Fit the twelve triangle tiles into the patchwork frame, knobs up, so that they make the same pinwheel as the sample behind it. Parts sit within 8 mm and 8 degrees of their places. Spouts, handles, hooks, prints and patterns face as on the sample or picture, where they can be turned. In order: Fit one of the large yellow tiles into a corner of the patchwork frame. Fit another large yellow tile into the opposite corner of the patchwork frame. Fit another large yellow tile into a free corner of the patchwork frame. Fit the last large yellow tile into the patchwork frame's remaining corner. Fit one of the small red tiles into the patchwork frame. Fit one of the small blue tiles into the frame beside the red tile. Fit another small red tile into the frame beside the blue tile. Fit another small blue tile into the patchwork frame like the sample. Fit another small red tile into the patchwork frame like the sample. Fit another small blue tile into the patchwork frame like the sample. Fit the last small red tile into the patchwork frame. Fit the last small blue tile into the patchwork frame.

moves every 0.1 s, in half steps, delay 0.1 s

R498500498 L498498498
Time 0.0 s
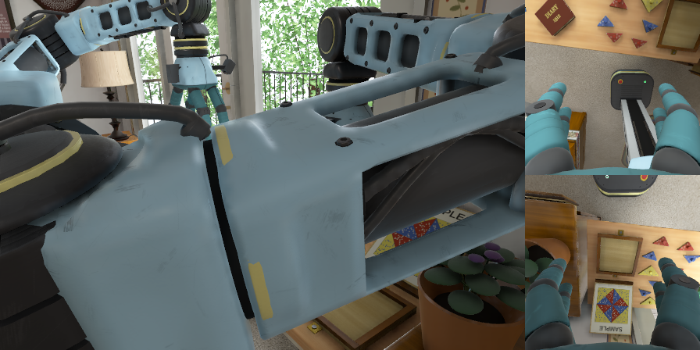C519 R532553371500600500435500576112t519434631i519566631m481566631r481434631e546510297 L471537415500600500565500424112t519566631i519434631m481434631r481566631e398495431

B501503500
B503509500
R498498500 L498500500 B507519500
B511529500
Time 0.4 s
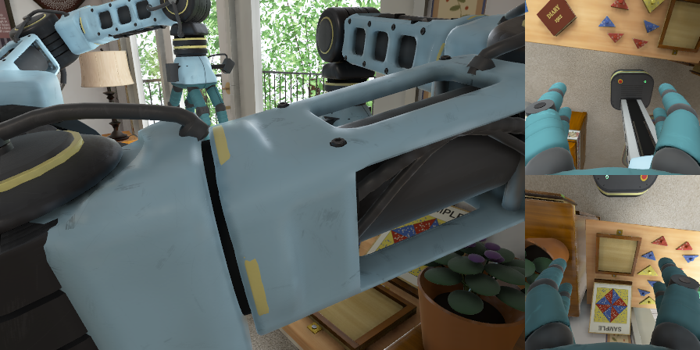C519 R531554373500600500435500576112t519434631i519566631m481566631r481434631e545510298 L471536417500600500565500424112t519566631i519434631m481434631r481566631e397495433

B514537500
B516544500
B518551500
B520556499
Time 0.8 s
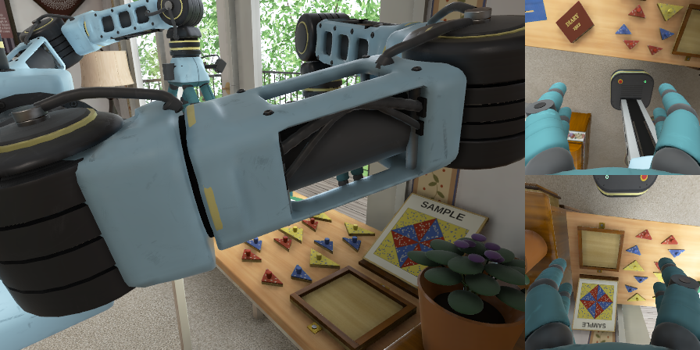C519 R524554391500600500435500576112t519434631i519566631m481566631r481434631e539510314 L464537435500600500565500424112t519566631i519434631m481434631r481566631e391495448

B521560499
B522562500
R498500500 B523563500
B523563500
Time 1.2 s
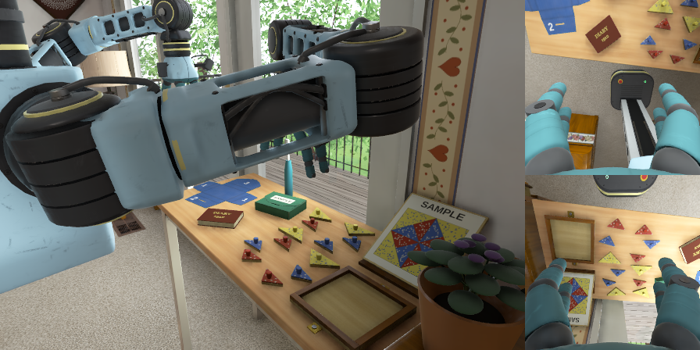C519 R514553417500600500435500576112t519434631i519566631m481566631r481434631e530510339 L454537461500600500565500424112t519566631i519434631m481434631r481566631e382495474

B522561500
B521558500
B519553500
B517547499
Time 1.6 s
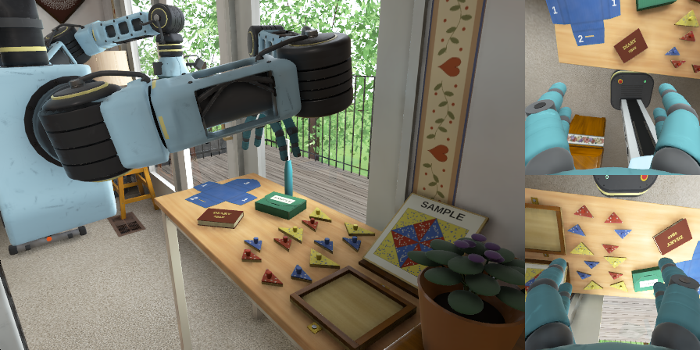C519 R504554444500600500435500576112t519434631i519566631m481566631r481434631e520510366 L444537488500600500565500424112t519566631i519434631m481434631r481566631e372495501

B514539499
B511531500
B508523500
B505514500
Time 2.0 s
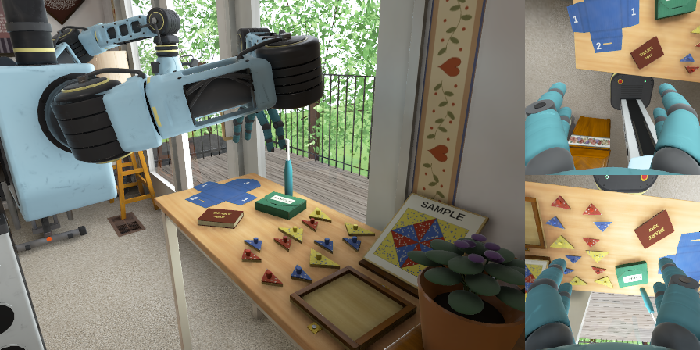C519 R498554460500600500435500576112t519434631i519566631m481566631r481434631e513510383 L438537504500600500565500424112t519566631i519434631m481434631r481566631e365495518

hold
hold
hold
hold
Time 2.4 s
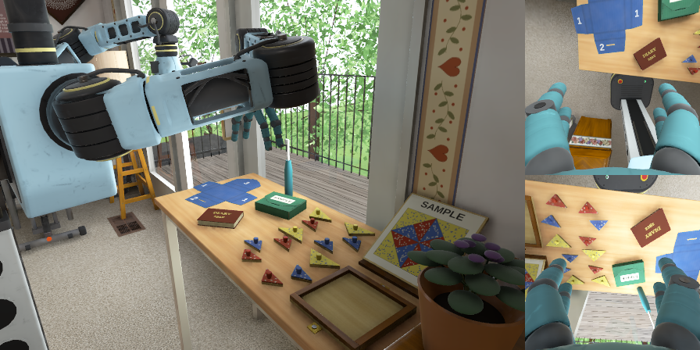C519 R497553461500600500435500576112t519434631i519566631m481566631r481434631e511510387 L437537505500600500565500424112t519566631i519434631m481434631r481566631e364495522

hold
hold
hold
hold
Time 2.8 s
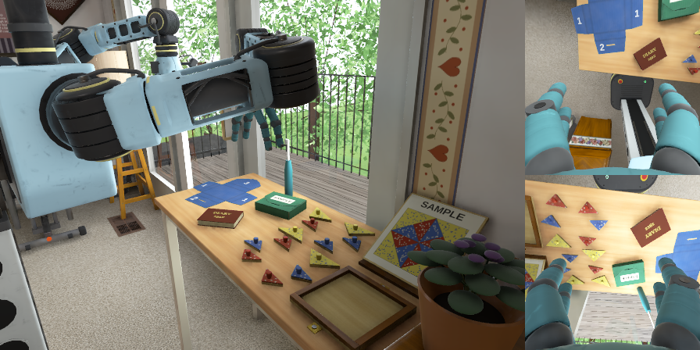C519 R497554462500600500435500576112t519434631i519566631m481566631r481434631e511510387 L437537506500600500565500424112t519566631i519434631m481434631r481566631e364495522

R504504500t500502500i500498500m500498500r500502500
R512510505502498498500t500512500i500488500m500488500r500512500
R523520511504494496500
R537530518506490492500t500511500i500489500m500489500r500511500
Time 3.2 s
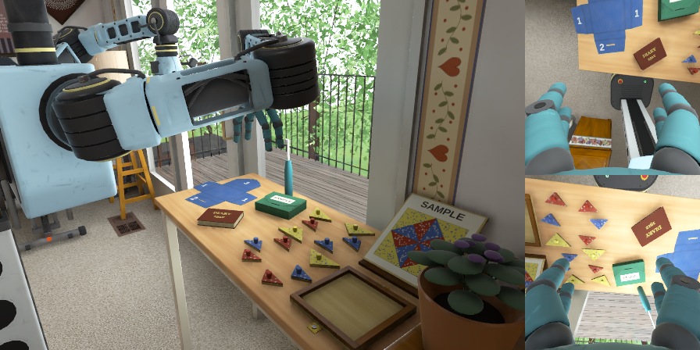C519 R498555462500600500435500576102t519441632i519560632m481560632r481440632e511510387 L437537506500600500565500424112t519566631i519434631m481434631r481566631e364495522

R553542525509488490500t500511499i500490499m500490499r500510499
R566554532511484489500t500511500i500489500m500489500r500511500
R574566538513482487500t500511500i500489500m500489500r500511500
R580572541515482485500t500512500i500488500m500488500r500512500
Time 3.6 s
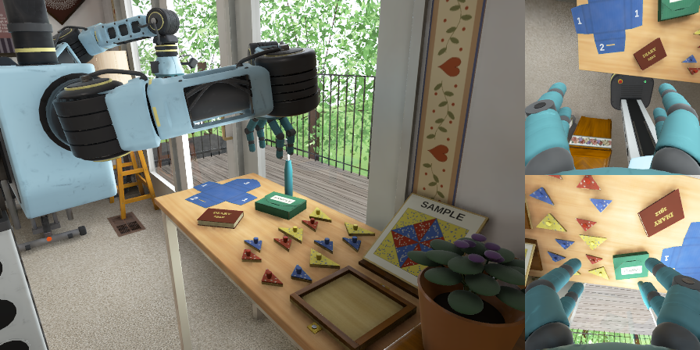C519 R508562467505600505429500571076t519455631i519547631m481547631r481453631e512514388 L437537506500600500565500424112t519566631i519434631m481434631r481566631e364495522

R582576541517482485500t500512500i500489500m500489500r500511500
R584578541517480485500t500512500i500489500m500489500r500511500e499536512
R584578541517480485500t500512500i500488500m500488500r500512500e497534514
R584578539517480487500t500512500i500488500m500488500r500512500
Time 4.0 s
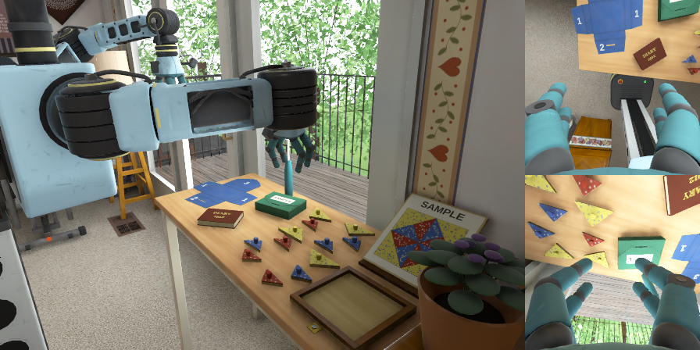C519 R522575475511598514422500562049t519469631i519534631m481534631r481466631e512520390 L437537506500600500565500424112t519566631i519434631m481434631r481566631e364495522

R580578539517482487500t500511500i500488500m500488500r500512500
R576578535517482489500t500506500i500489500m500489500r500511500
R564574530515486489500t500504500i500494500m500494500r500506500
R553570523513488491500t500503499i500496499m500496499r500504499
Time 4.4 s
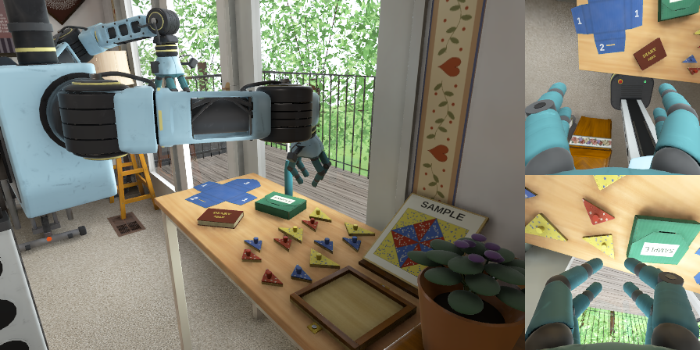C519 R535588482515596524415500553024t519481631i519521632m481521632r481479632e510526393 L437537506500600500565500424112t519566631i519434631m481434631r481566631e364495522

R535558516t500501500
R521548509506496496500i500498500m500498500r500502500
R510534505i500499500m500499500r500501500
R504522500
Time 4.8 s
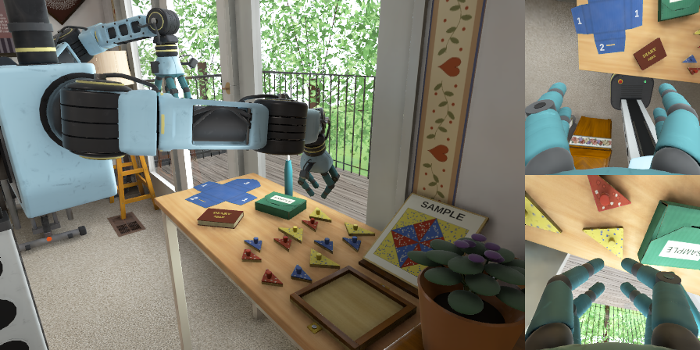C519 R541598485516594529413500549020t519482631i519519631m481519631r481481631e508533397 L437537506500600500565500424112t519566631i519434631m481434631r481566631e364495522

R500510498502500498500
hold
R498500498
hold
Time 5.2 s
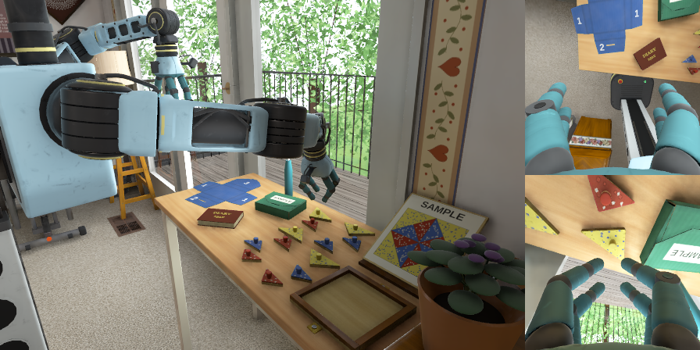C519 R541600485517594530413500549020t519482631i519518631m481518631r481482631e508534397 L437537506500600500565500424112t519566631i519434631m481434631r481566631e364495522

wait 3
R498498496
hold
R498496496
hold
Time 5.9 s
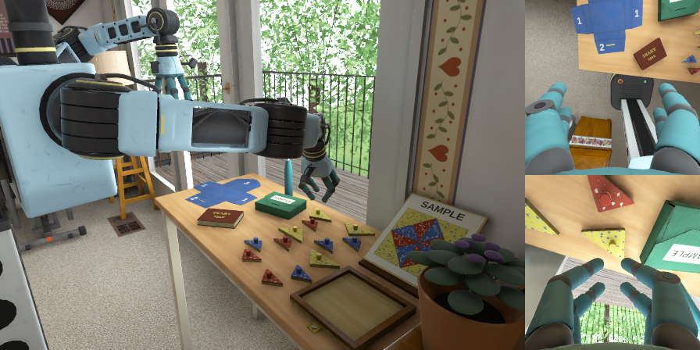C519 R541601485517594530413500549020t519482631i519518631m481518631r481482631e508534397 L437537506500600500565500424112t519566631i519434631m481434631r481566631e364495522

R498498498
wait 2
R498510498
R498522498
R498536498
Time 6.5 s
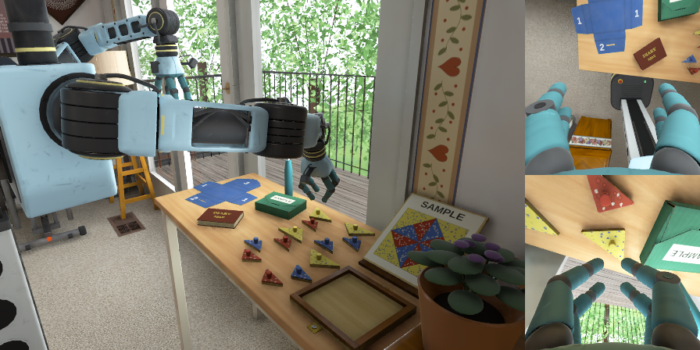C519 R541601485517594530413500549020t519482631i519518631m481518631r481482631e508534397 L437537506500600500565500424112t519566631i519434631m481434631r481566631e364495522

R498544500
R498540500
R498532498
R500518498
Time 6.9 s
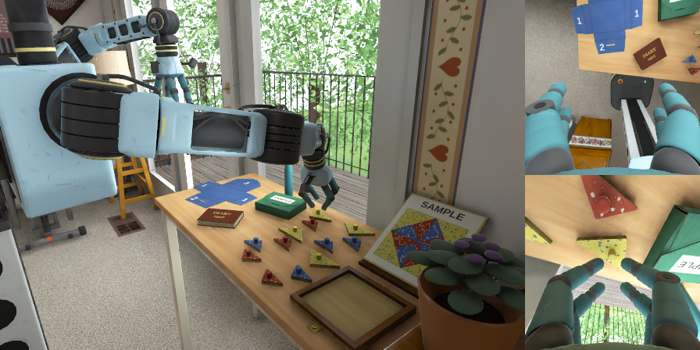C519 R541607485517594530413500549020t519482631i519518631m481518631r481482631e507538398 L437537506500600500565500424112t519566631i519434631m481434631r481566631e364495522

hold
hold
R498500498
hold
hold
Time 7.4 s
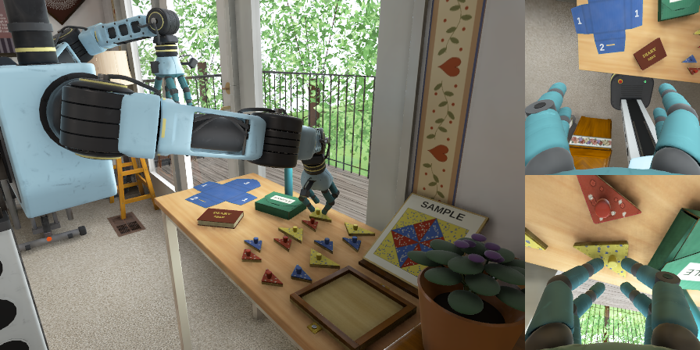C519 R541610485517594530413500549020t519482631i519518631m481518631r481482631e506539399 L437537506500600500565500424112t519566631i519434631m481434631r481566631e364495522

Rt500505500i500495500m500495500r500505500
hold
Rt500506500i500495500m500495500r500505500
Rt500504500i500495500m500495500r500505500
Rt500503499i500496499m500496499r500504499
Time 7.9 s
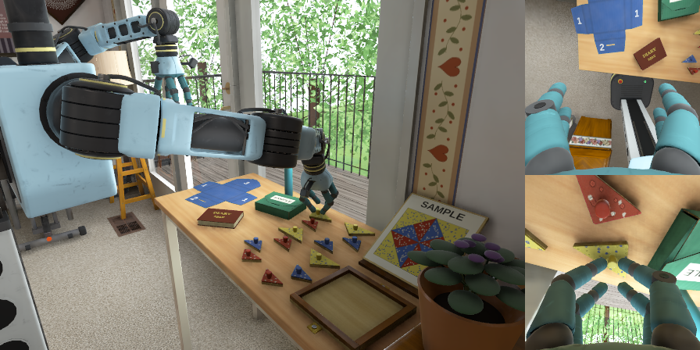C519 R541610485517594530413500549011t519487631i519514631m481514631r481486631e506539399 L437537506500600500565500424112t519566631i519434631m481434631r481566631e364495522

Rt500506498i500491497m500492497r500508497
Rt500509496i500487494m500489495r500511495
Rt500508496
R498492498t500509497i500486495m500492497r500508497
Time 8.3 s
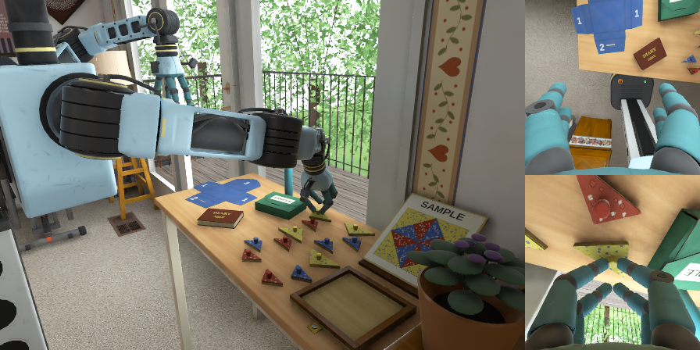C519 R541610485517594530413500549007t519489631i519512631m481507629r481493629e506539399 L437537506500600500565500424112t519566631i519434631m481434631r481566631e364495522

R498484498i500487495e502490500
R498468494500502500500e508480494
R501452486500508500500e515472487
R504446464500520500500t500507497i500488495m500494498r500506498
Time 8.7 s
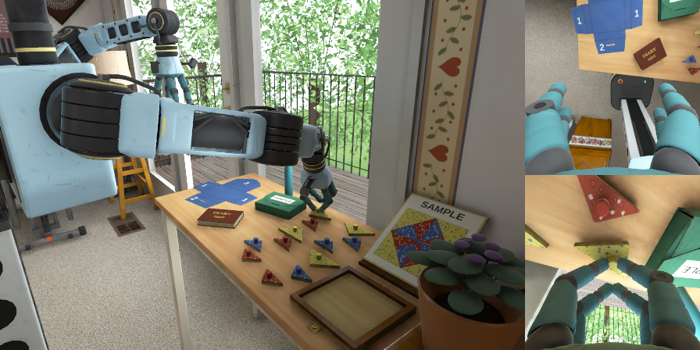C519 R541608485517594530413500550007t519489631i519512631m481506629r481494629e507537398 L437537506500600500565500424112t519566631i519434631m481434631r481566631e364495522

R506450438500536500500t500506497i500489496m500496498r500504498
R507466410500554500500i500491496m500497498r500503498
R508480392500570500500t500505498i500492497m500498499r500502499
R509492384500582500500t500506498i500491496m500497498r500503498
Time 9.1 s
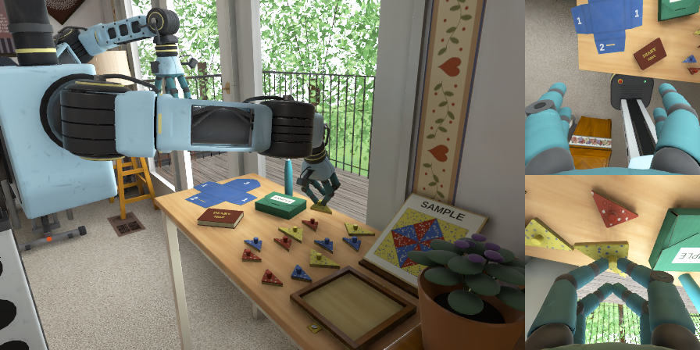C519 R542600477522594526423500564007t519489631i519512631m481506629r481494629e511532389 L437537506500600500565500424112t519566631i519434631m481434631r481566631e364495522

R509496382500590502500t500508497i500487494m500494497r500506497
R509500380500592502500i500486494m500493497r500507497e510490440
R509500380500594502500e505490442
R507500378498594500500r500507497e503490446
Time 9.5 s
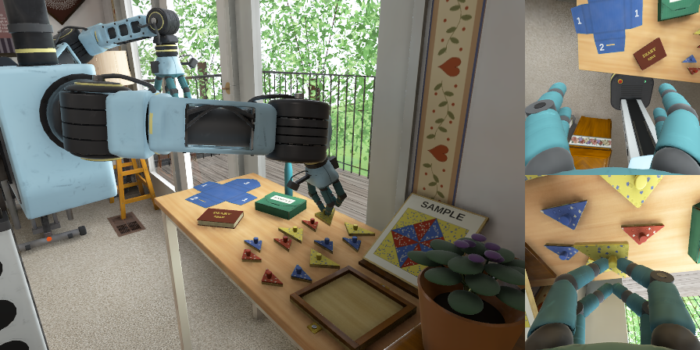C519 R544599457532594513463499593007t519489631i519512631m481506629r481494629e514530376 L437537506500600500565500424112t519566631i519434631m481434631r481566631e364495522

R505498378498596500500m500493497
R503500378498596500500
R501500380498596500500
R501500380498594500500
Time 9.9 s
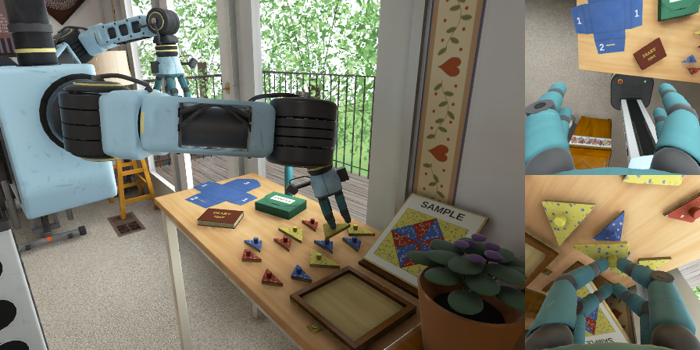C519 R546599437534594495517499599007t519489631i519512631m481506629r481494629e515529366 L437537506500600500565500424112t519566631i519434631m481434631r481566631e364495522

R499500380500594500500
R499500382500586502500
R499502382498576502500
R500504394498558502500
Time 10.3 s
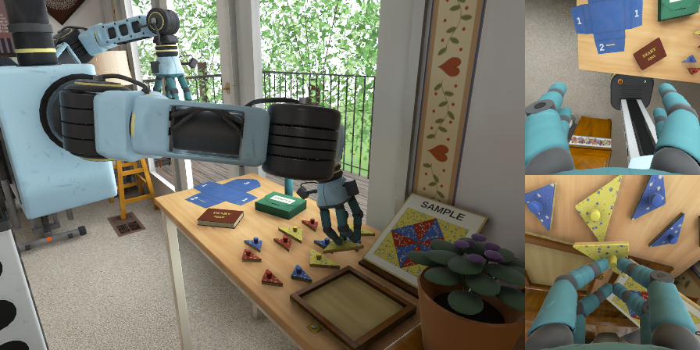C519 R546599416526594479564499577007t519489631i519512631m481506629r481494629e513529355 L437537506500600500565500424112t519566631i519434631m481434631r481566631e364495522

R499512412498542500500
R498520438498526500500
R498524464
R499520484e500498500
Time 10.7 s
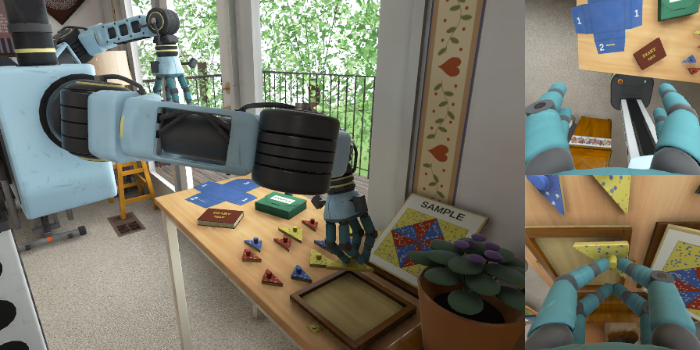C519 R546601401519594472583500555007t519489631i519512631m481506629r481494629e511530346 L437537505500600500565500424112t519566631i519434631m481434631r481566631e364495522

hold
R498504500
hold
hold
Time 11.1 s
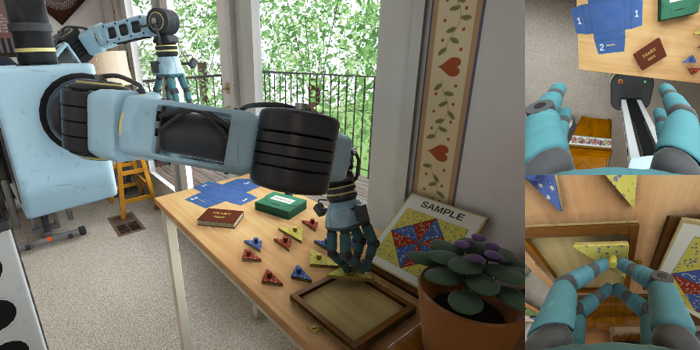C519 R546604399518594471584500554007t519489631i519512631m481506629r481494629e510529346 L437537506500600500565500424112t519566631i519434631m481434631r481566631e364495522

hold
hold
hold
R500498502
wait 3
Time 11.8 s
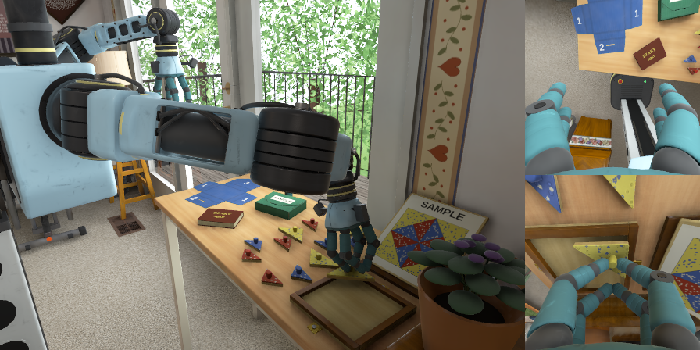C519 R546604399518594471584500554007t519489631i519512631m481506629r481494629e511529346 L437537506500600500565500424112t519566631i519434631m481434631r481566631e364495522

hold
R498504500
R496508498500498500500
R496514498
R498516500
R498516500
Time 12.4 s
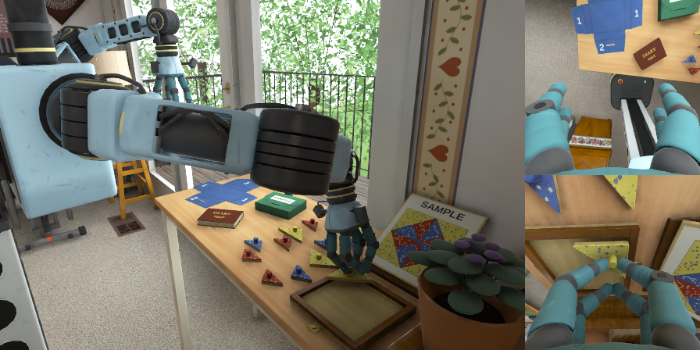C519 R546605399518594471584500554007t519489631i519512631m481506629r481494629e511530346 L437537506500600500565500424112t519566631i519434631m481434631r481566631e364495522

R498514502
R498510502
R500506502
R500504502
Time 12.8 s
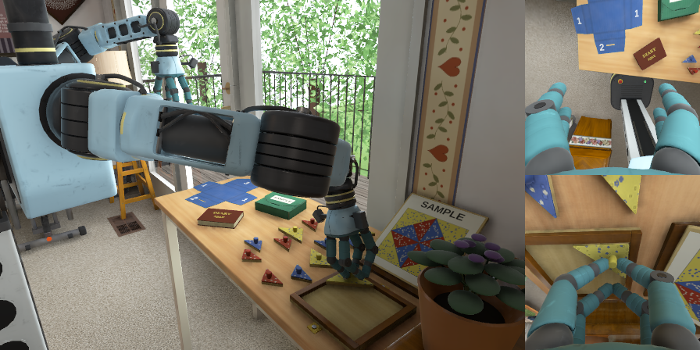C519 R546608399518594471584500554007t519489631i519512631m481506629r481494629e511531347 L437537506500600500565500424112t519566631i519434631m481434631r481566631e364495522

hold
hold
R498498500
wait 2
Rt500504499i500493498m500497499r500503499
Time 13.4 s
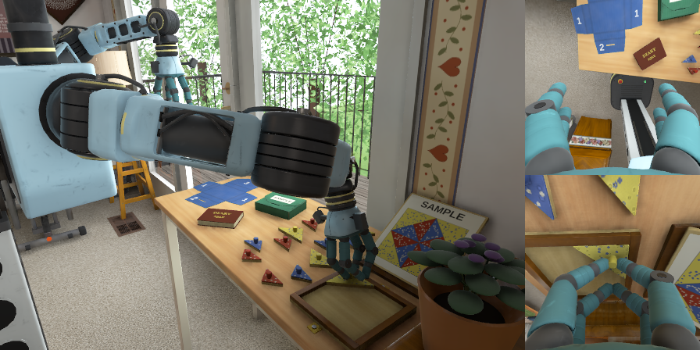C519 R546608399518594471584500554007t519489631i519512631m481506629r481494629e511531348 L437537506500600500565500424112t519566631i519434631m481434631r481566631e364495522

R498496500t500501500i500501500m500499500r500499500
Rt500498500i500502500m500502500r500498500
R498494500t500496500i500504500m500504500r500496500
R498482500t500493499i500505499m500508500r500493500
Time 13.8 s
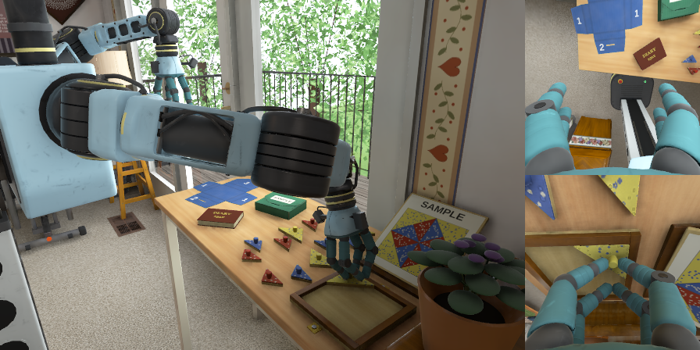C519 R546608400518594471584500554011t519488631i519514631m481507629r481492629e511531348 L437537506500600500565500424112t519566631i519434631m481434631r481566631e364495522

R500466502500498500500m500508501r500492501
R503454514500492500500t500497500i500502500m500507502r500493502
R510448535500482500500m500505501
R522460567500464500500m500503501r500497501
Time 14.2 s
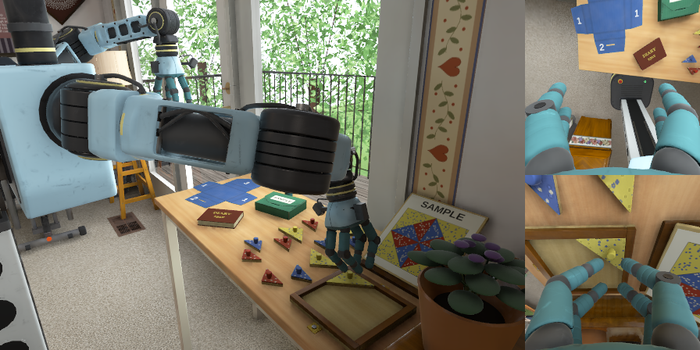C519 R546603401519594472582500557020t519482631i519518631m481515630r481484630e511530347 L437537505500600500565500424112t519566631i519434631m481434631r481566631e364495522

R532474598500448500500
R539488619500434500500
R540494629502424498500m500501500e517500591
R540496631502420498500
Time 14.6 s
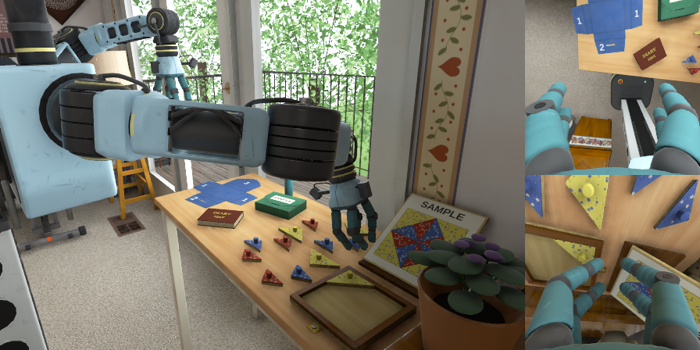C519 R552599417526594478562501579020t519482631i519518631m481517631r481482631e513529356 L437537506500600500565500424112t519566631i519434631m481434631r481566631e364495522

R540496631502418498500
R540498631502416498500
R538500629502416498500
R533506616502420498500
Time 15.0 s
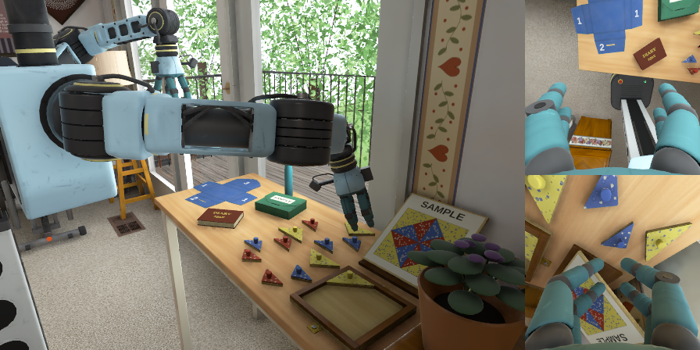C519 R559599440533594493519501598020t519482631i519518631m481518631r481482631e515530371 L437537506500600500565500424112t519566631i519434631m481434631r481566631e364495522

R526514598502428498500
R518520567502444498500
R510522539502460496500
R503516518502476498500
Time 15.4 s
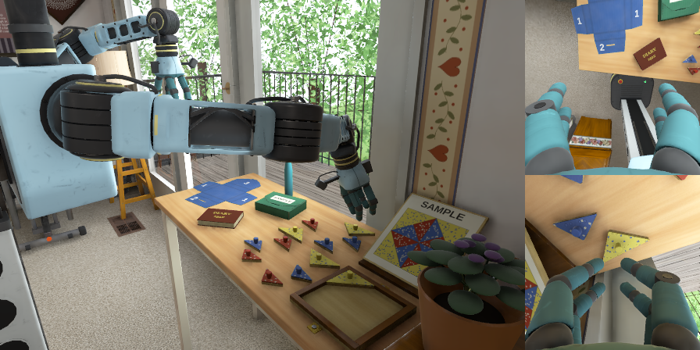C519 R563601456533594506480500598020t519482631i519518631m481518631r481482631e513532384 L437537506500600500565500424112t519566631i519434631m481434631r481566631e364495522

hold
hold
hold
hold
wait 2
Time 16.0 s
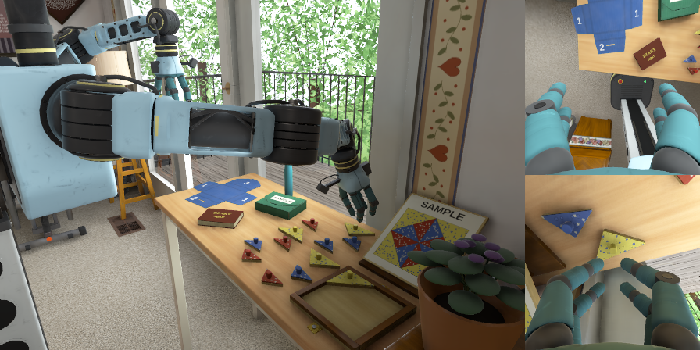C519 R564603457533594509473500596020t519482631i519518631m481518631r481482631e512534385 L437537506500600500565500424112t519566631i519434631m481434631r481566631e364495522

hold
R498498496
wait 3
R500506500
R500516502
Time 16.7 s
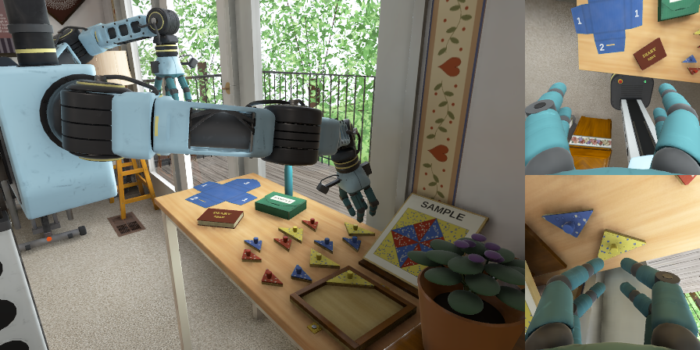C519 R564603457533594509473500596020t519482631i519518631m481518631r481482631e512534385 L437537506500600500565500424112t519566631i519434631m481434631r481566631e364495522

R500526502
R498532500e495510518
R498530500
R498524498
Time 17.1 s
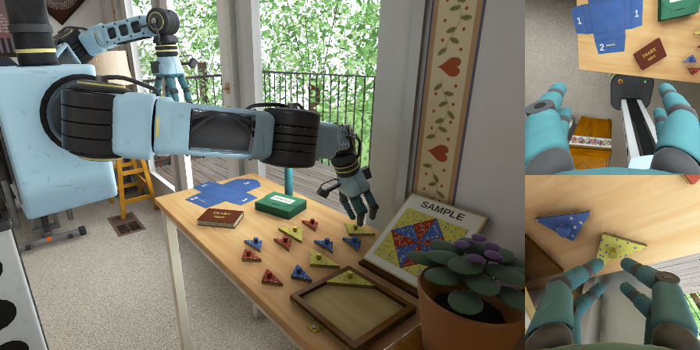C519 R564606458533594509473500596020t519482631i519518631m481518631r481482631e512535386 L437537506500600500565500424112t519566631i519434631m481434631r481566631e364495522

hold
hold
hold
hold
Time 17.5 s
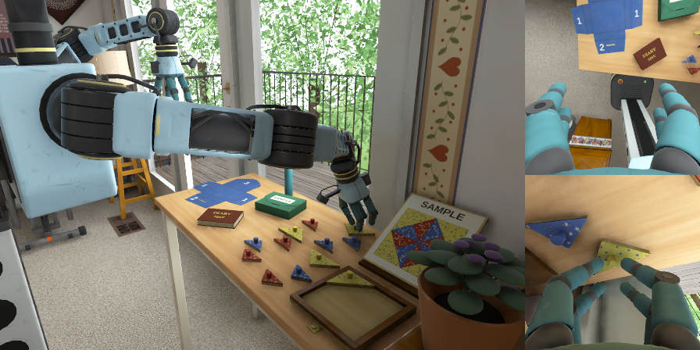C519 R564610458533594509473500596020t519482631i519518631m481518631r481482631e511536387 L437537506500600500565500424112t519566631i519434631m481434631r481566631e364495522

Rt500505500i500495500m500496500r500505500
hold
Rt500505500i500495500m500496500
Rt500505500i500495500m500496500r500505500
Rm500496500
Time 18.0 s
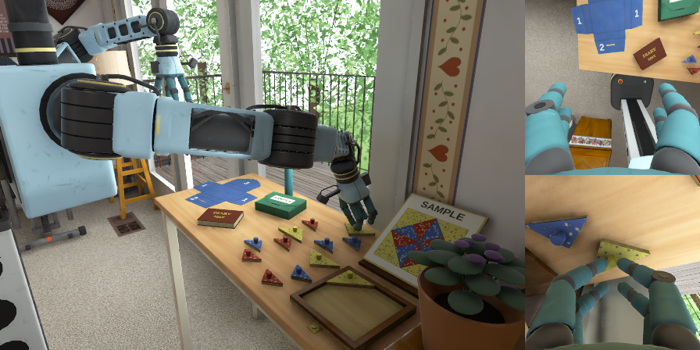C519 R564610458533594509473500596010t519487631i519513631m481514631r481487631e511536387 L437537506500600500565500424112t519566631i519434631m481434631r481566631e364495522

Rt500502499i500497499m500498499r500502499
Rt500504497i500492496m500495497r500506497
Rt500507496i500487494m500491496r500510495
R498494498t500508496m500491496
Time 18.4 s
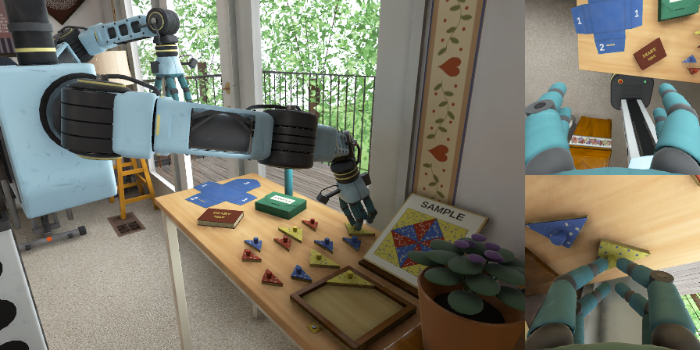C519 R564610458533594509473500596008t519488631i519512631m481510629r481492629e511536387 L437537506500600500565500424112t519566631i519434631m481434631r481566631e364495522

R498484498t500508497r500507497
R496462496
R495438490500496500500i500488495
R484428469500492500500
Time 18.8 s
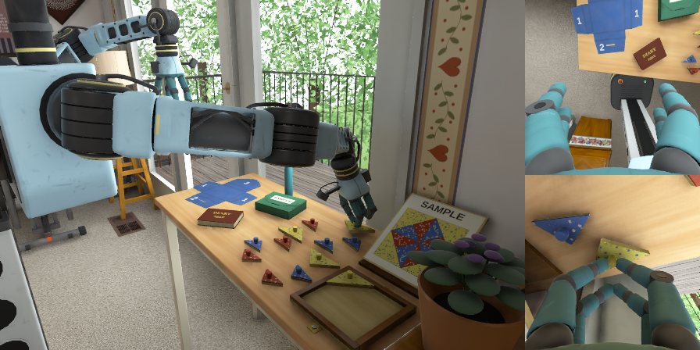C519 R564606457533594509473500596007t519489630i519511631m481507628r481495628e512535386 L437537506500600500565500424112t519566631i519434631m481434631r481566631e364495522

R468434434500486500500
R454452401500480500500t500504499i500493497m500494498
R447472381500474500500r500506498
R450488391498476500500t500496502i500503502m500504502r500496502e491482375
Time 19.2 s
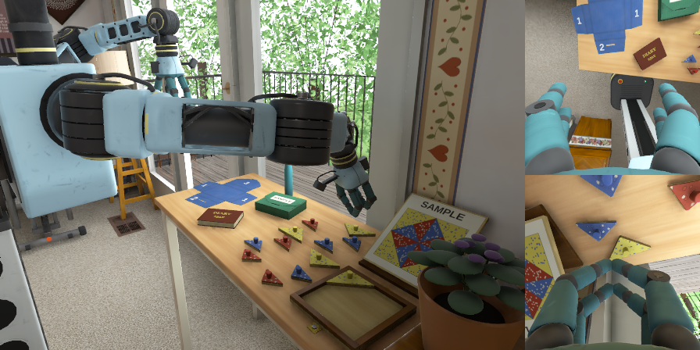C519 R559596446533594513465500594000t519493629i519505628m481507628r481495628e515530372 L437537506500600500565500424112t519566631i519434631m481434631r481566631e364495522

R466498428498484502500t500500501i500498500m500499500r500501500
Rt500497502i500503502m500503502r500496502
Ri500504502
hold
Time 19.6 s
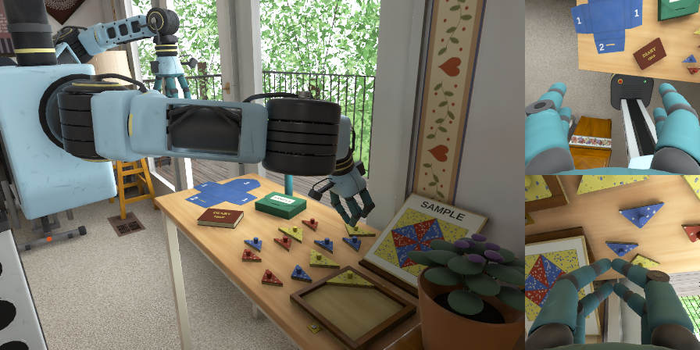C519 R554595435531594515456500590000t519491631i519507630m481509630r481492630e513527356 L437537505500600500565500424112t519566631i519434631m481434631r481566631e364495522

Rr500498501
Rt500498500i500503500m500503501r500497501
R500498504500502500500t500492500i500508500m500508501r500491501
R505500512500504500500m500508500r500492500
R512504529500508500500i500506500
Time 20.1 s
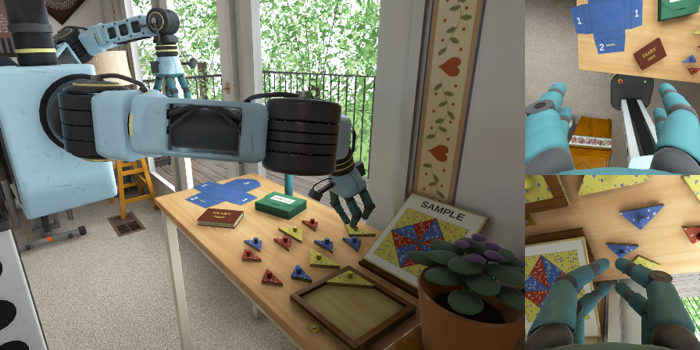C519 R554595435531594515457500590009t519487631i519512631m481512631r481488631e513527356 L437537505500600500565500424112t519566631i519434631m481434631r481566631e364495522

R519506545500510500500
R528510566500514498500m500501500
R535512580500516498500
R537518582502516498500
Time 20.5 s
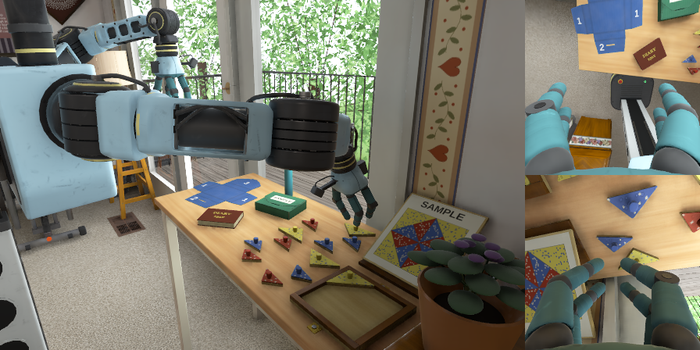C519 R557597442531594513462500592020t519482631i519518631m481518631r481482631e515529364 L437537506500600500565500424112t519566631i519434631m481434631r481566631e364495522

R534522574502516500500
R523526553502514500500
R512524531500510498500
R505516514
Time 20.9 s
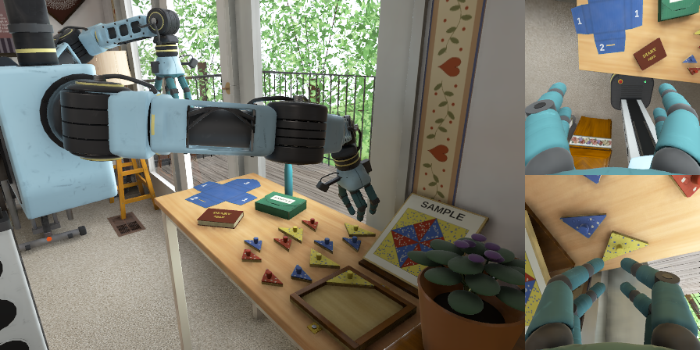C519 R563600454532594510470500596020t519482631i519518631m481518631r481482631e513532381 L437537506500600500565500424112t519566631i519434631m481434631r481566631e364495522

R502508504500504498500
hold
hold
hold
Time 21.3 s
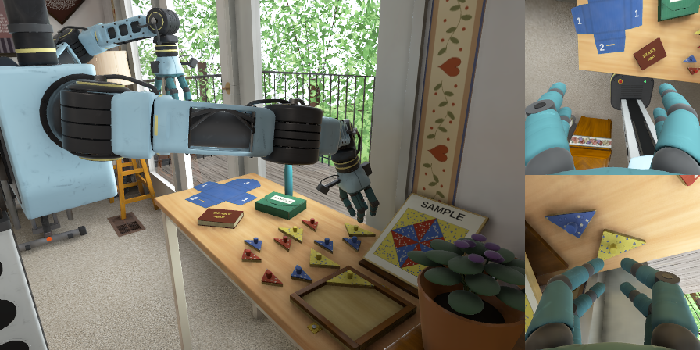C519 R564603456533594509473500596020t519482631i519518631m481518631r481482631e512533384 L437537506500600500565500424112t519566631i519434631m481434631r481566631e364495522

R498508500
R498516500
R498526500
R500532500
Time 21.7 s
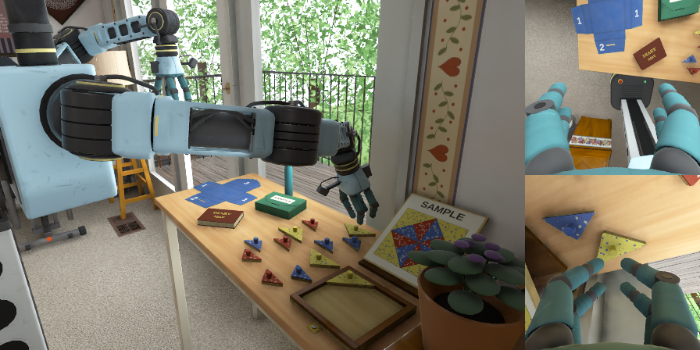C519 R564604457533594509473500596020t519482631i519518631m481518631r481482631e512534385 L437537506500600500565500424112t519566631i519434631m481434631r481566631e364495522

R500530500
R498524500
R498512498
R498506498
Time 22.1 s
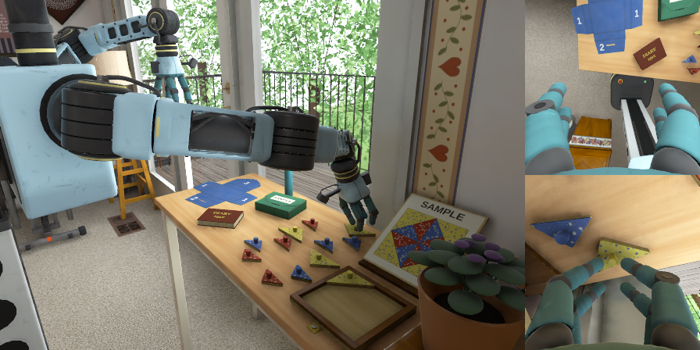C519 R564609457533594509473500596020t519482631i519518631m481518631r481482631e511536386 L437537506500600500565500424112t519566631i519434631m481434631r481566631e364495522

hold
hold
hold
Rt500506500i500495500m500495500r500505500
hold
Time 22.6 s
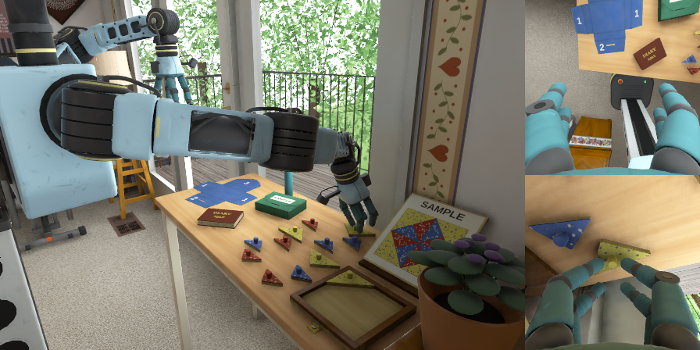C519 R564610457533594509473500596020t519482631i519518631m481518631r481482631e511537386 L437537506500600500565500424112t519566631i519434631m481434631r481566631e364495522

Rt500506500i500495500m500495500
Rt500504500i500495500m500495500r500505500
Rt500503499i500496499m500496499r500504499
Rt500506497i500491496m500492497r500508497
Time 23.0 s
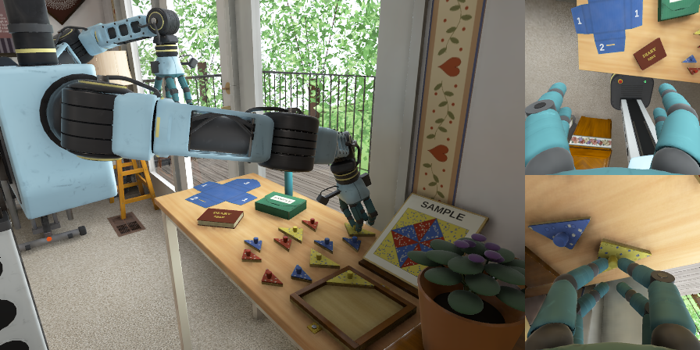C519 R564610457533594509473500596009t519488632i519513632m481512631r481488631e511537386 L437537506500600500565500424112t519566631i519434631m481434631r481566631e364495522

Rt500509496i500487494m500489495r500511495
hold
R498496498i500486495m500493497r500507497
R498488498
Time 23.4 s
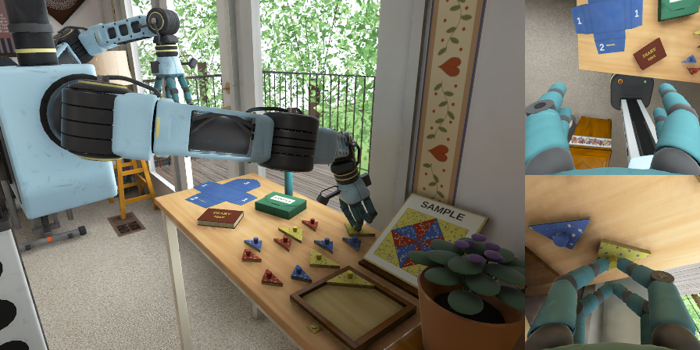C519 R564610457533594509473500596007t519489631i519512631m481506629r481494628e511537386 L437537506500600500565500424112t519566631i519434631m481434631r481566631e364495522

R498474498e502484494
R496450494500498500500e507472484
R491430481500494500500e514462467
R475428452500488500500
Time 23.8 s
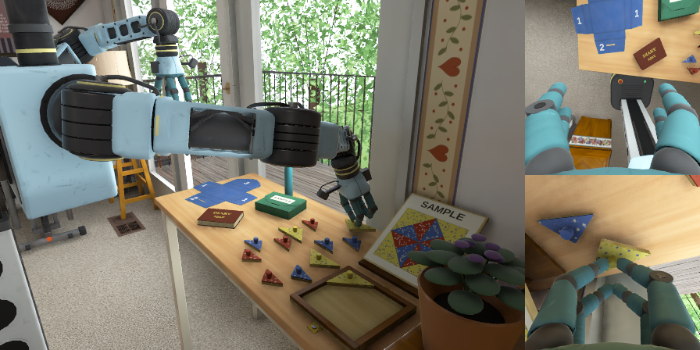C519 R564605456533594509473500596007t519489631i519512631m481506629r481494628e512535385 L437537506500600500565500424112t519566631i519434631m481434631r481566631e364495522

R461440420500484500500
R450462391500478500500
R445480376500472500500
R444494368500470502500
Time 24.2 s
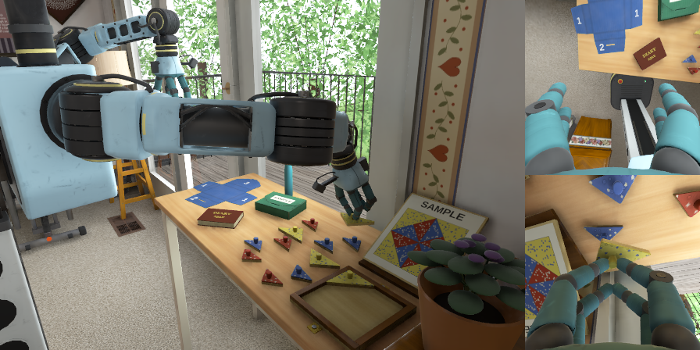C519 R558596443533594513463500593007t519489631i519512631m481506629r481494628e515529368 L437537506500600500565500424112t519566631i519434631m481434631r481566631e364496522

R444498366500468502500
R448500365500468502500
R452500365498468502500
R458500363498468502500
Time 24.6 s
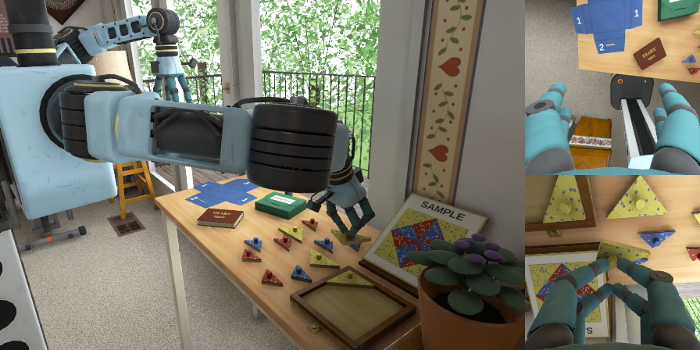C519 R549595421530594519447500585007t519489631i519512631m481506629r481494628e509527343 L437537506500600500565500424112t519566631i519434631m481434631r481566631e364496522

R462500361498468502500
R466500360498468502500
R472500358500468500500
R476502358500472500500e399484416
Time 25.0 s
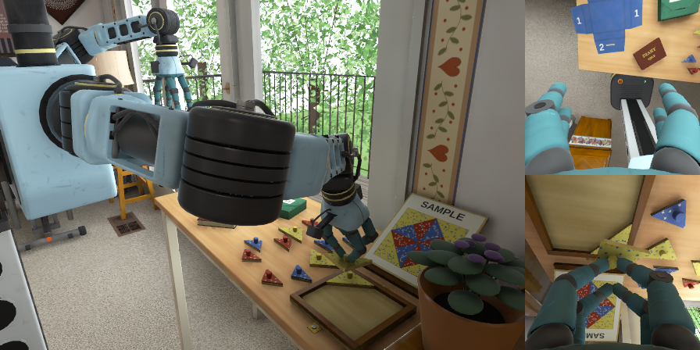C519 R543595398525594523432500573007t519489631i519512631m481506629r481494628e496525322 L437537505500600500565500424112t519566631i519434631m481434631r481566631e364496522

R480506363500476500500e402488430
R483522385498482500500e423494451
R487538413498488500500
R493542447
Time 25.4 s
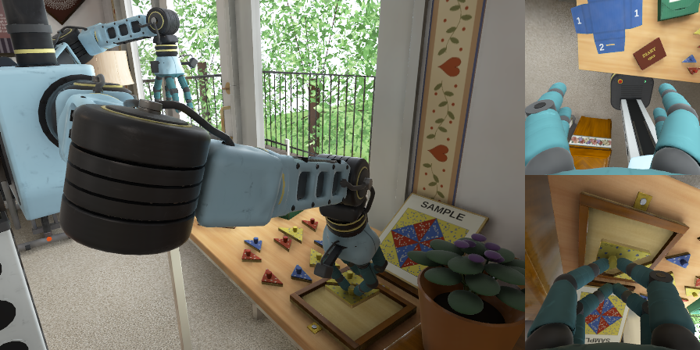C519 R540598377522594527423500564007t519489631i519512631m481506629r481494628e479522309 L437537505500600500565500424112t519566631i519434631m481434631r481566631e364496522

R496538474
R496522492
R498510498
hold
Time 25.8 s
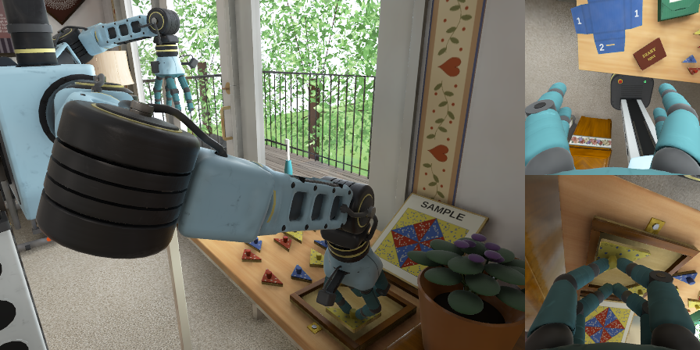C519 R540604372522594527422500562007t519489631i519512631m481506629r481494628e477522308 L438537505500600500565500424112t519566631i519434631m481434631r481566631e364495522

R498500500
hold
Ri500486493
hold
hold
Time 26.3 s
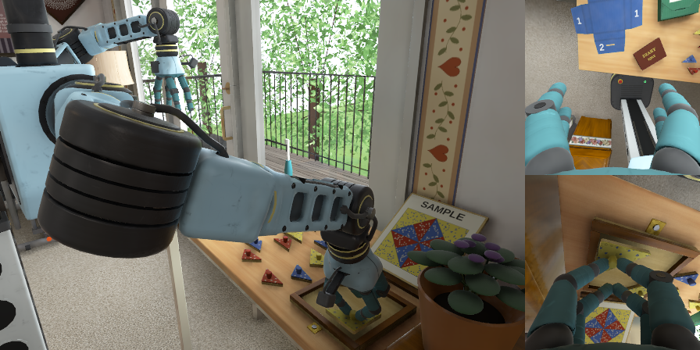C519 R540604372522594527422500562006t519489631i519512631m481506629r481494628e477522308 L437537505500600500565500424112t519566631i519434631m481434631r481566631e364495522

R498498502
hold
R498498502
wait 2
R498502500500498500500
R498508500
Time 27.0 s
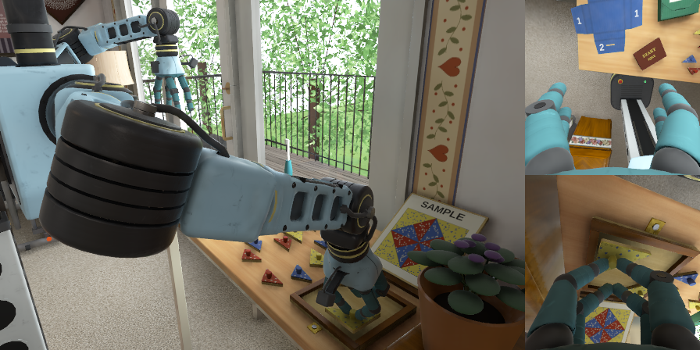C519 R540604372522594527422500562006t519489631i519512631m481506629r481494628e477522308 L437537505500600500565500424112t519566631i519434631m481434631r481566631e364495522

R498512500500496500500
R498514500
R498514498
R498514498500500500500
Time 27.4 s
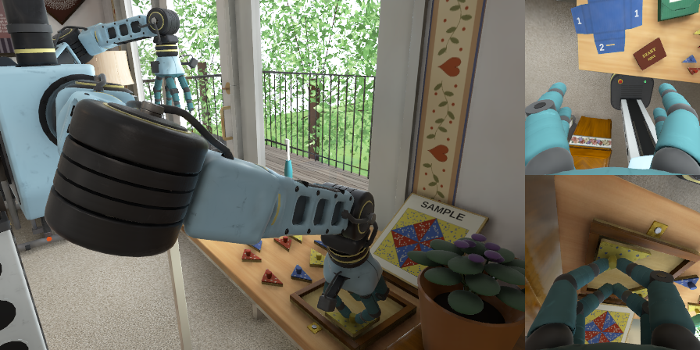C519 R540606372521594527421500561006t519489631i519512631m481506629r481494628e478522308 L437537505500600500565500424112t519566631i519434631m481434631r481566631e364495522

R498510498
R498508498
hold
hold
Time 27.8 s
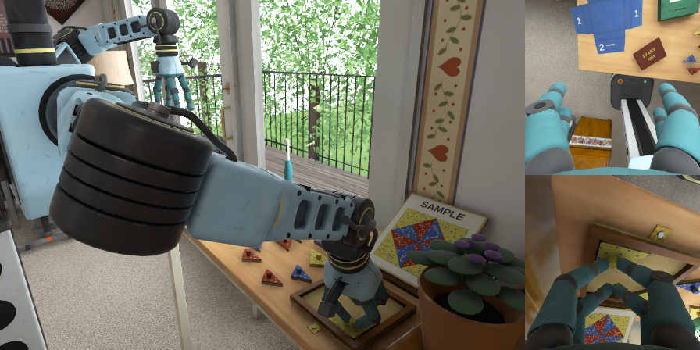C519 R540608372521594527421500561006t519489631i519512631m481506629r481494628e479522309 L437537505500600500565500424112t519566631i519434631m481434631r481566631e364495522

hold
hold
Rt500504499i500493498m500497499r500503499
R498496500t500501500i500501500m500499500r500499500
Rt500498500i500502500m500502500r500498500
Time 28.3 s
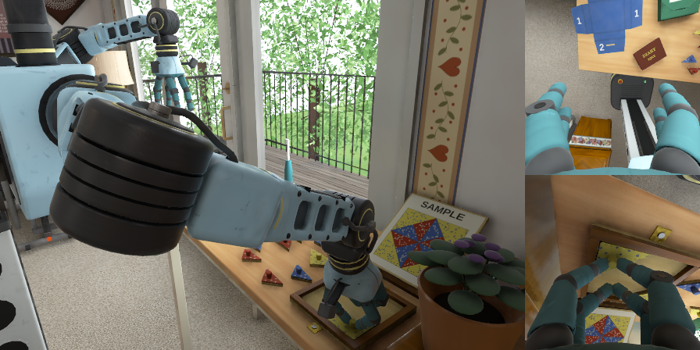C519 R540608372521594527421500561007t519489631i519512631m481507629r481494629e479522309 L437537505500600500565500424112t519566631i519434631m481434631r481566631e364495522

R498494500t500496500i500504500m500504500r500496500
R498482500t500494500i500505500m500507501r500494501
R498466502t500495500m500508502r500492502
R497454516500494500500i500502500m500507502r500493502
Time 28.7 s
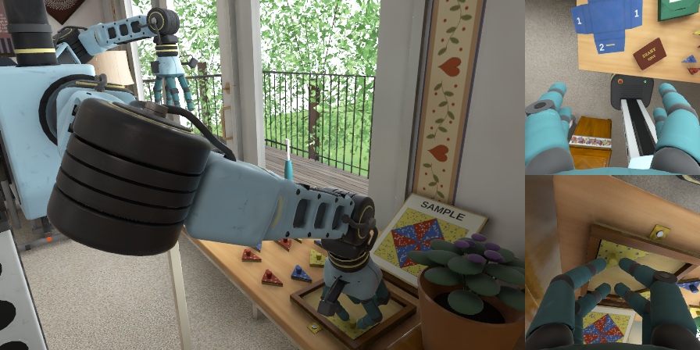C519 R540607372521594527421500561017t519484631i519517631m481511629r481489629e479522309 L438537505500600500565500424112t519566631i519434631m481434631r481566631e364495522

R494450538500484500500m500505501r500495501
R488460571500466500500r500497501
R484476601500450500500m500502500
R479488621500436500500
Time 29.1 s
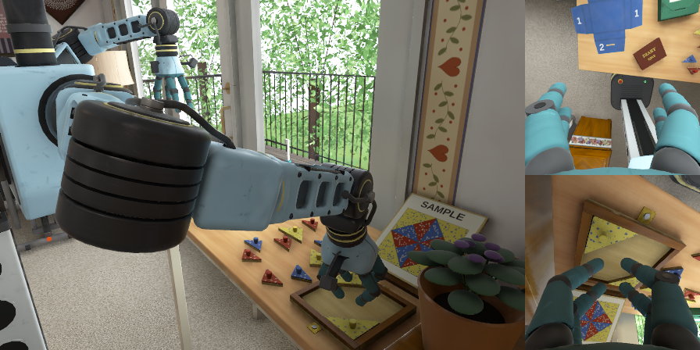C519 R539599379518594529414500551020t519482631i519518631m481517631r481483631e479522309 L437537505500600500565500424112t519566631i519434631m481434631r481566631e364495522

R476494627502428500500r500499500
R476496627502424500500
R474498627502424500500
R474498627502424500500
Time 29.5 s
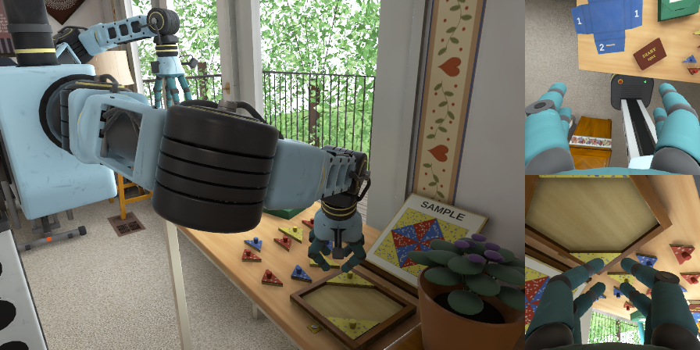C519 R535599401504594534401500512020t519482631i519518631m481518631r481482631e492524318 L438537505500600500565500424112t519566631i519434631m481434631r481566631e364495522

R475500623500424500500e576512597
R477506609500426498500e566508598
R481512591502432498500
R486518561502448498500
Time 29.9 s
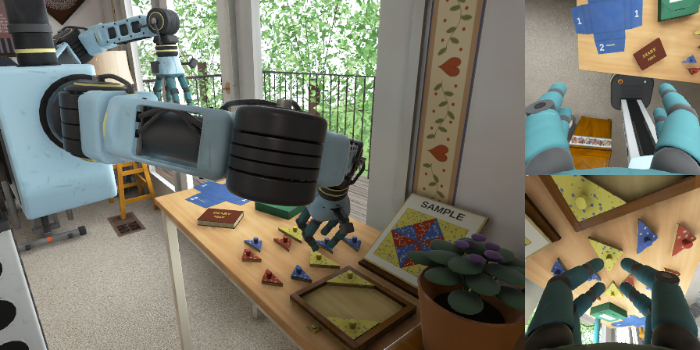C519 R530600421489594532405500468020t519482631i519518631m481518631r481482631e505527334 L438537506500600500565500424112t519566631i519434631m481434631r481566631e364495522

R490518535502464500500
R493514514
R496506504500492500500
R498502500
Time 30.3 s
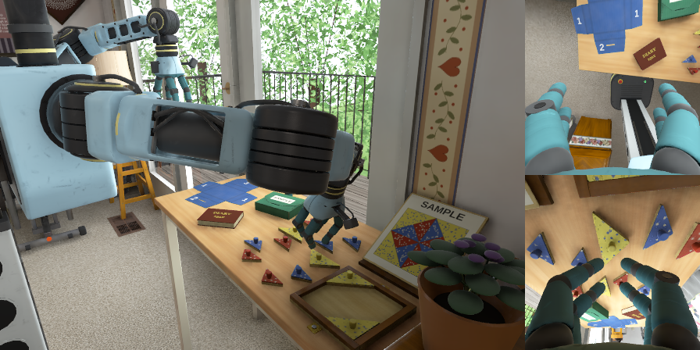C519 R529602427482594530414500450020t519482631i519518631m481518631r481482631e509528343 L437537506500600500565500424112t519566631i519434631m481434631r481566631e364495522

hold
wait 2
R500506498
R500516498
R500526498
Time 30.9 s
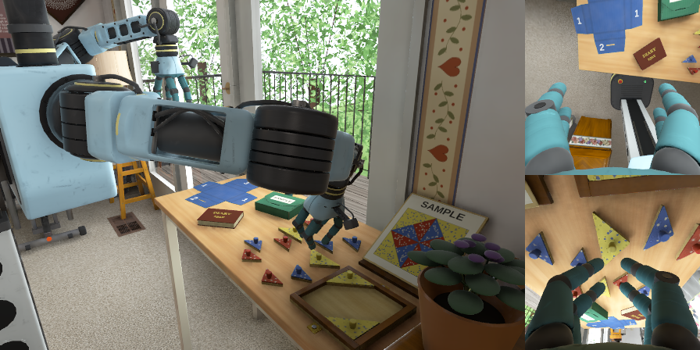C519 R529603427482594529414500449020t519482631i519518631m481518631r481482631e510528343 L437537506500600500565500424112t519566631i519434631m481434631r481566631e364495522

R500532498
R500530498
R500524498
R498514498
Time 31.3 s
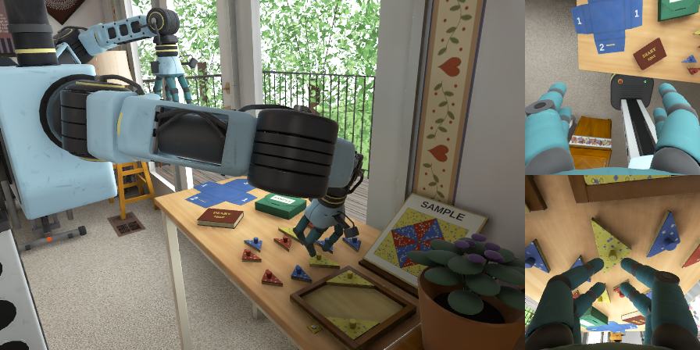C519 R529608427482594529414500449020t519482631i519518631m481518631r481482631e510530344 L437537506500600500565500424112t519566631i519434631m481434631r481566631e364495522

hold
hold
hold
hold
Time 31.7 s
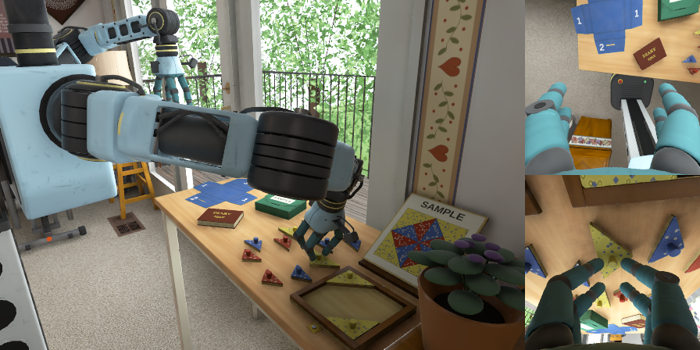C519 R529610426482594529414500449020t519482631i519518631m481518631r481482631e510530345 L437537506500600500565500424112t519566631i519434631m481434631r481566631e364495522

Rt500505500i500494500m500496500r500505500
hold
Rt500505500i500494500m500496500r500505500
Rt500504500i500496500m500496500r500505500
Rt500502500i500499500m500498500r500501500
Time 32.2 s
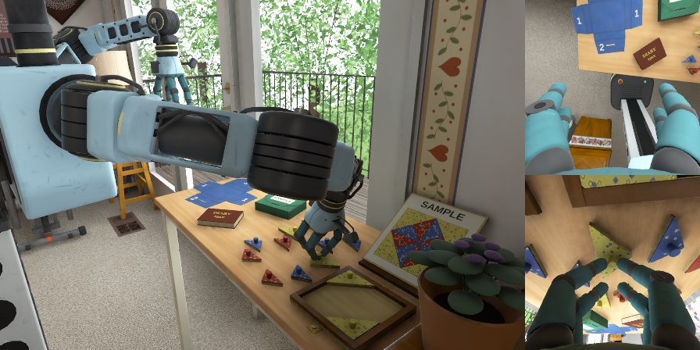C519 R529610426482594529414500449010t519487631i519513632m481514631r481487631e510530345 L437537506500600500565500424112t519566631i519434631m481434631r481566631e364495522

Rt500503498i500494497m500496498r500504498
Rt500506497i500489495m500492497r500508496
Rt500508496i500486493m500489495r500511494
R498494500i500487495r500509496
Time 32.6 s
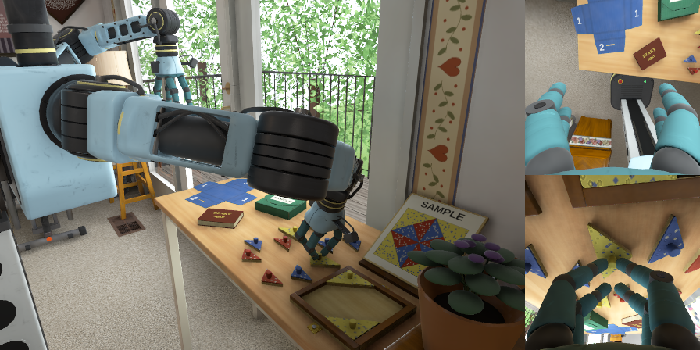C519 R529610426482594529414500449007t519488631i519511631m481508629r481493629e510530345 L437537506500600500565500424112t519566631i519434631m481434631r481566631e364495522

R498482500t500508497
R498466492500508500500m500495498
R495446480500522500500
R493442449500542500500
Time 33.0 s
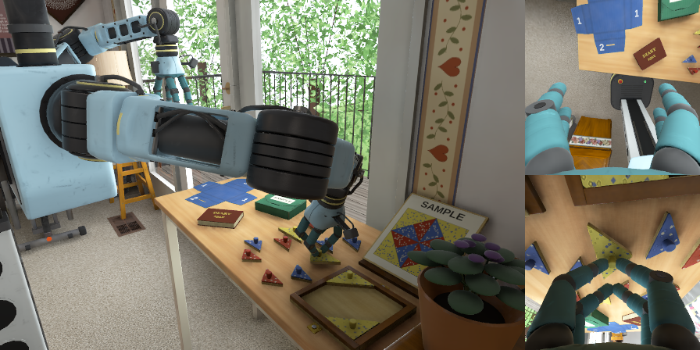C519 R529607426483594530413500451007t519488630i519511631m481507628r481494628e510530344 L437537506500600500565500424112t519566631i519434631m481434631r481566631e364495522

R487454415500564500500
R481474385500578500500
R478488368500586500500
R478498372500582500500
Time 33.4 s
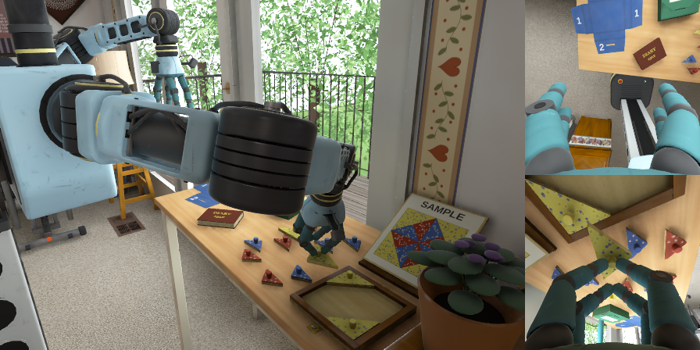C519 R528600412496594534401500486007t519488630i519511631m481507628r481494628e502526329 L437537505500600500565500424112t519566631i519434631m481434631r481566631e364496522

R481508387500568500500
R485518417500548502500
R491526451
R495524480
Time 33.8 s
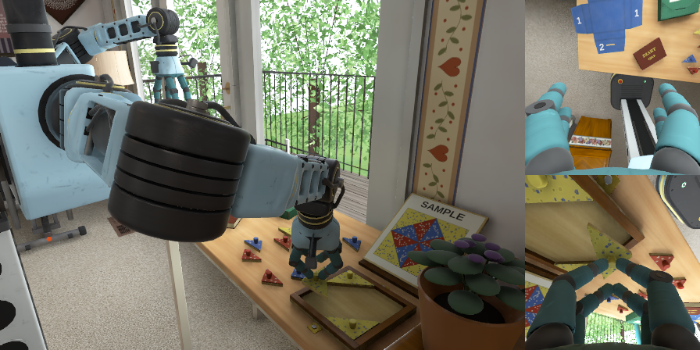C519 R525601394508594534403500524007t519488630i519511631m481507628r481494628e486523313 L437537505500600500565500424112t519566631i519434631m481434631r481566631e364496522

hold
R498506498
hold
hold
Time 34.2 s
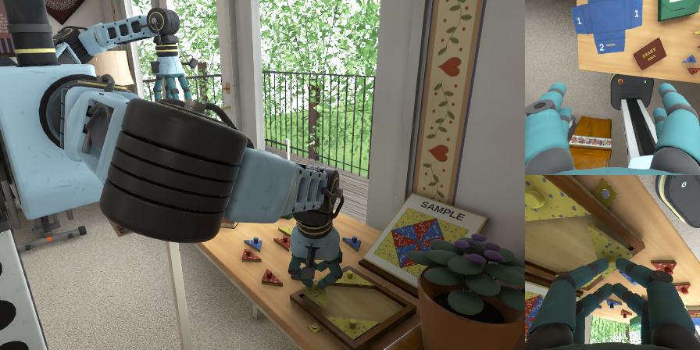C519 R525604392508594533403499526007t519488630i519511631m481507628r481494628e485523313 L437537506500600500565500424112t519566631i519434631m481434631r481566631e364495522

hold
R498504502500504500500
R496508502500508498500
R496514502
R496514500
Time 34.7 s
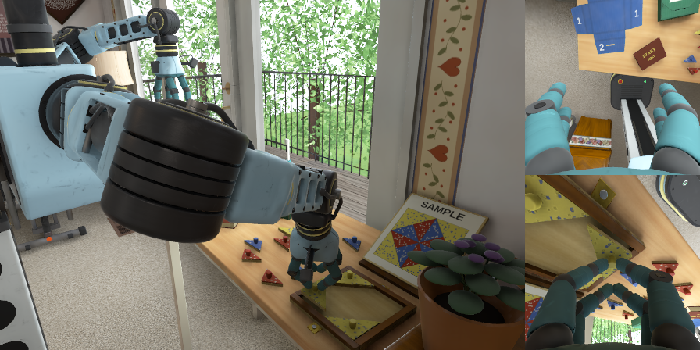C519 R525605393510594533404500528007t519488630i519511631m481507628r481494628e485523313 L437537505500600500565500424112t519566631i519434631m481434631r481566631e364495522

R496514500500502500500
R496514500
R496512500
R496508500
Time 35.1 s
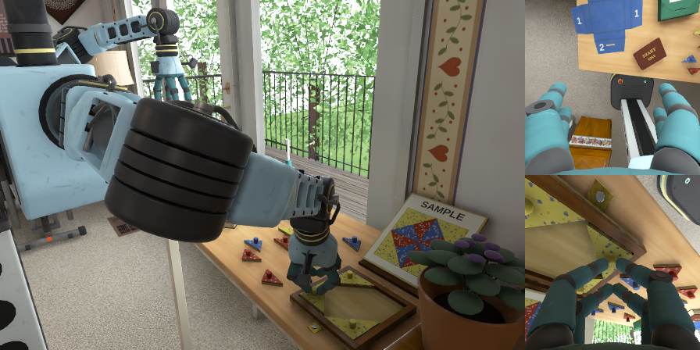C519 R525608393510594533404500529007t519488630i519511631m481507628r481494628e486523313 L437537505500600500565500424112t519566631i519434631m481434631r481566631e364495522

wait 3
Rt500504499i500493497m500497499r500503499
R498498500t500501500i500501500m500499500r500499500
Rt500498500i500502500m500502500r500498500
R498494500t500496500i500504500m500504500r500496500
R498482500t500496500i500504500m500505500r500496500
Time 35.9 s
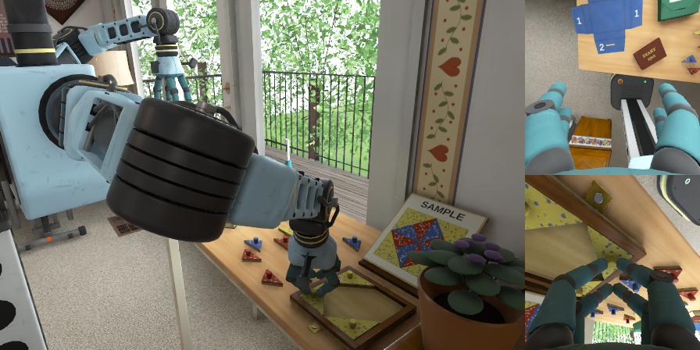C519 R524608393510594533404500529009t519487631i519513631m481508629r481493628e486523314 L437537505500600500565500424112t519566631i519434631m481434631r481566631e364495522

R498466504i500504500r500496500e488504493 Le502500500
R497454518500502500500i500503500m500505501r500494501
R498450538500504500500t500499500i500502500m500505502r500494502
R496460570500506500500t500499500m500505502r500494502
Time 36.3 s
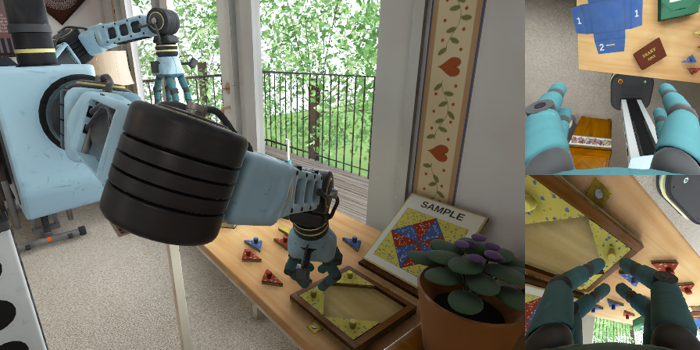C519 R524604394510594533404500530017t519483631i519517631m481512629r481488628e485523313 L437537505500600500565500424112t519566631i519434631m481434631r481566631e364496522

R496476600500510500500i500501500r500496502
R497488620500512500500t500499500
R496494628500516500500
R494496630502516500500m500501500
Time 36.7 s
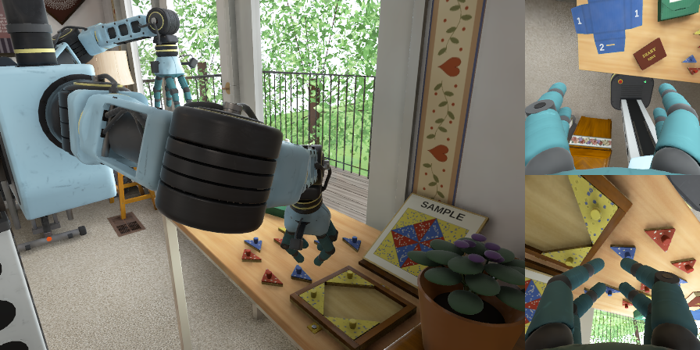C519 R524599408511594532406500534020t519482631i519518631m481517631r481483631e495525321 L437537505500600500565500424112t519566631i519434631m481434631r481566631e364496522

R492498632502518498500r500499500
R492498632502518498500e567508624
R494498632502516498500
R496498630502516498500
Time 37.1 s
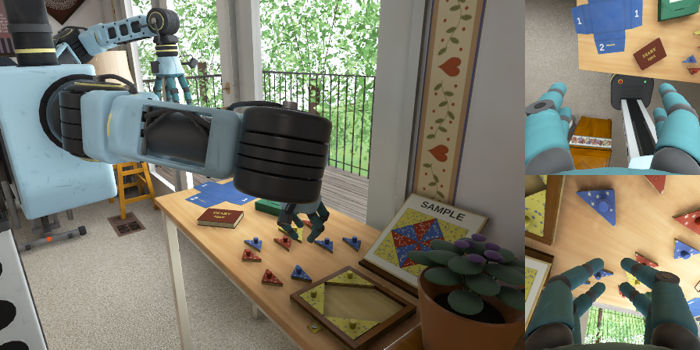C519 R523599430515594530410500544020t519482631i519518631m481518631r481482631e508528340 L437537505500600500565500424112t519566631i519434631m481434631r481566631e364496522

R496500626502516500500
R495506612502516500500
R494512594500514500500
R496518564500512498500
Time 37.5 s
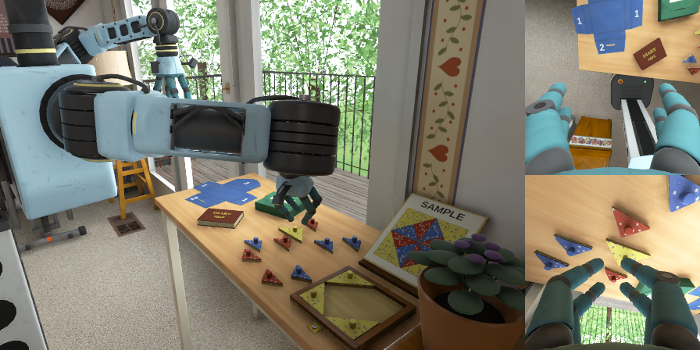C519 R523599451517594529414500552020t519482631i519518631m481518631r481482631e514529361 L437537506500600500565500424112t519566631i519434631m481434631r481566631e364496522

R498520536
R499516514
R500508504502502500500
hold
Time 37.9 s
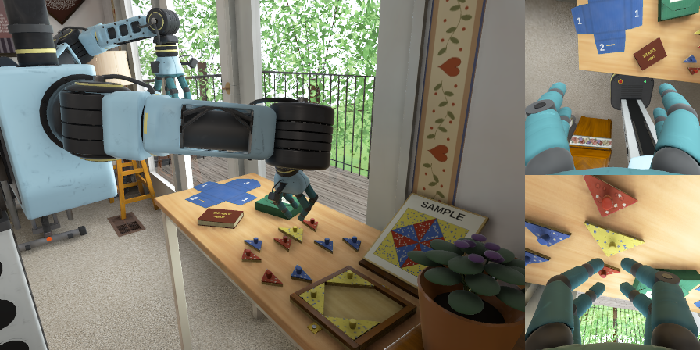C519 R523602460519594528417501556020t519482631i519518631m481518631r481482631e514531370 L437537506500600500565500424112t519566631i519434631m481434631r481566631e364496522

hold
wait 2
R498500496
hold
R500500496
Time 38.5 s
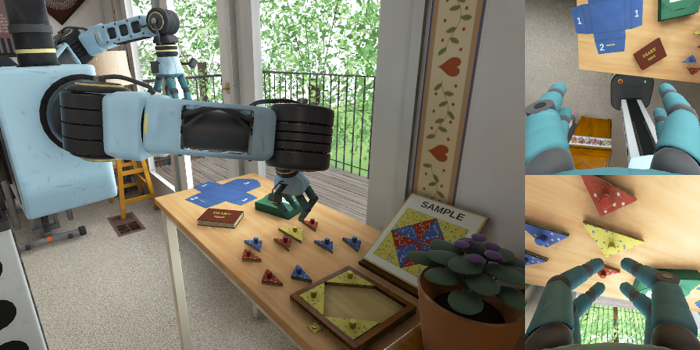C519 R523603460519594528418500557020t519482631i519518631m481518631r481482631e514531370 L437537506500600500565500424112t519566631i519434631m481434631r481566631e364496522

hold
hold
hold
R498506498
R498516498
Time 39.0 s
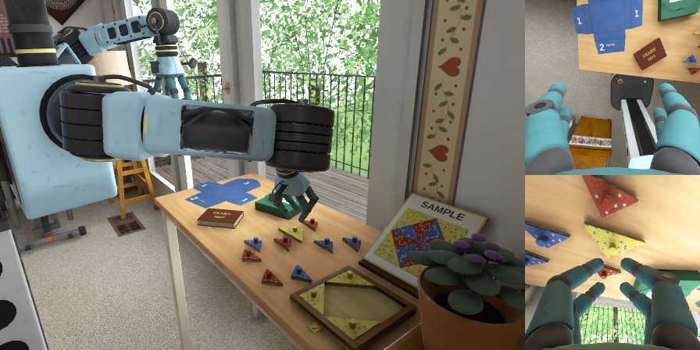C519 R523603460519594528418500557020t519482631i519518631m481518631r481482631e514532370 L437537506500600500565500424112t519566631i519434631m481434631r481566631e364496522

R498526498
R498532500
R498530500
R498524500
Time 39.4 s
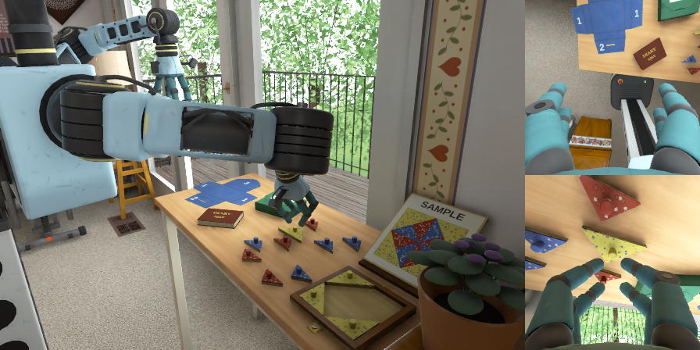C519 R523607460519594528418500557020t519482631i519518631m481518631r481482631e514533371 L437537506500600500565500424112t519566631i519434631m481434631r481566631e364496522

R498514498
hold
hold
hold
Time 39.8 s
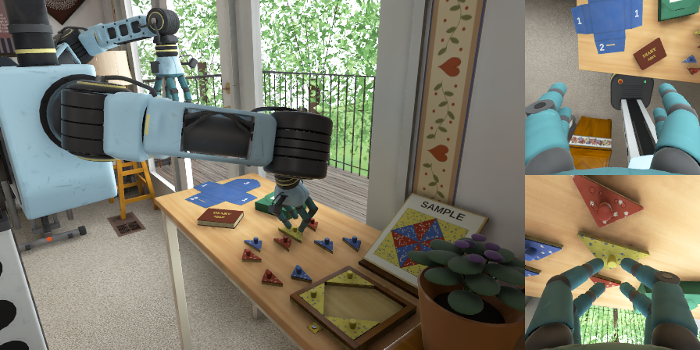C519 R522610460519594528418500557020t519482631i519518631m481518631r481482631e514535371 L437537506500600500565500424112t519566631i519434631m481434631r481566631e364496522

Rt500505500i500495500m500496500r500505500
hold
Rt500505500i500495500m500496500
Rt500505500i500495500m500496500r500505500
Rt500502500i500498500m500498500r500502500
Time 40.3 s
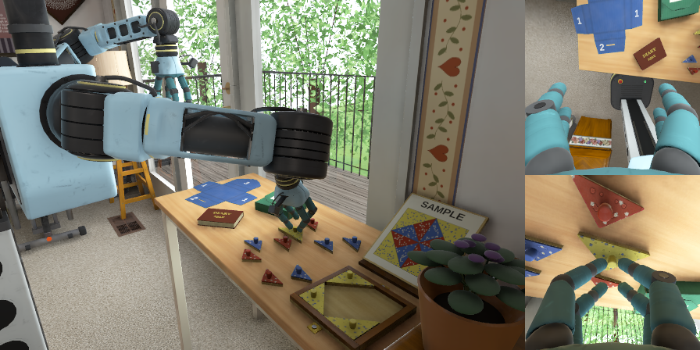C519 R522610460519594528418500557011t519486631i519514631m481514631r481486631e514535371 L437537506500600500565500424112t519566631i519434631m481434631r481566631e364496522

Rt500503499i500494498m500496499r500505499
Rt500506497i500489495m500492496r500508496
Rt500508496i500486494m500489495r500511495
R500498500i500487494
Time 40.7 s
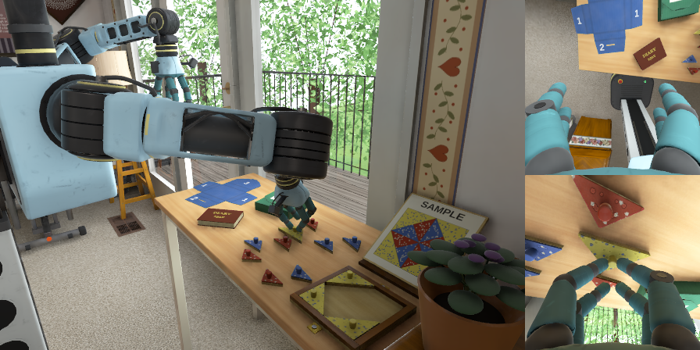C519 R523610460519594528418500557008t519488631i519512631m481510630r481491630e514535371 L437537506500600500565500424112t519566631i519434631m481434631r481566631e364496522

R500488500t500508497i500487494r500507497
R500476496
R505456484500504500500m500494498
R514442467500508500500e504468468
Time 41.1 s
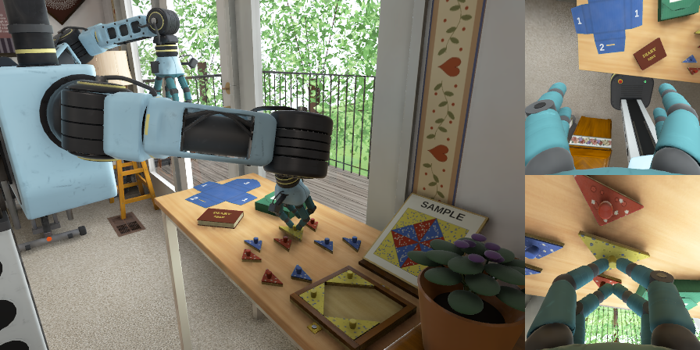C519 R523608460519594528418500557007t519489630i519512631m481507628r481494628e514534371 L437537506500600500565500424112t519566631i519434631m481434631r481566631e364496522

R532448434500518500500
R548464405500526500500
R557482381500536500500
R564492372500542500500
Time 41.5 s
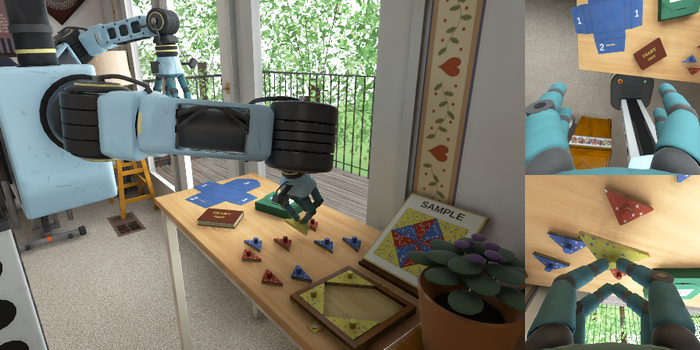C519 R527600451522594527423500564007t519489630i519511631m481506628r481494628e514529362 L437537506500600500565500424112t519566631i519434631m481434631r481566631e364496522

R564498368500544500500
R564500368498546500500
R562500367498546500500
R564498366498548500500
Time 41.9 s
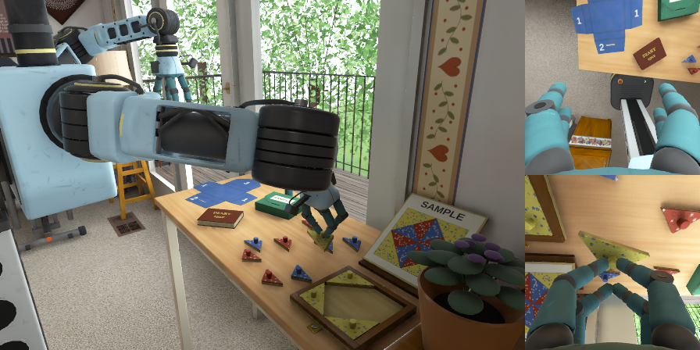C519 R539599429528594521441499581007t519489630i519511631m481506628r481494628e510528344 L437537506500600500565500424112t519566631i519434631m481434631r481566631e364496522

R564498366500548500500
R564498366500546500500
R562500367498542500500
R560500371498538500500
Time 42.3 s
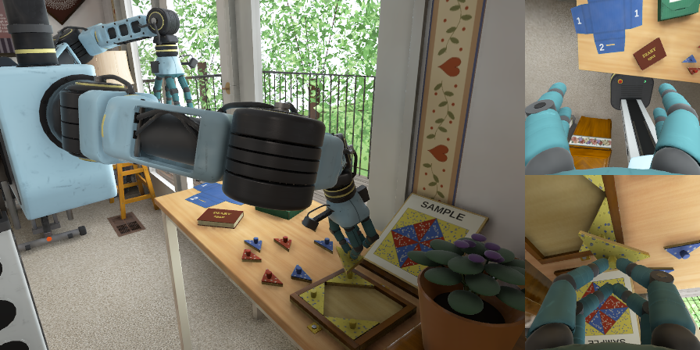C519 R550599406532594513465499594007t519489630i519511631m481506628r481494628e503527331 L437537505500600500565500424112t519566631i519434631m481434631r481566631e364496522

R553506387498530500500
R544512406498520498500
R526520439
R512524469
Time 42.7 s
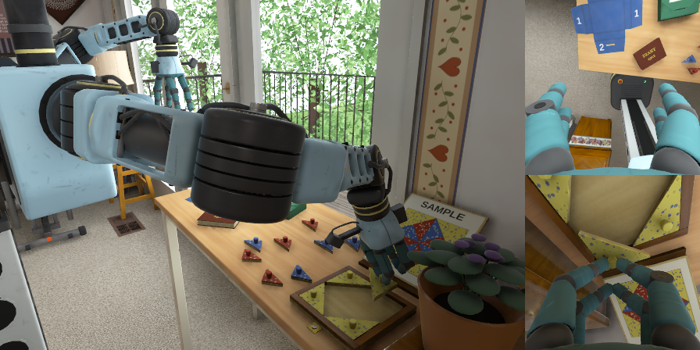C519 R560601387533594506483500599007t519489630i519511631m481506628r481494628e498526324 L437537505500600500565500424112t519566631i519434631m481434631r481566631e364496522

R503518490500502500500
hold
hold
hold
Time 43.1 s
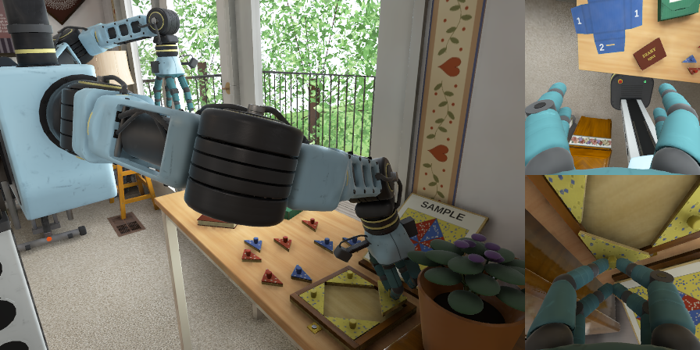C519 R561604383534594505485500599007t519489630i519511631m481506628r481494628e497526324 L438537505500600500565500424112t519566631i519434631m481434631r481566631e364496522

hold
hold
hold
R498498502
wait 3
R496502502500496500500
R496506504500492500500
R496512502
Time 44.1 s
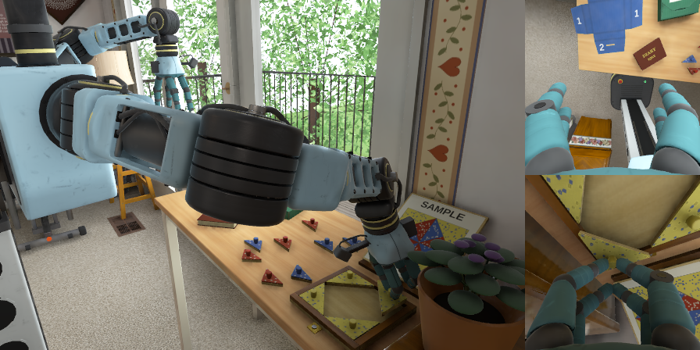C519 R561604383534594505485500599007t519489630i519511631m481506628r481494628e498526324 L437537505500600500565500424112t519566631i519434631m481434631r481566631e364496522

R496514500
R498514500
R498512500
R500510500
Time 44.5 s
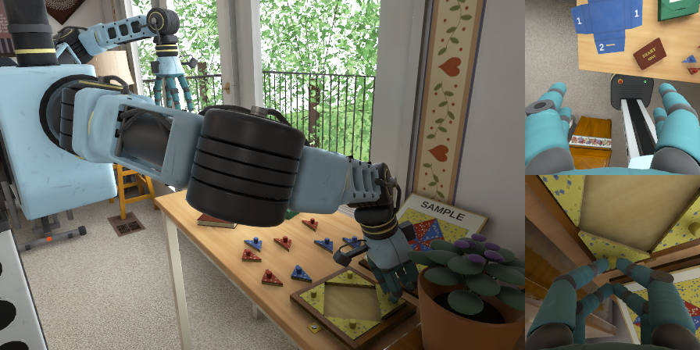C519 R561606383533594506482500598007t519489630i519511631m481506628r481494628e498526324 L437537505500600500565500424112t519566631i519434631m481434631r481566631e364496522

R500508500
hold
hold
hold
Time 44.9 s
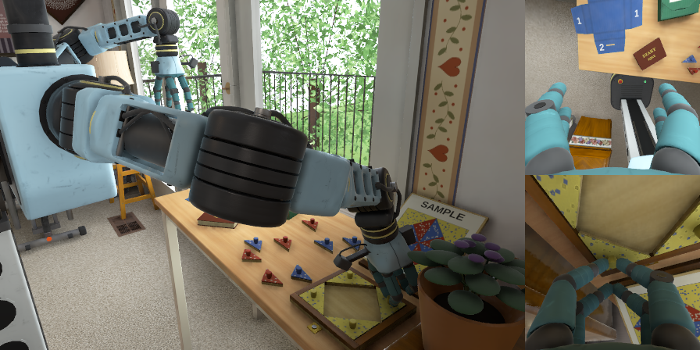C519 R561608383533594506482500598007t519489630i519511631m481506628r481494628e498527325 L437537505500600500565500424112t519566631i519434631m481434631r481566631e364496522

hold
Rt500504499i500493498m500497499r500503499
R498496500t500501500i500501500m500499500r500499500
Rt500498500i500502500m500502500r500498500
R498494500t500496500i500504500m500504500r500496500
R498482498t500495500i500504500m500505500r500496500
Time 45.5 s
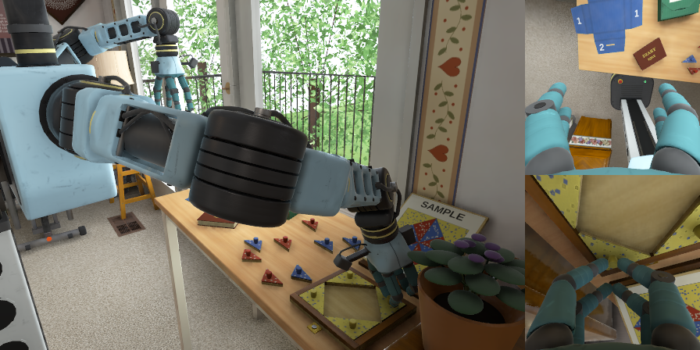C519 R561608383533594506482500598011t519487631i519514631m481508629r481492629e498527325 L437537505500600500565500424112t519566631i519434631m481434631r481566631e364496522

R498466502t500497500m500505500r500496500
R495454516t500498500m500506501r500494501
R488450535m500505502r500494502
R480460567t500499500i500501500m500505502r500495502
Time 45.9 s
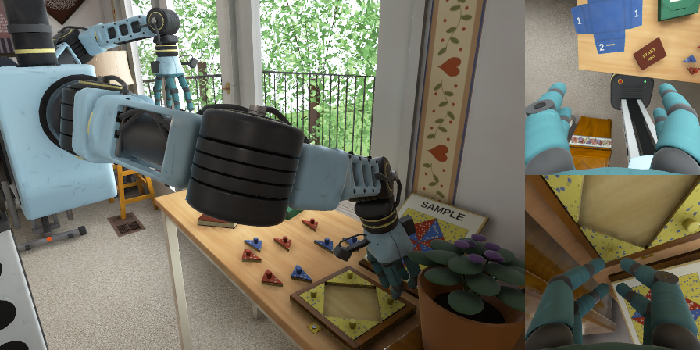C519 R561603385533594507482500598018t519483631i519517631m481513629r481487629e498526324 L437537505500600500565500424112t519566631i519434631m481434631r481566631e364496522

R472474597t500499500r500496501e537500546
R467488616e548502565
R465494622e550504575
R463498622m500501500e547506581
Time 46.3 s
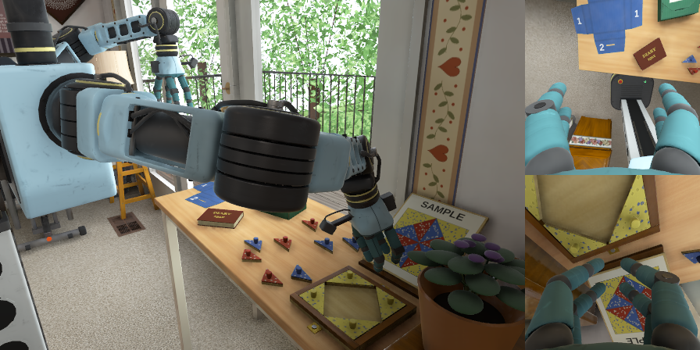C519 R557599400533594506482500598020t519482631i519518631m481517631r481483631e503526330 L438537506500600500565500424112t519566631i519434631m481434631r481566631e364495522

R462496624e545510591
R462498624e540510597
R462498624e536508604
R462498624
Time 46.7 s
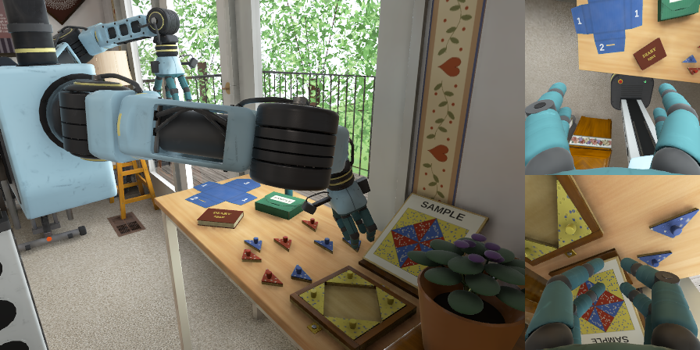C519 R551599421533594506482500598020t519482631i519518631m481518631r481482631e510528345 L437537506500600500565500424112t519566631i519434631m481434631r481566631e364495522

R462498624
R462498624
R462498624
R463498622
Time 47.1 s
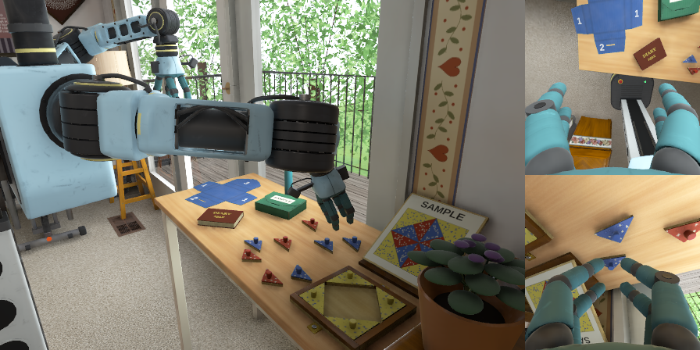C519 R545599443533594506482500598020t519482631i519518631m481518631r481482631e514529363 L437537506500600500565500424112t519566631i519434631m481434631r481566631e364495522

R463500618e491506618
R466506606
R473512589
R480518561
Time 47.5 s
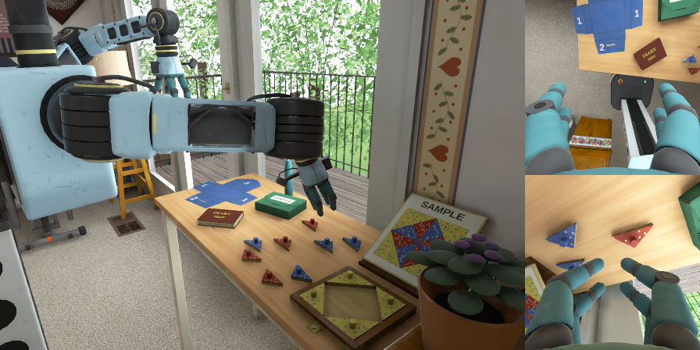C519 R539599462533594506482501598020t519482631i519518631m481518631r481482631e513531382 L437537506500600500565500424112t519566631i519434631m481434631r481566631e364496522

R488520533
R493516514
hold
hold
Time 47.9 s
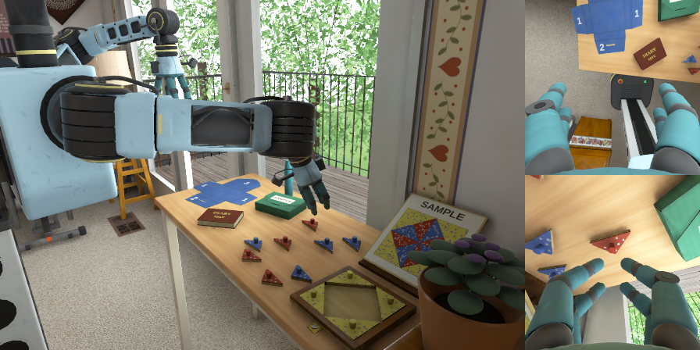C519 R537602468533594506482500598020t519482631i519518631m481518631r481482631e511533391 L437537506500600500565500424112t519566631i519434631m481434631r481566631e364496522

hold
R500498498
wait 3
R500498496
hold
hold
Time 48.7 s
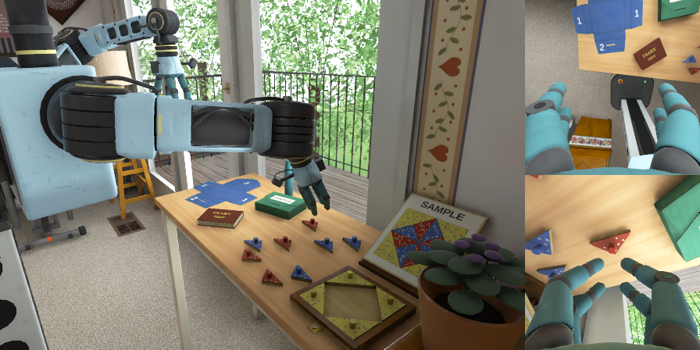C519 R537603468533594506482500598020t519482631i519518631m481518631r481482631e511533391 L437537506500600500565500424112t519566631i519434631m481434631r481566631e364496522

hold
hold
R500508498
R500518498
R500528498
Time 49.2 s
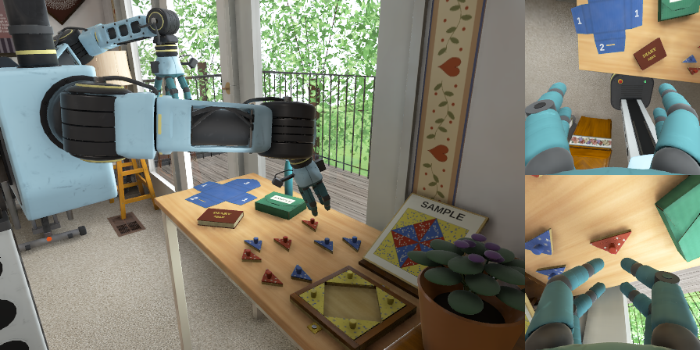C519 R537603468533594506482500598020t519482631i519518631m481518631r481482631e511533390 L437537506500600500565500424112t519566631i519434631m481434631r481566631e364496522

R498532498
R498530498
R498524498
R498514498
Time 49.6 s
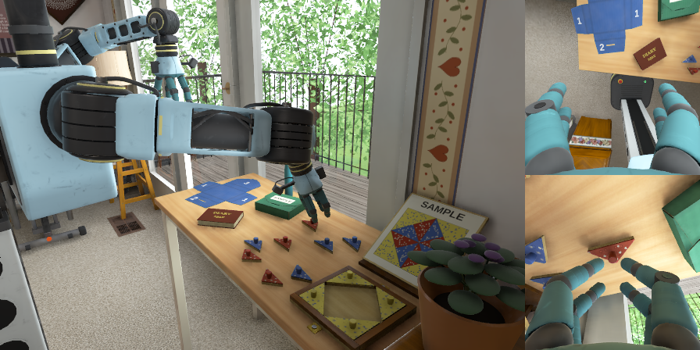C519 R537608468533594506482500598020t519482631i519518631m481518631r481482631e510535391 L437537506500600500565500424112t519566631i519434631m481434631r481566631e364496522

hold
hold
hold
Rt500505500i500494500m500496500r500504501
hold
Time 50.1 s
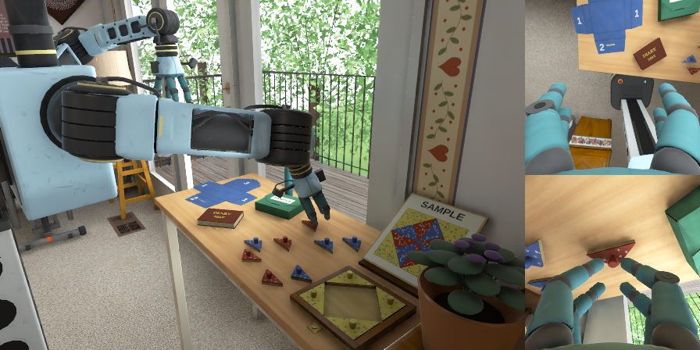C519 R537610468533594506482500598020t519482631i519518631m481518631r481482631e510536391 L437537506500600500565500424112t519566631i519434631m481434631r481566631e364496522

Rm500496500r500504500
Rt500504500i500496500m500496500r500505500
Rt500501500i500498499m500499500r500502499
Rt500503499i500493497m500495498r500506498
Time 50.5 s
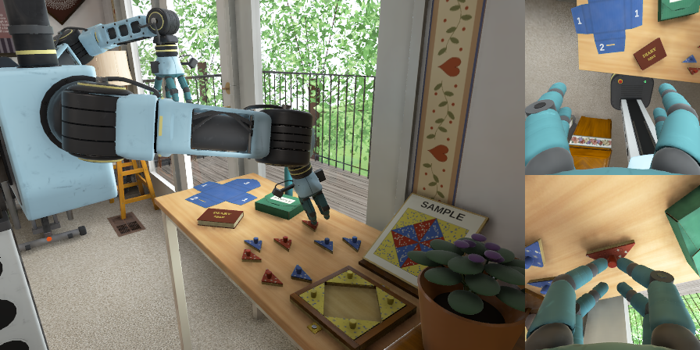C519 R537610468533594506482500598009t519487631i519513632m481513631r481487631e510536391 L437537506500600500565500424112t519566631i519434631m481434631r481566631e364496522

Rt500506497i500488495m500491496r500510496
Rt500508496i500487494m500489495r500511495
Ri500488495
R500490498t500508497i500487495r500506497
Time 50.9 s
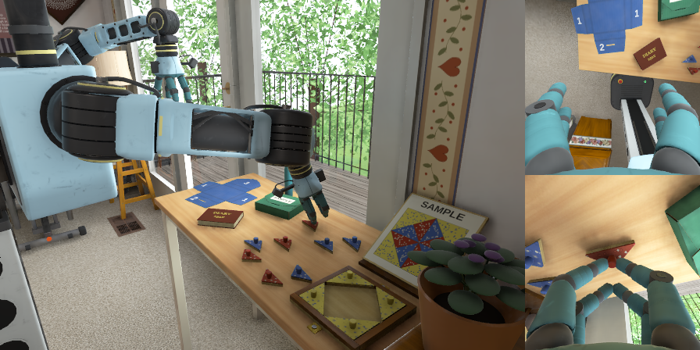C519 R537610468533594506482500598007t519488630i519511631m481507628r481494628e510536391 L437537506500600500565500424112t519566631i519434631m481434631r481566631e364496522

R500478496m500494498
R501456486
R504442470
R510446438500498500500
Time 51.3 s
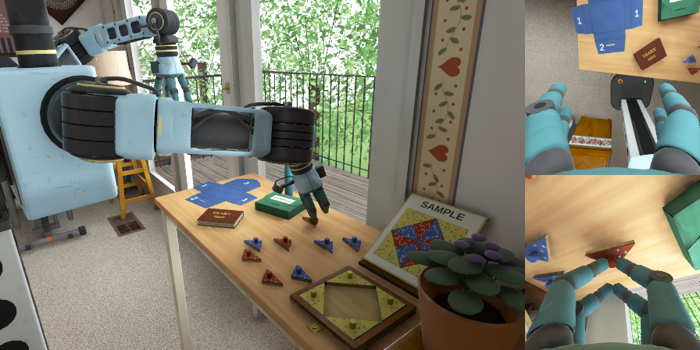C519 R537606467533594506482500598007t519488630i519511631m481507628r481494628e511535390 L437537506500600500565500424112t519566631i519434631m481434631r481566631e364496522

R514460405500496500500e522472407
R519478381500496500500e517476385
R520490371500496500500e509478380
R520498367498494500500e498490374
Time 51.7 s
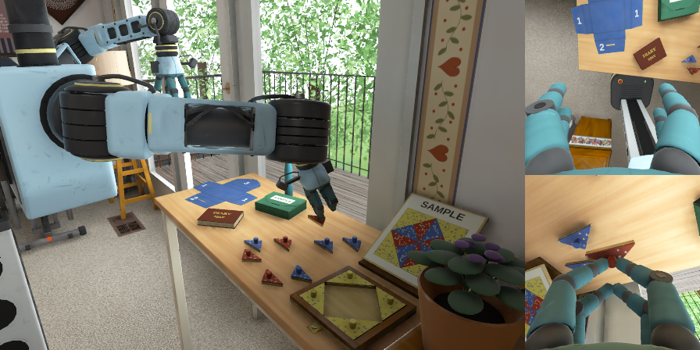C519 R540599452534594508479500598007t519488630i519511631m481507628r481494628e514530376 L437537506500600500565500424112t519566631i519434631m481434631r481566631e364496522

R520500367498494500500e487492375
R520500365498494502500e479490381
R520500365
R520500367500494500500
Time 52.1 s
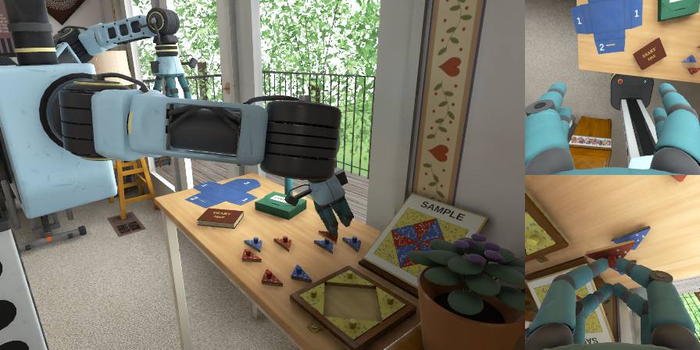C519 R544599430533594509476500597007t519488630i519511631m481507628r481494628e513528354 L437537506500600500565500424112t519566631i519434631m481434631r481566631e364495522

R520500369500494500500
R518500369498494500500
R518500367498496500500
R518500369498496500500
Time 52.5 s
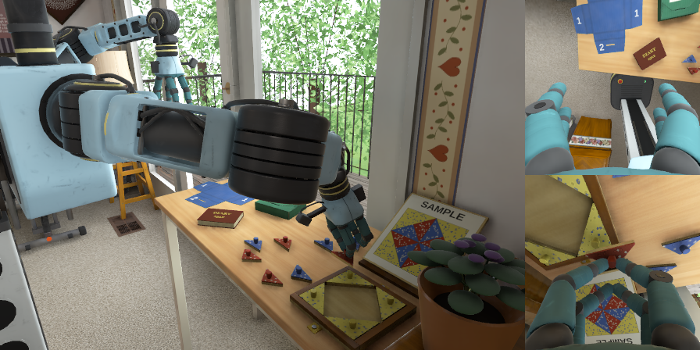C519 R547599408533594510473500596007t519488630i519511631m481507628r481494628e506527335 L437537505500600500565500424112t519566631i519434631m481434631r481566631e364495522

R520500373500496500500
R517508387
R514516407
R508524440
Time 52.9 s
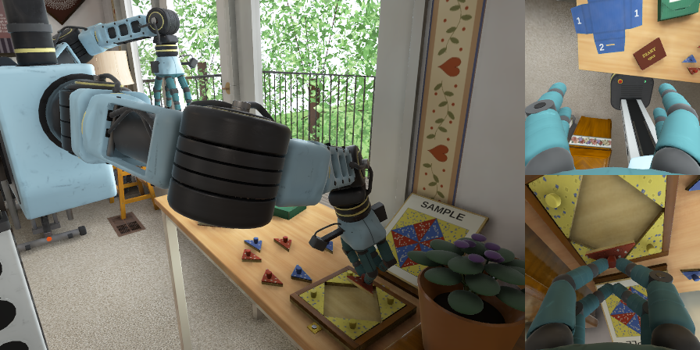C519 R551600387533594511470499596007t519488630i519511631m481507628r481494628e495525321 L437537505500600500565500424112t519566631i519434631m481434631r481566631e364495522

R504524472498500500500
R498518492
R498508498
hold
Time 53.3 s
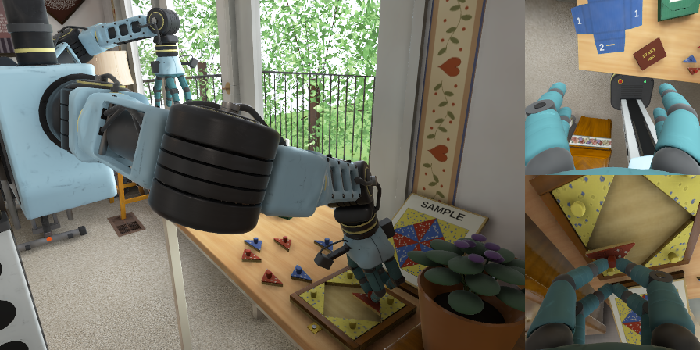C519 R552604382533594510470500596007t519488630i519511631m481507628r481494628e492524318 L438537506500600500565500424112t519566631i519434631m481434631r481566631e364495522

hold
R498498500
hold
hold
hold
R498498502
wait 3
R498502502500496500500
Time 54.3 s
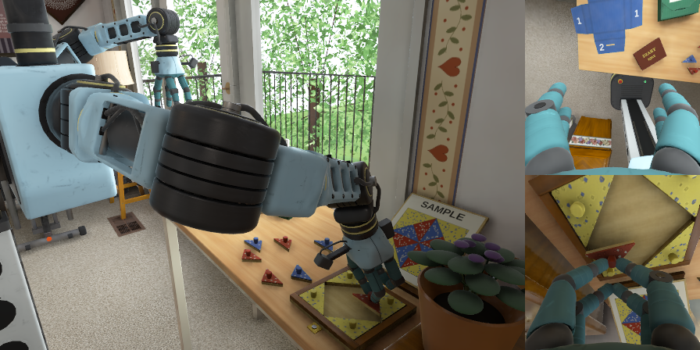C519 R552604382533594510470500596007t519488630i519511631m481507628r481494628e492524318 L437537505500600500565500424112t519566631i519434631m481434631r481566631e364495522

R498506504500494500500
R498512504
R498514502
R498514500
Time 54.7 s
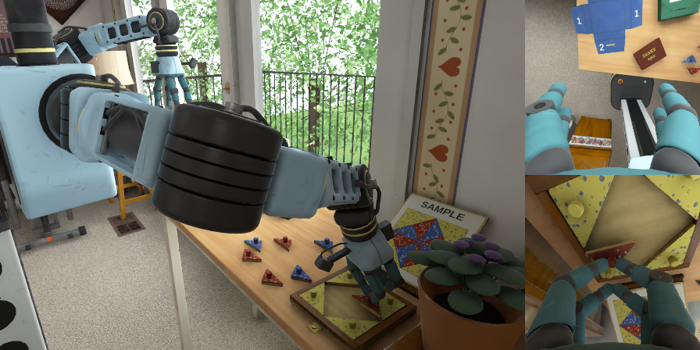C519 R552606382532594511468500595007t519488630i519511631m481507628r481494628e492525319 L437537505500600500565500424112t519566631i519434631m481434631r481566631e364495522

R498512500
R500510498
R500508498
hold
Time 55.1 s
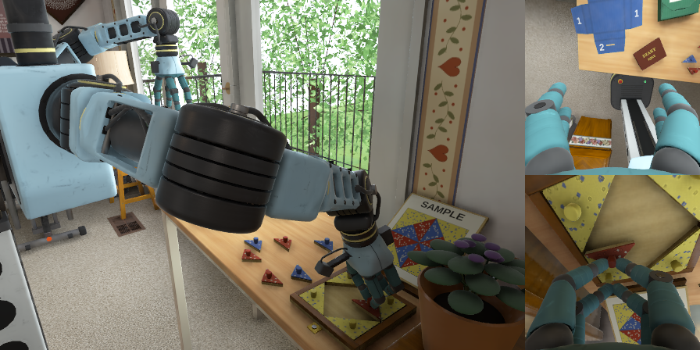C519 R552608382532594511468500595007t519488630i519511631m481507628r481494628e493525319 L437537505500600500565500424112t519566631i519434631m481434631r481566631e364495522

hold
hold
Rt500506498i500490496m500496498r500504498
R498496500t500502500i500497499m500499500r500501500
Rt500499500i500501500m500501500r500499500
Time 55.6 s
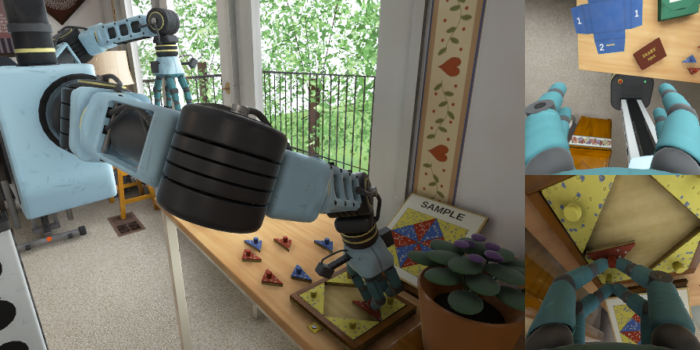C519 R552608382532594511468500595007t519488630i519511631m481507628r481494628e493525319 L437537505500600500565500424112t519566631i519434631m481434631r481566631e364495522

R498494500t500497500i500503500m500503500r500497500
R498482500t500496500i500504500m500505500r500496500
R496466502m500504500
R487454511t500498500i500504500m500505501r500495501
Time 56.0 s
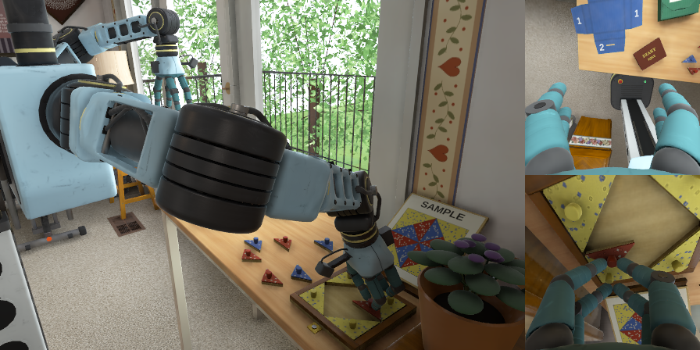C519 R552607382532594511468500595013t519485631i519514631m481509629r481492628e493525319 L437537505500600500565500424112t519566631i519434631m481434631r481566631e364495522

R474450525t500499500m500505502r500494502
R453462545500502500500t500499500m500505502r500494502
R434476566t500499500m500504501r500495501
R419488579500504500500i500501500m500503501r500496501
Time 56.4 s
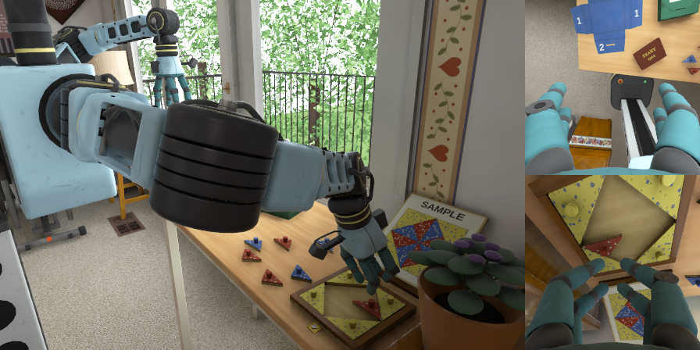C519 R548600386533594511468500595018t519483631i519517631m481515630r481486630e492524318 L437537505500600500565500424112t519566631i519434631m481434631r481566631e364495522

R415494585500504500500
R413498585500504500500
R415500583500504500500m500501500
R423508574e547510557
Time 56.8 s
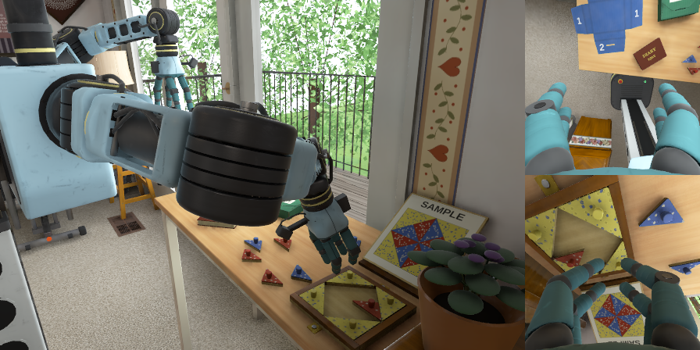C519 R535599399533594510471500596020t519482631i519518631m481517631r481482631e497525323 L437537506500600500565500424112t519566631i519434631m481434631r481566631e364495522

R436514562502504500500
R455518541
R473520522
R487514509
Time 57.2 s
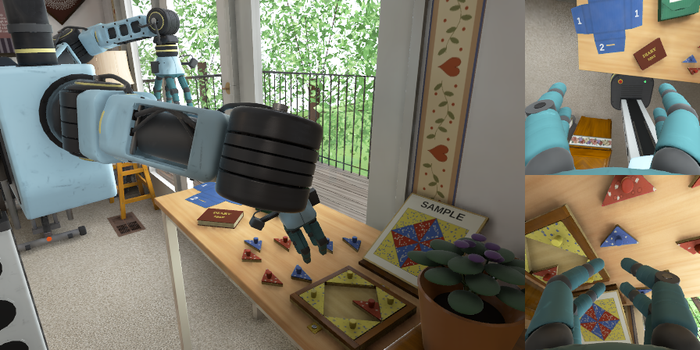C519 R524601410533594509473500596020t519482631i519518631m481518631r481482631e504527332 L437537506500600500565500424112t519566631i519434631m481434631r481566631e364495522

R494508504
hold
R498500500
hold
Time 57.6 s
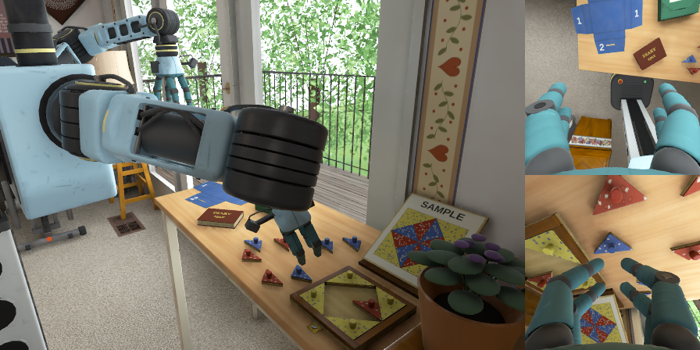C519 R522603412533594510473500596020t519482631i519518631m481518631r481482631e505528334 L437537506500600500565500424112t519566631i519434631m481434631r481566631e364495522

hold
hold
hold
R500500498
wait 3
R498506498
R496516498
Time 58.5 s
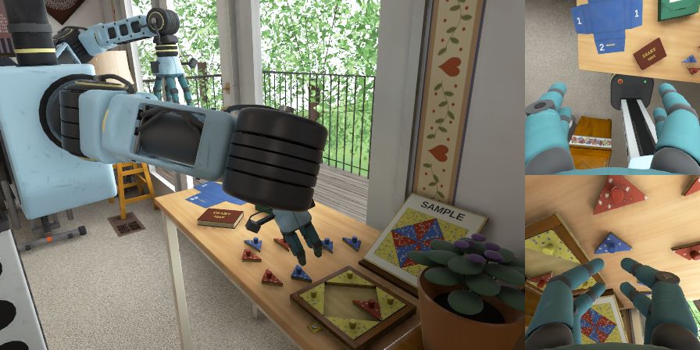C519 R522603412533594510473500596020t519482631i519518631m481518631r481482631e505528333 L437537506500600500565500424112t519566631i519434631m481434631r481566631e364495522

R496526498
R496530498
R498528498
R498524498
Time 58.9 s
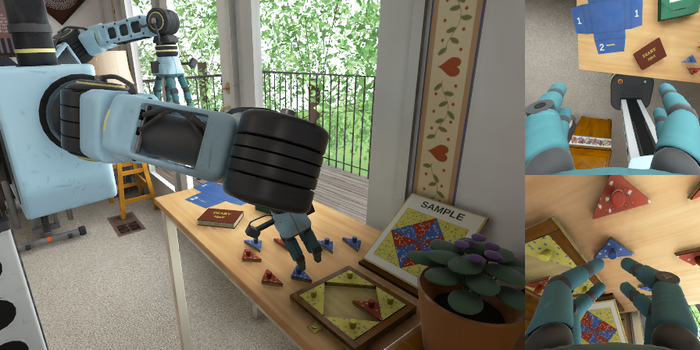C519 R522607411533594510473500596020t519482631i519518631m481518631r481482631e505529334 L437537506500600500565500424112t519566631i519434631m481434631r481566631e364495522

hold
R498506500
hold
hold
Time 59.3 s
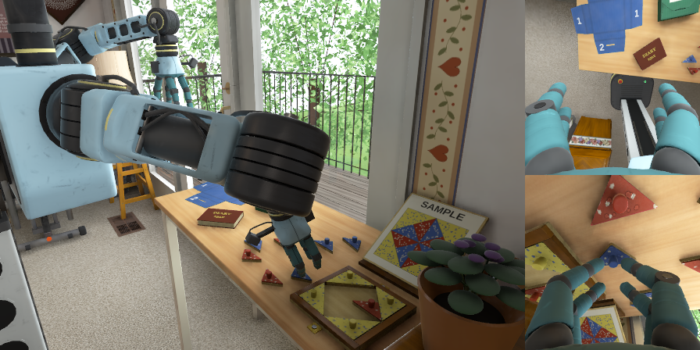C519 R522610411533594510473500596020t519482631i519518631m481518631r481482631e505530335 L437537506500600500565500424112t519566631i519434631m481434631r481566631e364495522

Rt500504500i500495500m500495500r500505500
hold
Rt500504500i500495500
Rt500504500i500495500m500495500r500505500
Rt500502500i500496499m500497499r500503499
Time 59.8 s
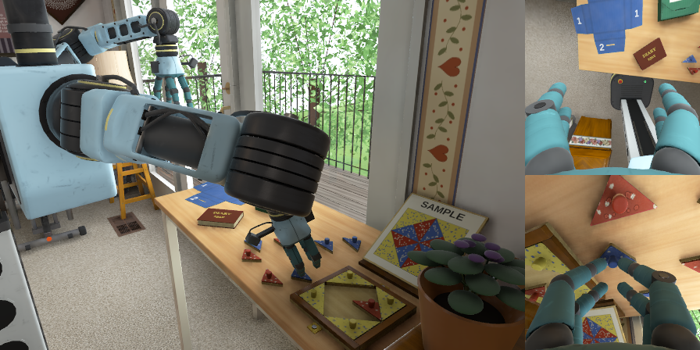C519 R522610411533594510473500596012t519486631i519514631m481514631r481486631e505530335 L437537506500600500565500424112t519566631i519434631m481434631r481566631e364495522

Rt500505498i500491497m500492497r500508497
Rt500508496i500487494m500489495r500511495
hold
Rt500508497i500487494m500492497r500508497
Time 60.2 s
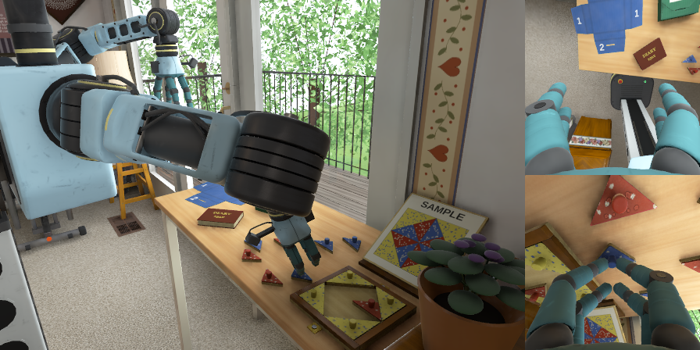C519 R522610411533594510473500596007t519488630i519511631m481507629r481493629e505530335 L437537506500600500565500424112t519566631i519434631m481434631r481566631e364495522

R498490500
R500478498
R505458490500498500500i500488495
R513444477500496500500
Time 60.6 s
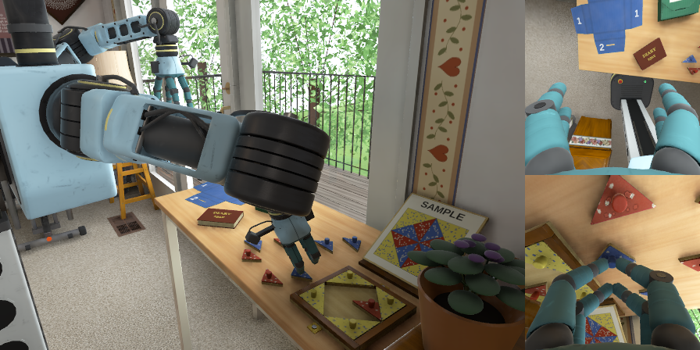C519 R522608411533594510473500596007t519488630i519511631m481506629r481494629e505529335 L437537506500600500565500424112t519566631i519434631m481434631r481566631e364495522

R531448452500490500500
R548462427500486500500
R564480408500484500500
R568490400500484500500
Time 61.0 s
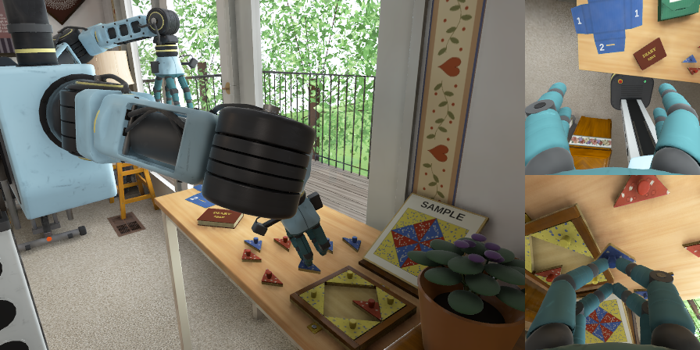C519 R527600405532594511468500595007t519488630i519511631m481506629r481494629e499526326 L437537506500600500565500424112t519566631i519434631m481434631r481566631e364496522

R570496398498482500500
R568500400498482498500
R559506411498486498500
R548514427500490498500
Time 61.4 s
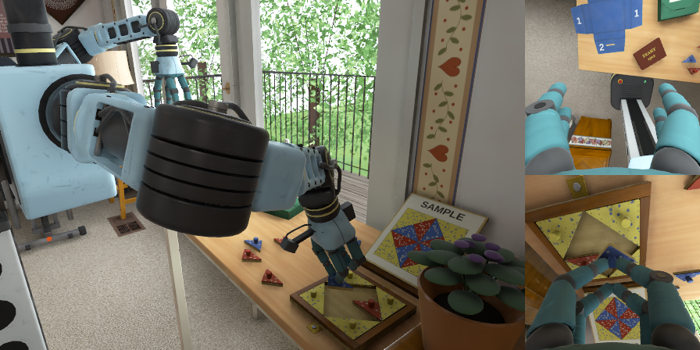C519 R538600388531594514459500591007t519488630i519511631m481506629r481494629e489524315 L437537505500600500565500424112t519566631i519434631m481434631r481566631e364496522

R529522452
R513524477
R502516492
hold
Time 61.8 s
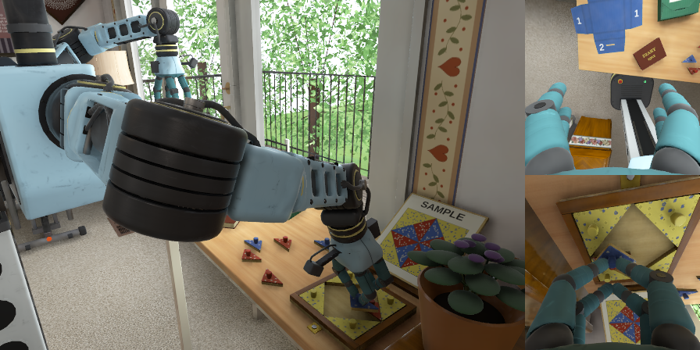C519 R545603379530594516455500589007t519488630i519511631m481506629r481494629e486523313 L437537505500600500565500424112t519566631i519434631m481434631r481566631e364496522

hold
hold
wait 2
R498504500
R498508502500502500500
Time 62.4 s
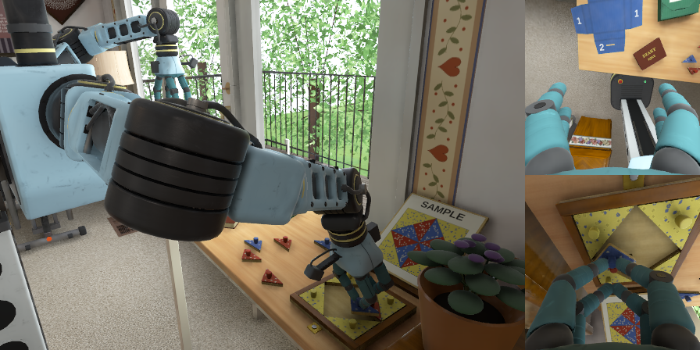C519 R545604379531594516455500589007t519488630i519511631m481506629r481494629e486523313 L437537505500600500565500424112t519566631i519434631m481434631r481566631e364495522

R498512502
R498514500
R500514498
R500512498
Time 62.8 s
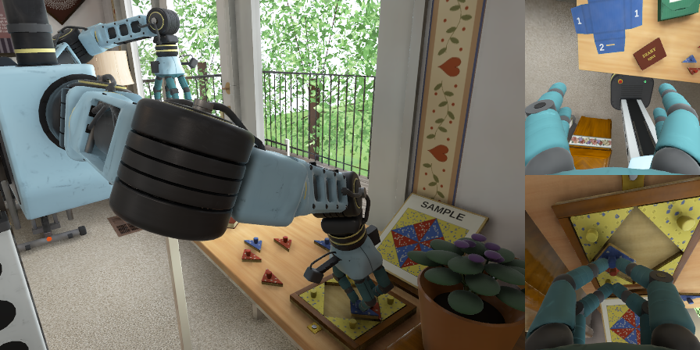C519 R545606379531594515455500589007t519488630i519511631m481506629r481494629e487523314 L437537505500600500565500424112t519566631i519434631m481434631r481566631e364495522

R502510496
R502508496
hold
hold
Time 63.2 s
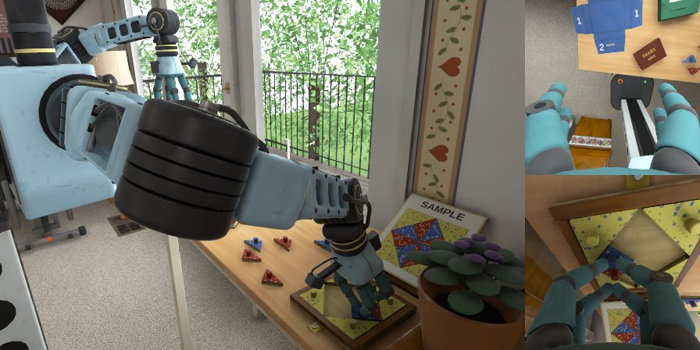C519 R546608378531594515455500590007t519488630i519511631m481506629r481494629e487523314 L437537505500600500565500424112t519566631i519434631m481434631r481566631e364495522

hold
Rt500506498i500491496m500495498r500505498
R498498500t500502499i500497499m500498499r500502499
R498496500t500499500i500501500m500501500r500499500
R500494500t500497500i500503500m500503500r500497500
R500482500t500495500i500505500m500505500r500495500
R498466504e492502494
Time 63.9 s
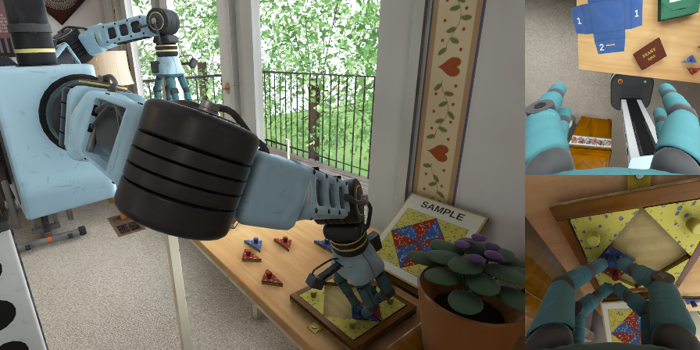C519 R546608378531594515455500590011t519486630i519513631m481508629r481492629e487523314 L437537505500600500565500424112t519566631i519434631m481434631r481566631e364496522

R489454517500496500500t500498500m500506501r500494501e494502494
R480450539500492500500t500499500i500502500m500506501r500494501e502504502
R467460574500484500500m500506501r500494501
R454476603500478500500i500501500m500504501r500496501
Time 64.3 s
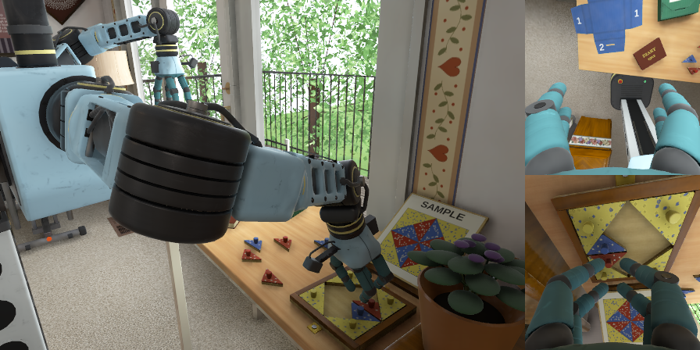C519 R544601382530594516453500588018t519483630i519517631m481514630r481486630e486523313 L437537505500600500565500424112t519566631i519434631m481434631r481566631e364496522

R447488623500470500500t500499501i500501500r500497501
R442496631500466500500m500502501
R440498633500462500500e570512570
R438498633500462500500e567510578
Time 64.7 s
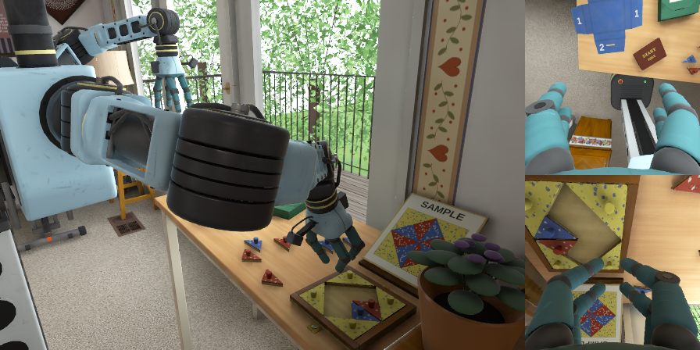C519 R535599403527594521439500579020t519482631i519518631m481517631r481482631e494525320 L437537506500600500565500424112t519566631i519434631m481434631r481566631e364496522

R438498631502462500500e565506588
R440498631502460500500
R440498631502460500500
R442498629500462500500
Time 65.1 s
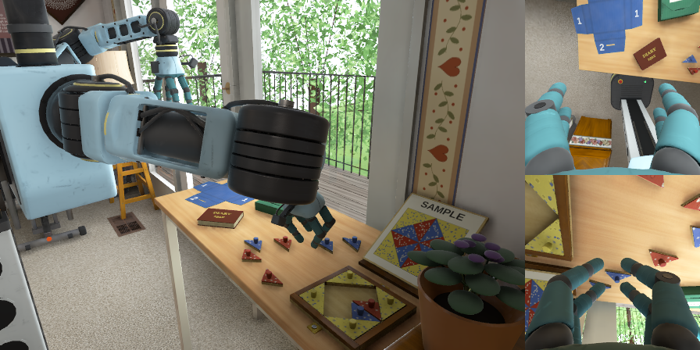C519 R525599425522594526423500563020t519482631i519518631m481518631r481482631e505527335 L437537506500600500565500424112t519566631i519434631m481434631r481566631e364496522

R445504615502464500500
R454512595502468500500
R466520564502476500500
R480522537502484500500
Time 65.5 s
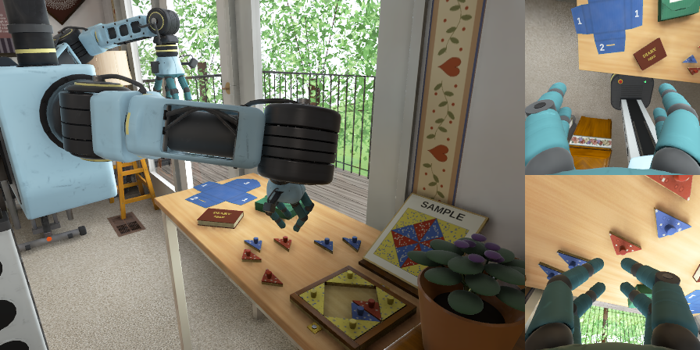C519 R517600444516594530411500546020t519482631i519518631m481518631r481482631e512529352 L437537506500600500565500424112t519566631i519434631m481434631r481566631e364496522

R489516517
hold
R498502500
hold
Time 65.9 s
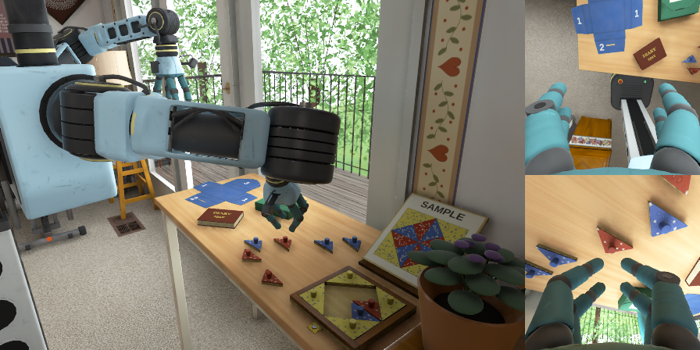C519 R515603448514594531409500542020t519482631i519518631m481518631r481482631e513531357 L437537506500600500565500424112t519566631i519434631m481434631r481566631e364496522

hold
R500508498
R500516498
R500526498
R500532498
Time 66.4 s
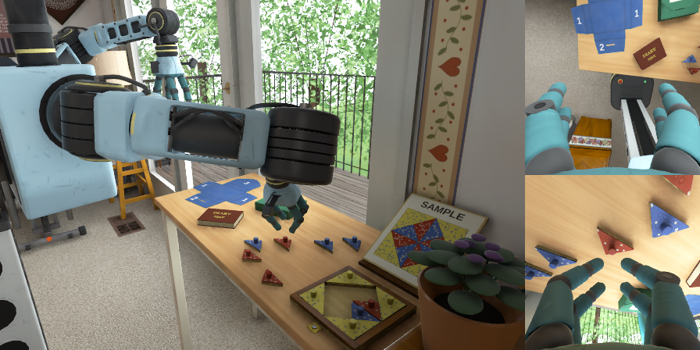C519 R515604447514594531409500542020t519482631i519518631m481518631r481482631e513531357 L437537506500600500565500424112t519566631i519434631m481434631r481566631e364496522

R500530498
R498524498
hold
hold
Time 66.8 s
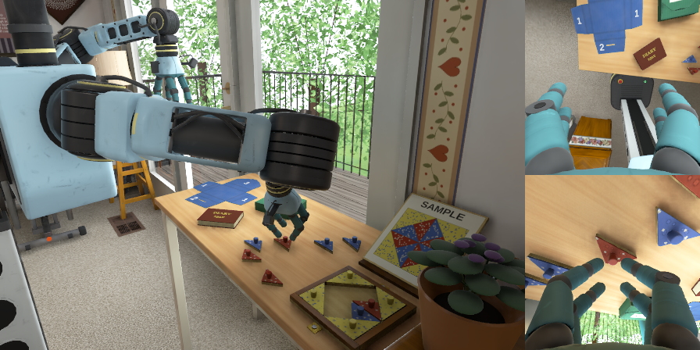C519 R515609447514594531409500542020t519482631i519518631m481518631r481482631e513533357 L437537506500600500565500424112t519566631i519434631m481434631r481566631e364496522

hold
R500500500
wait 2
Rt500506500i500495500m500495500r500504500
hold
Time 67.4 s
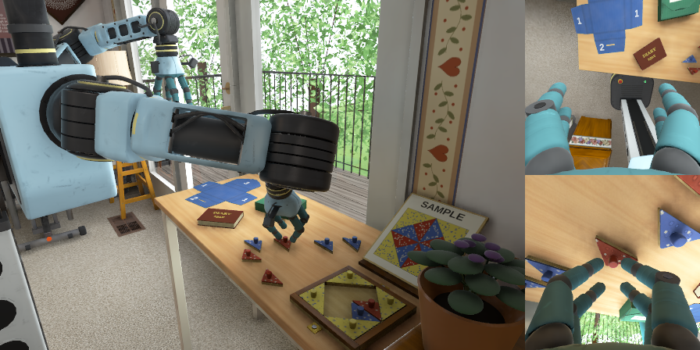C519 R515610447514594531409500542020t519482631i519518631m481518631r481482631e513534358 L437537506500600500565500424112t519566631i519434631m481434631r481566631e364496522

Rt500506500i500495500m500495500r500504500
Rt500504500i500495500m500495500r500504500
Ri500498500m500498500r500501500
Rt500505498i500494498m500495498r500505498
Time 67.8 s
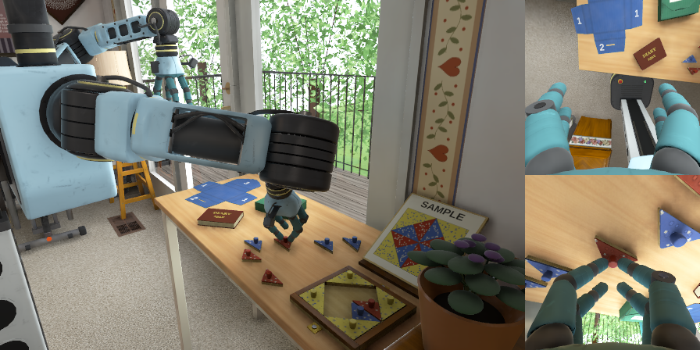C519 R515610447514594531409500542009t519488632i519513631m481512631r481487631e513534358 L437537506500600500565500424112t519566631i519434631m481434631r481566631e364496522

Rt500508496i500489495m500491496r500509496
Rt500508496i500488494m500490495r500510495
R498494500t500509496i500486494m500491496r500509496
R498484500
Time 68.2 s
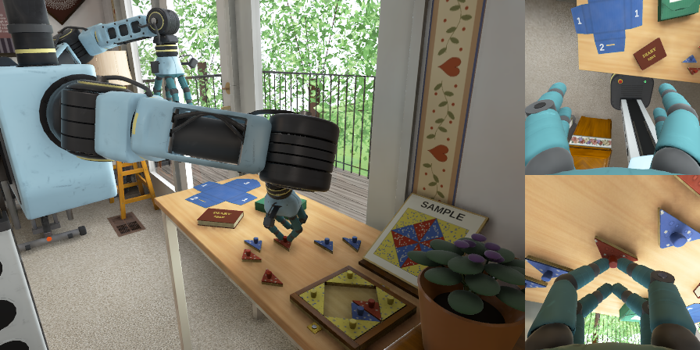C519 R515610447514594531409500542007t519490631i519512631m481506628r481493628e513534358 L437537506500600500565500424112t519566631i519434631m481434631r481566631e364496522

R500468494500504500500
R505450484500510500500r500506498e499478484
R512446461500524500500e496470466
R524454429500540500500e488472441
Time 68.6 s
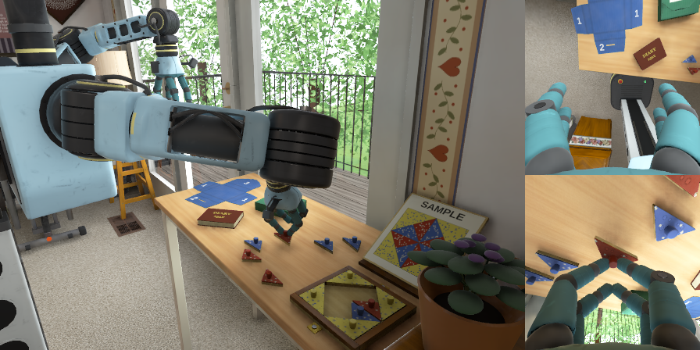C519 R516604446515594531411500545007t519490631i519512631m481506628r481493628e513532356 L437537506500600500565500424112t519566631i519434631m481434631r481566631e364495522

R532470404500558500500e478484425
R539484386500574500500
R541494378498582500500
R543498376498588500500
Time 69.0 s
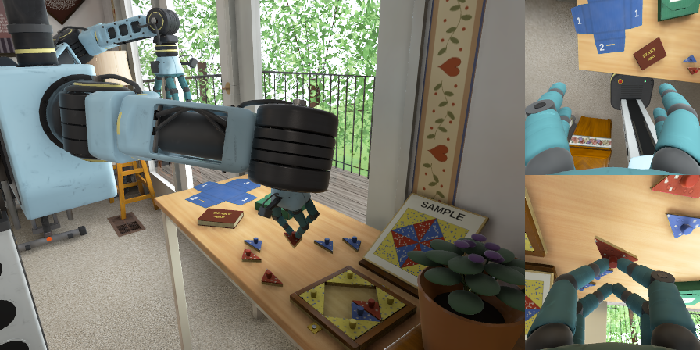C519 R521599430525594524431499572007t519490631i519512631m481506628r481494628e510528344 L437537506500600500565500424112t519566631i519434631m481434631r481566631e364496522

R542500374498588500500
R542500374500590500500
R538500374500588500500
R538500372498590500500
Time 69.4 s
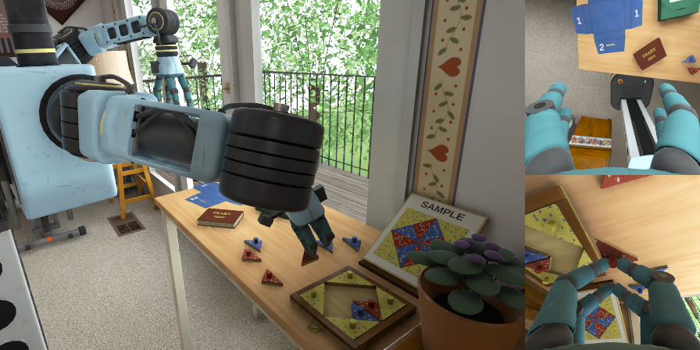C519 R529599409533594509475499597007t519490631i519512631m481506628r481494628e504527332 L437537506500600500565500424112t519566631i519434631m481434631r481566631e364496522

R536500374498586500500
R536500374498578500500
R533504386498564500500
R528512403498546500500
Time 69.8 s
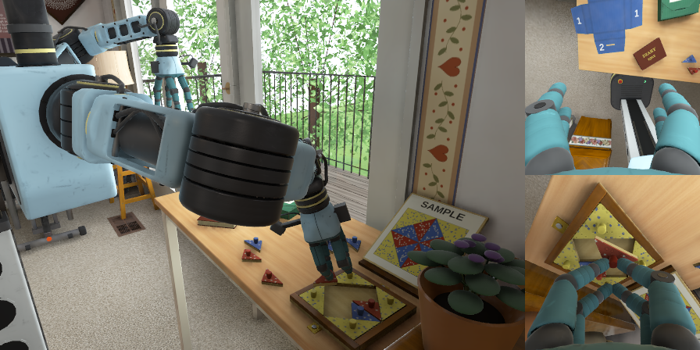C519 R536599388533594493522499597007t519490631i519512631m481506628r481494628e497526323 L437537506500600500565500424112t519566631i519434631m481434631r481566631e364496522

R518518431498530500500
R508524460
R503520484
R500512496
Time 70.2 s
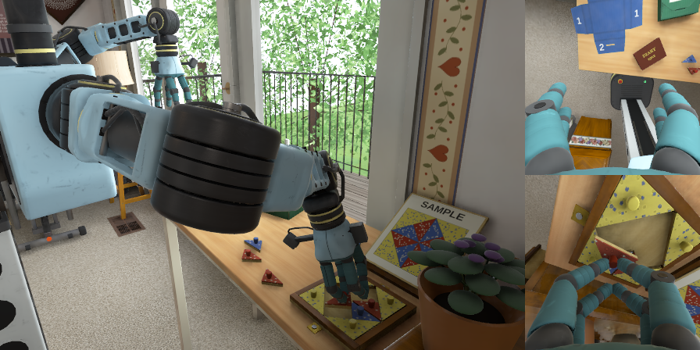C519 R539603377531594487539500592007t519490631i519512631m481506628r481494628e492524318 L437537505500600500565500424112t519566631i519434631m481434631r481566631e364496522

hold
hold
hold
R496504500500502498500
R496510500500504498500
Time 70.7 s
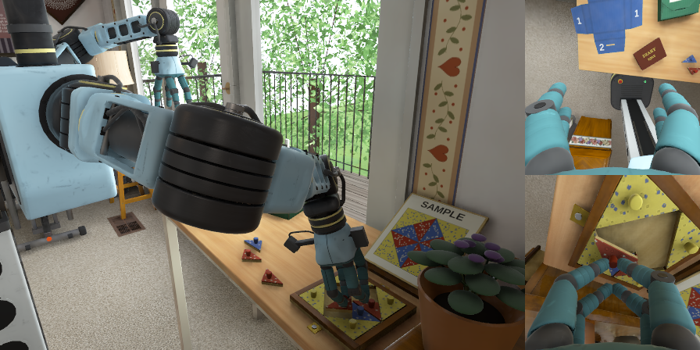C519 R539604376531594486539500592007t519490631i519512631m481506628r481494628e493525319 L437537505500600500565500424112t519566631i519434631m481434631r481566631e364496522

R496514500500504500500
R498514500
R498514498
R498512498
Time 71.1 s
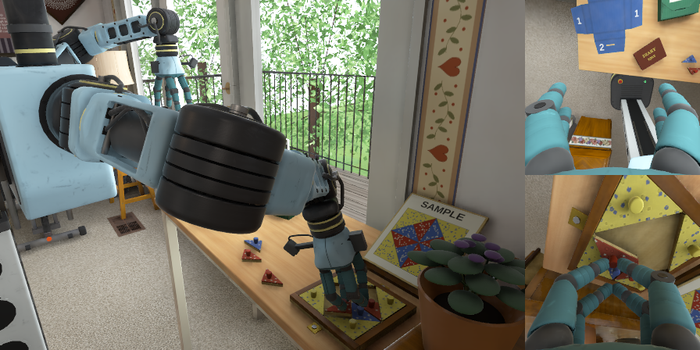C519 R539606376531594486541500591007t519490631i519512631m481506628r481494628e493525319 L437537505500600500565500424112t519566631i519434631m481434631r481566631e364496522

R498510498
R500508498
hold
hold
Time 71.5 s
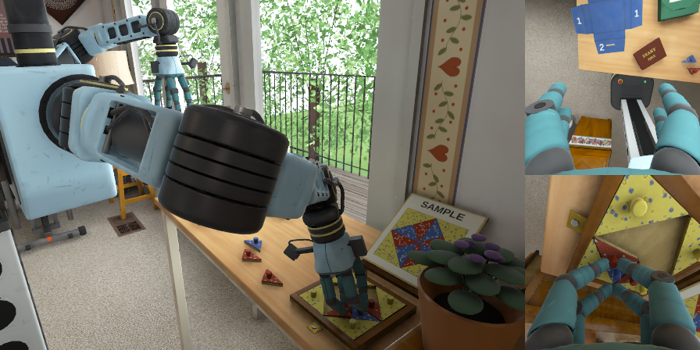C519 R539608376531594486541500591007t519490631i519512631m481506628r481494628e494525320 L437537505500600500565500424112t519566631i519434631m481434631r481566631e364496522

hold
R498498498t500506498i500489496m500495498r500505498
Rt500502499i500496498m500498499r500502499
R498496500t500499500i500501500m500501500r500499500
R498494500t500497500i500503500m500503500r500497500
R498482500t500495500i500505500m500505500r500495500
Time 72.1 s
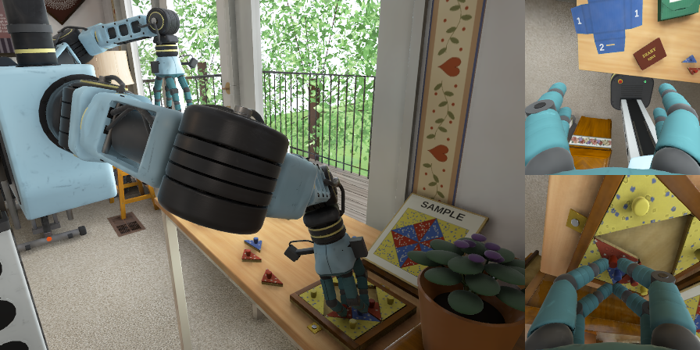C519 R539608376531594486541500591009t519489631i519513631m481507629r481493629e494525320 L437537505500600500565500424112t519566631i519434631m481434631r481566631e364496522

R496466502t500493500i500506500m500508501r500493501
R489454513500498500500t500495500i500503500m500508502r500493502
R478450533500496500500t500498500m500507502r500494502
R464460562500490500500
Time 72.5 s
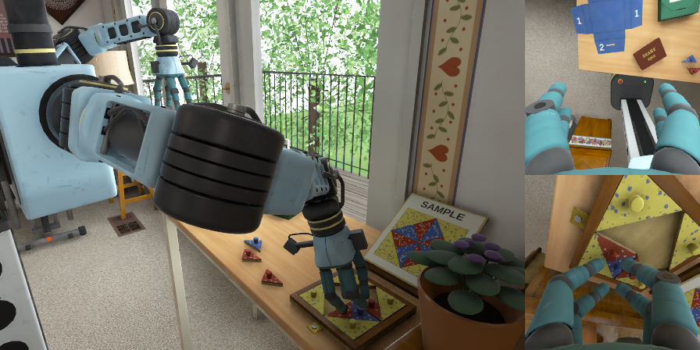C519 R538604377531594486541500591020t519482631i519519631m481513629r481487629e493525319 L437537505500600500565500424112t519566631i519434631m481434631r481566631e364496522

R449476587500484500500r500497501
R440488603500478500500
R433496608500474500500e558512570
R431498612500472500500
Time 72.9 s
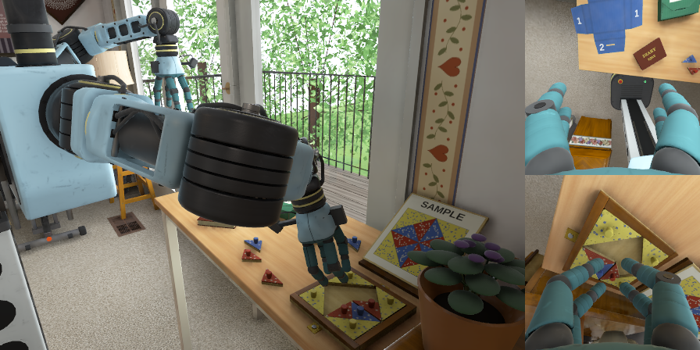C519 R531599389532594488533500594021t519482631i519519631m481517631r481483631e498526324 L437537506500600500565500424112t519566631i519434631m481434631r481566631e364496522

R433498612502470500500
R433498612502468500500
R431498612502468500500
R431498612500468500500
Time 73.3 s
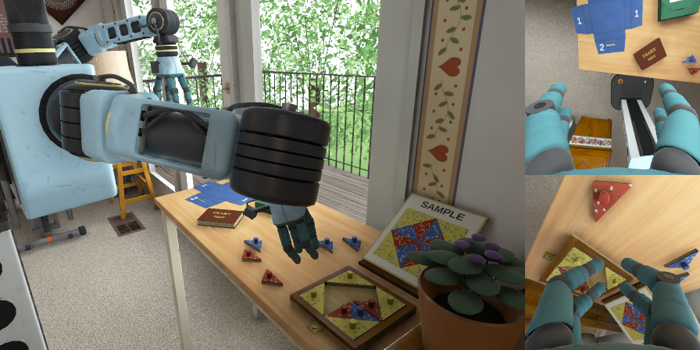C519 R520599408534594494517500599020t519482631i519519631m481517631r481482631e507528338 L437537506500600500565500424112t519566631i519434631m481434631r481566631e364495522

R431500612500470500500
R431500612502470500500e527510616
R433500610502470500500
R440506599502472500500
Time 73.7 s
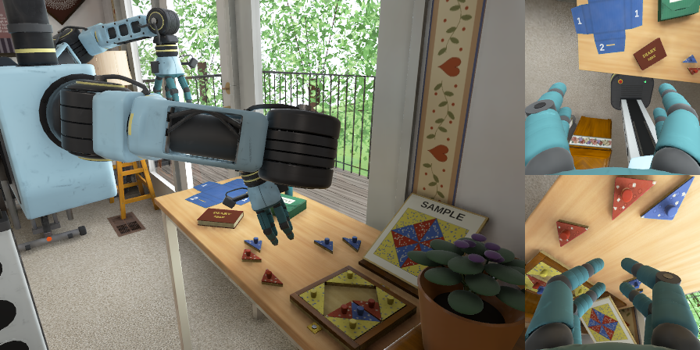C519 R509599428535594500499501600020t519482631i519519631m481517631r481482631e513531357 L437537506500600500565500424112t519566631i519434631m481434631r481566631e364495522

R449512583502476500500
R465520556502482502500
R478520531502488502500
R489516511
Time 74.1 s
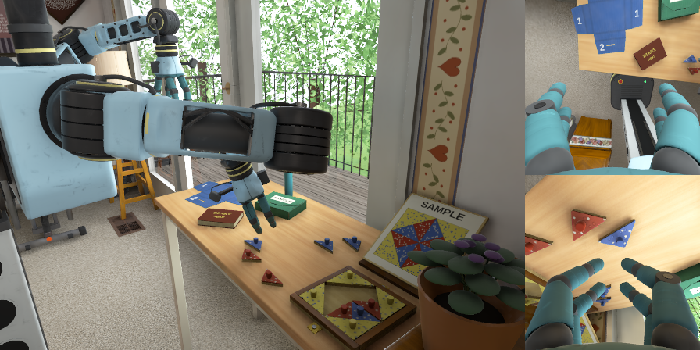C519 R500601443534594505485500599020t519482631i519519631m481517631r481482631e514533373 L437537506500600500565500424112t519566631i519434631m481434631r481566631e364495522

hold
R498502500
hold
hold
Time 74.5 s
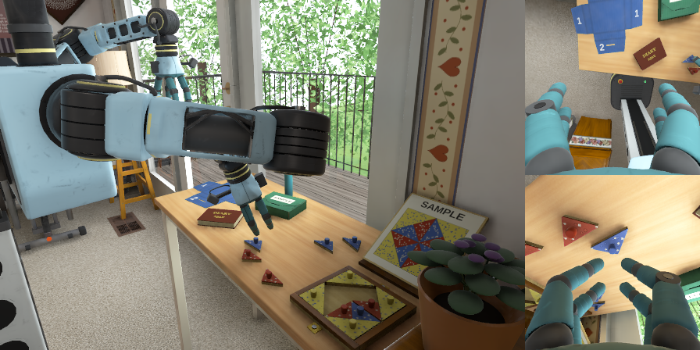C519 R498603444533594506482500598020t519482631i519519631m481517631r481482631e514535374 L437537506500600500565500424112t519566631i519434631m481434631r481566631e364496522

R500508498
R502516498
R502528498
R500532498
R498530498
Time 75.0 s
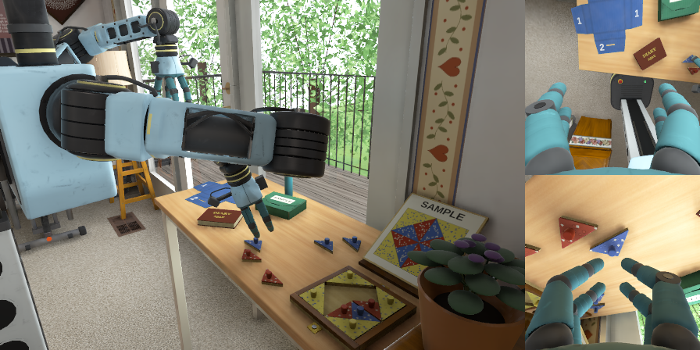C519 R499605445533594506482500598020t519482631i519519631m481517631r481482631e514536374 L437537506500600500565500424112t519566631i519434631m481434631r481566631e364496522

R498524498
hold
R500506500
hold
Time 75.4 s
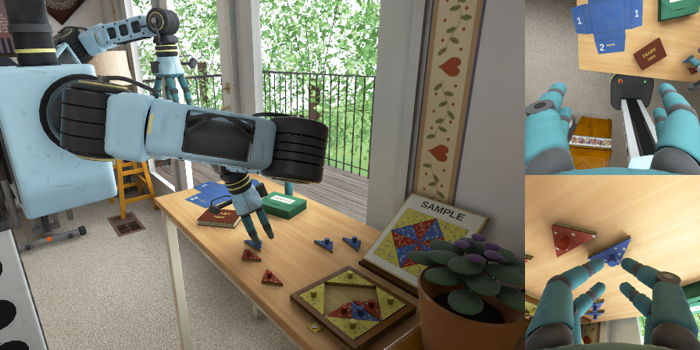C519 R499610444533594506482500598020t519482631i519519631m481517631r481482631e513538375 L437537506500600500565500424112t519566631i519434631m481434631r481566631e364496522

hold
hold
Rt500505500i500495500m500496500r500505500
hold
Rt500505500m500496500
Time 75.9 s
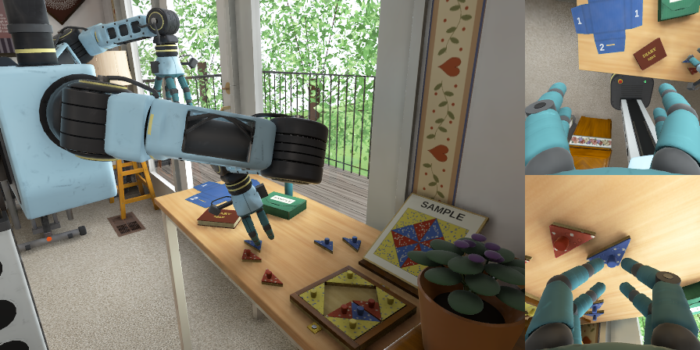C519 R499610445533594506482500598019t519483631i519518631m481517631r481483631e513538375 L437537506500600500565500424112t519566631i519434631m481434631r481566631e364496522

Rt500504500i500495500m500496500r500505500
Rt500501500i500498500m500499500r500502500
Rt500504499i500493498m500494498r500506498
Rt500507497i500489496m500490496r500510496
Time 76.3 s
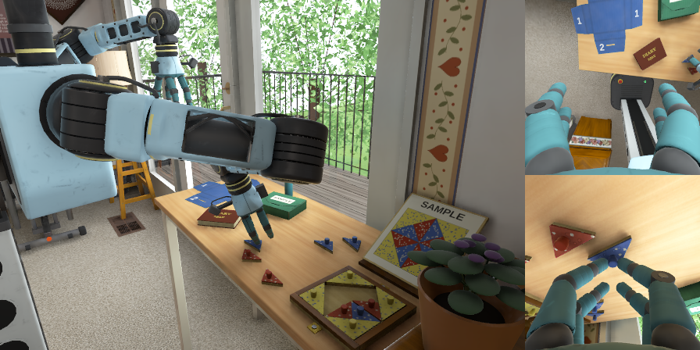C519 R499610445533594506482500598010t519488631i519513631m481512631r481489631e513538375 L437537506500600500565500424112t519566631i519434631m481434631r481566631e364496522

Rt500508496i500488494m500489495r500511495
R498498498t500509496i500487494m500491496r500509496
R498490498i500487495
R500478496500498498500t500508497
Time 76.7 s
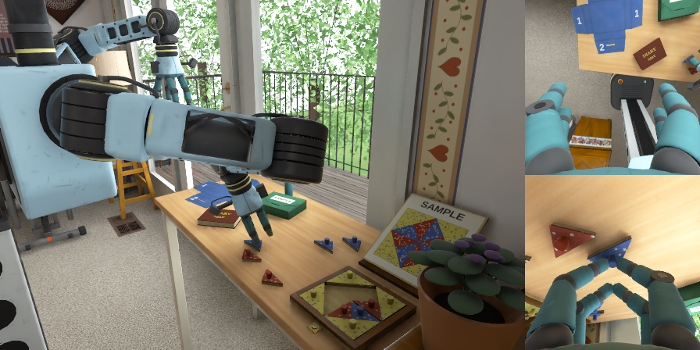C519 R499610445533594506482500598007t519489630i519512630m481507628r481494629e513538375 L437537506500600500565500424112t519566631i519434631m481434631r481566631e364496522

R505458490500492498500
R511446481500484500500
R527448456500468500500
R542462430500452500500e497458386
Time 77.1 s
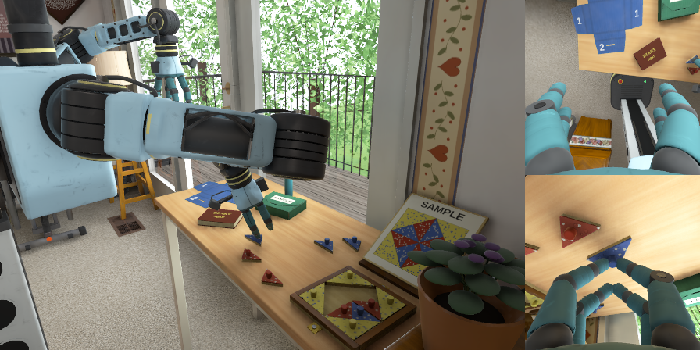C519 R499604443533594508478500598007t519489630i519512631m481507628r481494629e514535372 L437537506500600500565500424112t519566631i519434631m481434631r481566631e364496522

R551478413500436500500
R556488405500426500500
R556496403498420500500
R556498401498418498500
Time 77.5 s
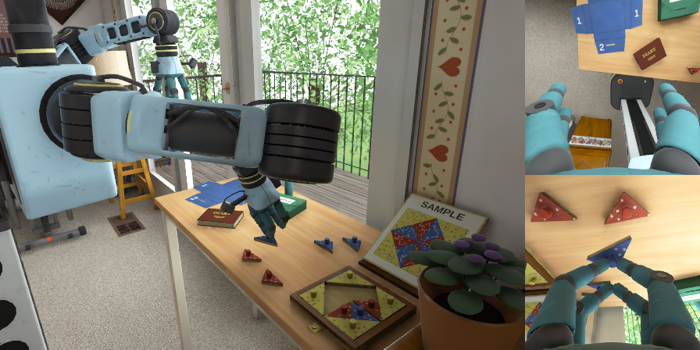C519 R508600431529594518447499585007t519489630i519512631m481507628r481494629e512529349 L437537506500600500565500424112t519566631i519434631m481434631r481566631e364496522

R554500401500416498500
R554498399500416498500
R554498399500416498500
R556498399500418498500
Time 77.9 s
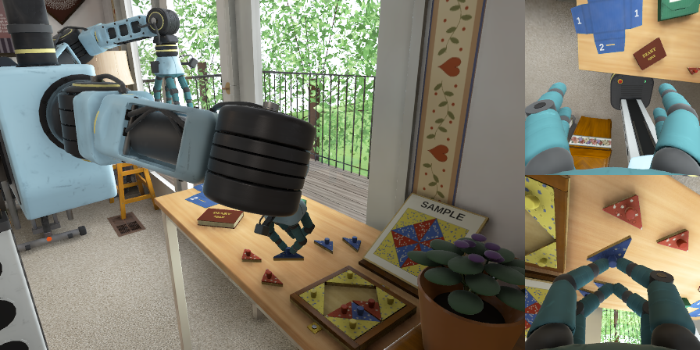C519 R517600415517594530414499551007t519489630i519512631m481507628r481494629e499526325 L437537506500600500565500424112t519566631i519434631m481434631r481566631e364496522

R556500399500422498500
R554500401500430498500
R545506411500446500500
R536514428500464500500
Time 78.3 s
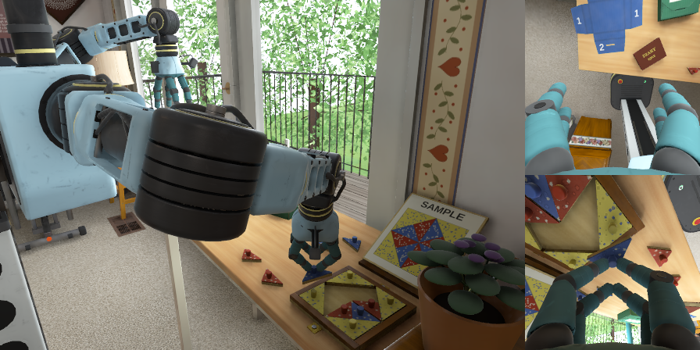C519 R526600398503594534400500508007t519489630i519512631m481507628r481494629e489524315 L437537505500600500565500424112t519566631i519434631m481434631r481566631e364496522

R523520453498480498500
R511522477498490498500
R502516492
hold
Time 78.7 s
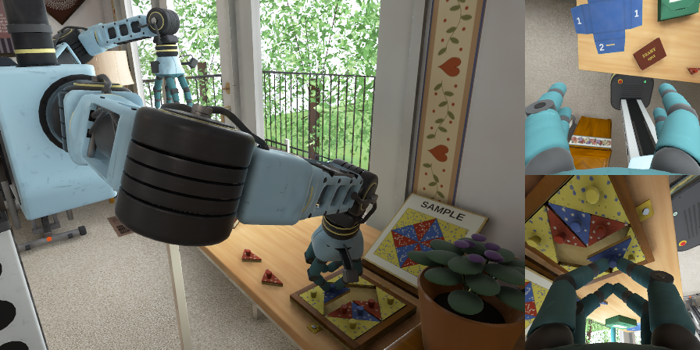C519 R531603388497594534400500492007t519489630i519512631m481507628r481494629e487524314 L437537505500600500565500424112t519566631i519434631m481434631r481566631e364496522

hold
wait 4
R498498502
hold
hold
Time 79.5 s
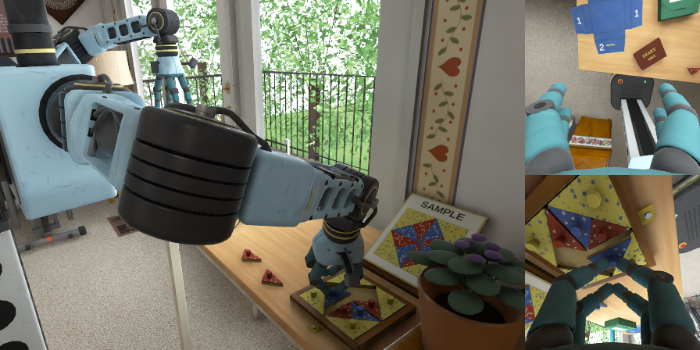C519 R531604388497594534400500491007t519489630i519512631m481507628r481494629e487524314 L437537505500600500565500424112t519566631i519434631m481434631r481566631e364496522

hold
R498504502
R498510502500498500500
R498516500
R498516500
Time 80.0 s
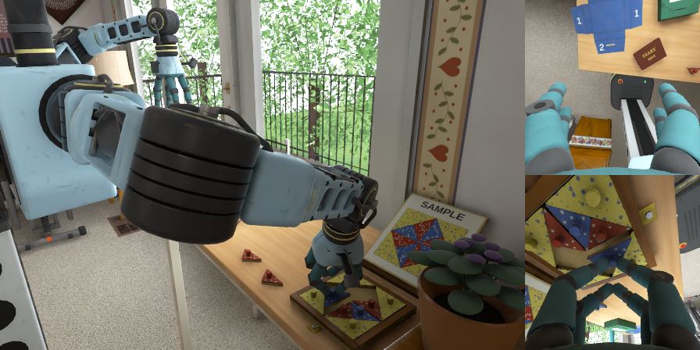C519 R531605389497594534400500491007t519489630i519512631m481507628r481494629e488524315 L437537505500600500565500424112t519566631i519434631m481434631r481566631e364496522

R496514498
R496512496t500507498i500486494
R496510496
R496508496
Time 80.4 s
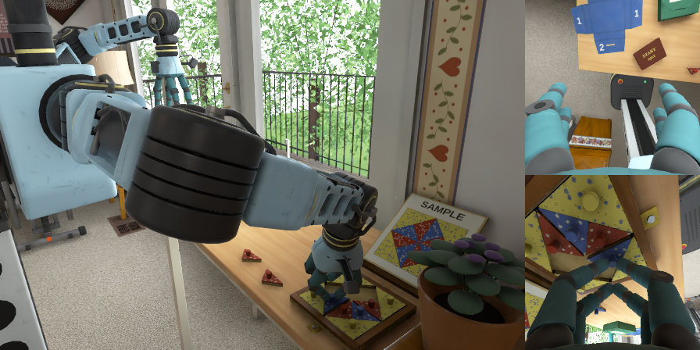C519 R531608388497594534400500491007t519489631i519511631m481507628r481494629e489524315 L437537505500600500565500424112t519566631i519434631m481434631r481566631e364496522

R496504496
hold
hold
hold
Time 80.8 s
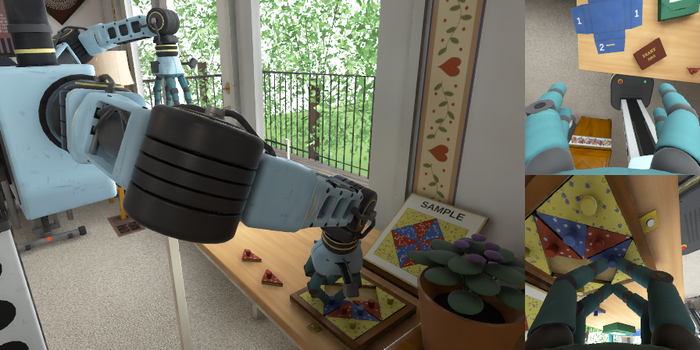C519 R531608388497594534400500491007t519489631i519511631m481507628r481494629e488524315 L437537505500600500565500424112t519566631i519434631m481434631r481566631e364496522

Rt500506498i500490496m500495498r500505498
R498498500t500502499i500497498m500498499r500502499
Rt500499500i500501500m500501500r500499500
R498496500t500497500i500503500m500503500r500497500
R498482500t500495500i500505500m500505500r500495500
R496466502t500494500i500506500m500507501r500492501
R483452513500498500500t500496500i500504500m500507502r500492502
R464448528500496500500m500506502r500493502
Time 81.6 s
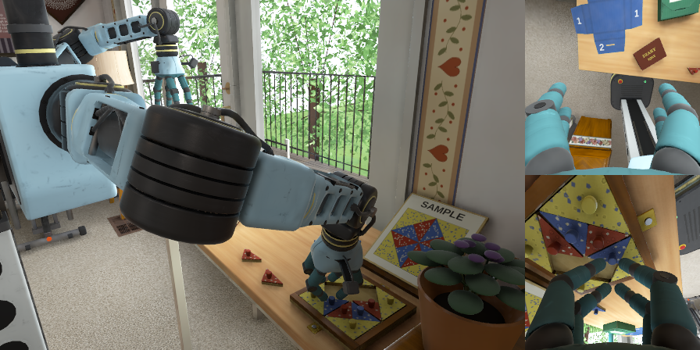C519 R531606388497594534400500491017t519483631i519516631m481511629r481490629e488524314 L438537505500600500565500424112t519566631i519434631m481434631r481566631e364496522

R439460550500492500500e496504498
R414476569500488500500m500503501
R399488582502484500500r500498500
R393496586502484500500
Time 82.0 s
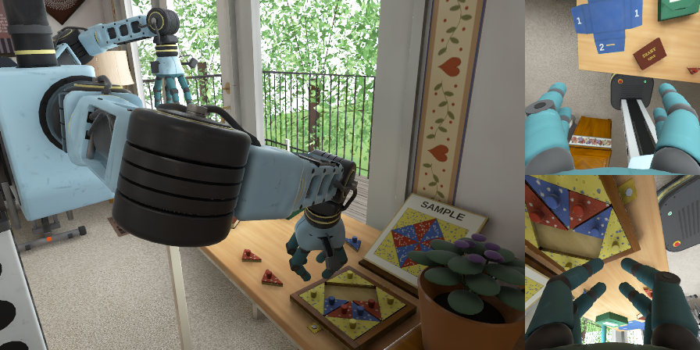C519 R522599395496594533401500487021t519482631i519518631m481517631r481483631e487524314 L437537505500600500565500424112t519566631i519434631m481434631r481566631e364496522

R401506578502484502500r500499500
R416514565500484502500
R441518545500486502500
R464520526502490500500
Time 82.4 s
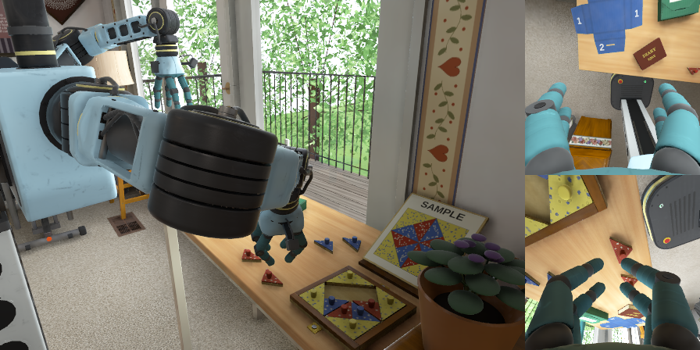C519 R506600408493594533403500478021t519482631i519518631m481518631r481482631e493526319 L437537506500600500565500424112t519566631i519434631m481434631r481566631e364496522

R481516511502494500500
hold
hold
hold
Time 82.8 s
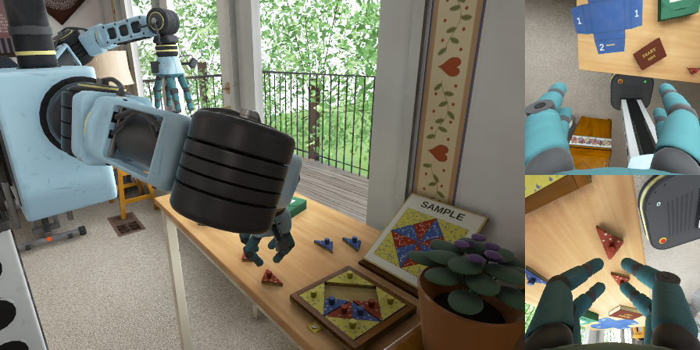C519 R501603411491594533404500473021t519482631i519518631m481518631r481482631e495527321 L437537505500600500565500424112t519566631i519434631m481434631r481566631e364496522

hold
hold
hold
R500500500
hold
hold
R500498498
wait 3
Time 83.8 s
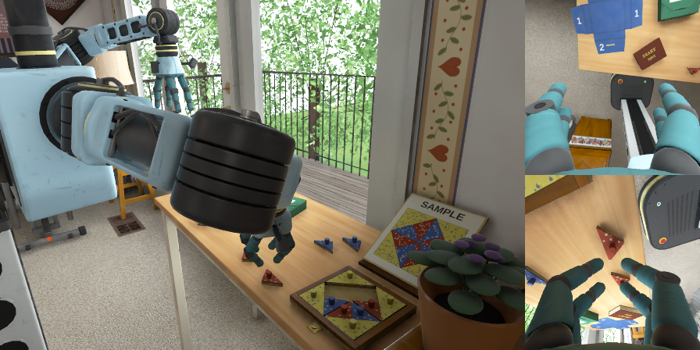C519 R501603411491594533404500473021t519482631i519518631m481518631r481482631e495527321 L437537506500600500565500424112t519566631i519434631m481434631r481566631e364496522

R498508500
R498516500
R498526498
R498532498
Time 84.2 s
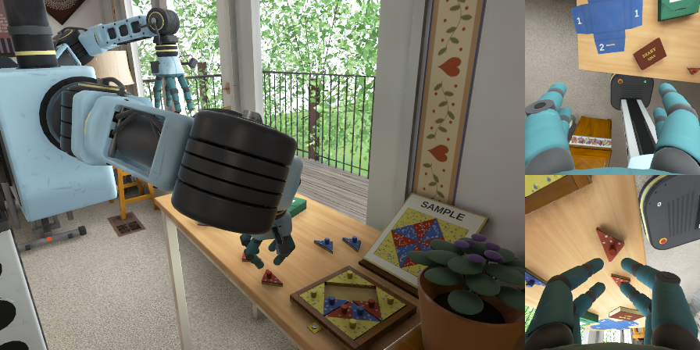C519 R501605411491594533404500473021t519482631i519518631m481518631r481482631e496527322 L437537506500600500565500424112t519566631i519434631m481434631r481566631e364496522

R498530498
R498524498
R498514500
hold
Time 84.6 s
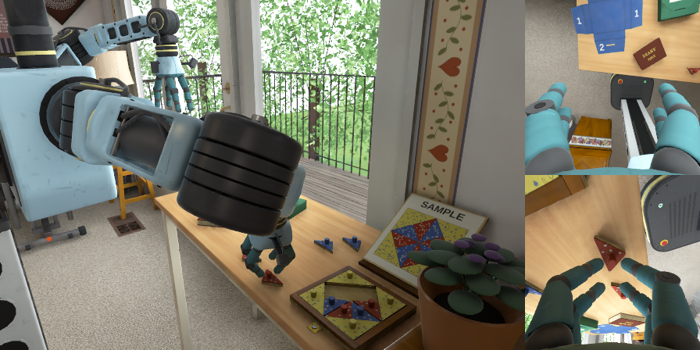C519 R501609411491594533404500473021t519482631i519518631m481518631r481482631e497528323 L437537506500600500565500424112t519566631i519434631m481434631r481566631e364496522

hold
hold
Rt500505500i500495500m500495500r500504500
hold
Rt500505500m500495500r500504500
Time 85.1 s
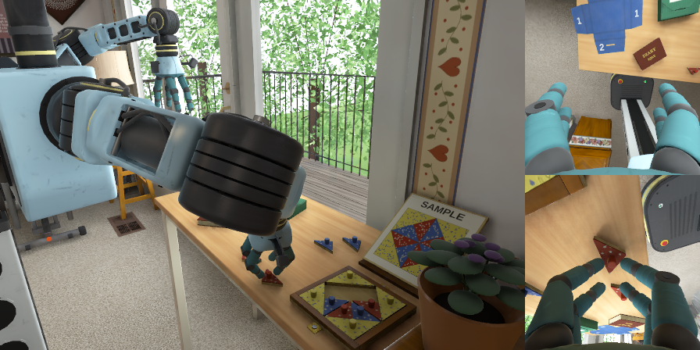C519 R501610411491594533404500473017t519484631i519516631m481516631r481483631e497528323 L437537506500600500565500424112t519566631i519434631m481434631r481566631e364496522

Rt500505500i500495500m500495500r500504500
Rt500502500i500498500m500499500r500502500
Rt500503498i500495498m500495498r500505498
Rt500506497i500490496m500491496r500509497
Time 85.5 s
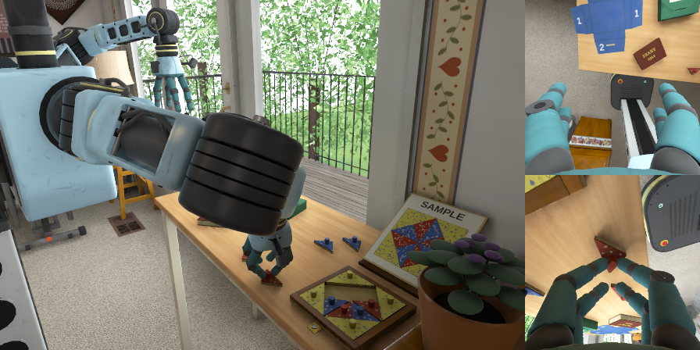C519 R501610411491594533404500473009t519488631i519513631m481512631r481487631e497528323 L437537506500600500565500424112t519566631i519434631m481434631r481566631e364496522

Rt500508496i500487494m500488495r500511495
R500496500m500491496
R500488500t500508497
R500476498
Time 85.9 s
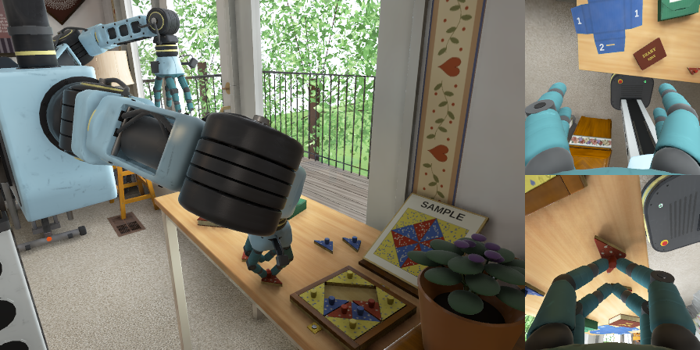C519 R501610411491594533404500473007t519489630i519512630m481505628r481493628e497528323 L437537506500600500565500424112t519566631i519434631m481434631r481566631e364496522

R510456493500498500500
R527442484i500488495
R560448466500496500500
R587466449500494500500
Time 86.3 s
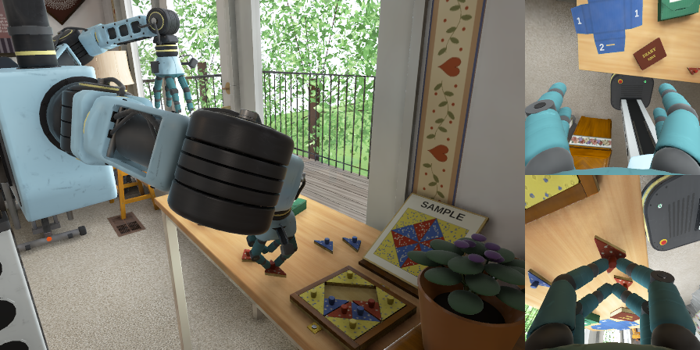C519 R504603410491594533404500472007t519489630i519512630m481505628r481493628e495526321 L437537506500600500565500424112t519566631i519434631m481434631r481566631e364496522

R608482438500492500500
R614494435500490500500
R604504438
R585512449500494500500
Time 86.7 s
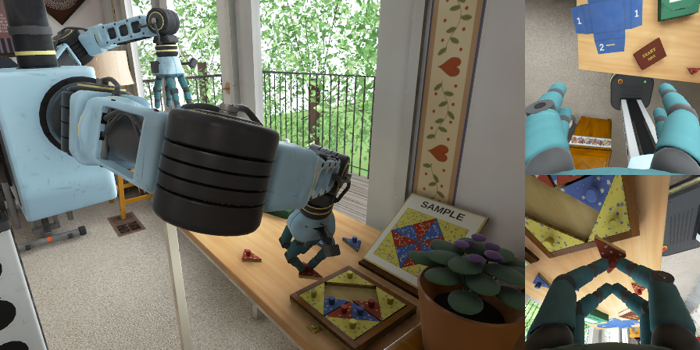C519 R522600400488594533405500468007t519489630i519512630m481505628r481493628e492525318 L437537505500600500565500424112t519566631i519434631m481434631r481566631e364496522

R554520467
R527524484
R508518494
hold
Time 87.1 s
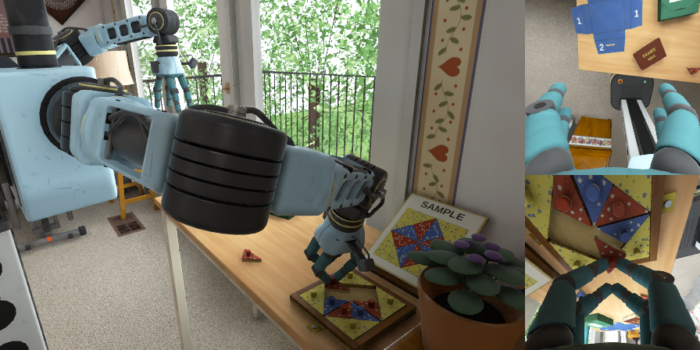C519 R531603394487594533406499466007t519489630i519512630m481505628r481493628e494525320 L438537505500600500565500424112t519566631i519434631m481434631r481566631e364496522

R498502500
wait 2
R496504500500496498500
R496510500500490498500
R496514500
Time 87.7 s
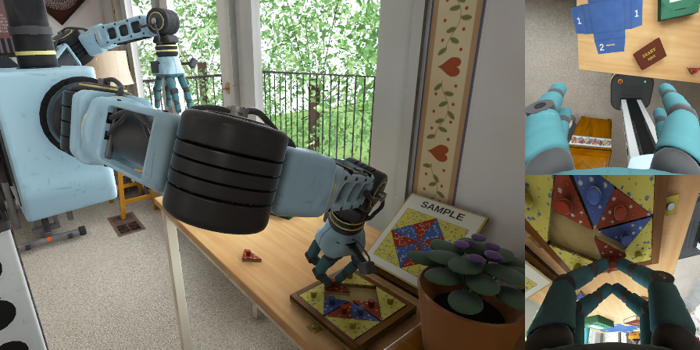C519 R532604394488594532406500465007t519489630i519512630m481505628r481493628e494526320 L437537505500600500565500424112t519566631i519434631m481434631r481566631e364496522

R496516500
R496514500
R496512500
R496510498
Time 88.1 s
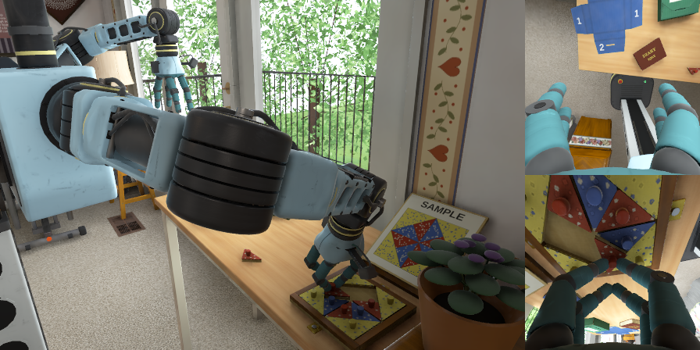C519 R531607394487594532408500462007t519489630i519512630m481505628r481493628e495526321 L437537505500600500565500424112t519566631i519434631m481434631r481566631e364496522

R496508498
hold
hold
hold
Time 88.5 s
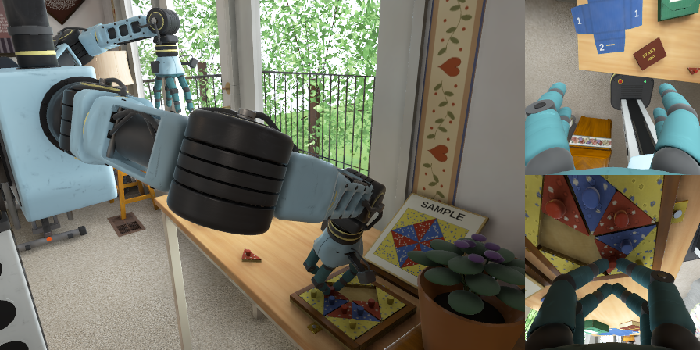C519 R531608394487594532408500462007t519489630i519512630m481505628r481493628e495526321 L437537505500600500565500424112t519566631i519434631m481434631r481566631e364496522

Rt500505498i500491496m500495498r500505498
R498498500t500502500i500497499m500498500r500502500
Rt500499500i500501500m500501500r500499500
R498494500t500497500i500503500m500503500r500497500
R498482500t500496500i500504500m500505500r500496500
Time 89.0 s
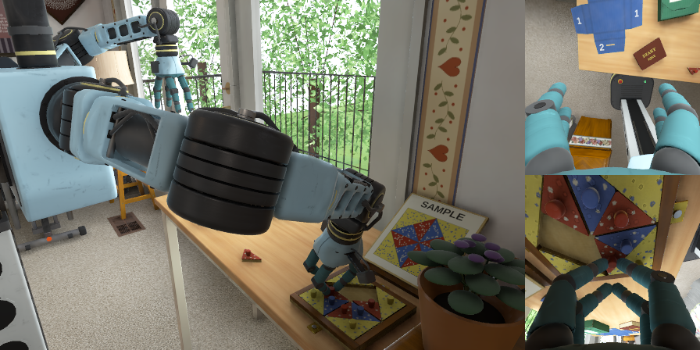C519 R531608394487594532408500462009t519488631i519513631m481506629r481492629e495526321 L437537505500600500565500424112t519566631i519434631m481434631r481566631e364496522

R500466504m500504500
R503452520500506500500m500506501r500495501
R505448544500516500500t500498500i500502500m500506501r500495501
R511460579500534500500m500506501r500495501
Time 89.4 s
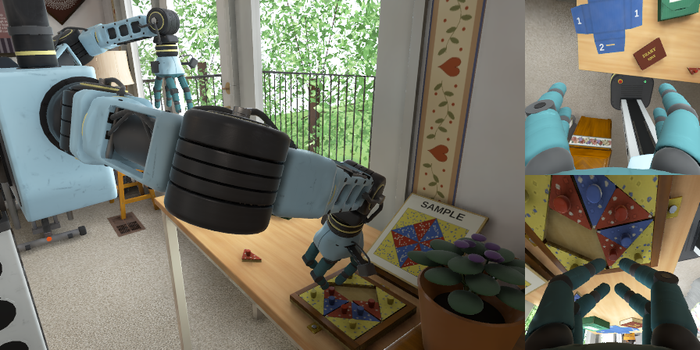C519 R531604395488594532407500463016t519484631i519516631m481511629r481488629e494526320 L437537505500600500565500424112t519566631i519434631m481434631r481566631e364496522

R517476611500548500500t500498500m500505501r500496501
R522488632500560500500r500497501e563510578
R524494640500566500500i500501500m500502501
R524496640502568500500r500498501
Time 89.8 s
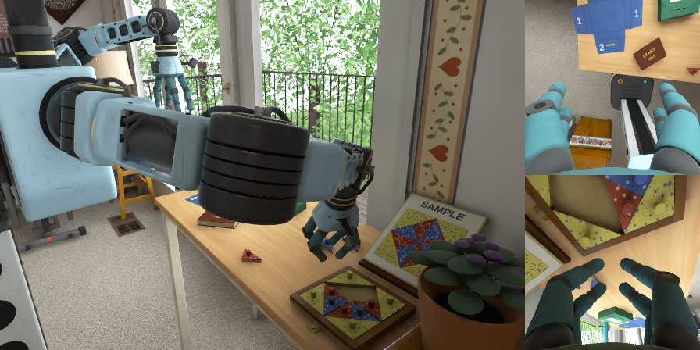C519 R534599411495594533401500486019t519482631i519517631m481517630r481484630e501527328 L437537505500600500565500424112t519566631i519434631m481434631r481566631e364496522

R522498638502568498500
R521504623502566498500
R518512603502564498500
R512518571502552498500
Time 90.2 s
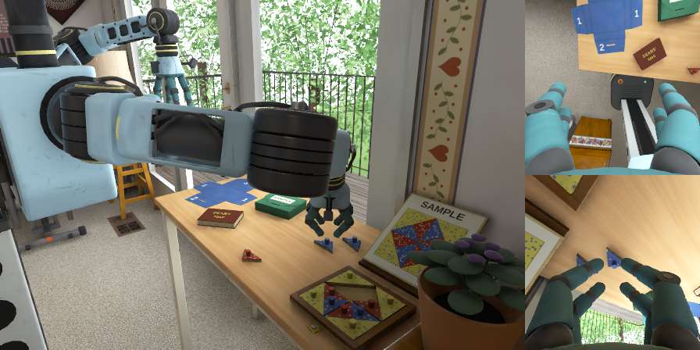C519 R538599434508594533403500525020t519482631i519518631m481518631r481482631e510529345 L437537506500600500565500424112t519566631i519434631m481434631r481566631e364496522

R506520540502538498500
R503516516
hold
R500504500500504500500
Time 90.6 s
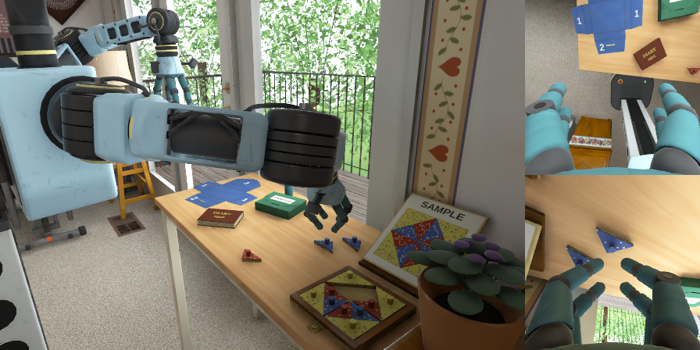C519 R540602444516594530412500548020t519482631i519518631m481518631r481482631e513531355 L437537506500600500565500424112t519566631i519434631m481434631r481566631e364496522

hold
hold
hold
R498506498
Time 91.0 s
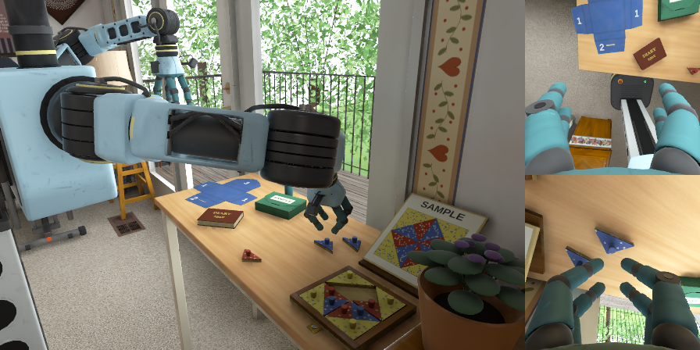C519 R540603444517594530413500549020t519482631i519518631m481518631r481482631e513531355 L437537506500600500565500424112t519566631i519434631m481434631r481566631e364496522

R498516498
R498526498
R498532498
R498530498
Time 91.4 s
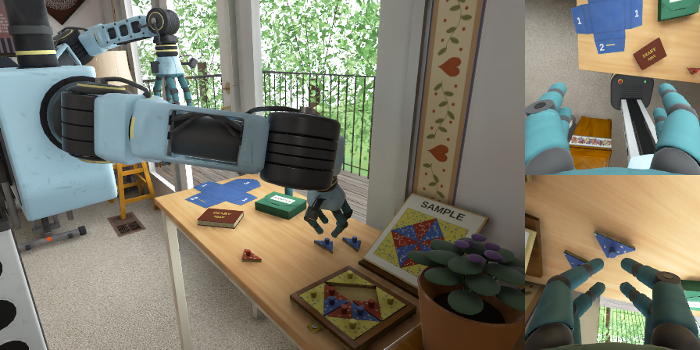C519 R540606444517594530413500549020t519482631i519518631m481518631r481482631e513532356 L437537506500600500565500424112t519566631i519434631m481434631r481566631e364496522

R498524498e502502508
hold
hold
hold
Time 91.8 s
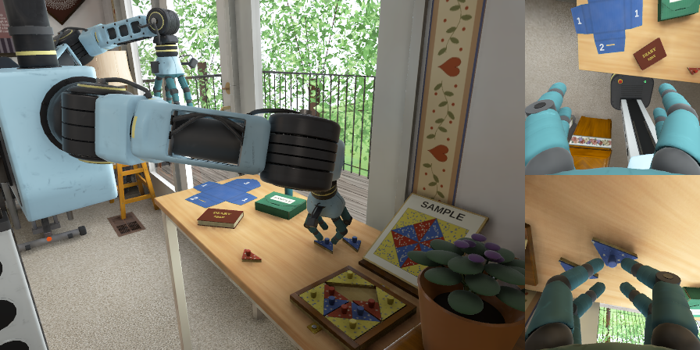C519 R540610443517594530413500549020t519482631i519518631m481518631r481482631e513533357 L437537506500600500565500424112t519566631i519434631m481434631r481566631e364496522

hold
Rt500504500i500496500m500496500r500505500
hold
Rt500504500i500496500m500496500r500505500
Rt500504500i500496500m500495500r500505500
Rt500504500i500496500
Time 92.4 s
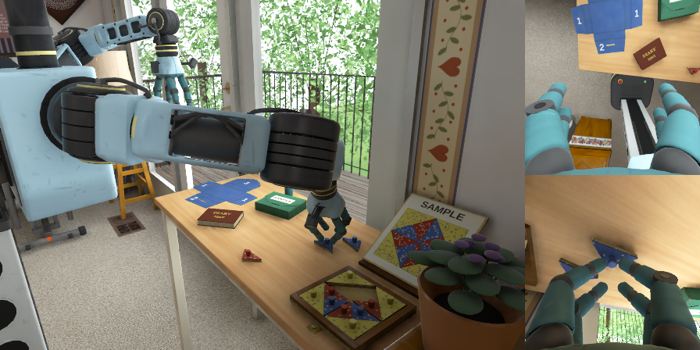C519 R540610443517594530413500549013t519486631i519515631m481514631r481486631e513533357 L437537506500600500565500424112t519566631i519434631m481434631r481566631e364496522

Rt500501500i500499500m500499500r500502499
Rt500503499i500494498m500495498r500506498
Rt500506497i500489495m500490495r500510495
Rt500507497i500488495m500489495r500511495
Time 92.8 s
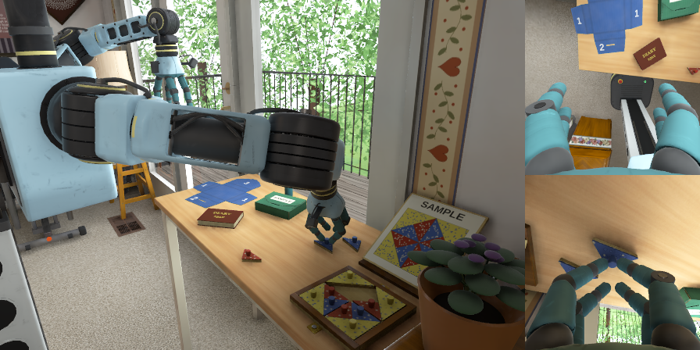C519 R540610443517594530413500549009t519488631i519512631m481510630r481491630e513533357 L437537506500600500565500424112t519566631i519434631m481434631r481566631e364496522

R500490500t500508497i500488495m500491496r500509496
R498476498
R499456486
R498442466
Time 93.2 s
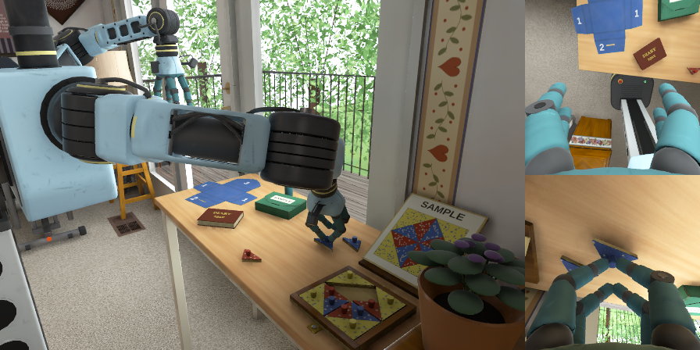C519 R540608443517594530413500549007t519489630i519512630m481507629r481495629e513532356 L437537506500600500565500424112t519566631i519434631m481434631r481566631e364496522

R498448432
R498464398
R499480376
R498492364
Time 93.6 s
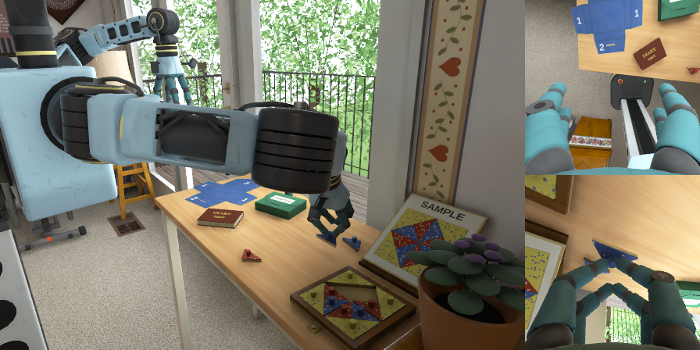C519 R540600431517594530413500549007t519489630i519512630m481507629r481495629e511529346 L437537506500600500565500424112t519566631i519434631m481434631r481566631e364496522

R498498362
R498500364
R497506378498502500500
R498514400
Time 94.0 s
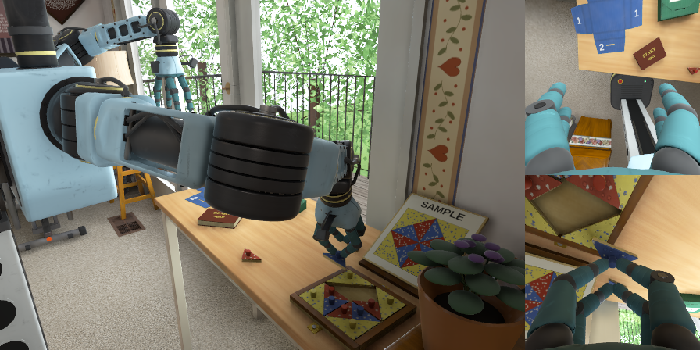C519 R541599409517594530413500549007t519489630i519512630m481507629r481495629e501527327 L437537505500600500565500424112t519566631i519434631m481434631r481566631e364496522

R498522436
R498526468
hold
R498510498
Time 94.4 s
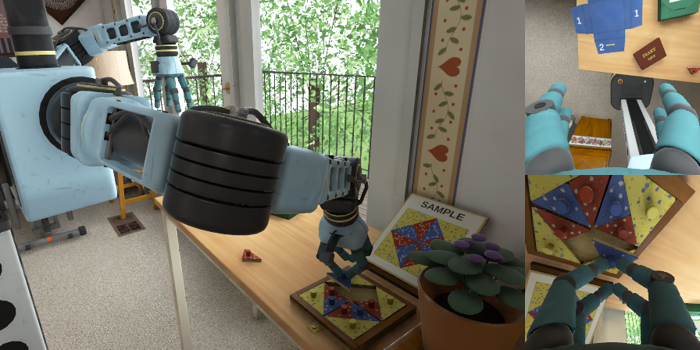C519 R541603398517594530413500550007t519489630i519512630m481507629r481495629e494526320 L437537505500600500565500424112t519566631i519434631m481434631r481566631e364496522

R498502500
hold
hold
R498504500500498500500
R498508500
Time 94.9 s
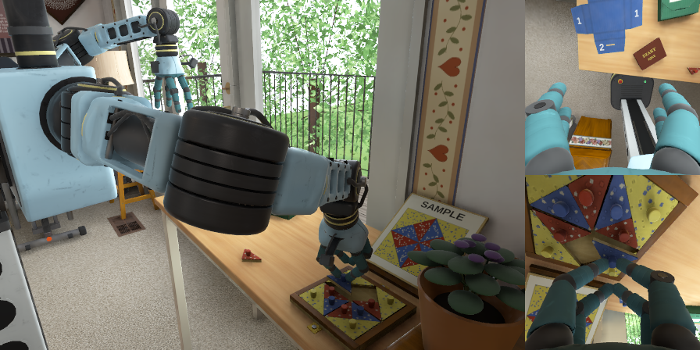C519 R541604398517594529413500550007t519489630i519512630m481507629r481495629e494526320 L437537505500600500565500424112t519566631i519434631m481434631r481566631e364496522

R498512500
R498514500
R496514500
R496514500
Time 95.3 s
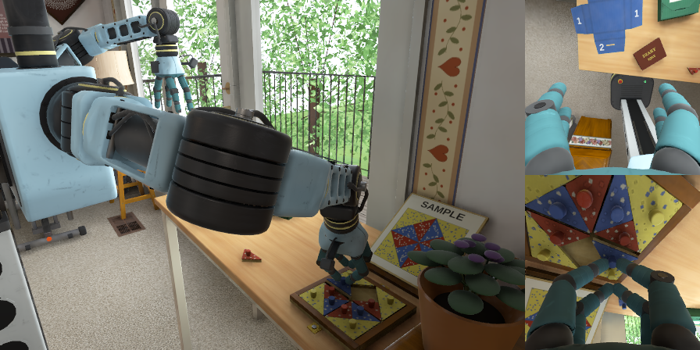C519 R541606398517594530413500549007t519489630i519512630m481507629r481495629e495526321 L437537505500600500565500424112t519566631i519434631m481434631r481566631e364496522

R496510500
R496508502
hold
hold
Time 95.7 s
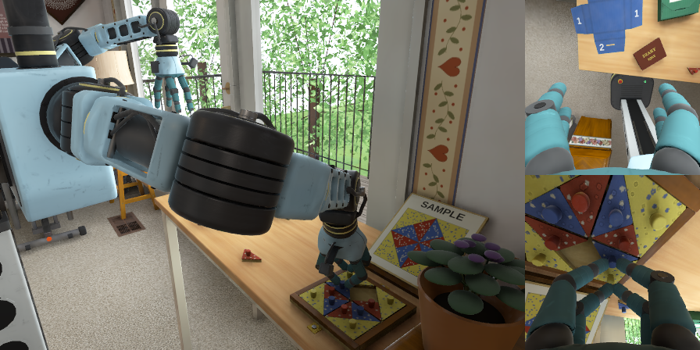C519 R540608398517594530413500549007t519489630i519512630m481507629r481495629e495526321 L437537505500600500565500424112t519566631i519434631m481434631r481566631e364496522

hold
Rt500504499i500494498m500496499r500504499
R498498500t501500500i500499500m500499500r500499500
Rt500498500i500502500m500502500r500498500
R498494500t500496500i500504500m500504500r500496500
R498482498t500496500i500505500m500505500r500496500
R496466500500498500500t500497500i500503500
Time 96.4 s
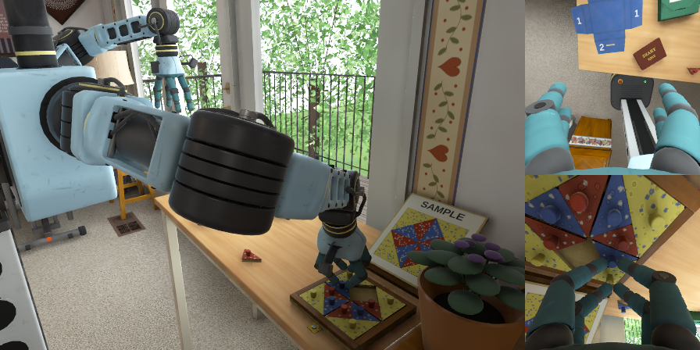C519 R540608398517594530413500549013t519486631i519514631m481509629r481492629e495527321 L437537506500600500565500424112t519566631i519434631m481434631r481566631e364496522

R483454511500492500500t500498500i500502500m500505501r500494501
R465450524500484500500i500501500m500505501r500494501
R435460546500468500500t500499500i500501500m500505501r500494501
R410476565500454500500m500504501
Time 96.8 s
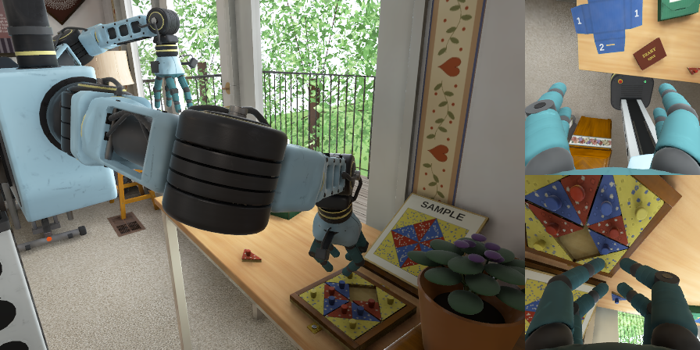C519 R537601401515594530410500544018t519483631i519517631m481515630r481486630e494526320 L437537505500600500565500424112t519566631i519434631m481434631r481566631e364496522

R391488576500440500500t500499500r500497501
R383496581502432500500
R381498579502428500500
R381498581502426500500i500501500e547508555
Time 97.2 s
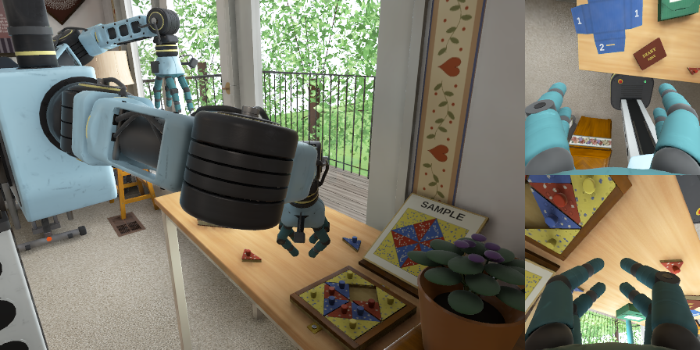C519 R519599413504594534401501511019t519482631i519517631m481517631r481483631e497526323 L437537506500600500565500424112t519566631i519434631m481434631r481566631e364496522

R381498579500426502500
R385500575500426502500
R396508566500430500500
R411514555500436500500
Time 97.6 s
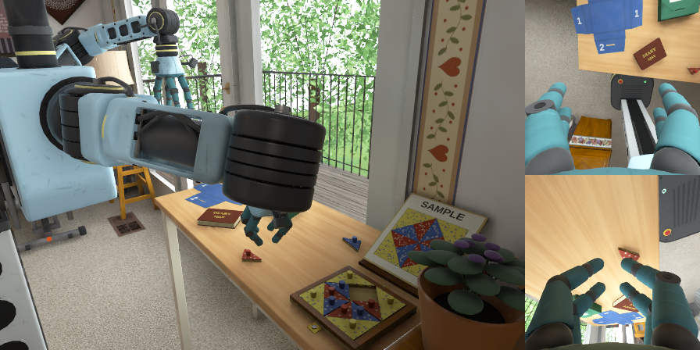C519 R499599426490594532405500469020t519482631i519518631m481517631r481482631e504528333 L437537506500600500565500424112t519566631i519434631m481434631r481566631e364496522

R438520536502450500500
R463520520502464502500
R481516509
hold
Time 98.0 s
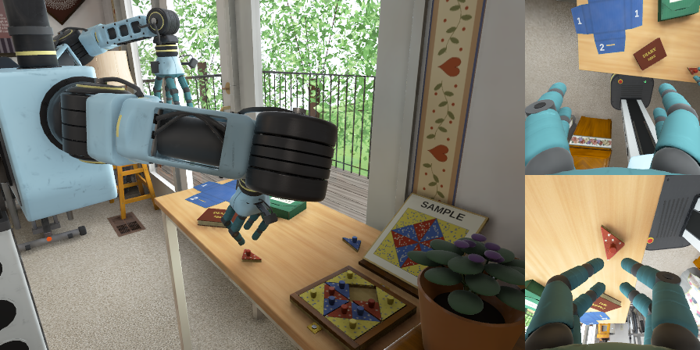C519 R489602432481594528418500443020t519482631i519518631m481517631r481482631e509530343 L437537506500600500565500424112t519566631i519434631m481434631r481566631e364496522

R498502500500498500500
hold
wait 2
R500506500
R500516500
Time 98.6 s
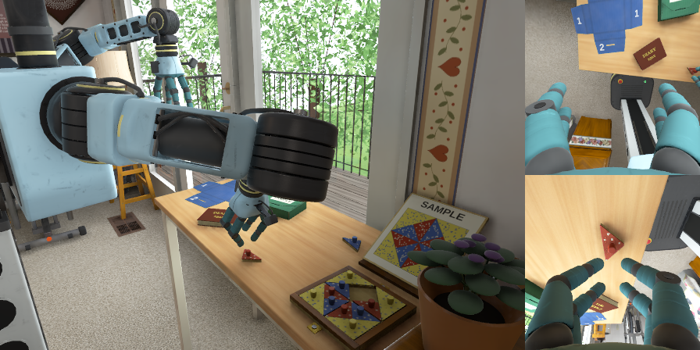C519 R488603433480594528419500442020t519482631i519518631m481517631r481482631e510531344 L437537506500600500565500424112t519566631i519434631m481434631r481566631e364496522

R498526500
R498532498
R498530498
R500524498
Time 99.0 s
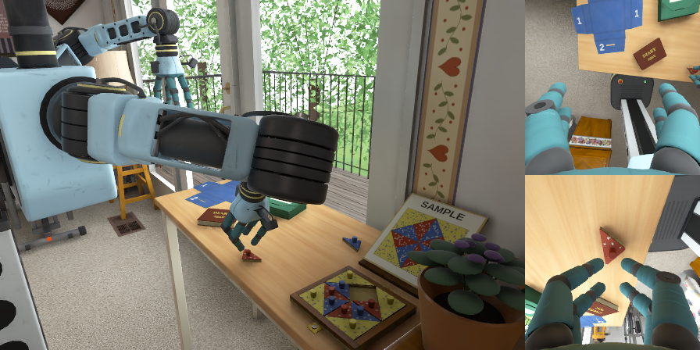C519 R488607433480594528419500442020t519482631i519518631m481517631r481482631e510532345 L437537506500600500565500424112t519566631i519434631m481434631r481566631e364496522

hold
hold
hold
R498500500
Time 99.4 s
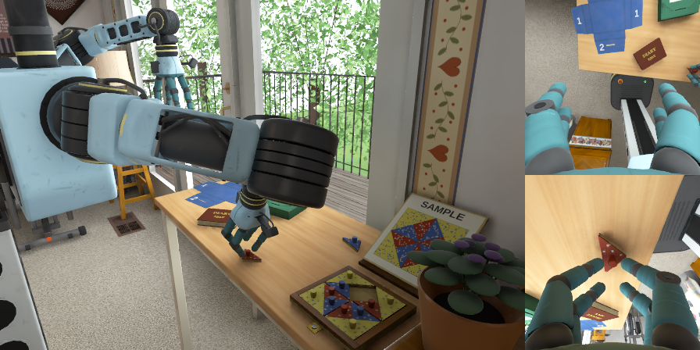C519 R488610433480594528419500442020t519482631i519518631m481517631r481482631e510533346 L437537506500600500565500424112t519566631i519434631m481434631r481566631e364496522

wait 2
Rt500504500i500496500m500496500r500505500
hold
Rt500504500i500496500r500505500
Rt500504500i500496500m500496500r500505500
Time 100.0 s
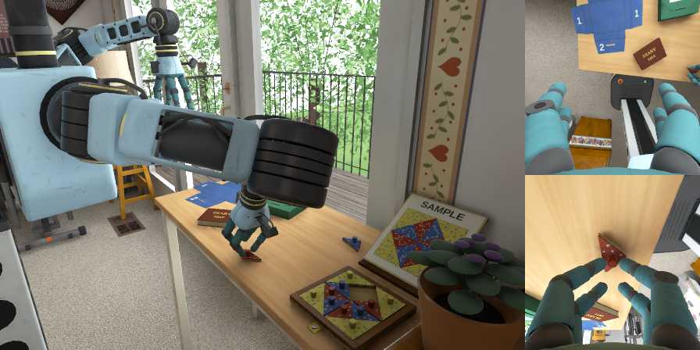C519 R488610433480594528419500442014t519485631i519515631m481515631r481486631e510533346 L437537506500600500565500424112t519566631i519434631m481434631r481566631e364496522

Rt500504500i500496500m500496500
Rt499500500i500499500m500500501r500501500
Rt500502499i500495498m500496498r500505498
Rt500506497i500490496m500492496r500509496
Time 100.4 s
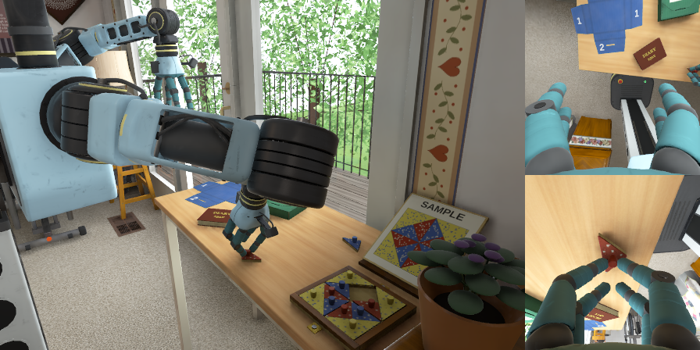C519 R488610433480594528419500442010t518487631i519513631m481512631r481489631e510533346 L437537506500600500565500424112t519566631i519434631m481434631r481566631e364496522

Rt500508497i500488495m500489495r500512495
Rr500509496
R498494498
R498484498t500507497i500489495m500493497
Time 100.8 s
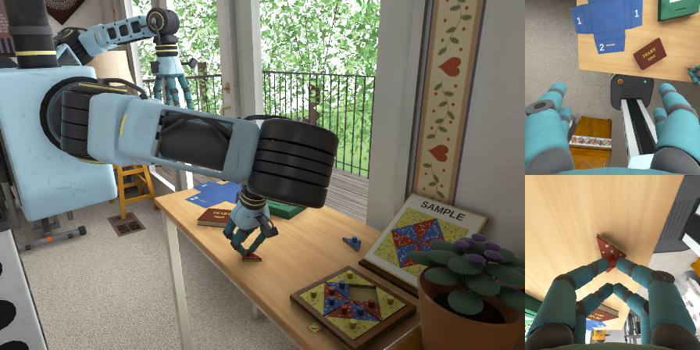C519 R488610433480594528419500442007t518489630i519512630m481507629r481495629e510533346 L437537506500600500565500424112t519566631i519434631m481434631r481566631e364496522

R504468496500504500500
R510452493500512500500
R531448482500526500500
R558454465500544500500
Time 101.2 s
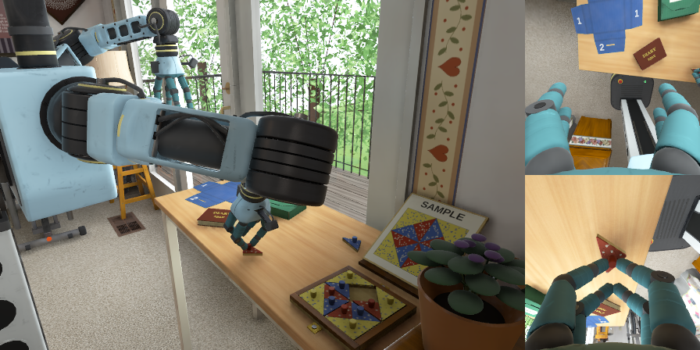C519 R490604432481594529416500445007t518489630i519512630m481507629r481495629e510532344 L437537506500600500565500424112t519566631i519434631m481434631r481566631e364496522

R581470451500562500500
R596484442500578500500
R602494438500588500500
R604498436500592500500
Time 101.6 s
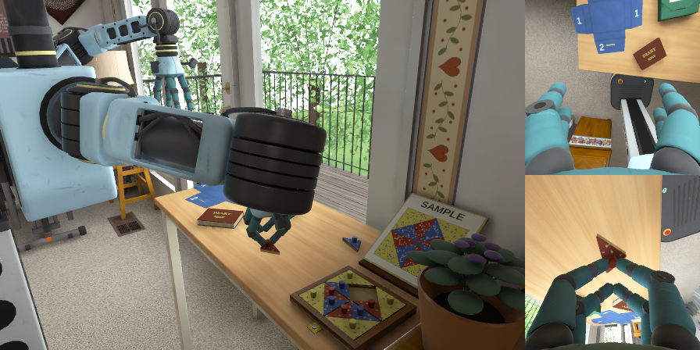C519 R503599424492594534402500479007t518489630i519512630m481507629r481495629e505529333 L437537505500600500565500424112t519566631i519434631m481434631r481566631e364496522

R606500434500594498500
R606500434500594498500
R604498432498594498500
R604498430498594500500
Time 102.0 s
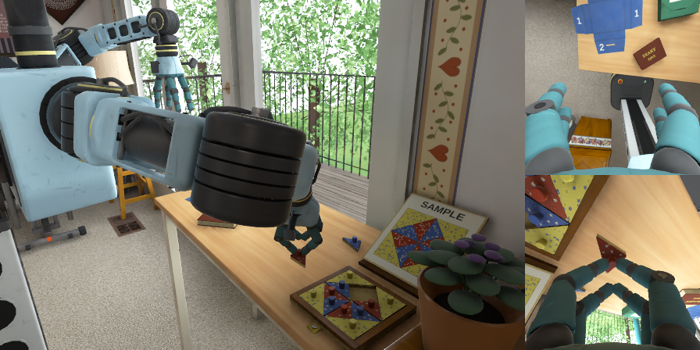C519 R522599414511594533406500533007t518489630i519512630m481507629r481495629e498527325 L437537506500600500565500424112t519566631i519434631m481434631r481566631e364496522

R602498430500590500500
R600500430500584500500
R592504435500568498500
R577510445498550498500
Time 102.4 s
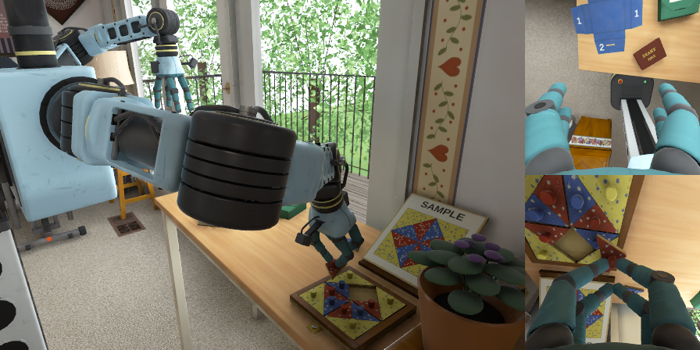C519 R540600402525594523434499575007t518489630i519512630m481507629r481495629e496526322 L437537506500600500565500424112t519566631i519434631m481434631r481566631e364496522

R554518461498530498500
R529524480
R511520491
R500512498
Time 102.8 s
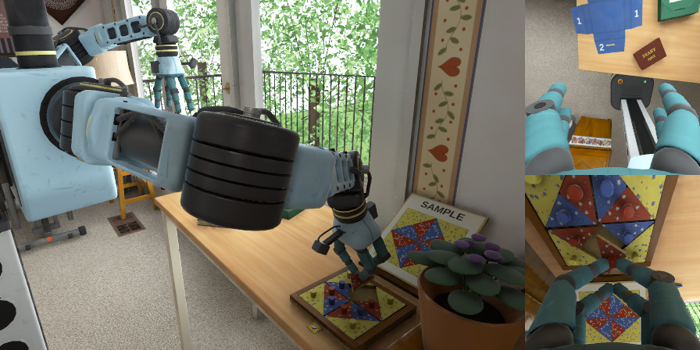C519 R549603396529594518448500586007t518489630i519512630m481507629r481495629e497526323 L437537505500600500565500424112t519566631i519434631m481434631r481566631e364496522

hold
hold
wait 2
Ri499489496
R498500500500504500500i499489496
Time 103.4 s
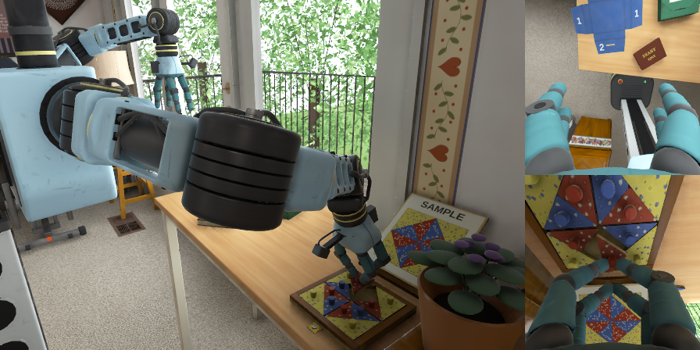C519 R549604395529594517449500586007t518489630i519512630m481507629r481495629e497527323 L437537505500600500565500424112t519566631i519434631m481434631r481566631e364496522

R498504500500512500500i499489496
R498508500500514500500i499488495
R498512500i499488495
R498514500i499488495
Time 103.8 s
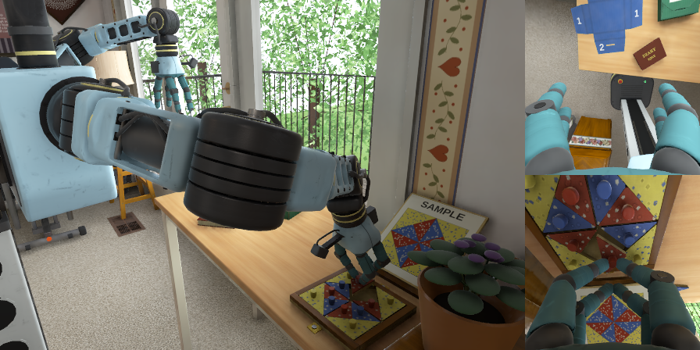C519 R549605395530594516453500588007t518489630i519512630m481507629r481495629e497527324 L437537505500600500565500424112t519566631i519434631m481434631r481566631e364496522

R496514500i499488495
R496512502i498488495
R494508502i498488495
R496506502i498488495
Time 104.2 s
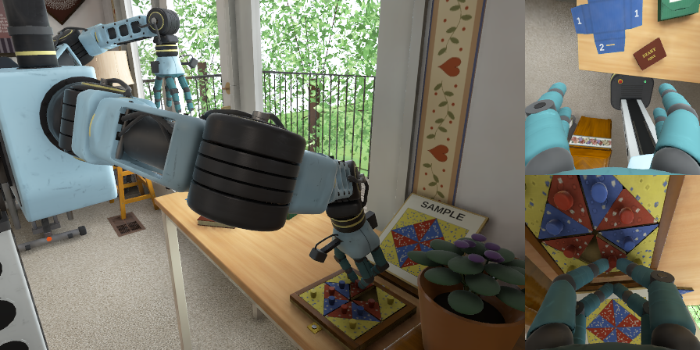C519 R549607396530594515454500589007t518489630i519512630m481507629r481495629e498528324 L437537505500600500565500424112t519566631i519434631m481434631r481566631e364496522

Ri498488495
Ri498488495
Ri498488495
Ri498488495
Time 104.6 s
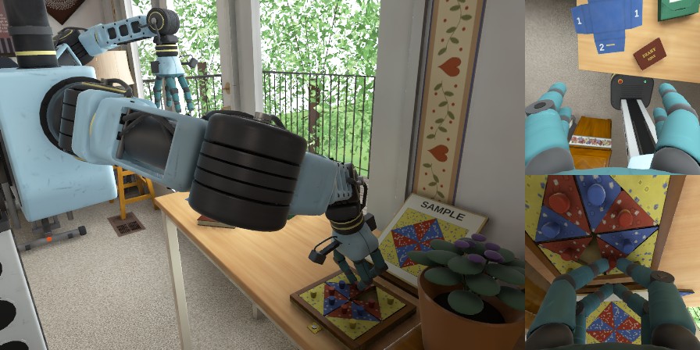C519 R549608396530594515454500589007t518489630i519512630m481507629r481495629e498528325 L437537505500600500565500424112t519566631i519434631m481434631r481566631e364496522

Ri498488495
Rt500505498i499491496m500495498r500505497
R498498500t500502499i500497499m500498499r500502499
R498496500t500499500i500501500m500501500r500499500
Rt500497500i500503500m500503500r500497500
R498494500t500496500i500505500m500505500r500496500
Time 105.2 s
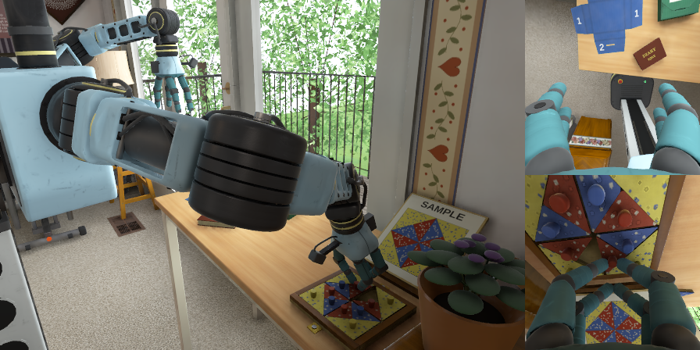C519 R549608396530594515454500589009t518488630i519513631m481508629r481494629e498528325 L437537505500600500565500424112t519566631i519434631m481434631r481566631e364496522

R498482500m500504500r500496500
R498466502500502500500m500504501r500493501
R497454520500506500500t500498500m500505501r500493501
R495450542500512500500t500498501m500505502r500493502
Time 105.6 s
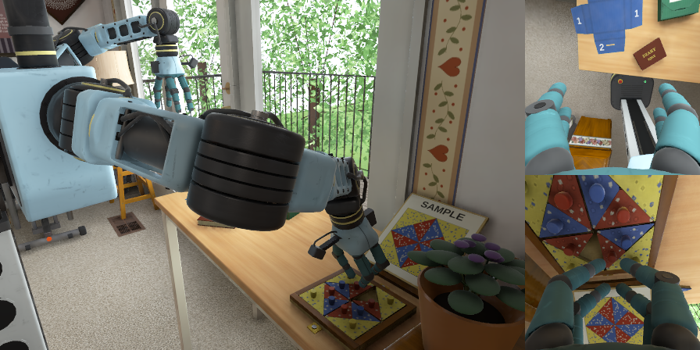C519 R549605396530594515455500589017t518484630i519517631m481513629r481488629e498527324 L437537505500600500565500424112t519566631i519434631m481434631r481566631e364496522

R495462578500524500500
R498476606500534500500m500503501r500497501
R507490625500542500500
R518494631500546498500
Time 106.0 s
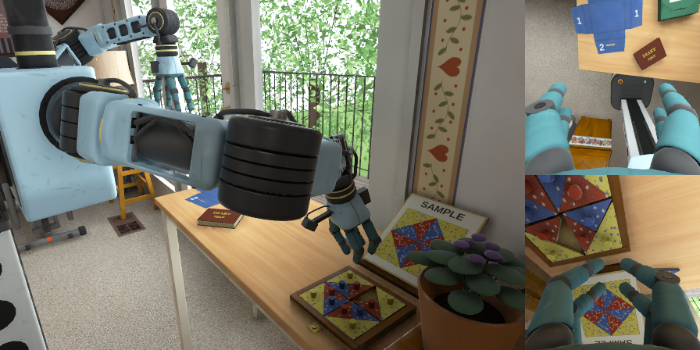C519 R548599409532594511468500595019t518482631i519517631m481517631r481483631e503529331 L437537505500600500565500424112t519566631i519434631m481434631r481566631e364496522

R530498628500548498500
R541498623500548498500e539514647
R544504607502546498500
R543510587502542498500i500501500
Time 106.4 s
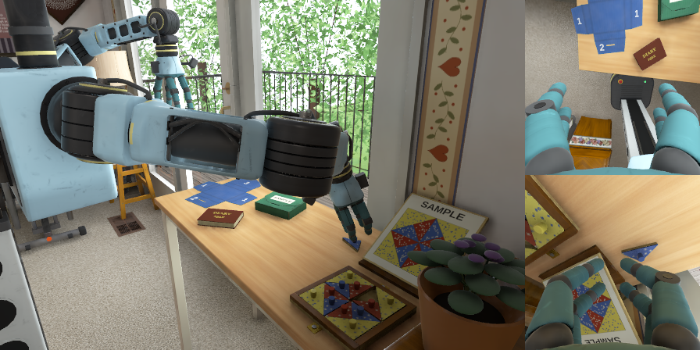C519 R554599430533594501496501600019t518482631i519517631m481518631r481482631e513533354 L437537506500600500565500424112t519566631i519434631m481434631r481566631e364496522

R531518558502534498500
R518522531500524498500
R509516513500514498500
hold
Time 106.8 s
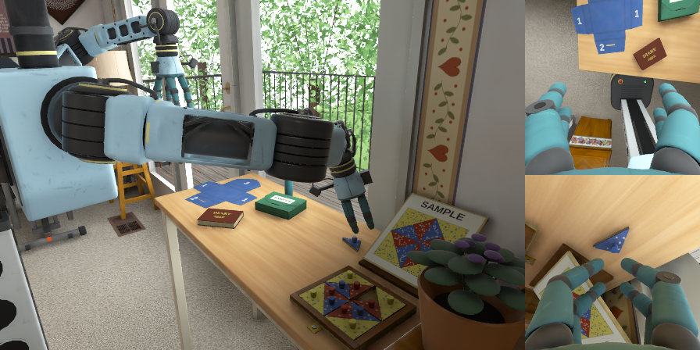C519 R559602440533594495515500599020t518482631i519518631m481518631r481482631e514535372 L437537506500600500565500424112t519566631i519434631m481434631r481566631e364496522

hold
hold
R498500498
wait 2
R498508498
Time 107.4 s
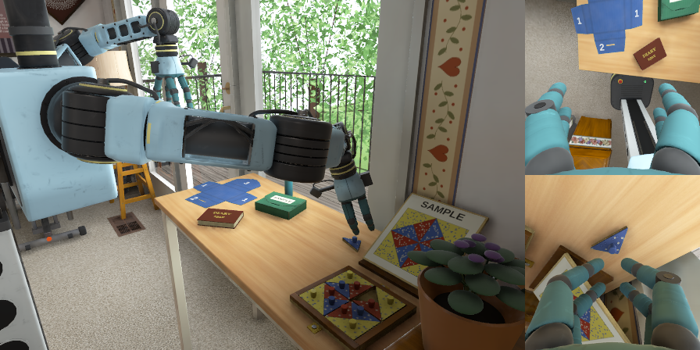C519 R559603440534594494516500599020t518482631i519518631m481518631r481482631e514536373 L437537506500600500565500424112t519566631i519434631m481434631r481566631e364496522

R498516498
R498526498
R500530500
R500528498
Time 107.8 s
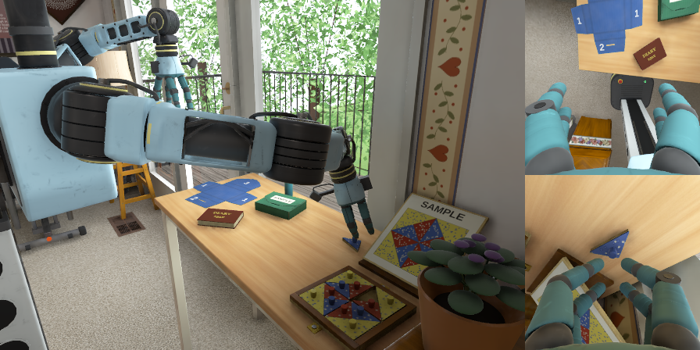C519 R559606440534594494516500599020t518482631i519518631m481518631r481482631e514537373 L437537506500600500565500424112t519566631i519434631m481434631r481566631e364496522

R498524498
R498514500
hold
hold
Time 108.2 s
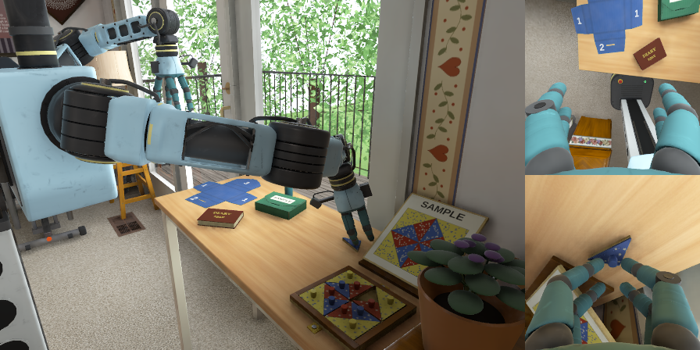C519 R560610440534594494516500599020t518482631i519518631m481518631r481482631e513539374 L437537506500600500565500424112t519566631i519434631m481434631r481566631e364496522

hold
Rt500505500i500496500m500496500r500505500
hold
Rt500505500m500496500
Rt500504500i500496500m500496500r500505500
Ri500496500m500496500
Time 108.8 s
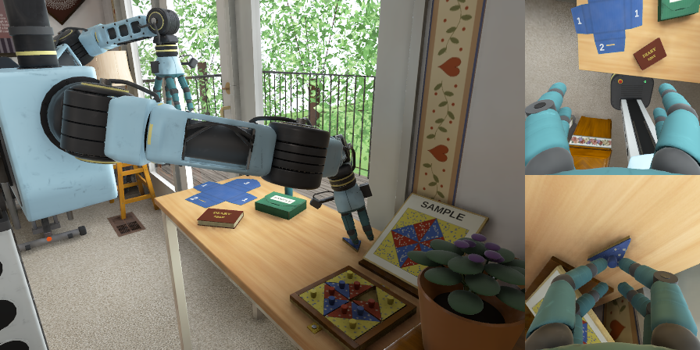C519 R560610440534594494516500599012t518487631i519515631m481514631r481487631e513539374 L437537506500600500565500424112t519566631i519434631m481434631r481566631e364496522

Ri500496500
Rt500503499i500497499m500498499r500503499
Rt500506497i500493497m500494497r500507497
R498498498t500509496i500488495m500490495r500511495
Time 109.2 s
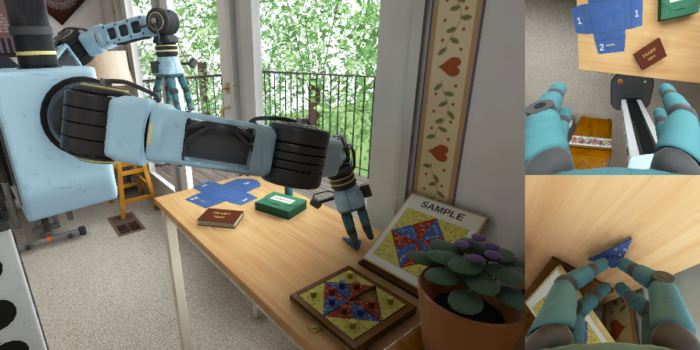C519 R560610440534594494516500599009t518489631i519513631m481510630r481491631e513539374 L437537506500600500565500424112t519566631i519434631m481434631r481566631e364496522

R498488498
R498476496500502500500t500508497i500487495m500492497
R495460490500508500500
R489448477500520500500
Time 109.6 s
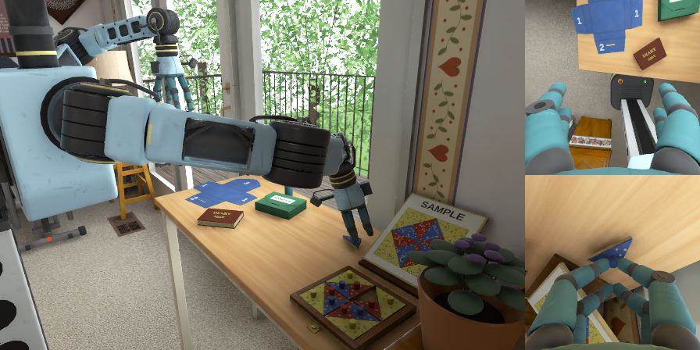C519 R559608440534594494517500599007t518490631i519513631m481507629r481495629e513538374 L437537506500600500565500424112t519566631i519434631m481434631r481566631e364496522

R479450449500538500500
R469460422500556500500
R462474400500570500500
R461488389500580500500e496490436
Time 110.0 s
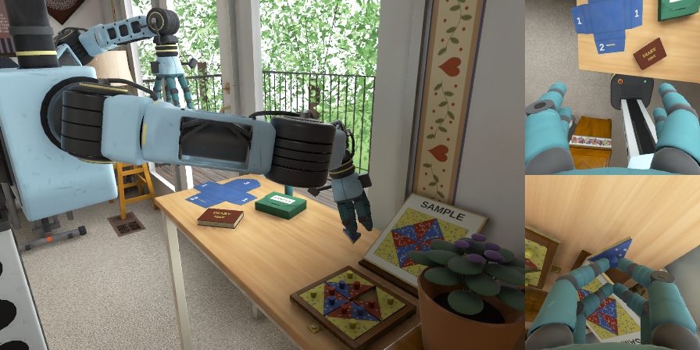C519 R556600431532594487539500592007t518490631i519513631m481507629r481495629e514535368 L437537506500600500565500424112t519566631i519434631m481434631r481566631e364496522

R465496384500586500500e494490438
R469500382500590502500
R477500380498590502500
R483500381498588502500
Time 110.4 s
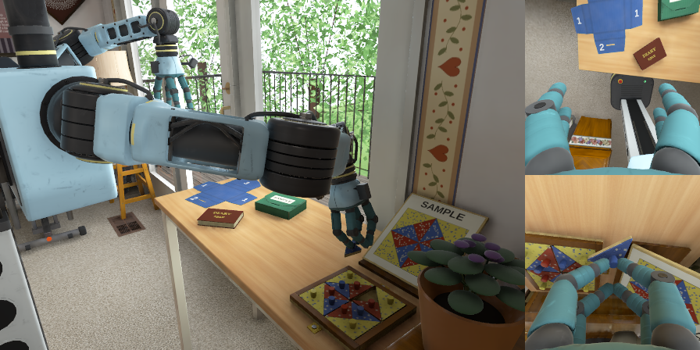C519 R550599412522594474578499563007t518490631i519513631m481507629r481495629e513534356 L437537506500600500565500424112t519566631i519434631m481434631r481566631e364496522

R493500383498584502500
R499502388498576500500
R502506402498560500500
R503512420500542500500
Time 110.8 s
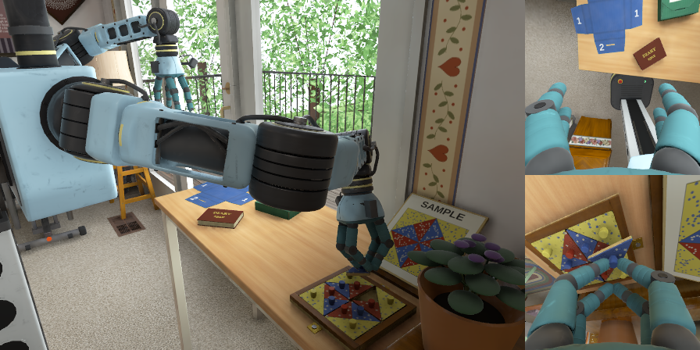C519 R549600392507594467598500521007t518490631i519513631m481507629r481495629e510533345 L437537505500600500565500424112t519566631i519434631m481434631r481566631e364496522

R503520450500524500500
R502522474
R500516492
R498508498
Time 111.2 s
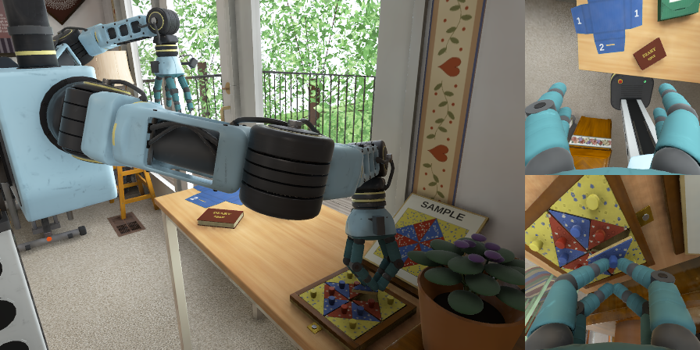C519 R550603384502594466600500506007t518490631i519513631m481507629r481495629e508533340 L437537505500600500565500424112t519566631i519434631m481434631r481566631e364496522

hold
hold
hold
R498504500500496500500
R498510502500494500500
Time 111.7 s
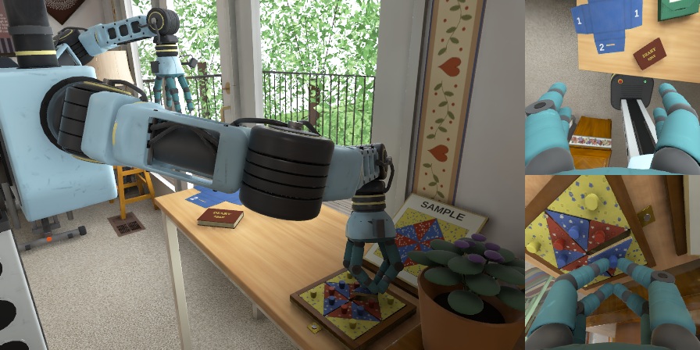C519 R550604384502594466600500507007t518490631i519513631m481507629r481495629e508533340 L437537505500600500565500424112t519566631i519434631m481434631r481566631e364496522

R498514502
R498516500
R498514500
R498514500
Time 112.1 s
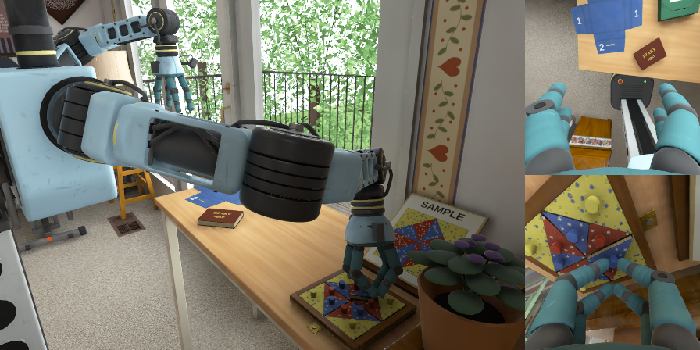C519 R550606384503594466600500509007t518490631i519513631m481507629r481495629e508534341 L437537506500600500565500424112t519566631i519434631m481434631r481566631e364496522

R498510500
R498508498
hold
hold
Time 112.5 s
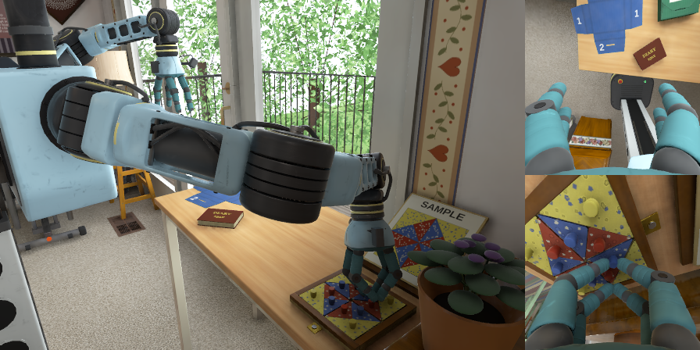C519 R550608384503594466600500509007t518490631i519513631m481507629r481495629e508534341 L437537506500600500565500424112t519566631i519434631m481434631r481566631e364496522

hold
Rt500504498i500493497m500497498r500504498
R500498500t500500499i500499500m500501500r500501500
Rt500498500i500502500m500502500r500498500
R498494500t500496500i500504500m500504500r500496500
R498484500t500494500i500507500m500506501r500491501
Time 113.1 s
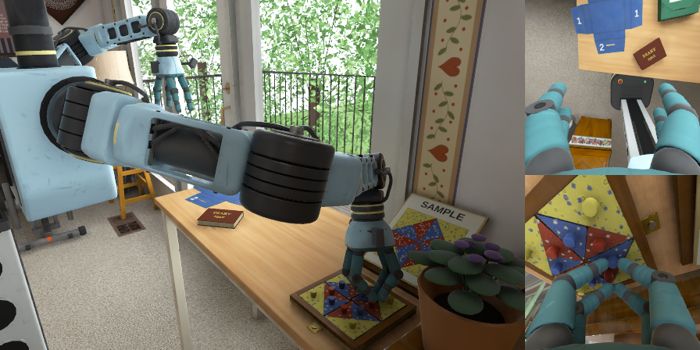C519 R550608384503594466600500509010t518488631i519514631m481509629r481493629e508535341 L437537506500600500565500424112t519566631i519434631m481434631r481566631e364496522

R498468500t500494500m500507501r500491501
R498448502t500496500i500502500m500506501r500492501
R498430506m500505501r500495501
R497418516m500503501r500497501
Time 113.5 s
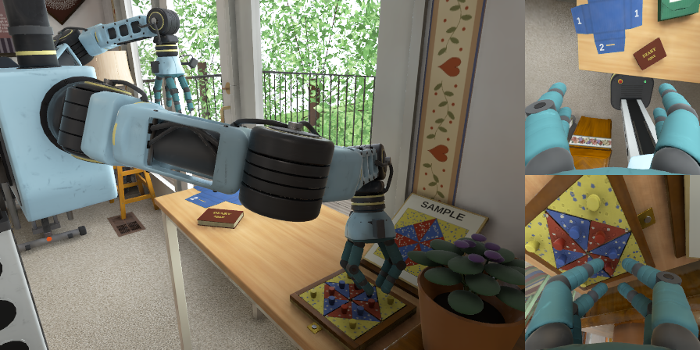C519 R550603384503594466600500509021t518482631i519519631m481515630r481484630e508533340 L437537505500600500565500424112t519566631i519434631m481434631r481566631e364496522

R497412524
R496414530e513478521
R494422532
R494438526
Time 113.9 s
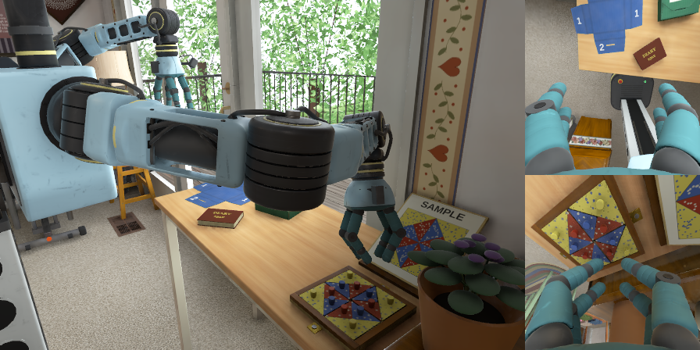C519 R549588388503594466600500509021t518481631i519519631m481517631r481483631e508530341 L437537505500600500565500424112t519566631i519434631m481434631r481566631e364496522

R495454518
R497474510
hold
hold
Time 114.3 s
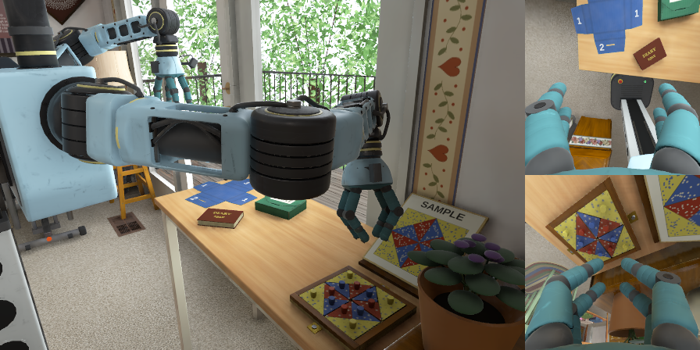C519 R549581391503594466600500509021t518481631i519519631m481518631r481483631e510528343 L437537506500600500565500424112t519566631i519434631m481434631r481566631e364496522

hold
hold
hold
hold
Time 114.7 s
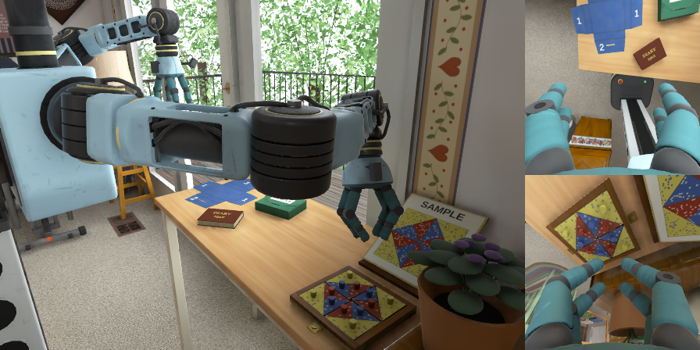C519 R549581391503594466600500509021t518481631i519519631m481518631r481483631e510528343 L437537506500600500565500424112t519566631i519434631m481434631r481566631e364496522

hold
hold
hold
hold
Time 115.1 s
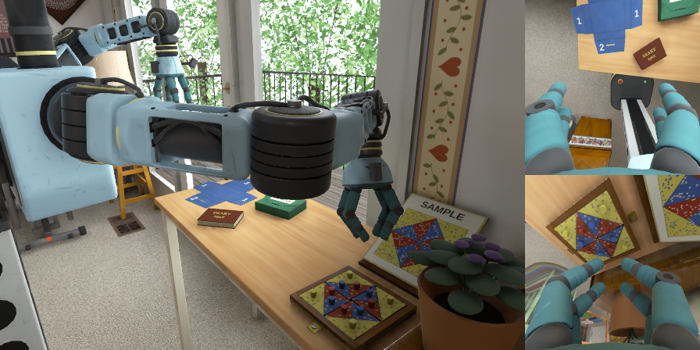C519 R549581391503594466600500509021t518481631i519519631m481518631r481483631e510528343 L437537506500600500565500424112t519566631i519434631m481434631r481566631e364496522

done
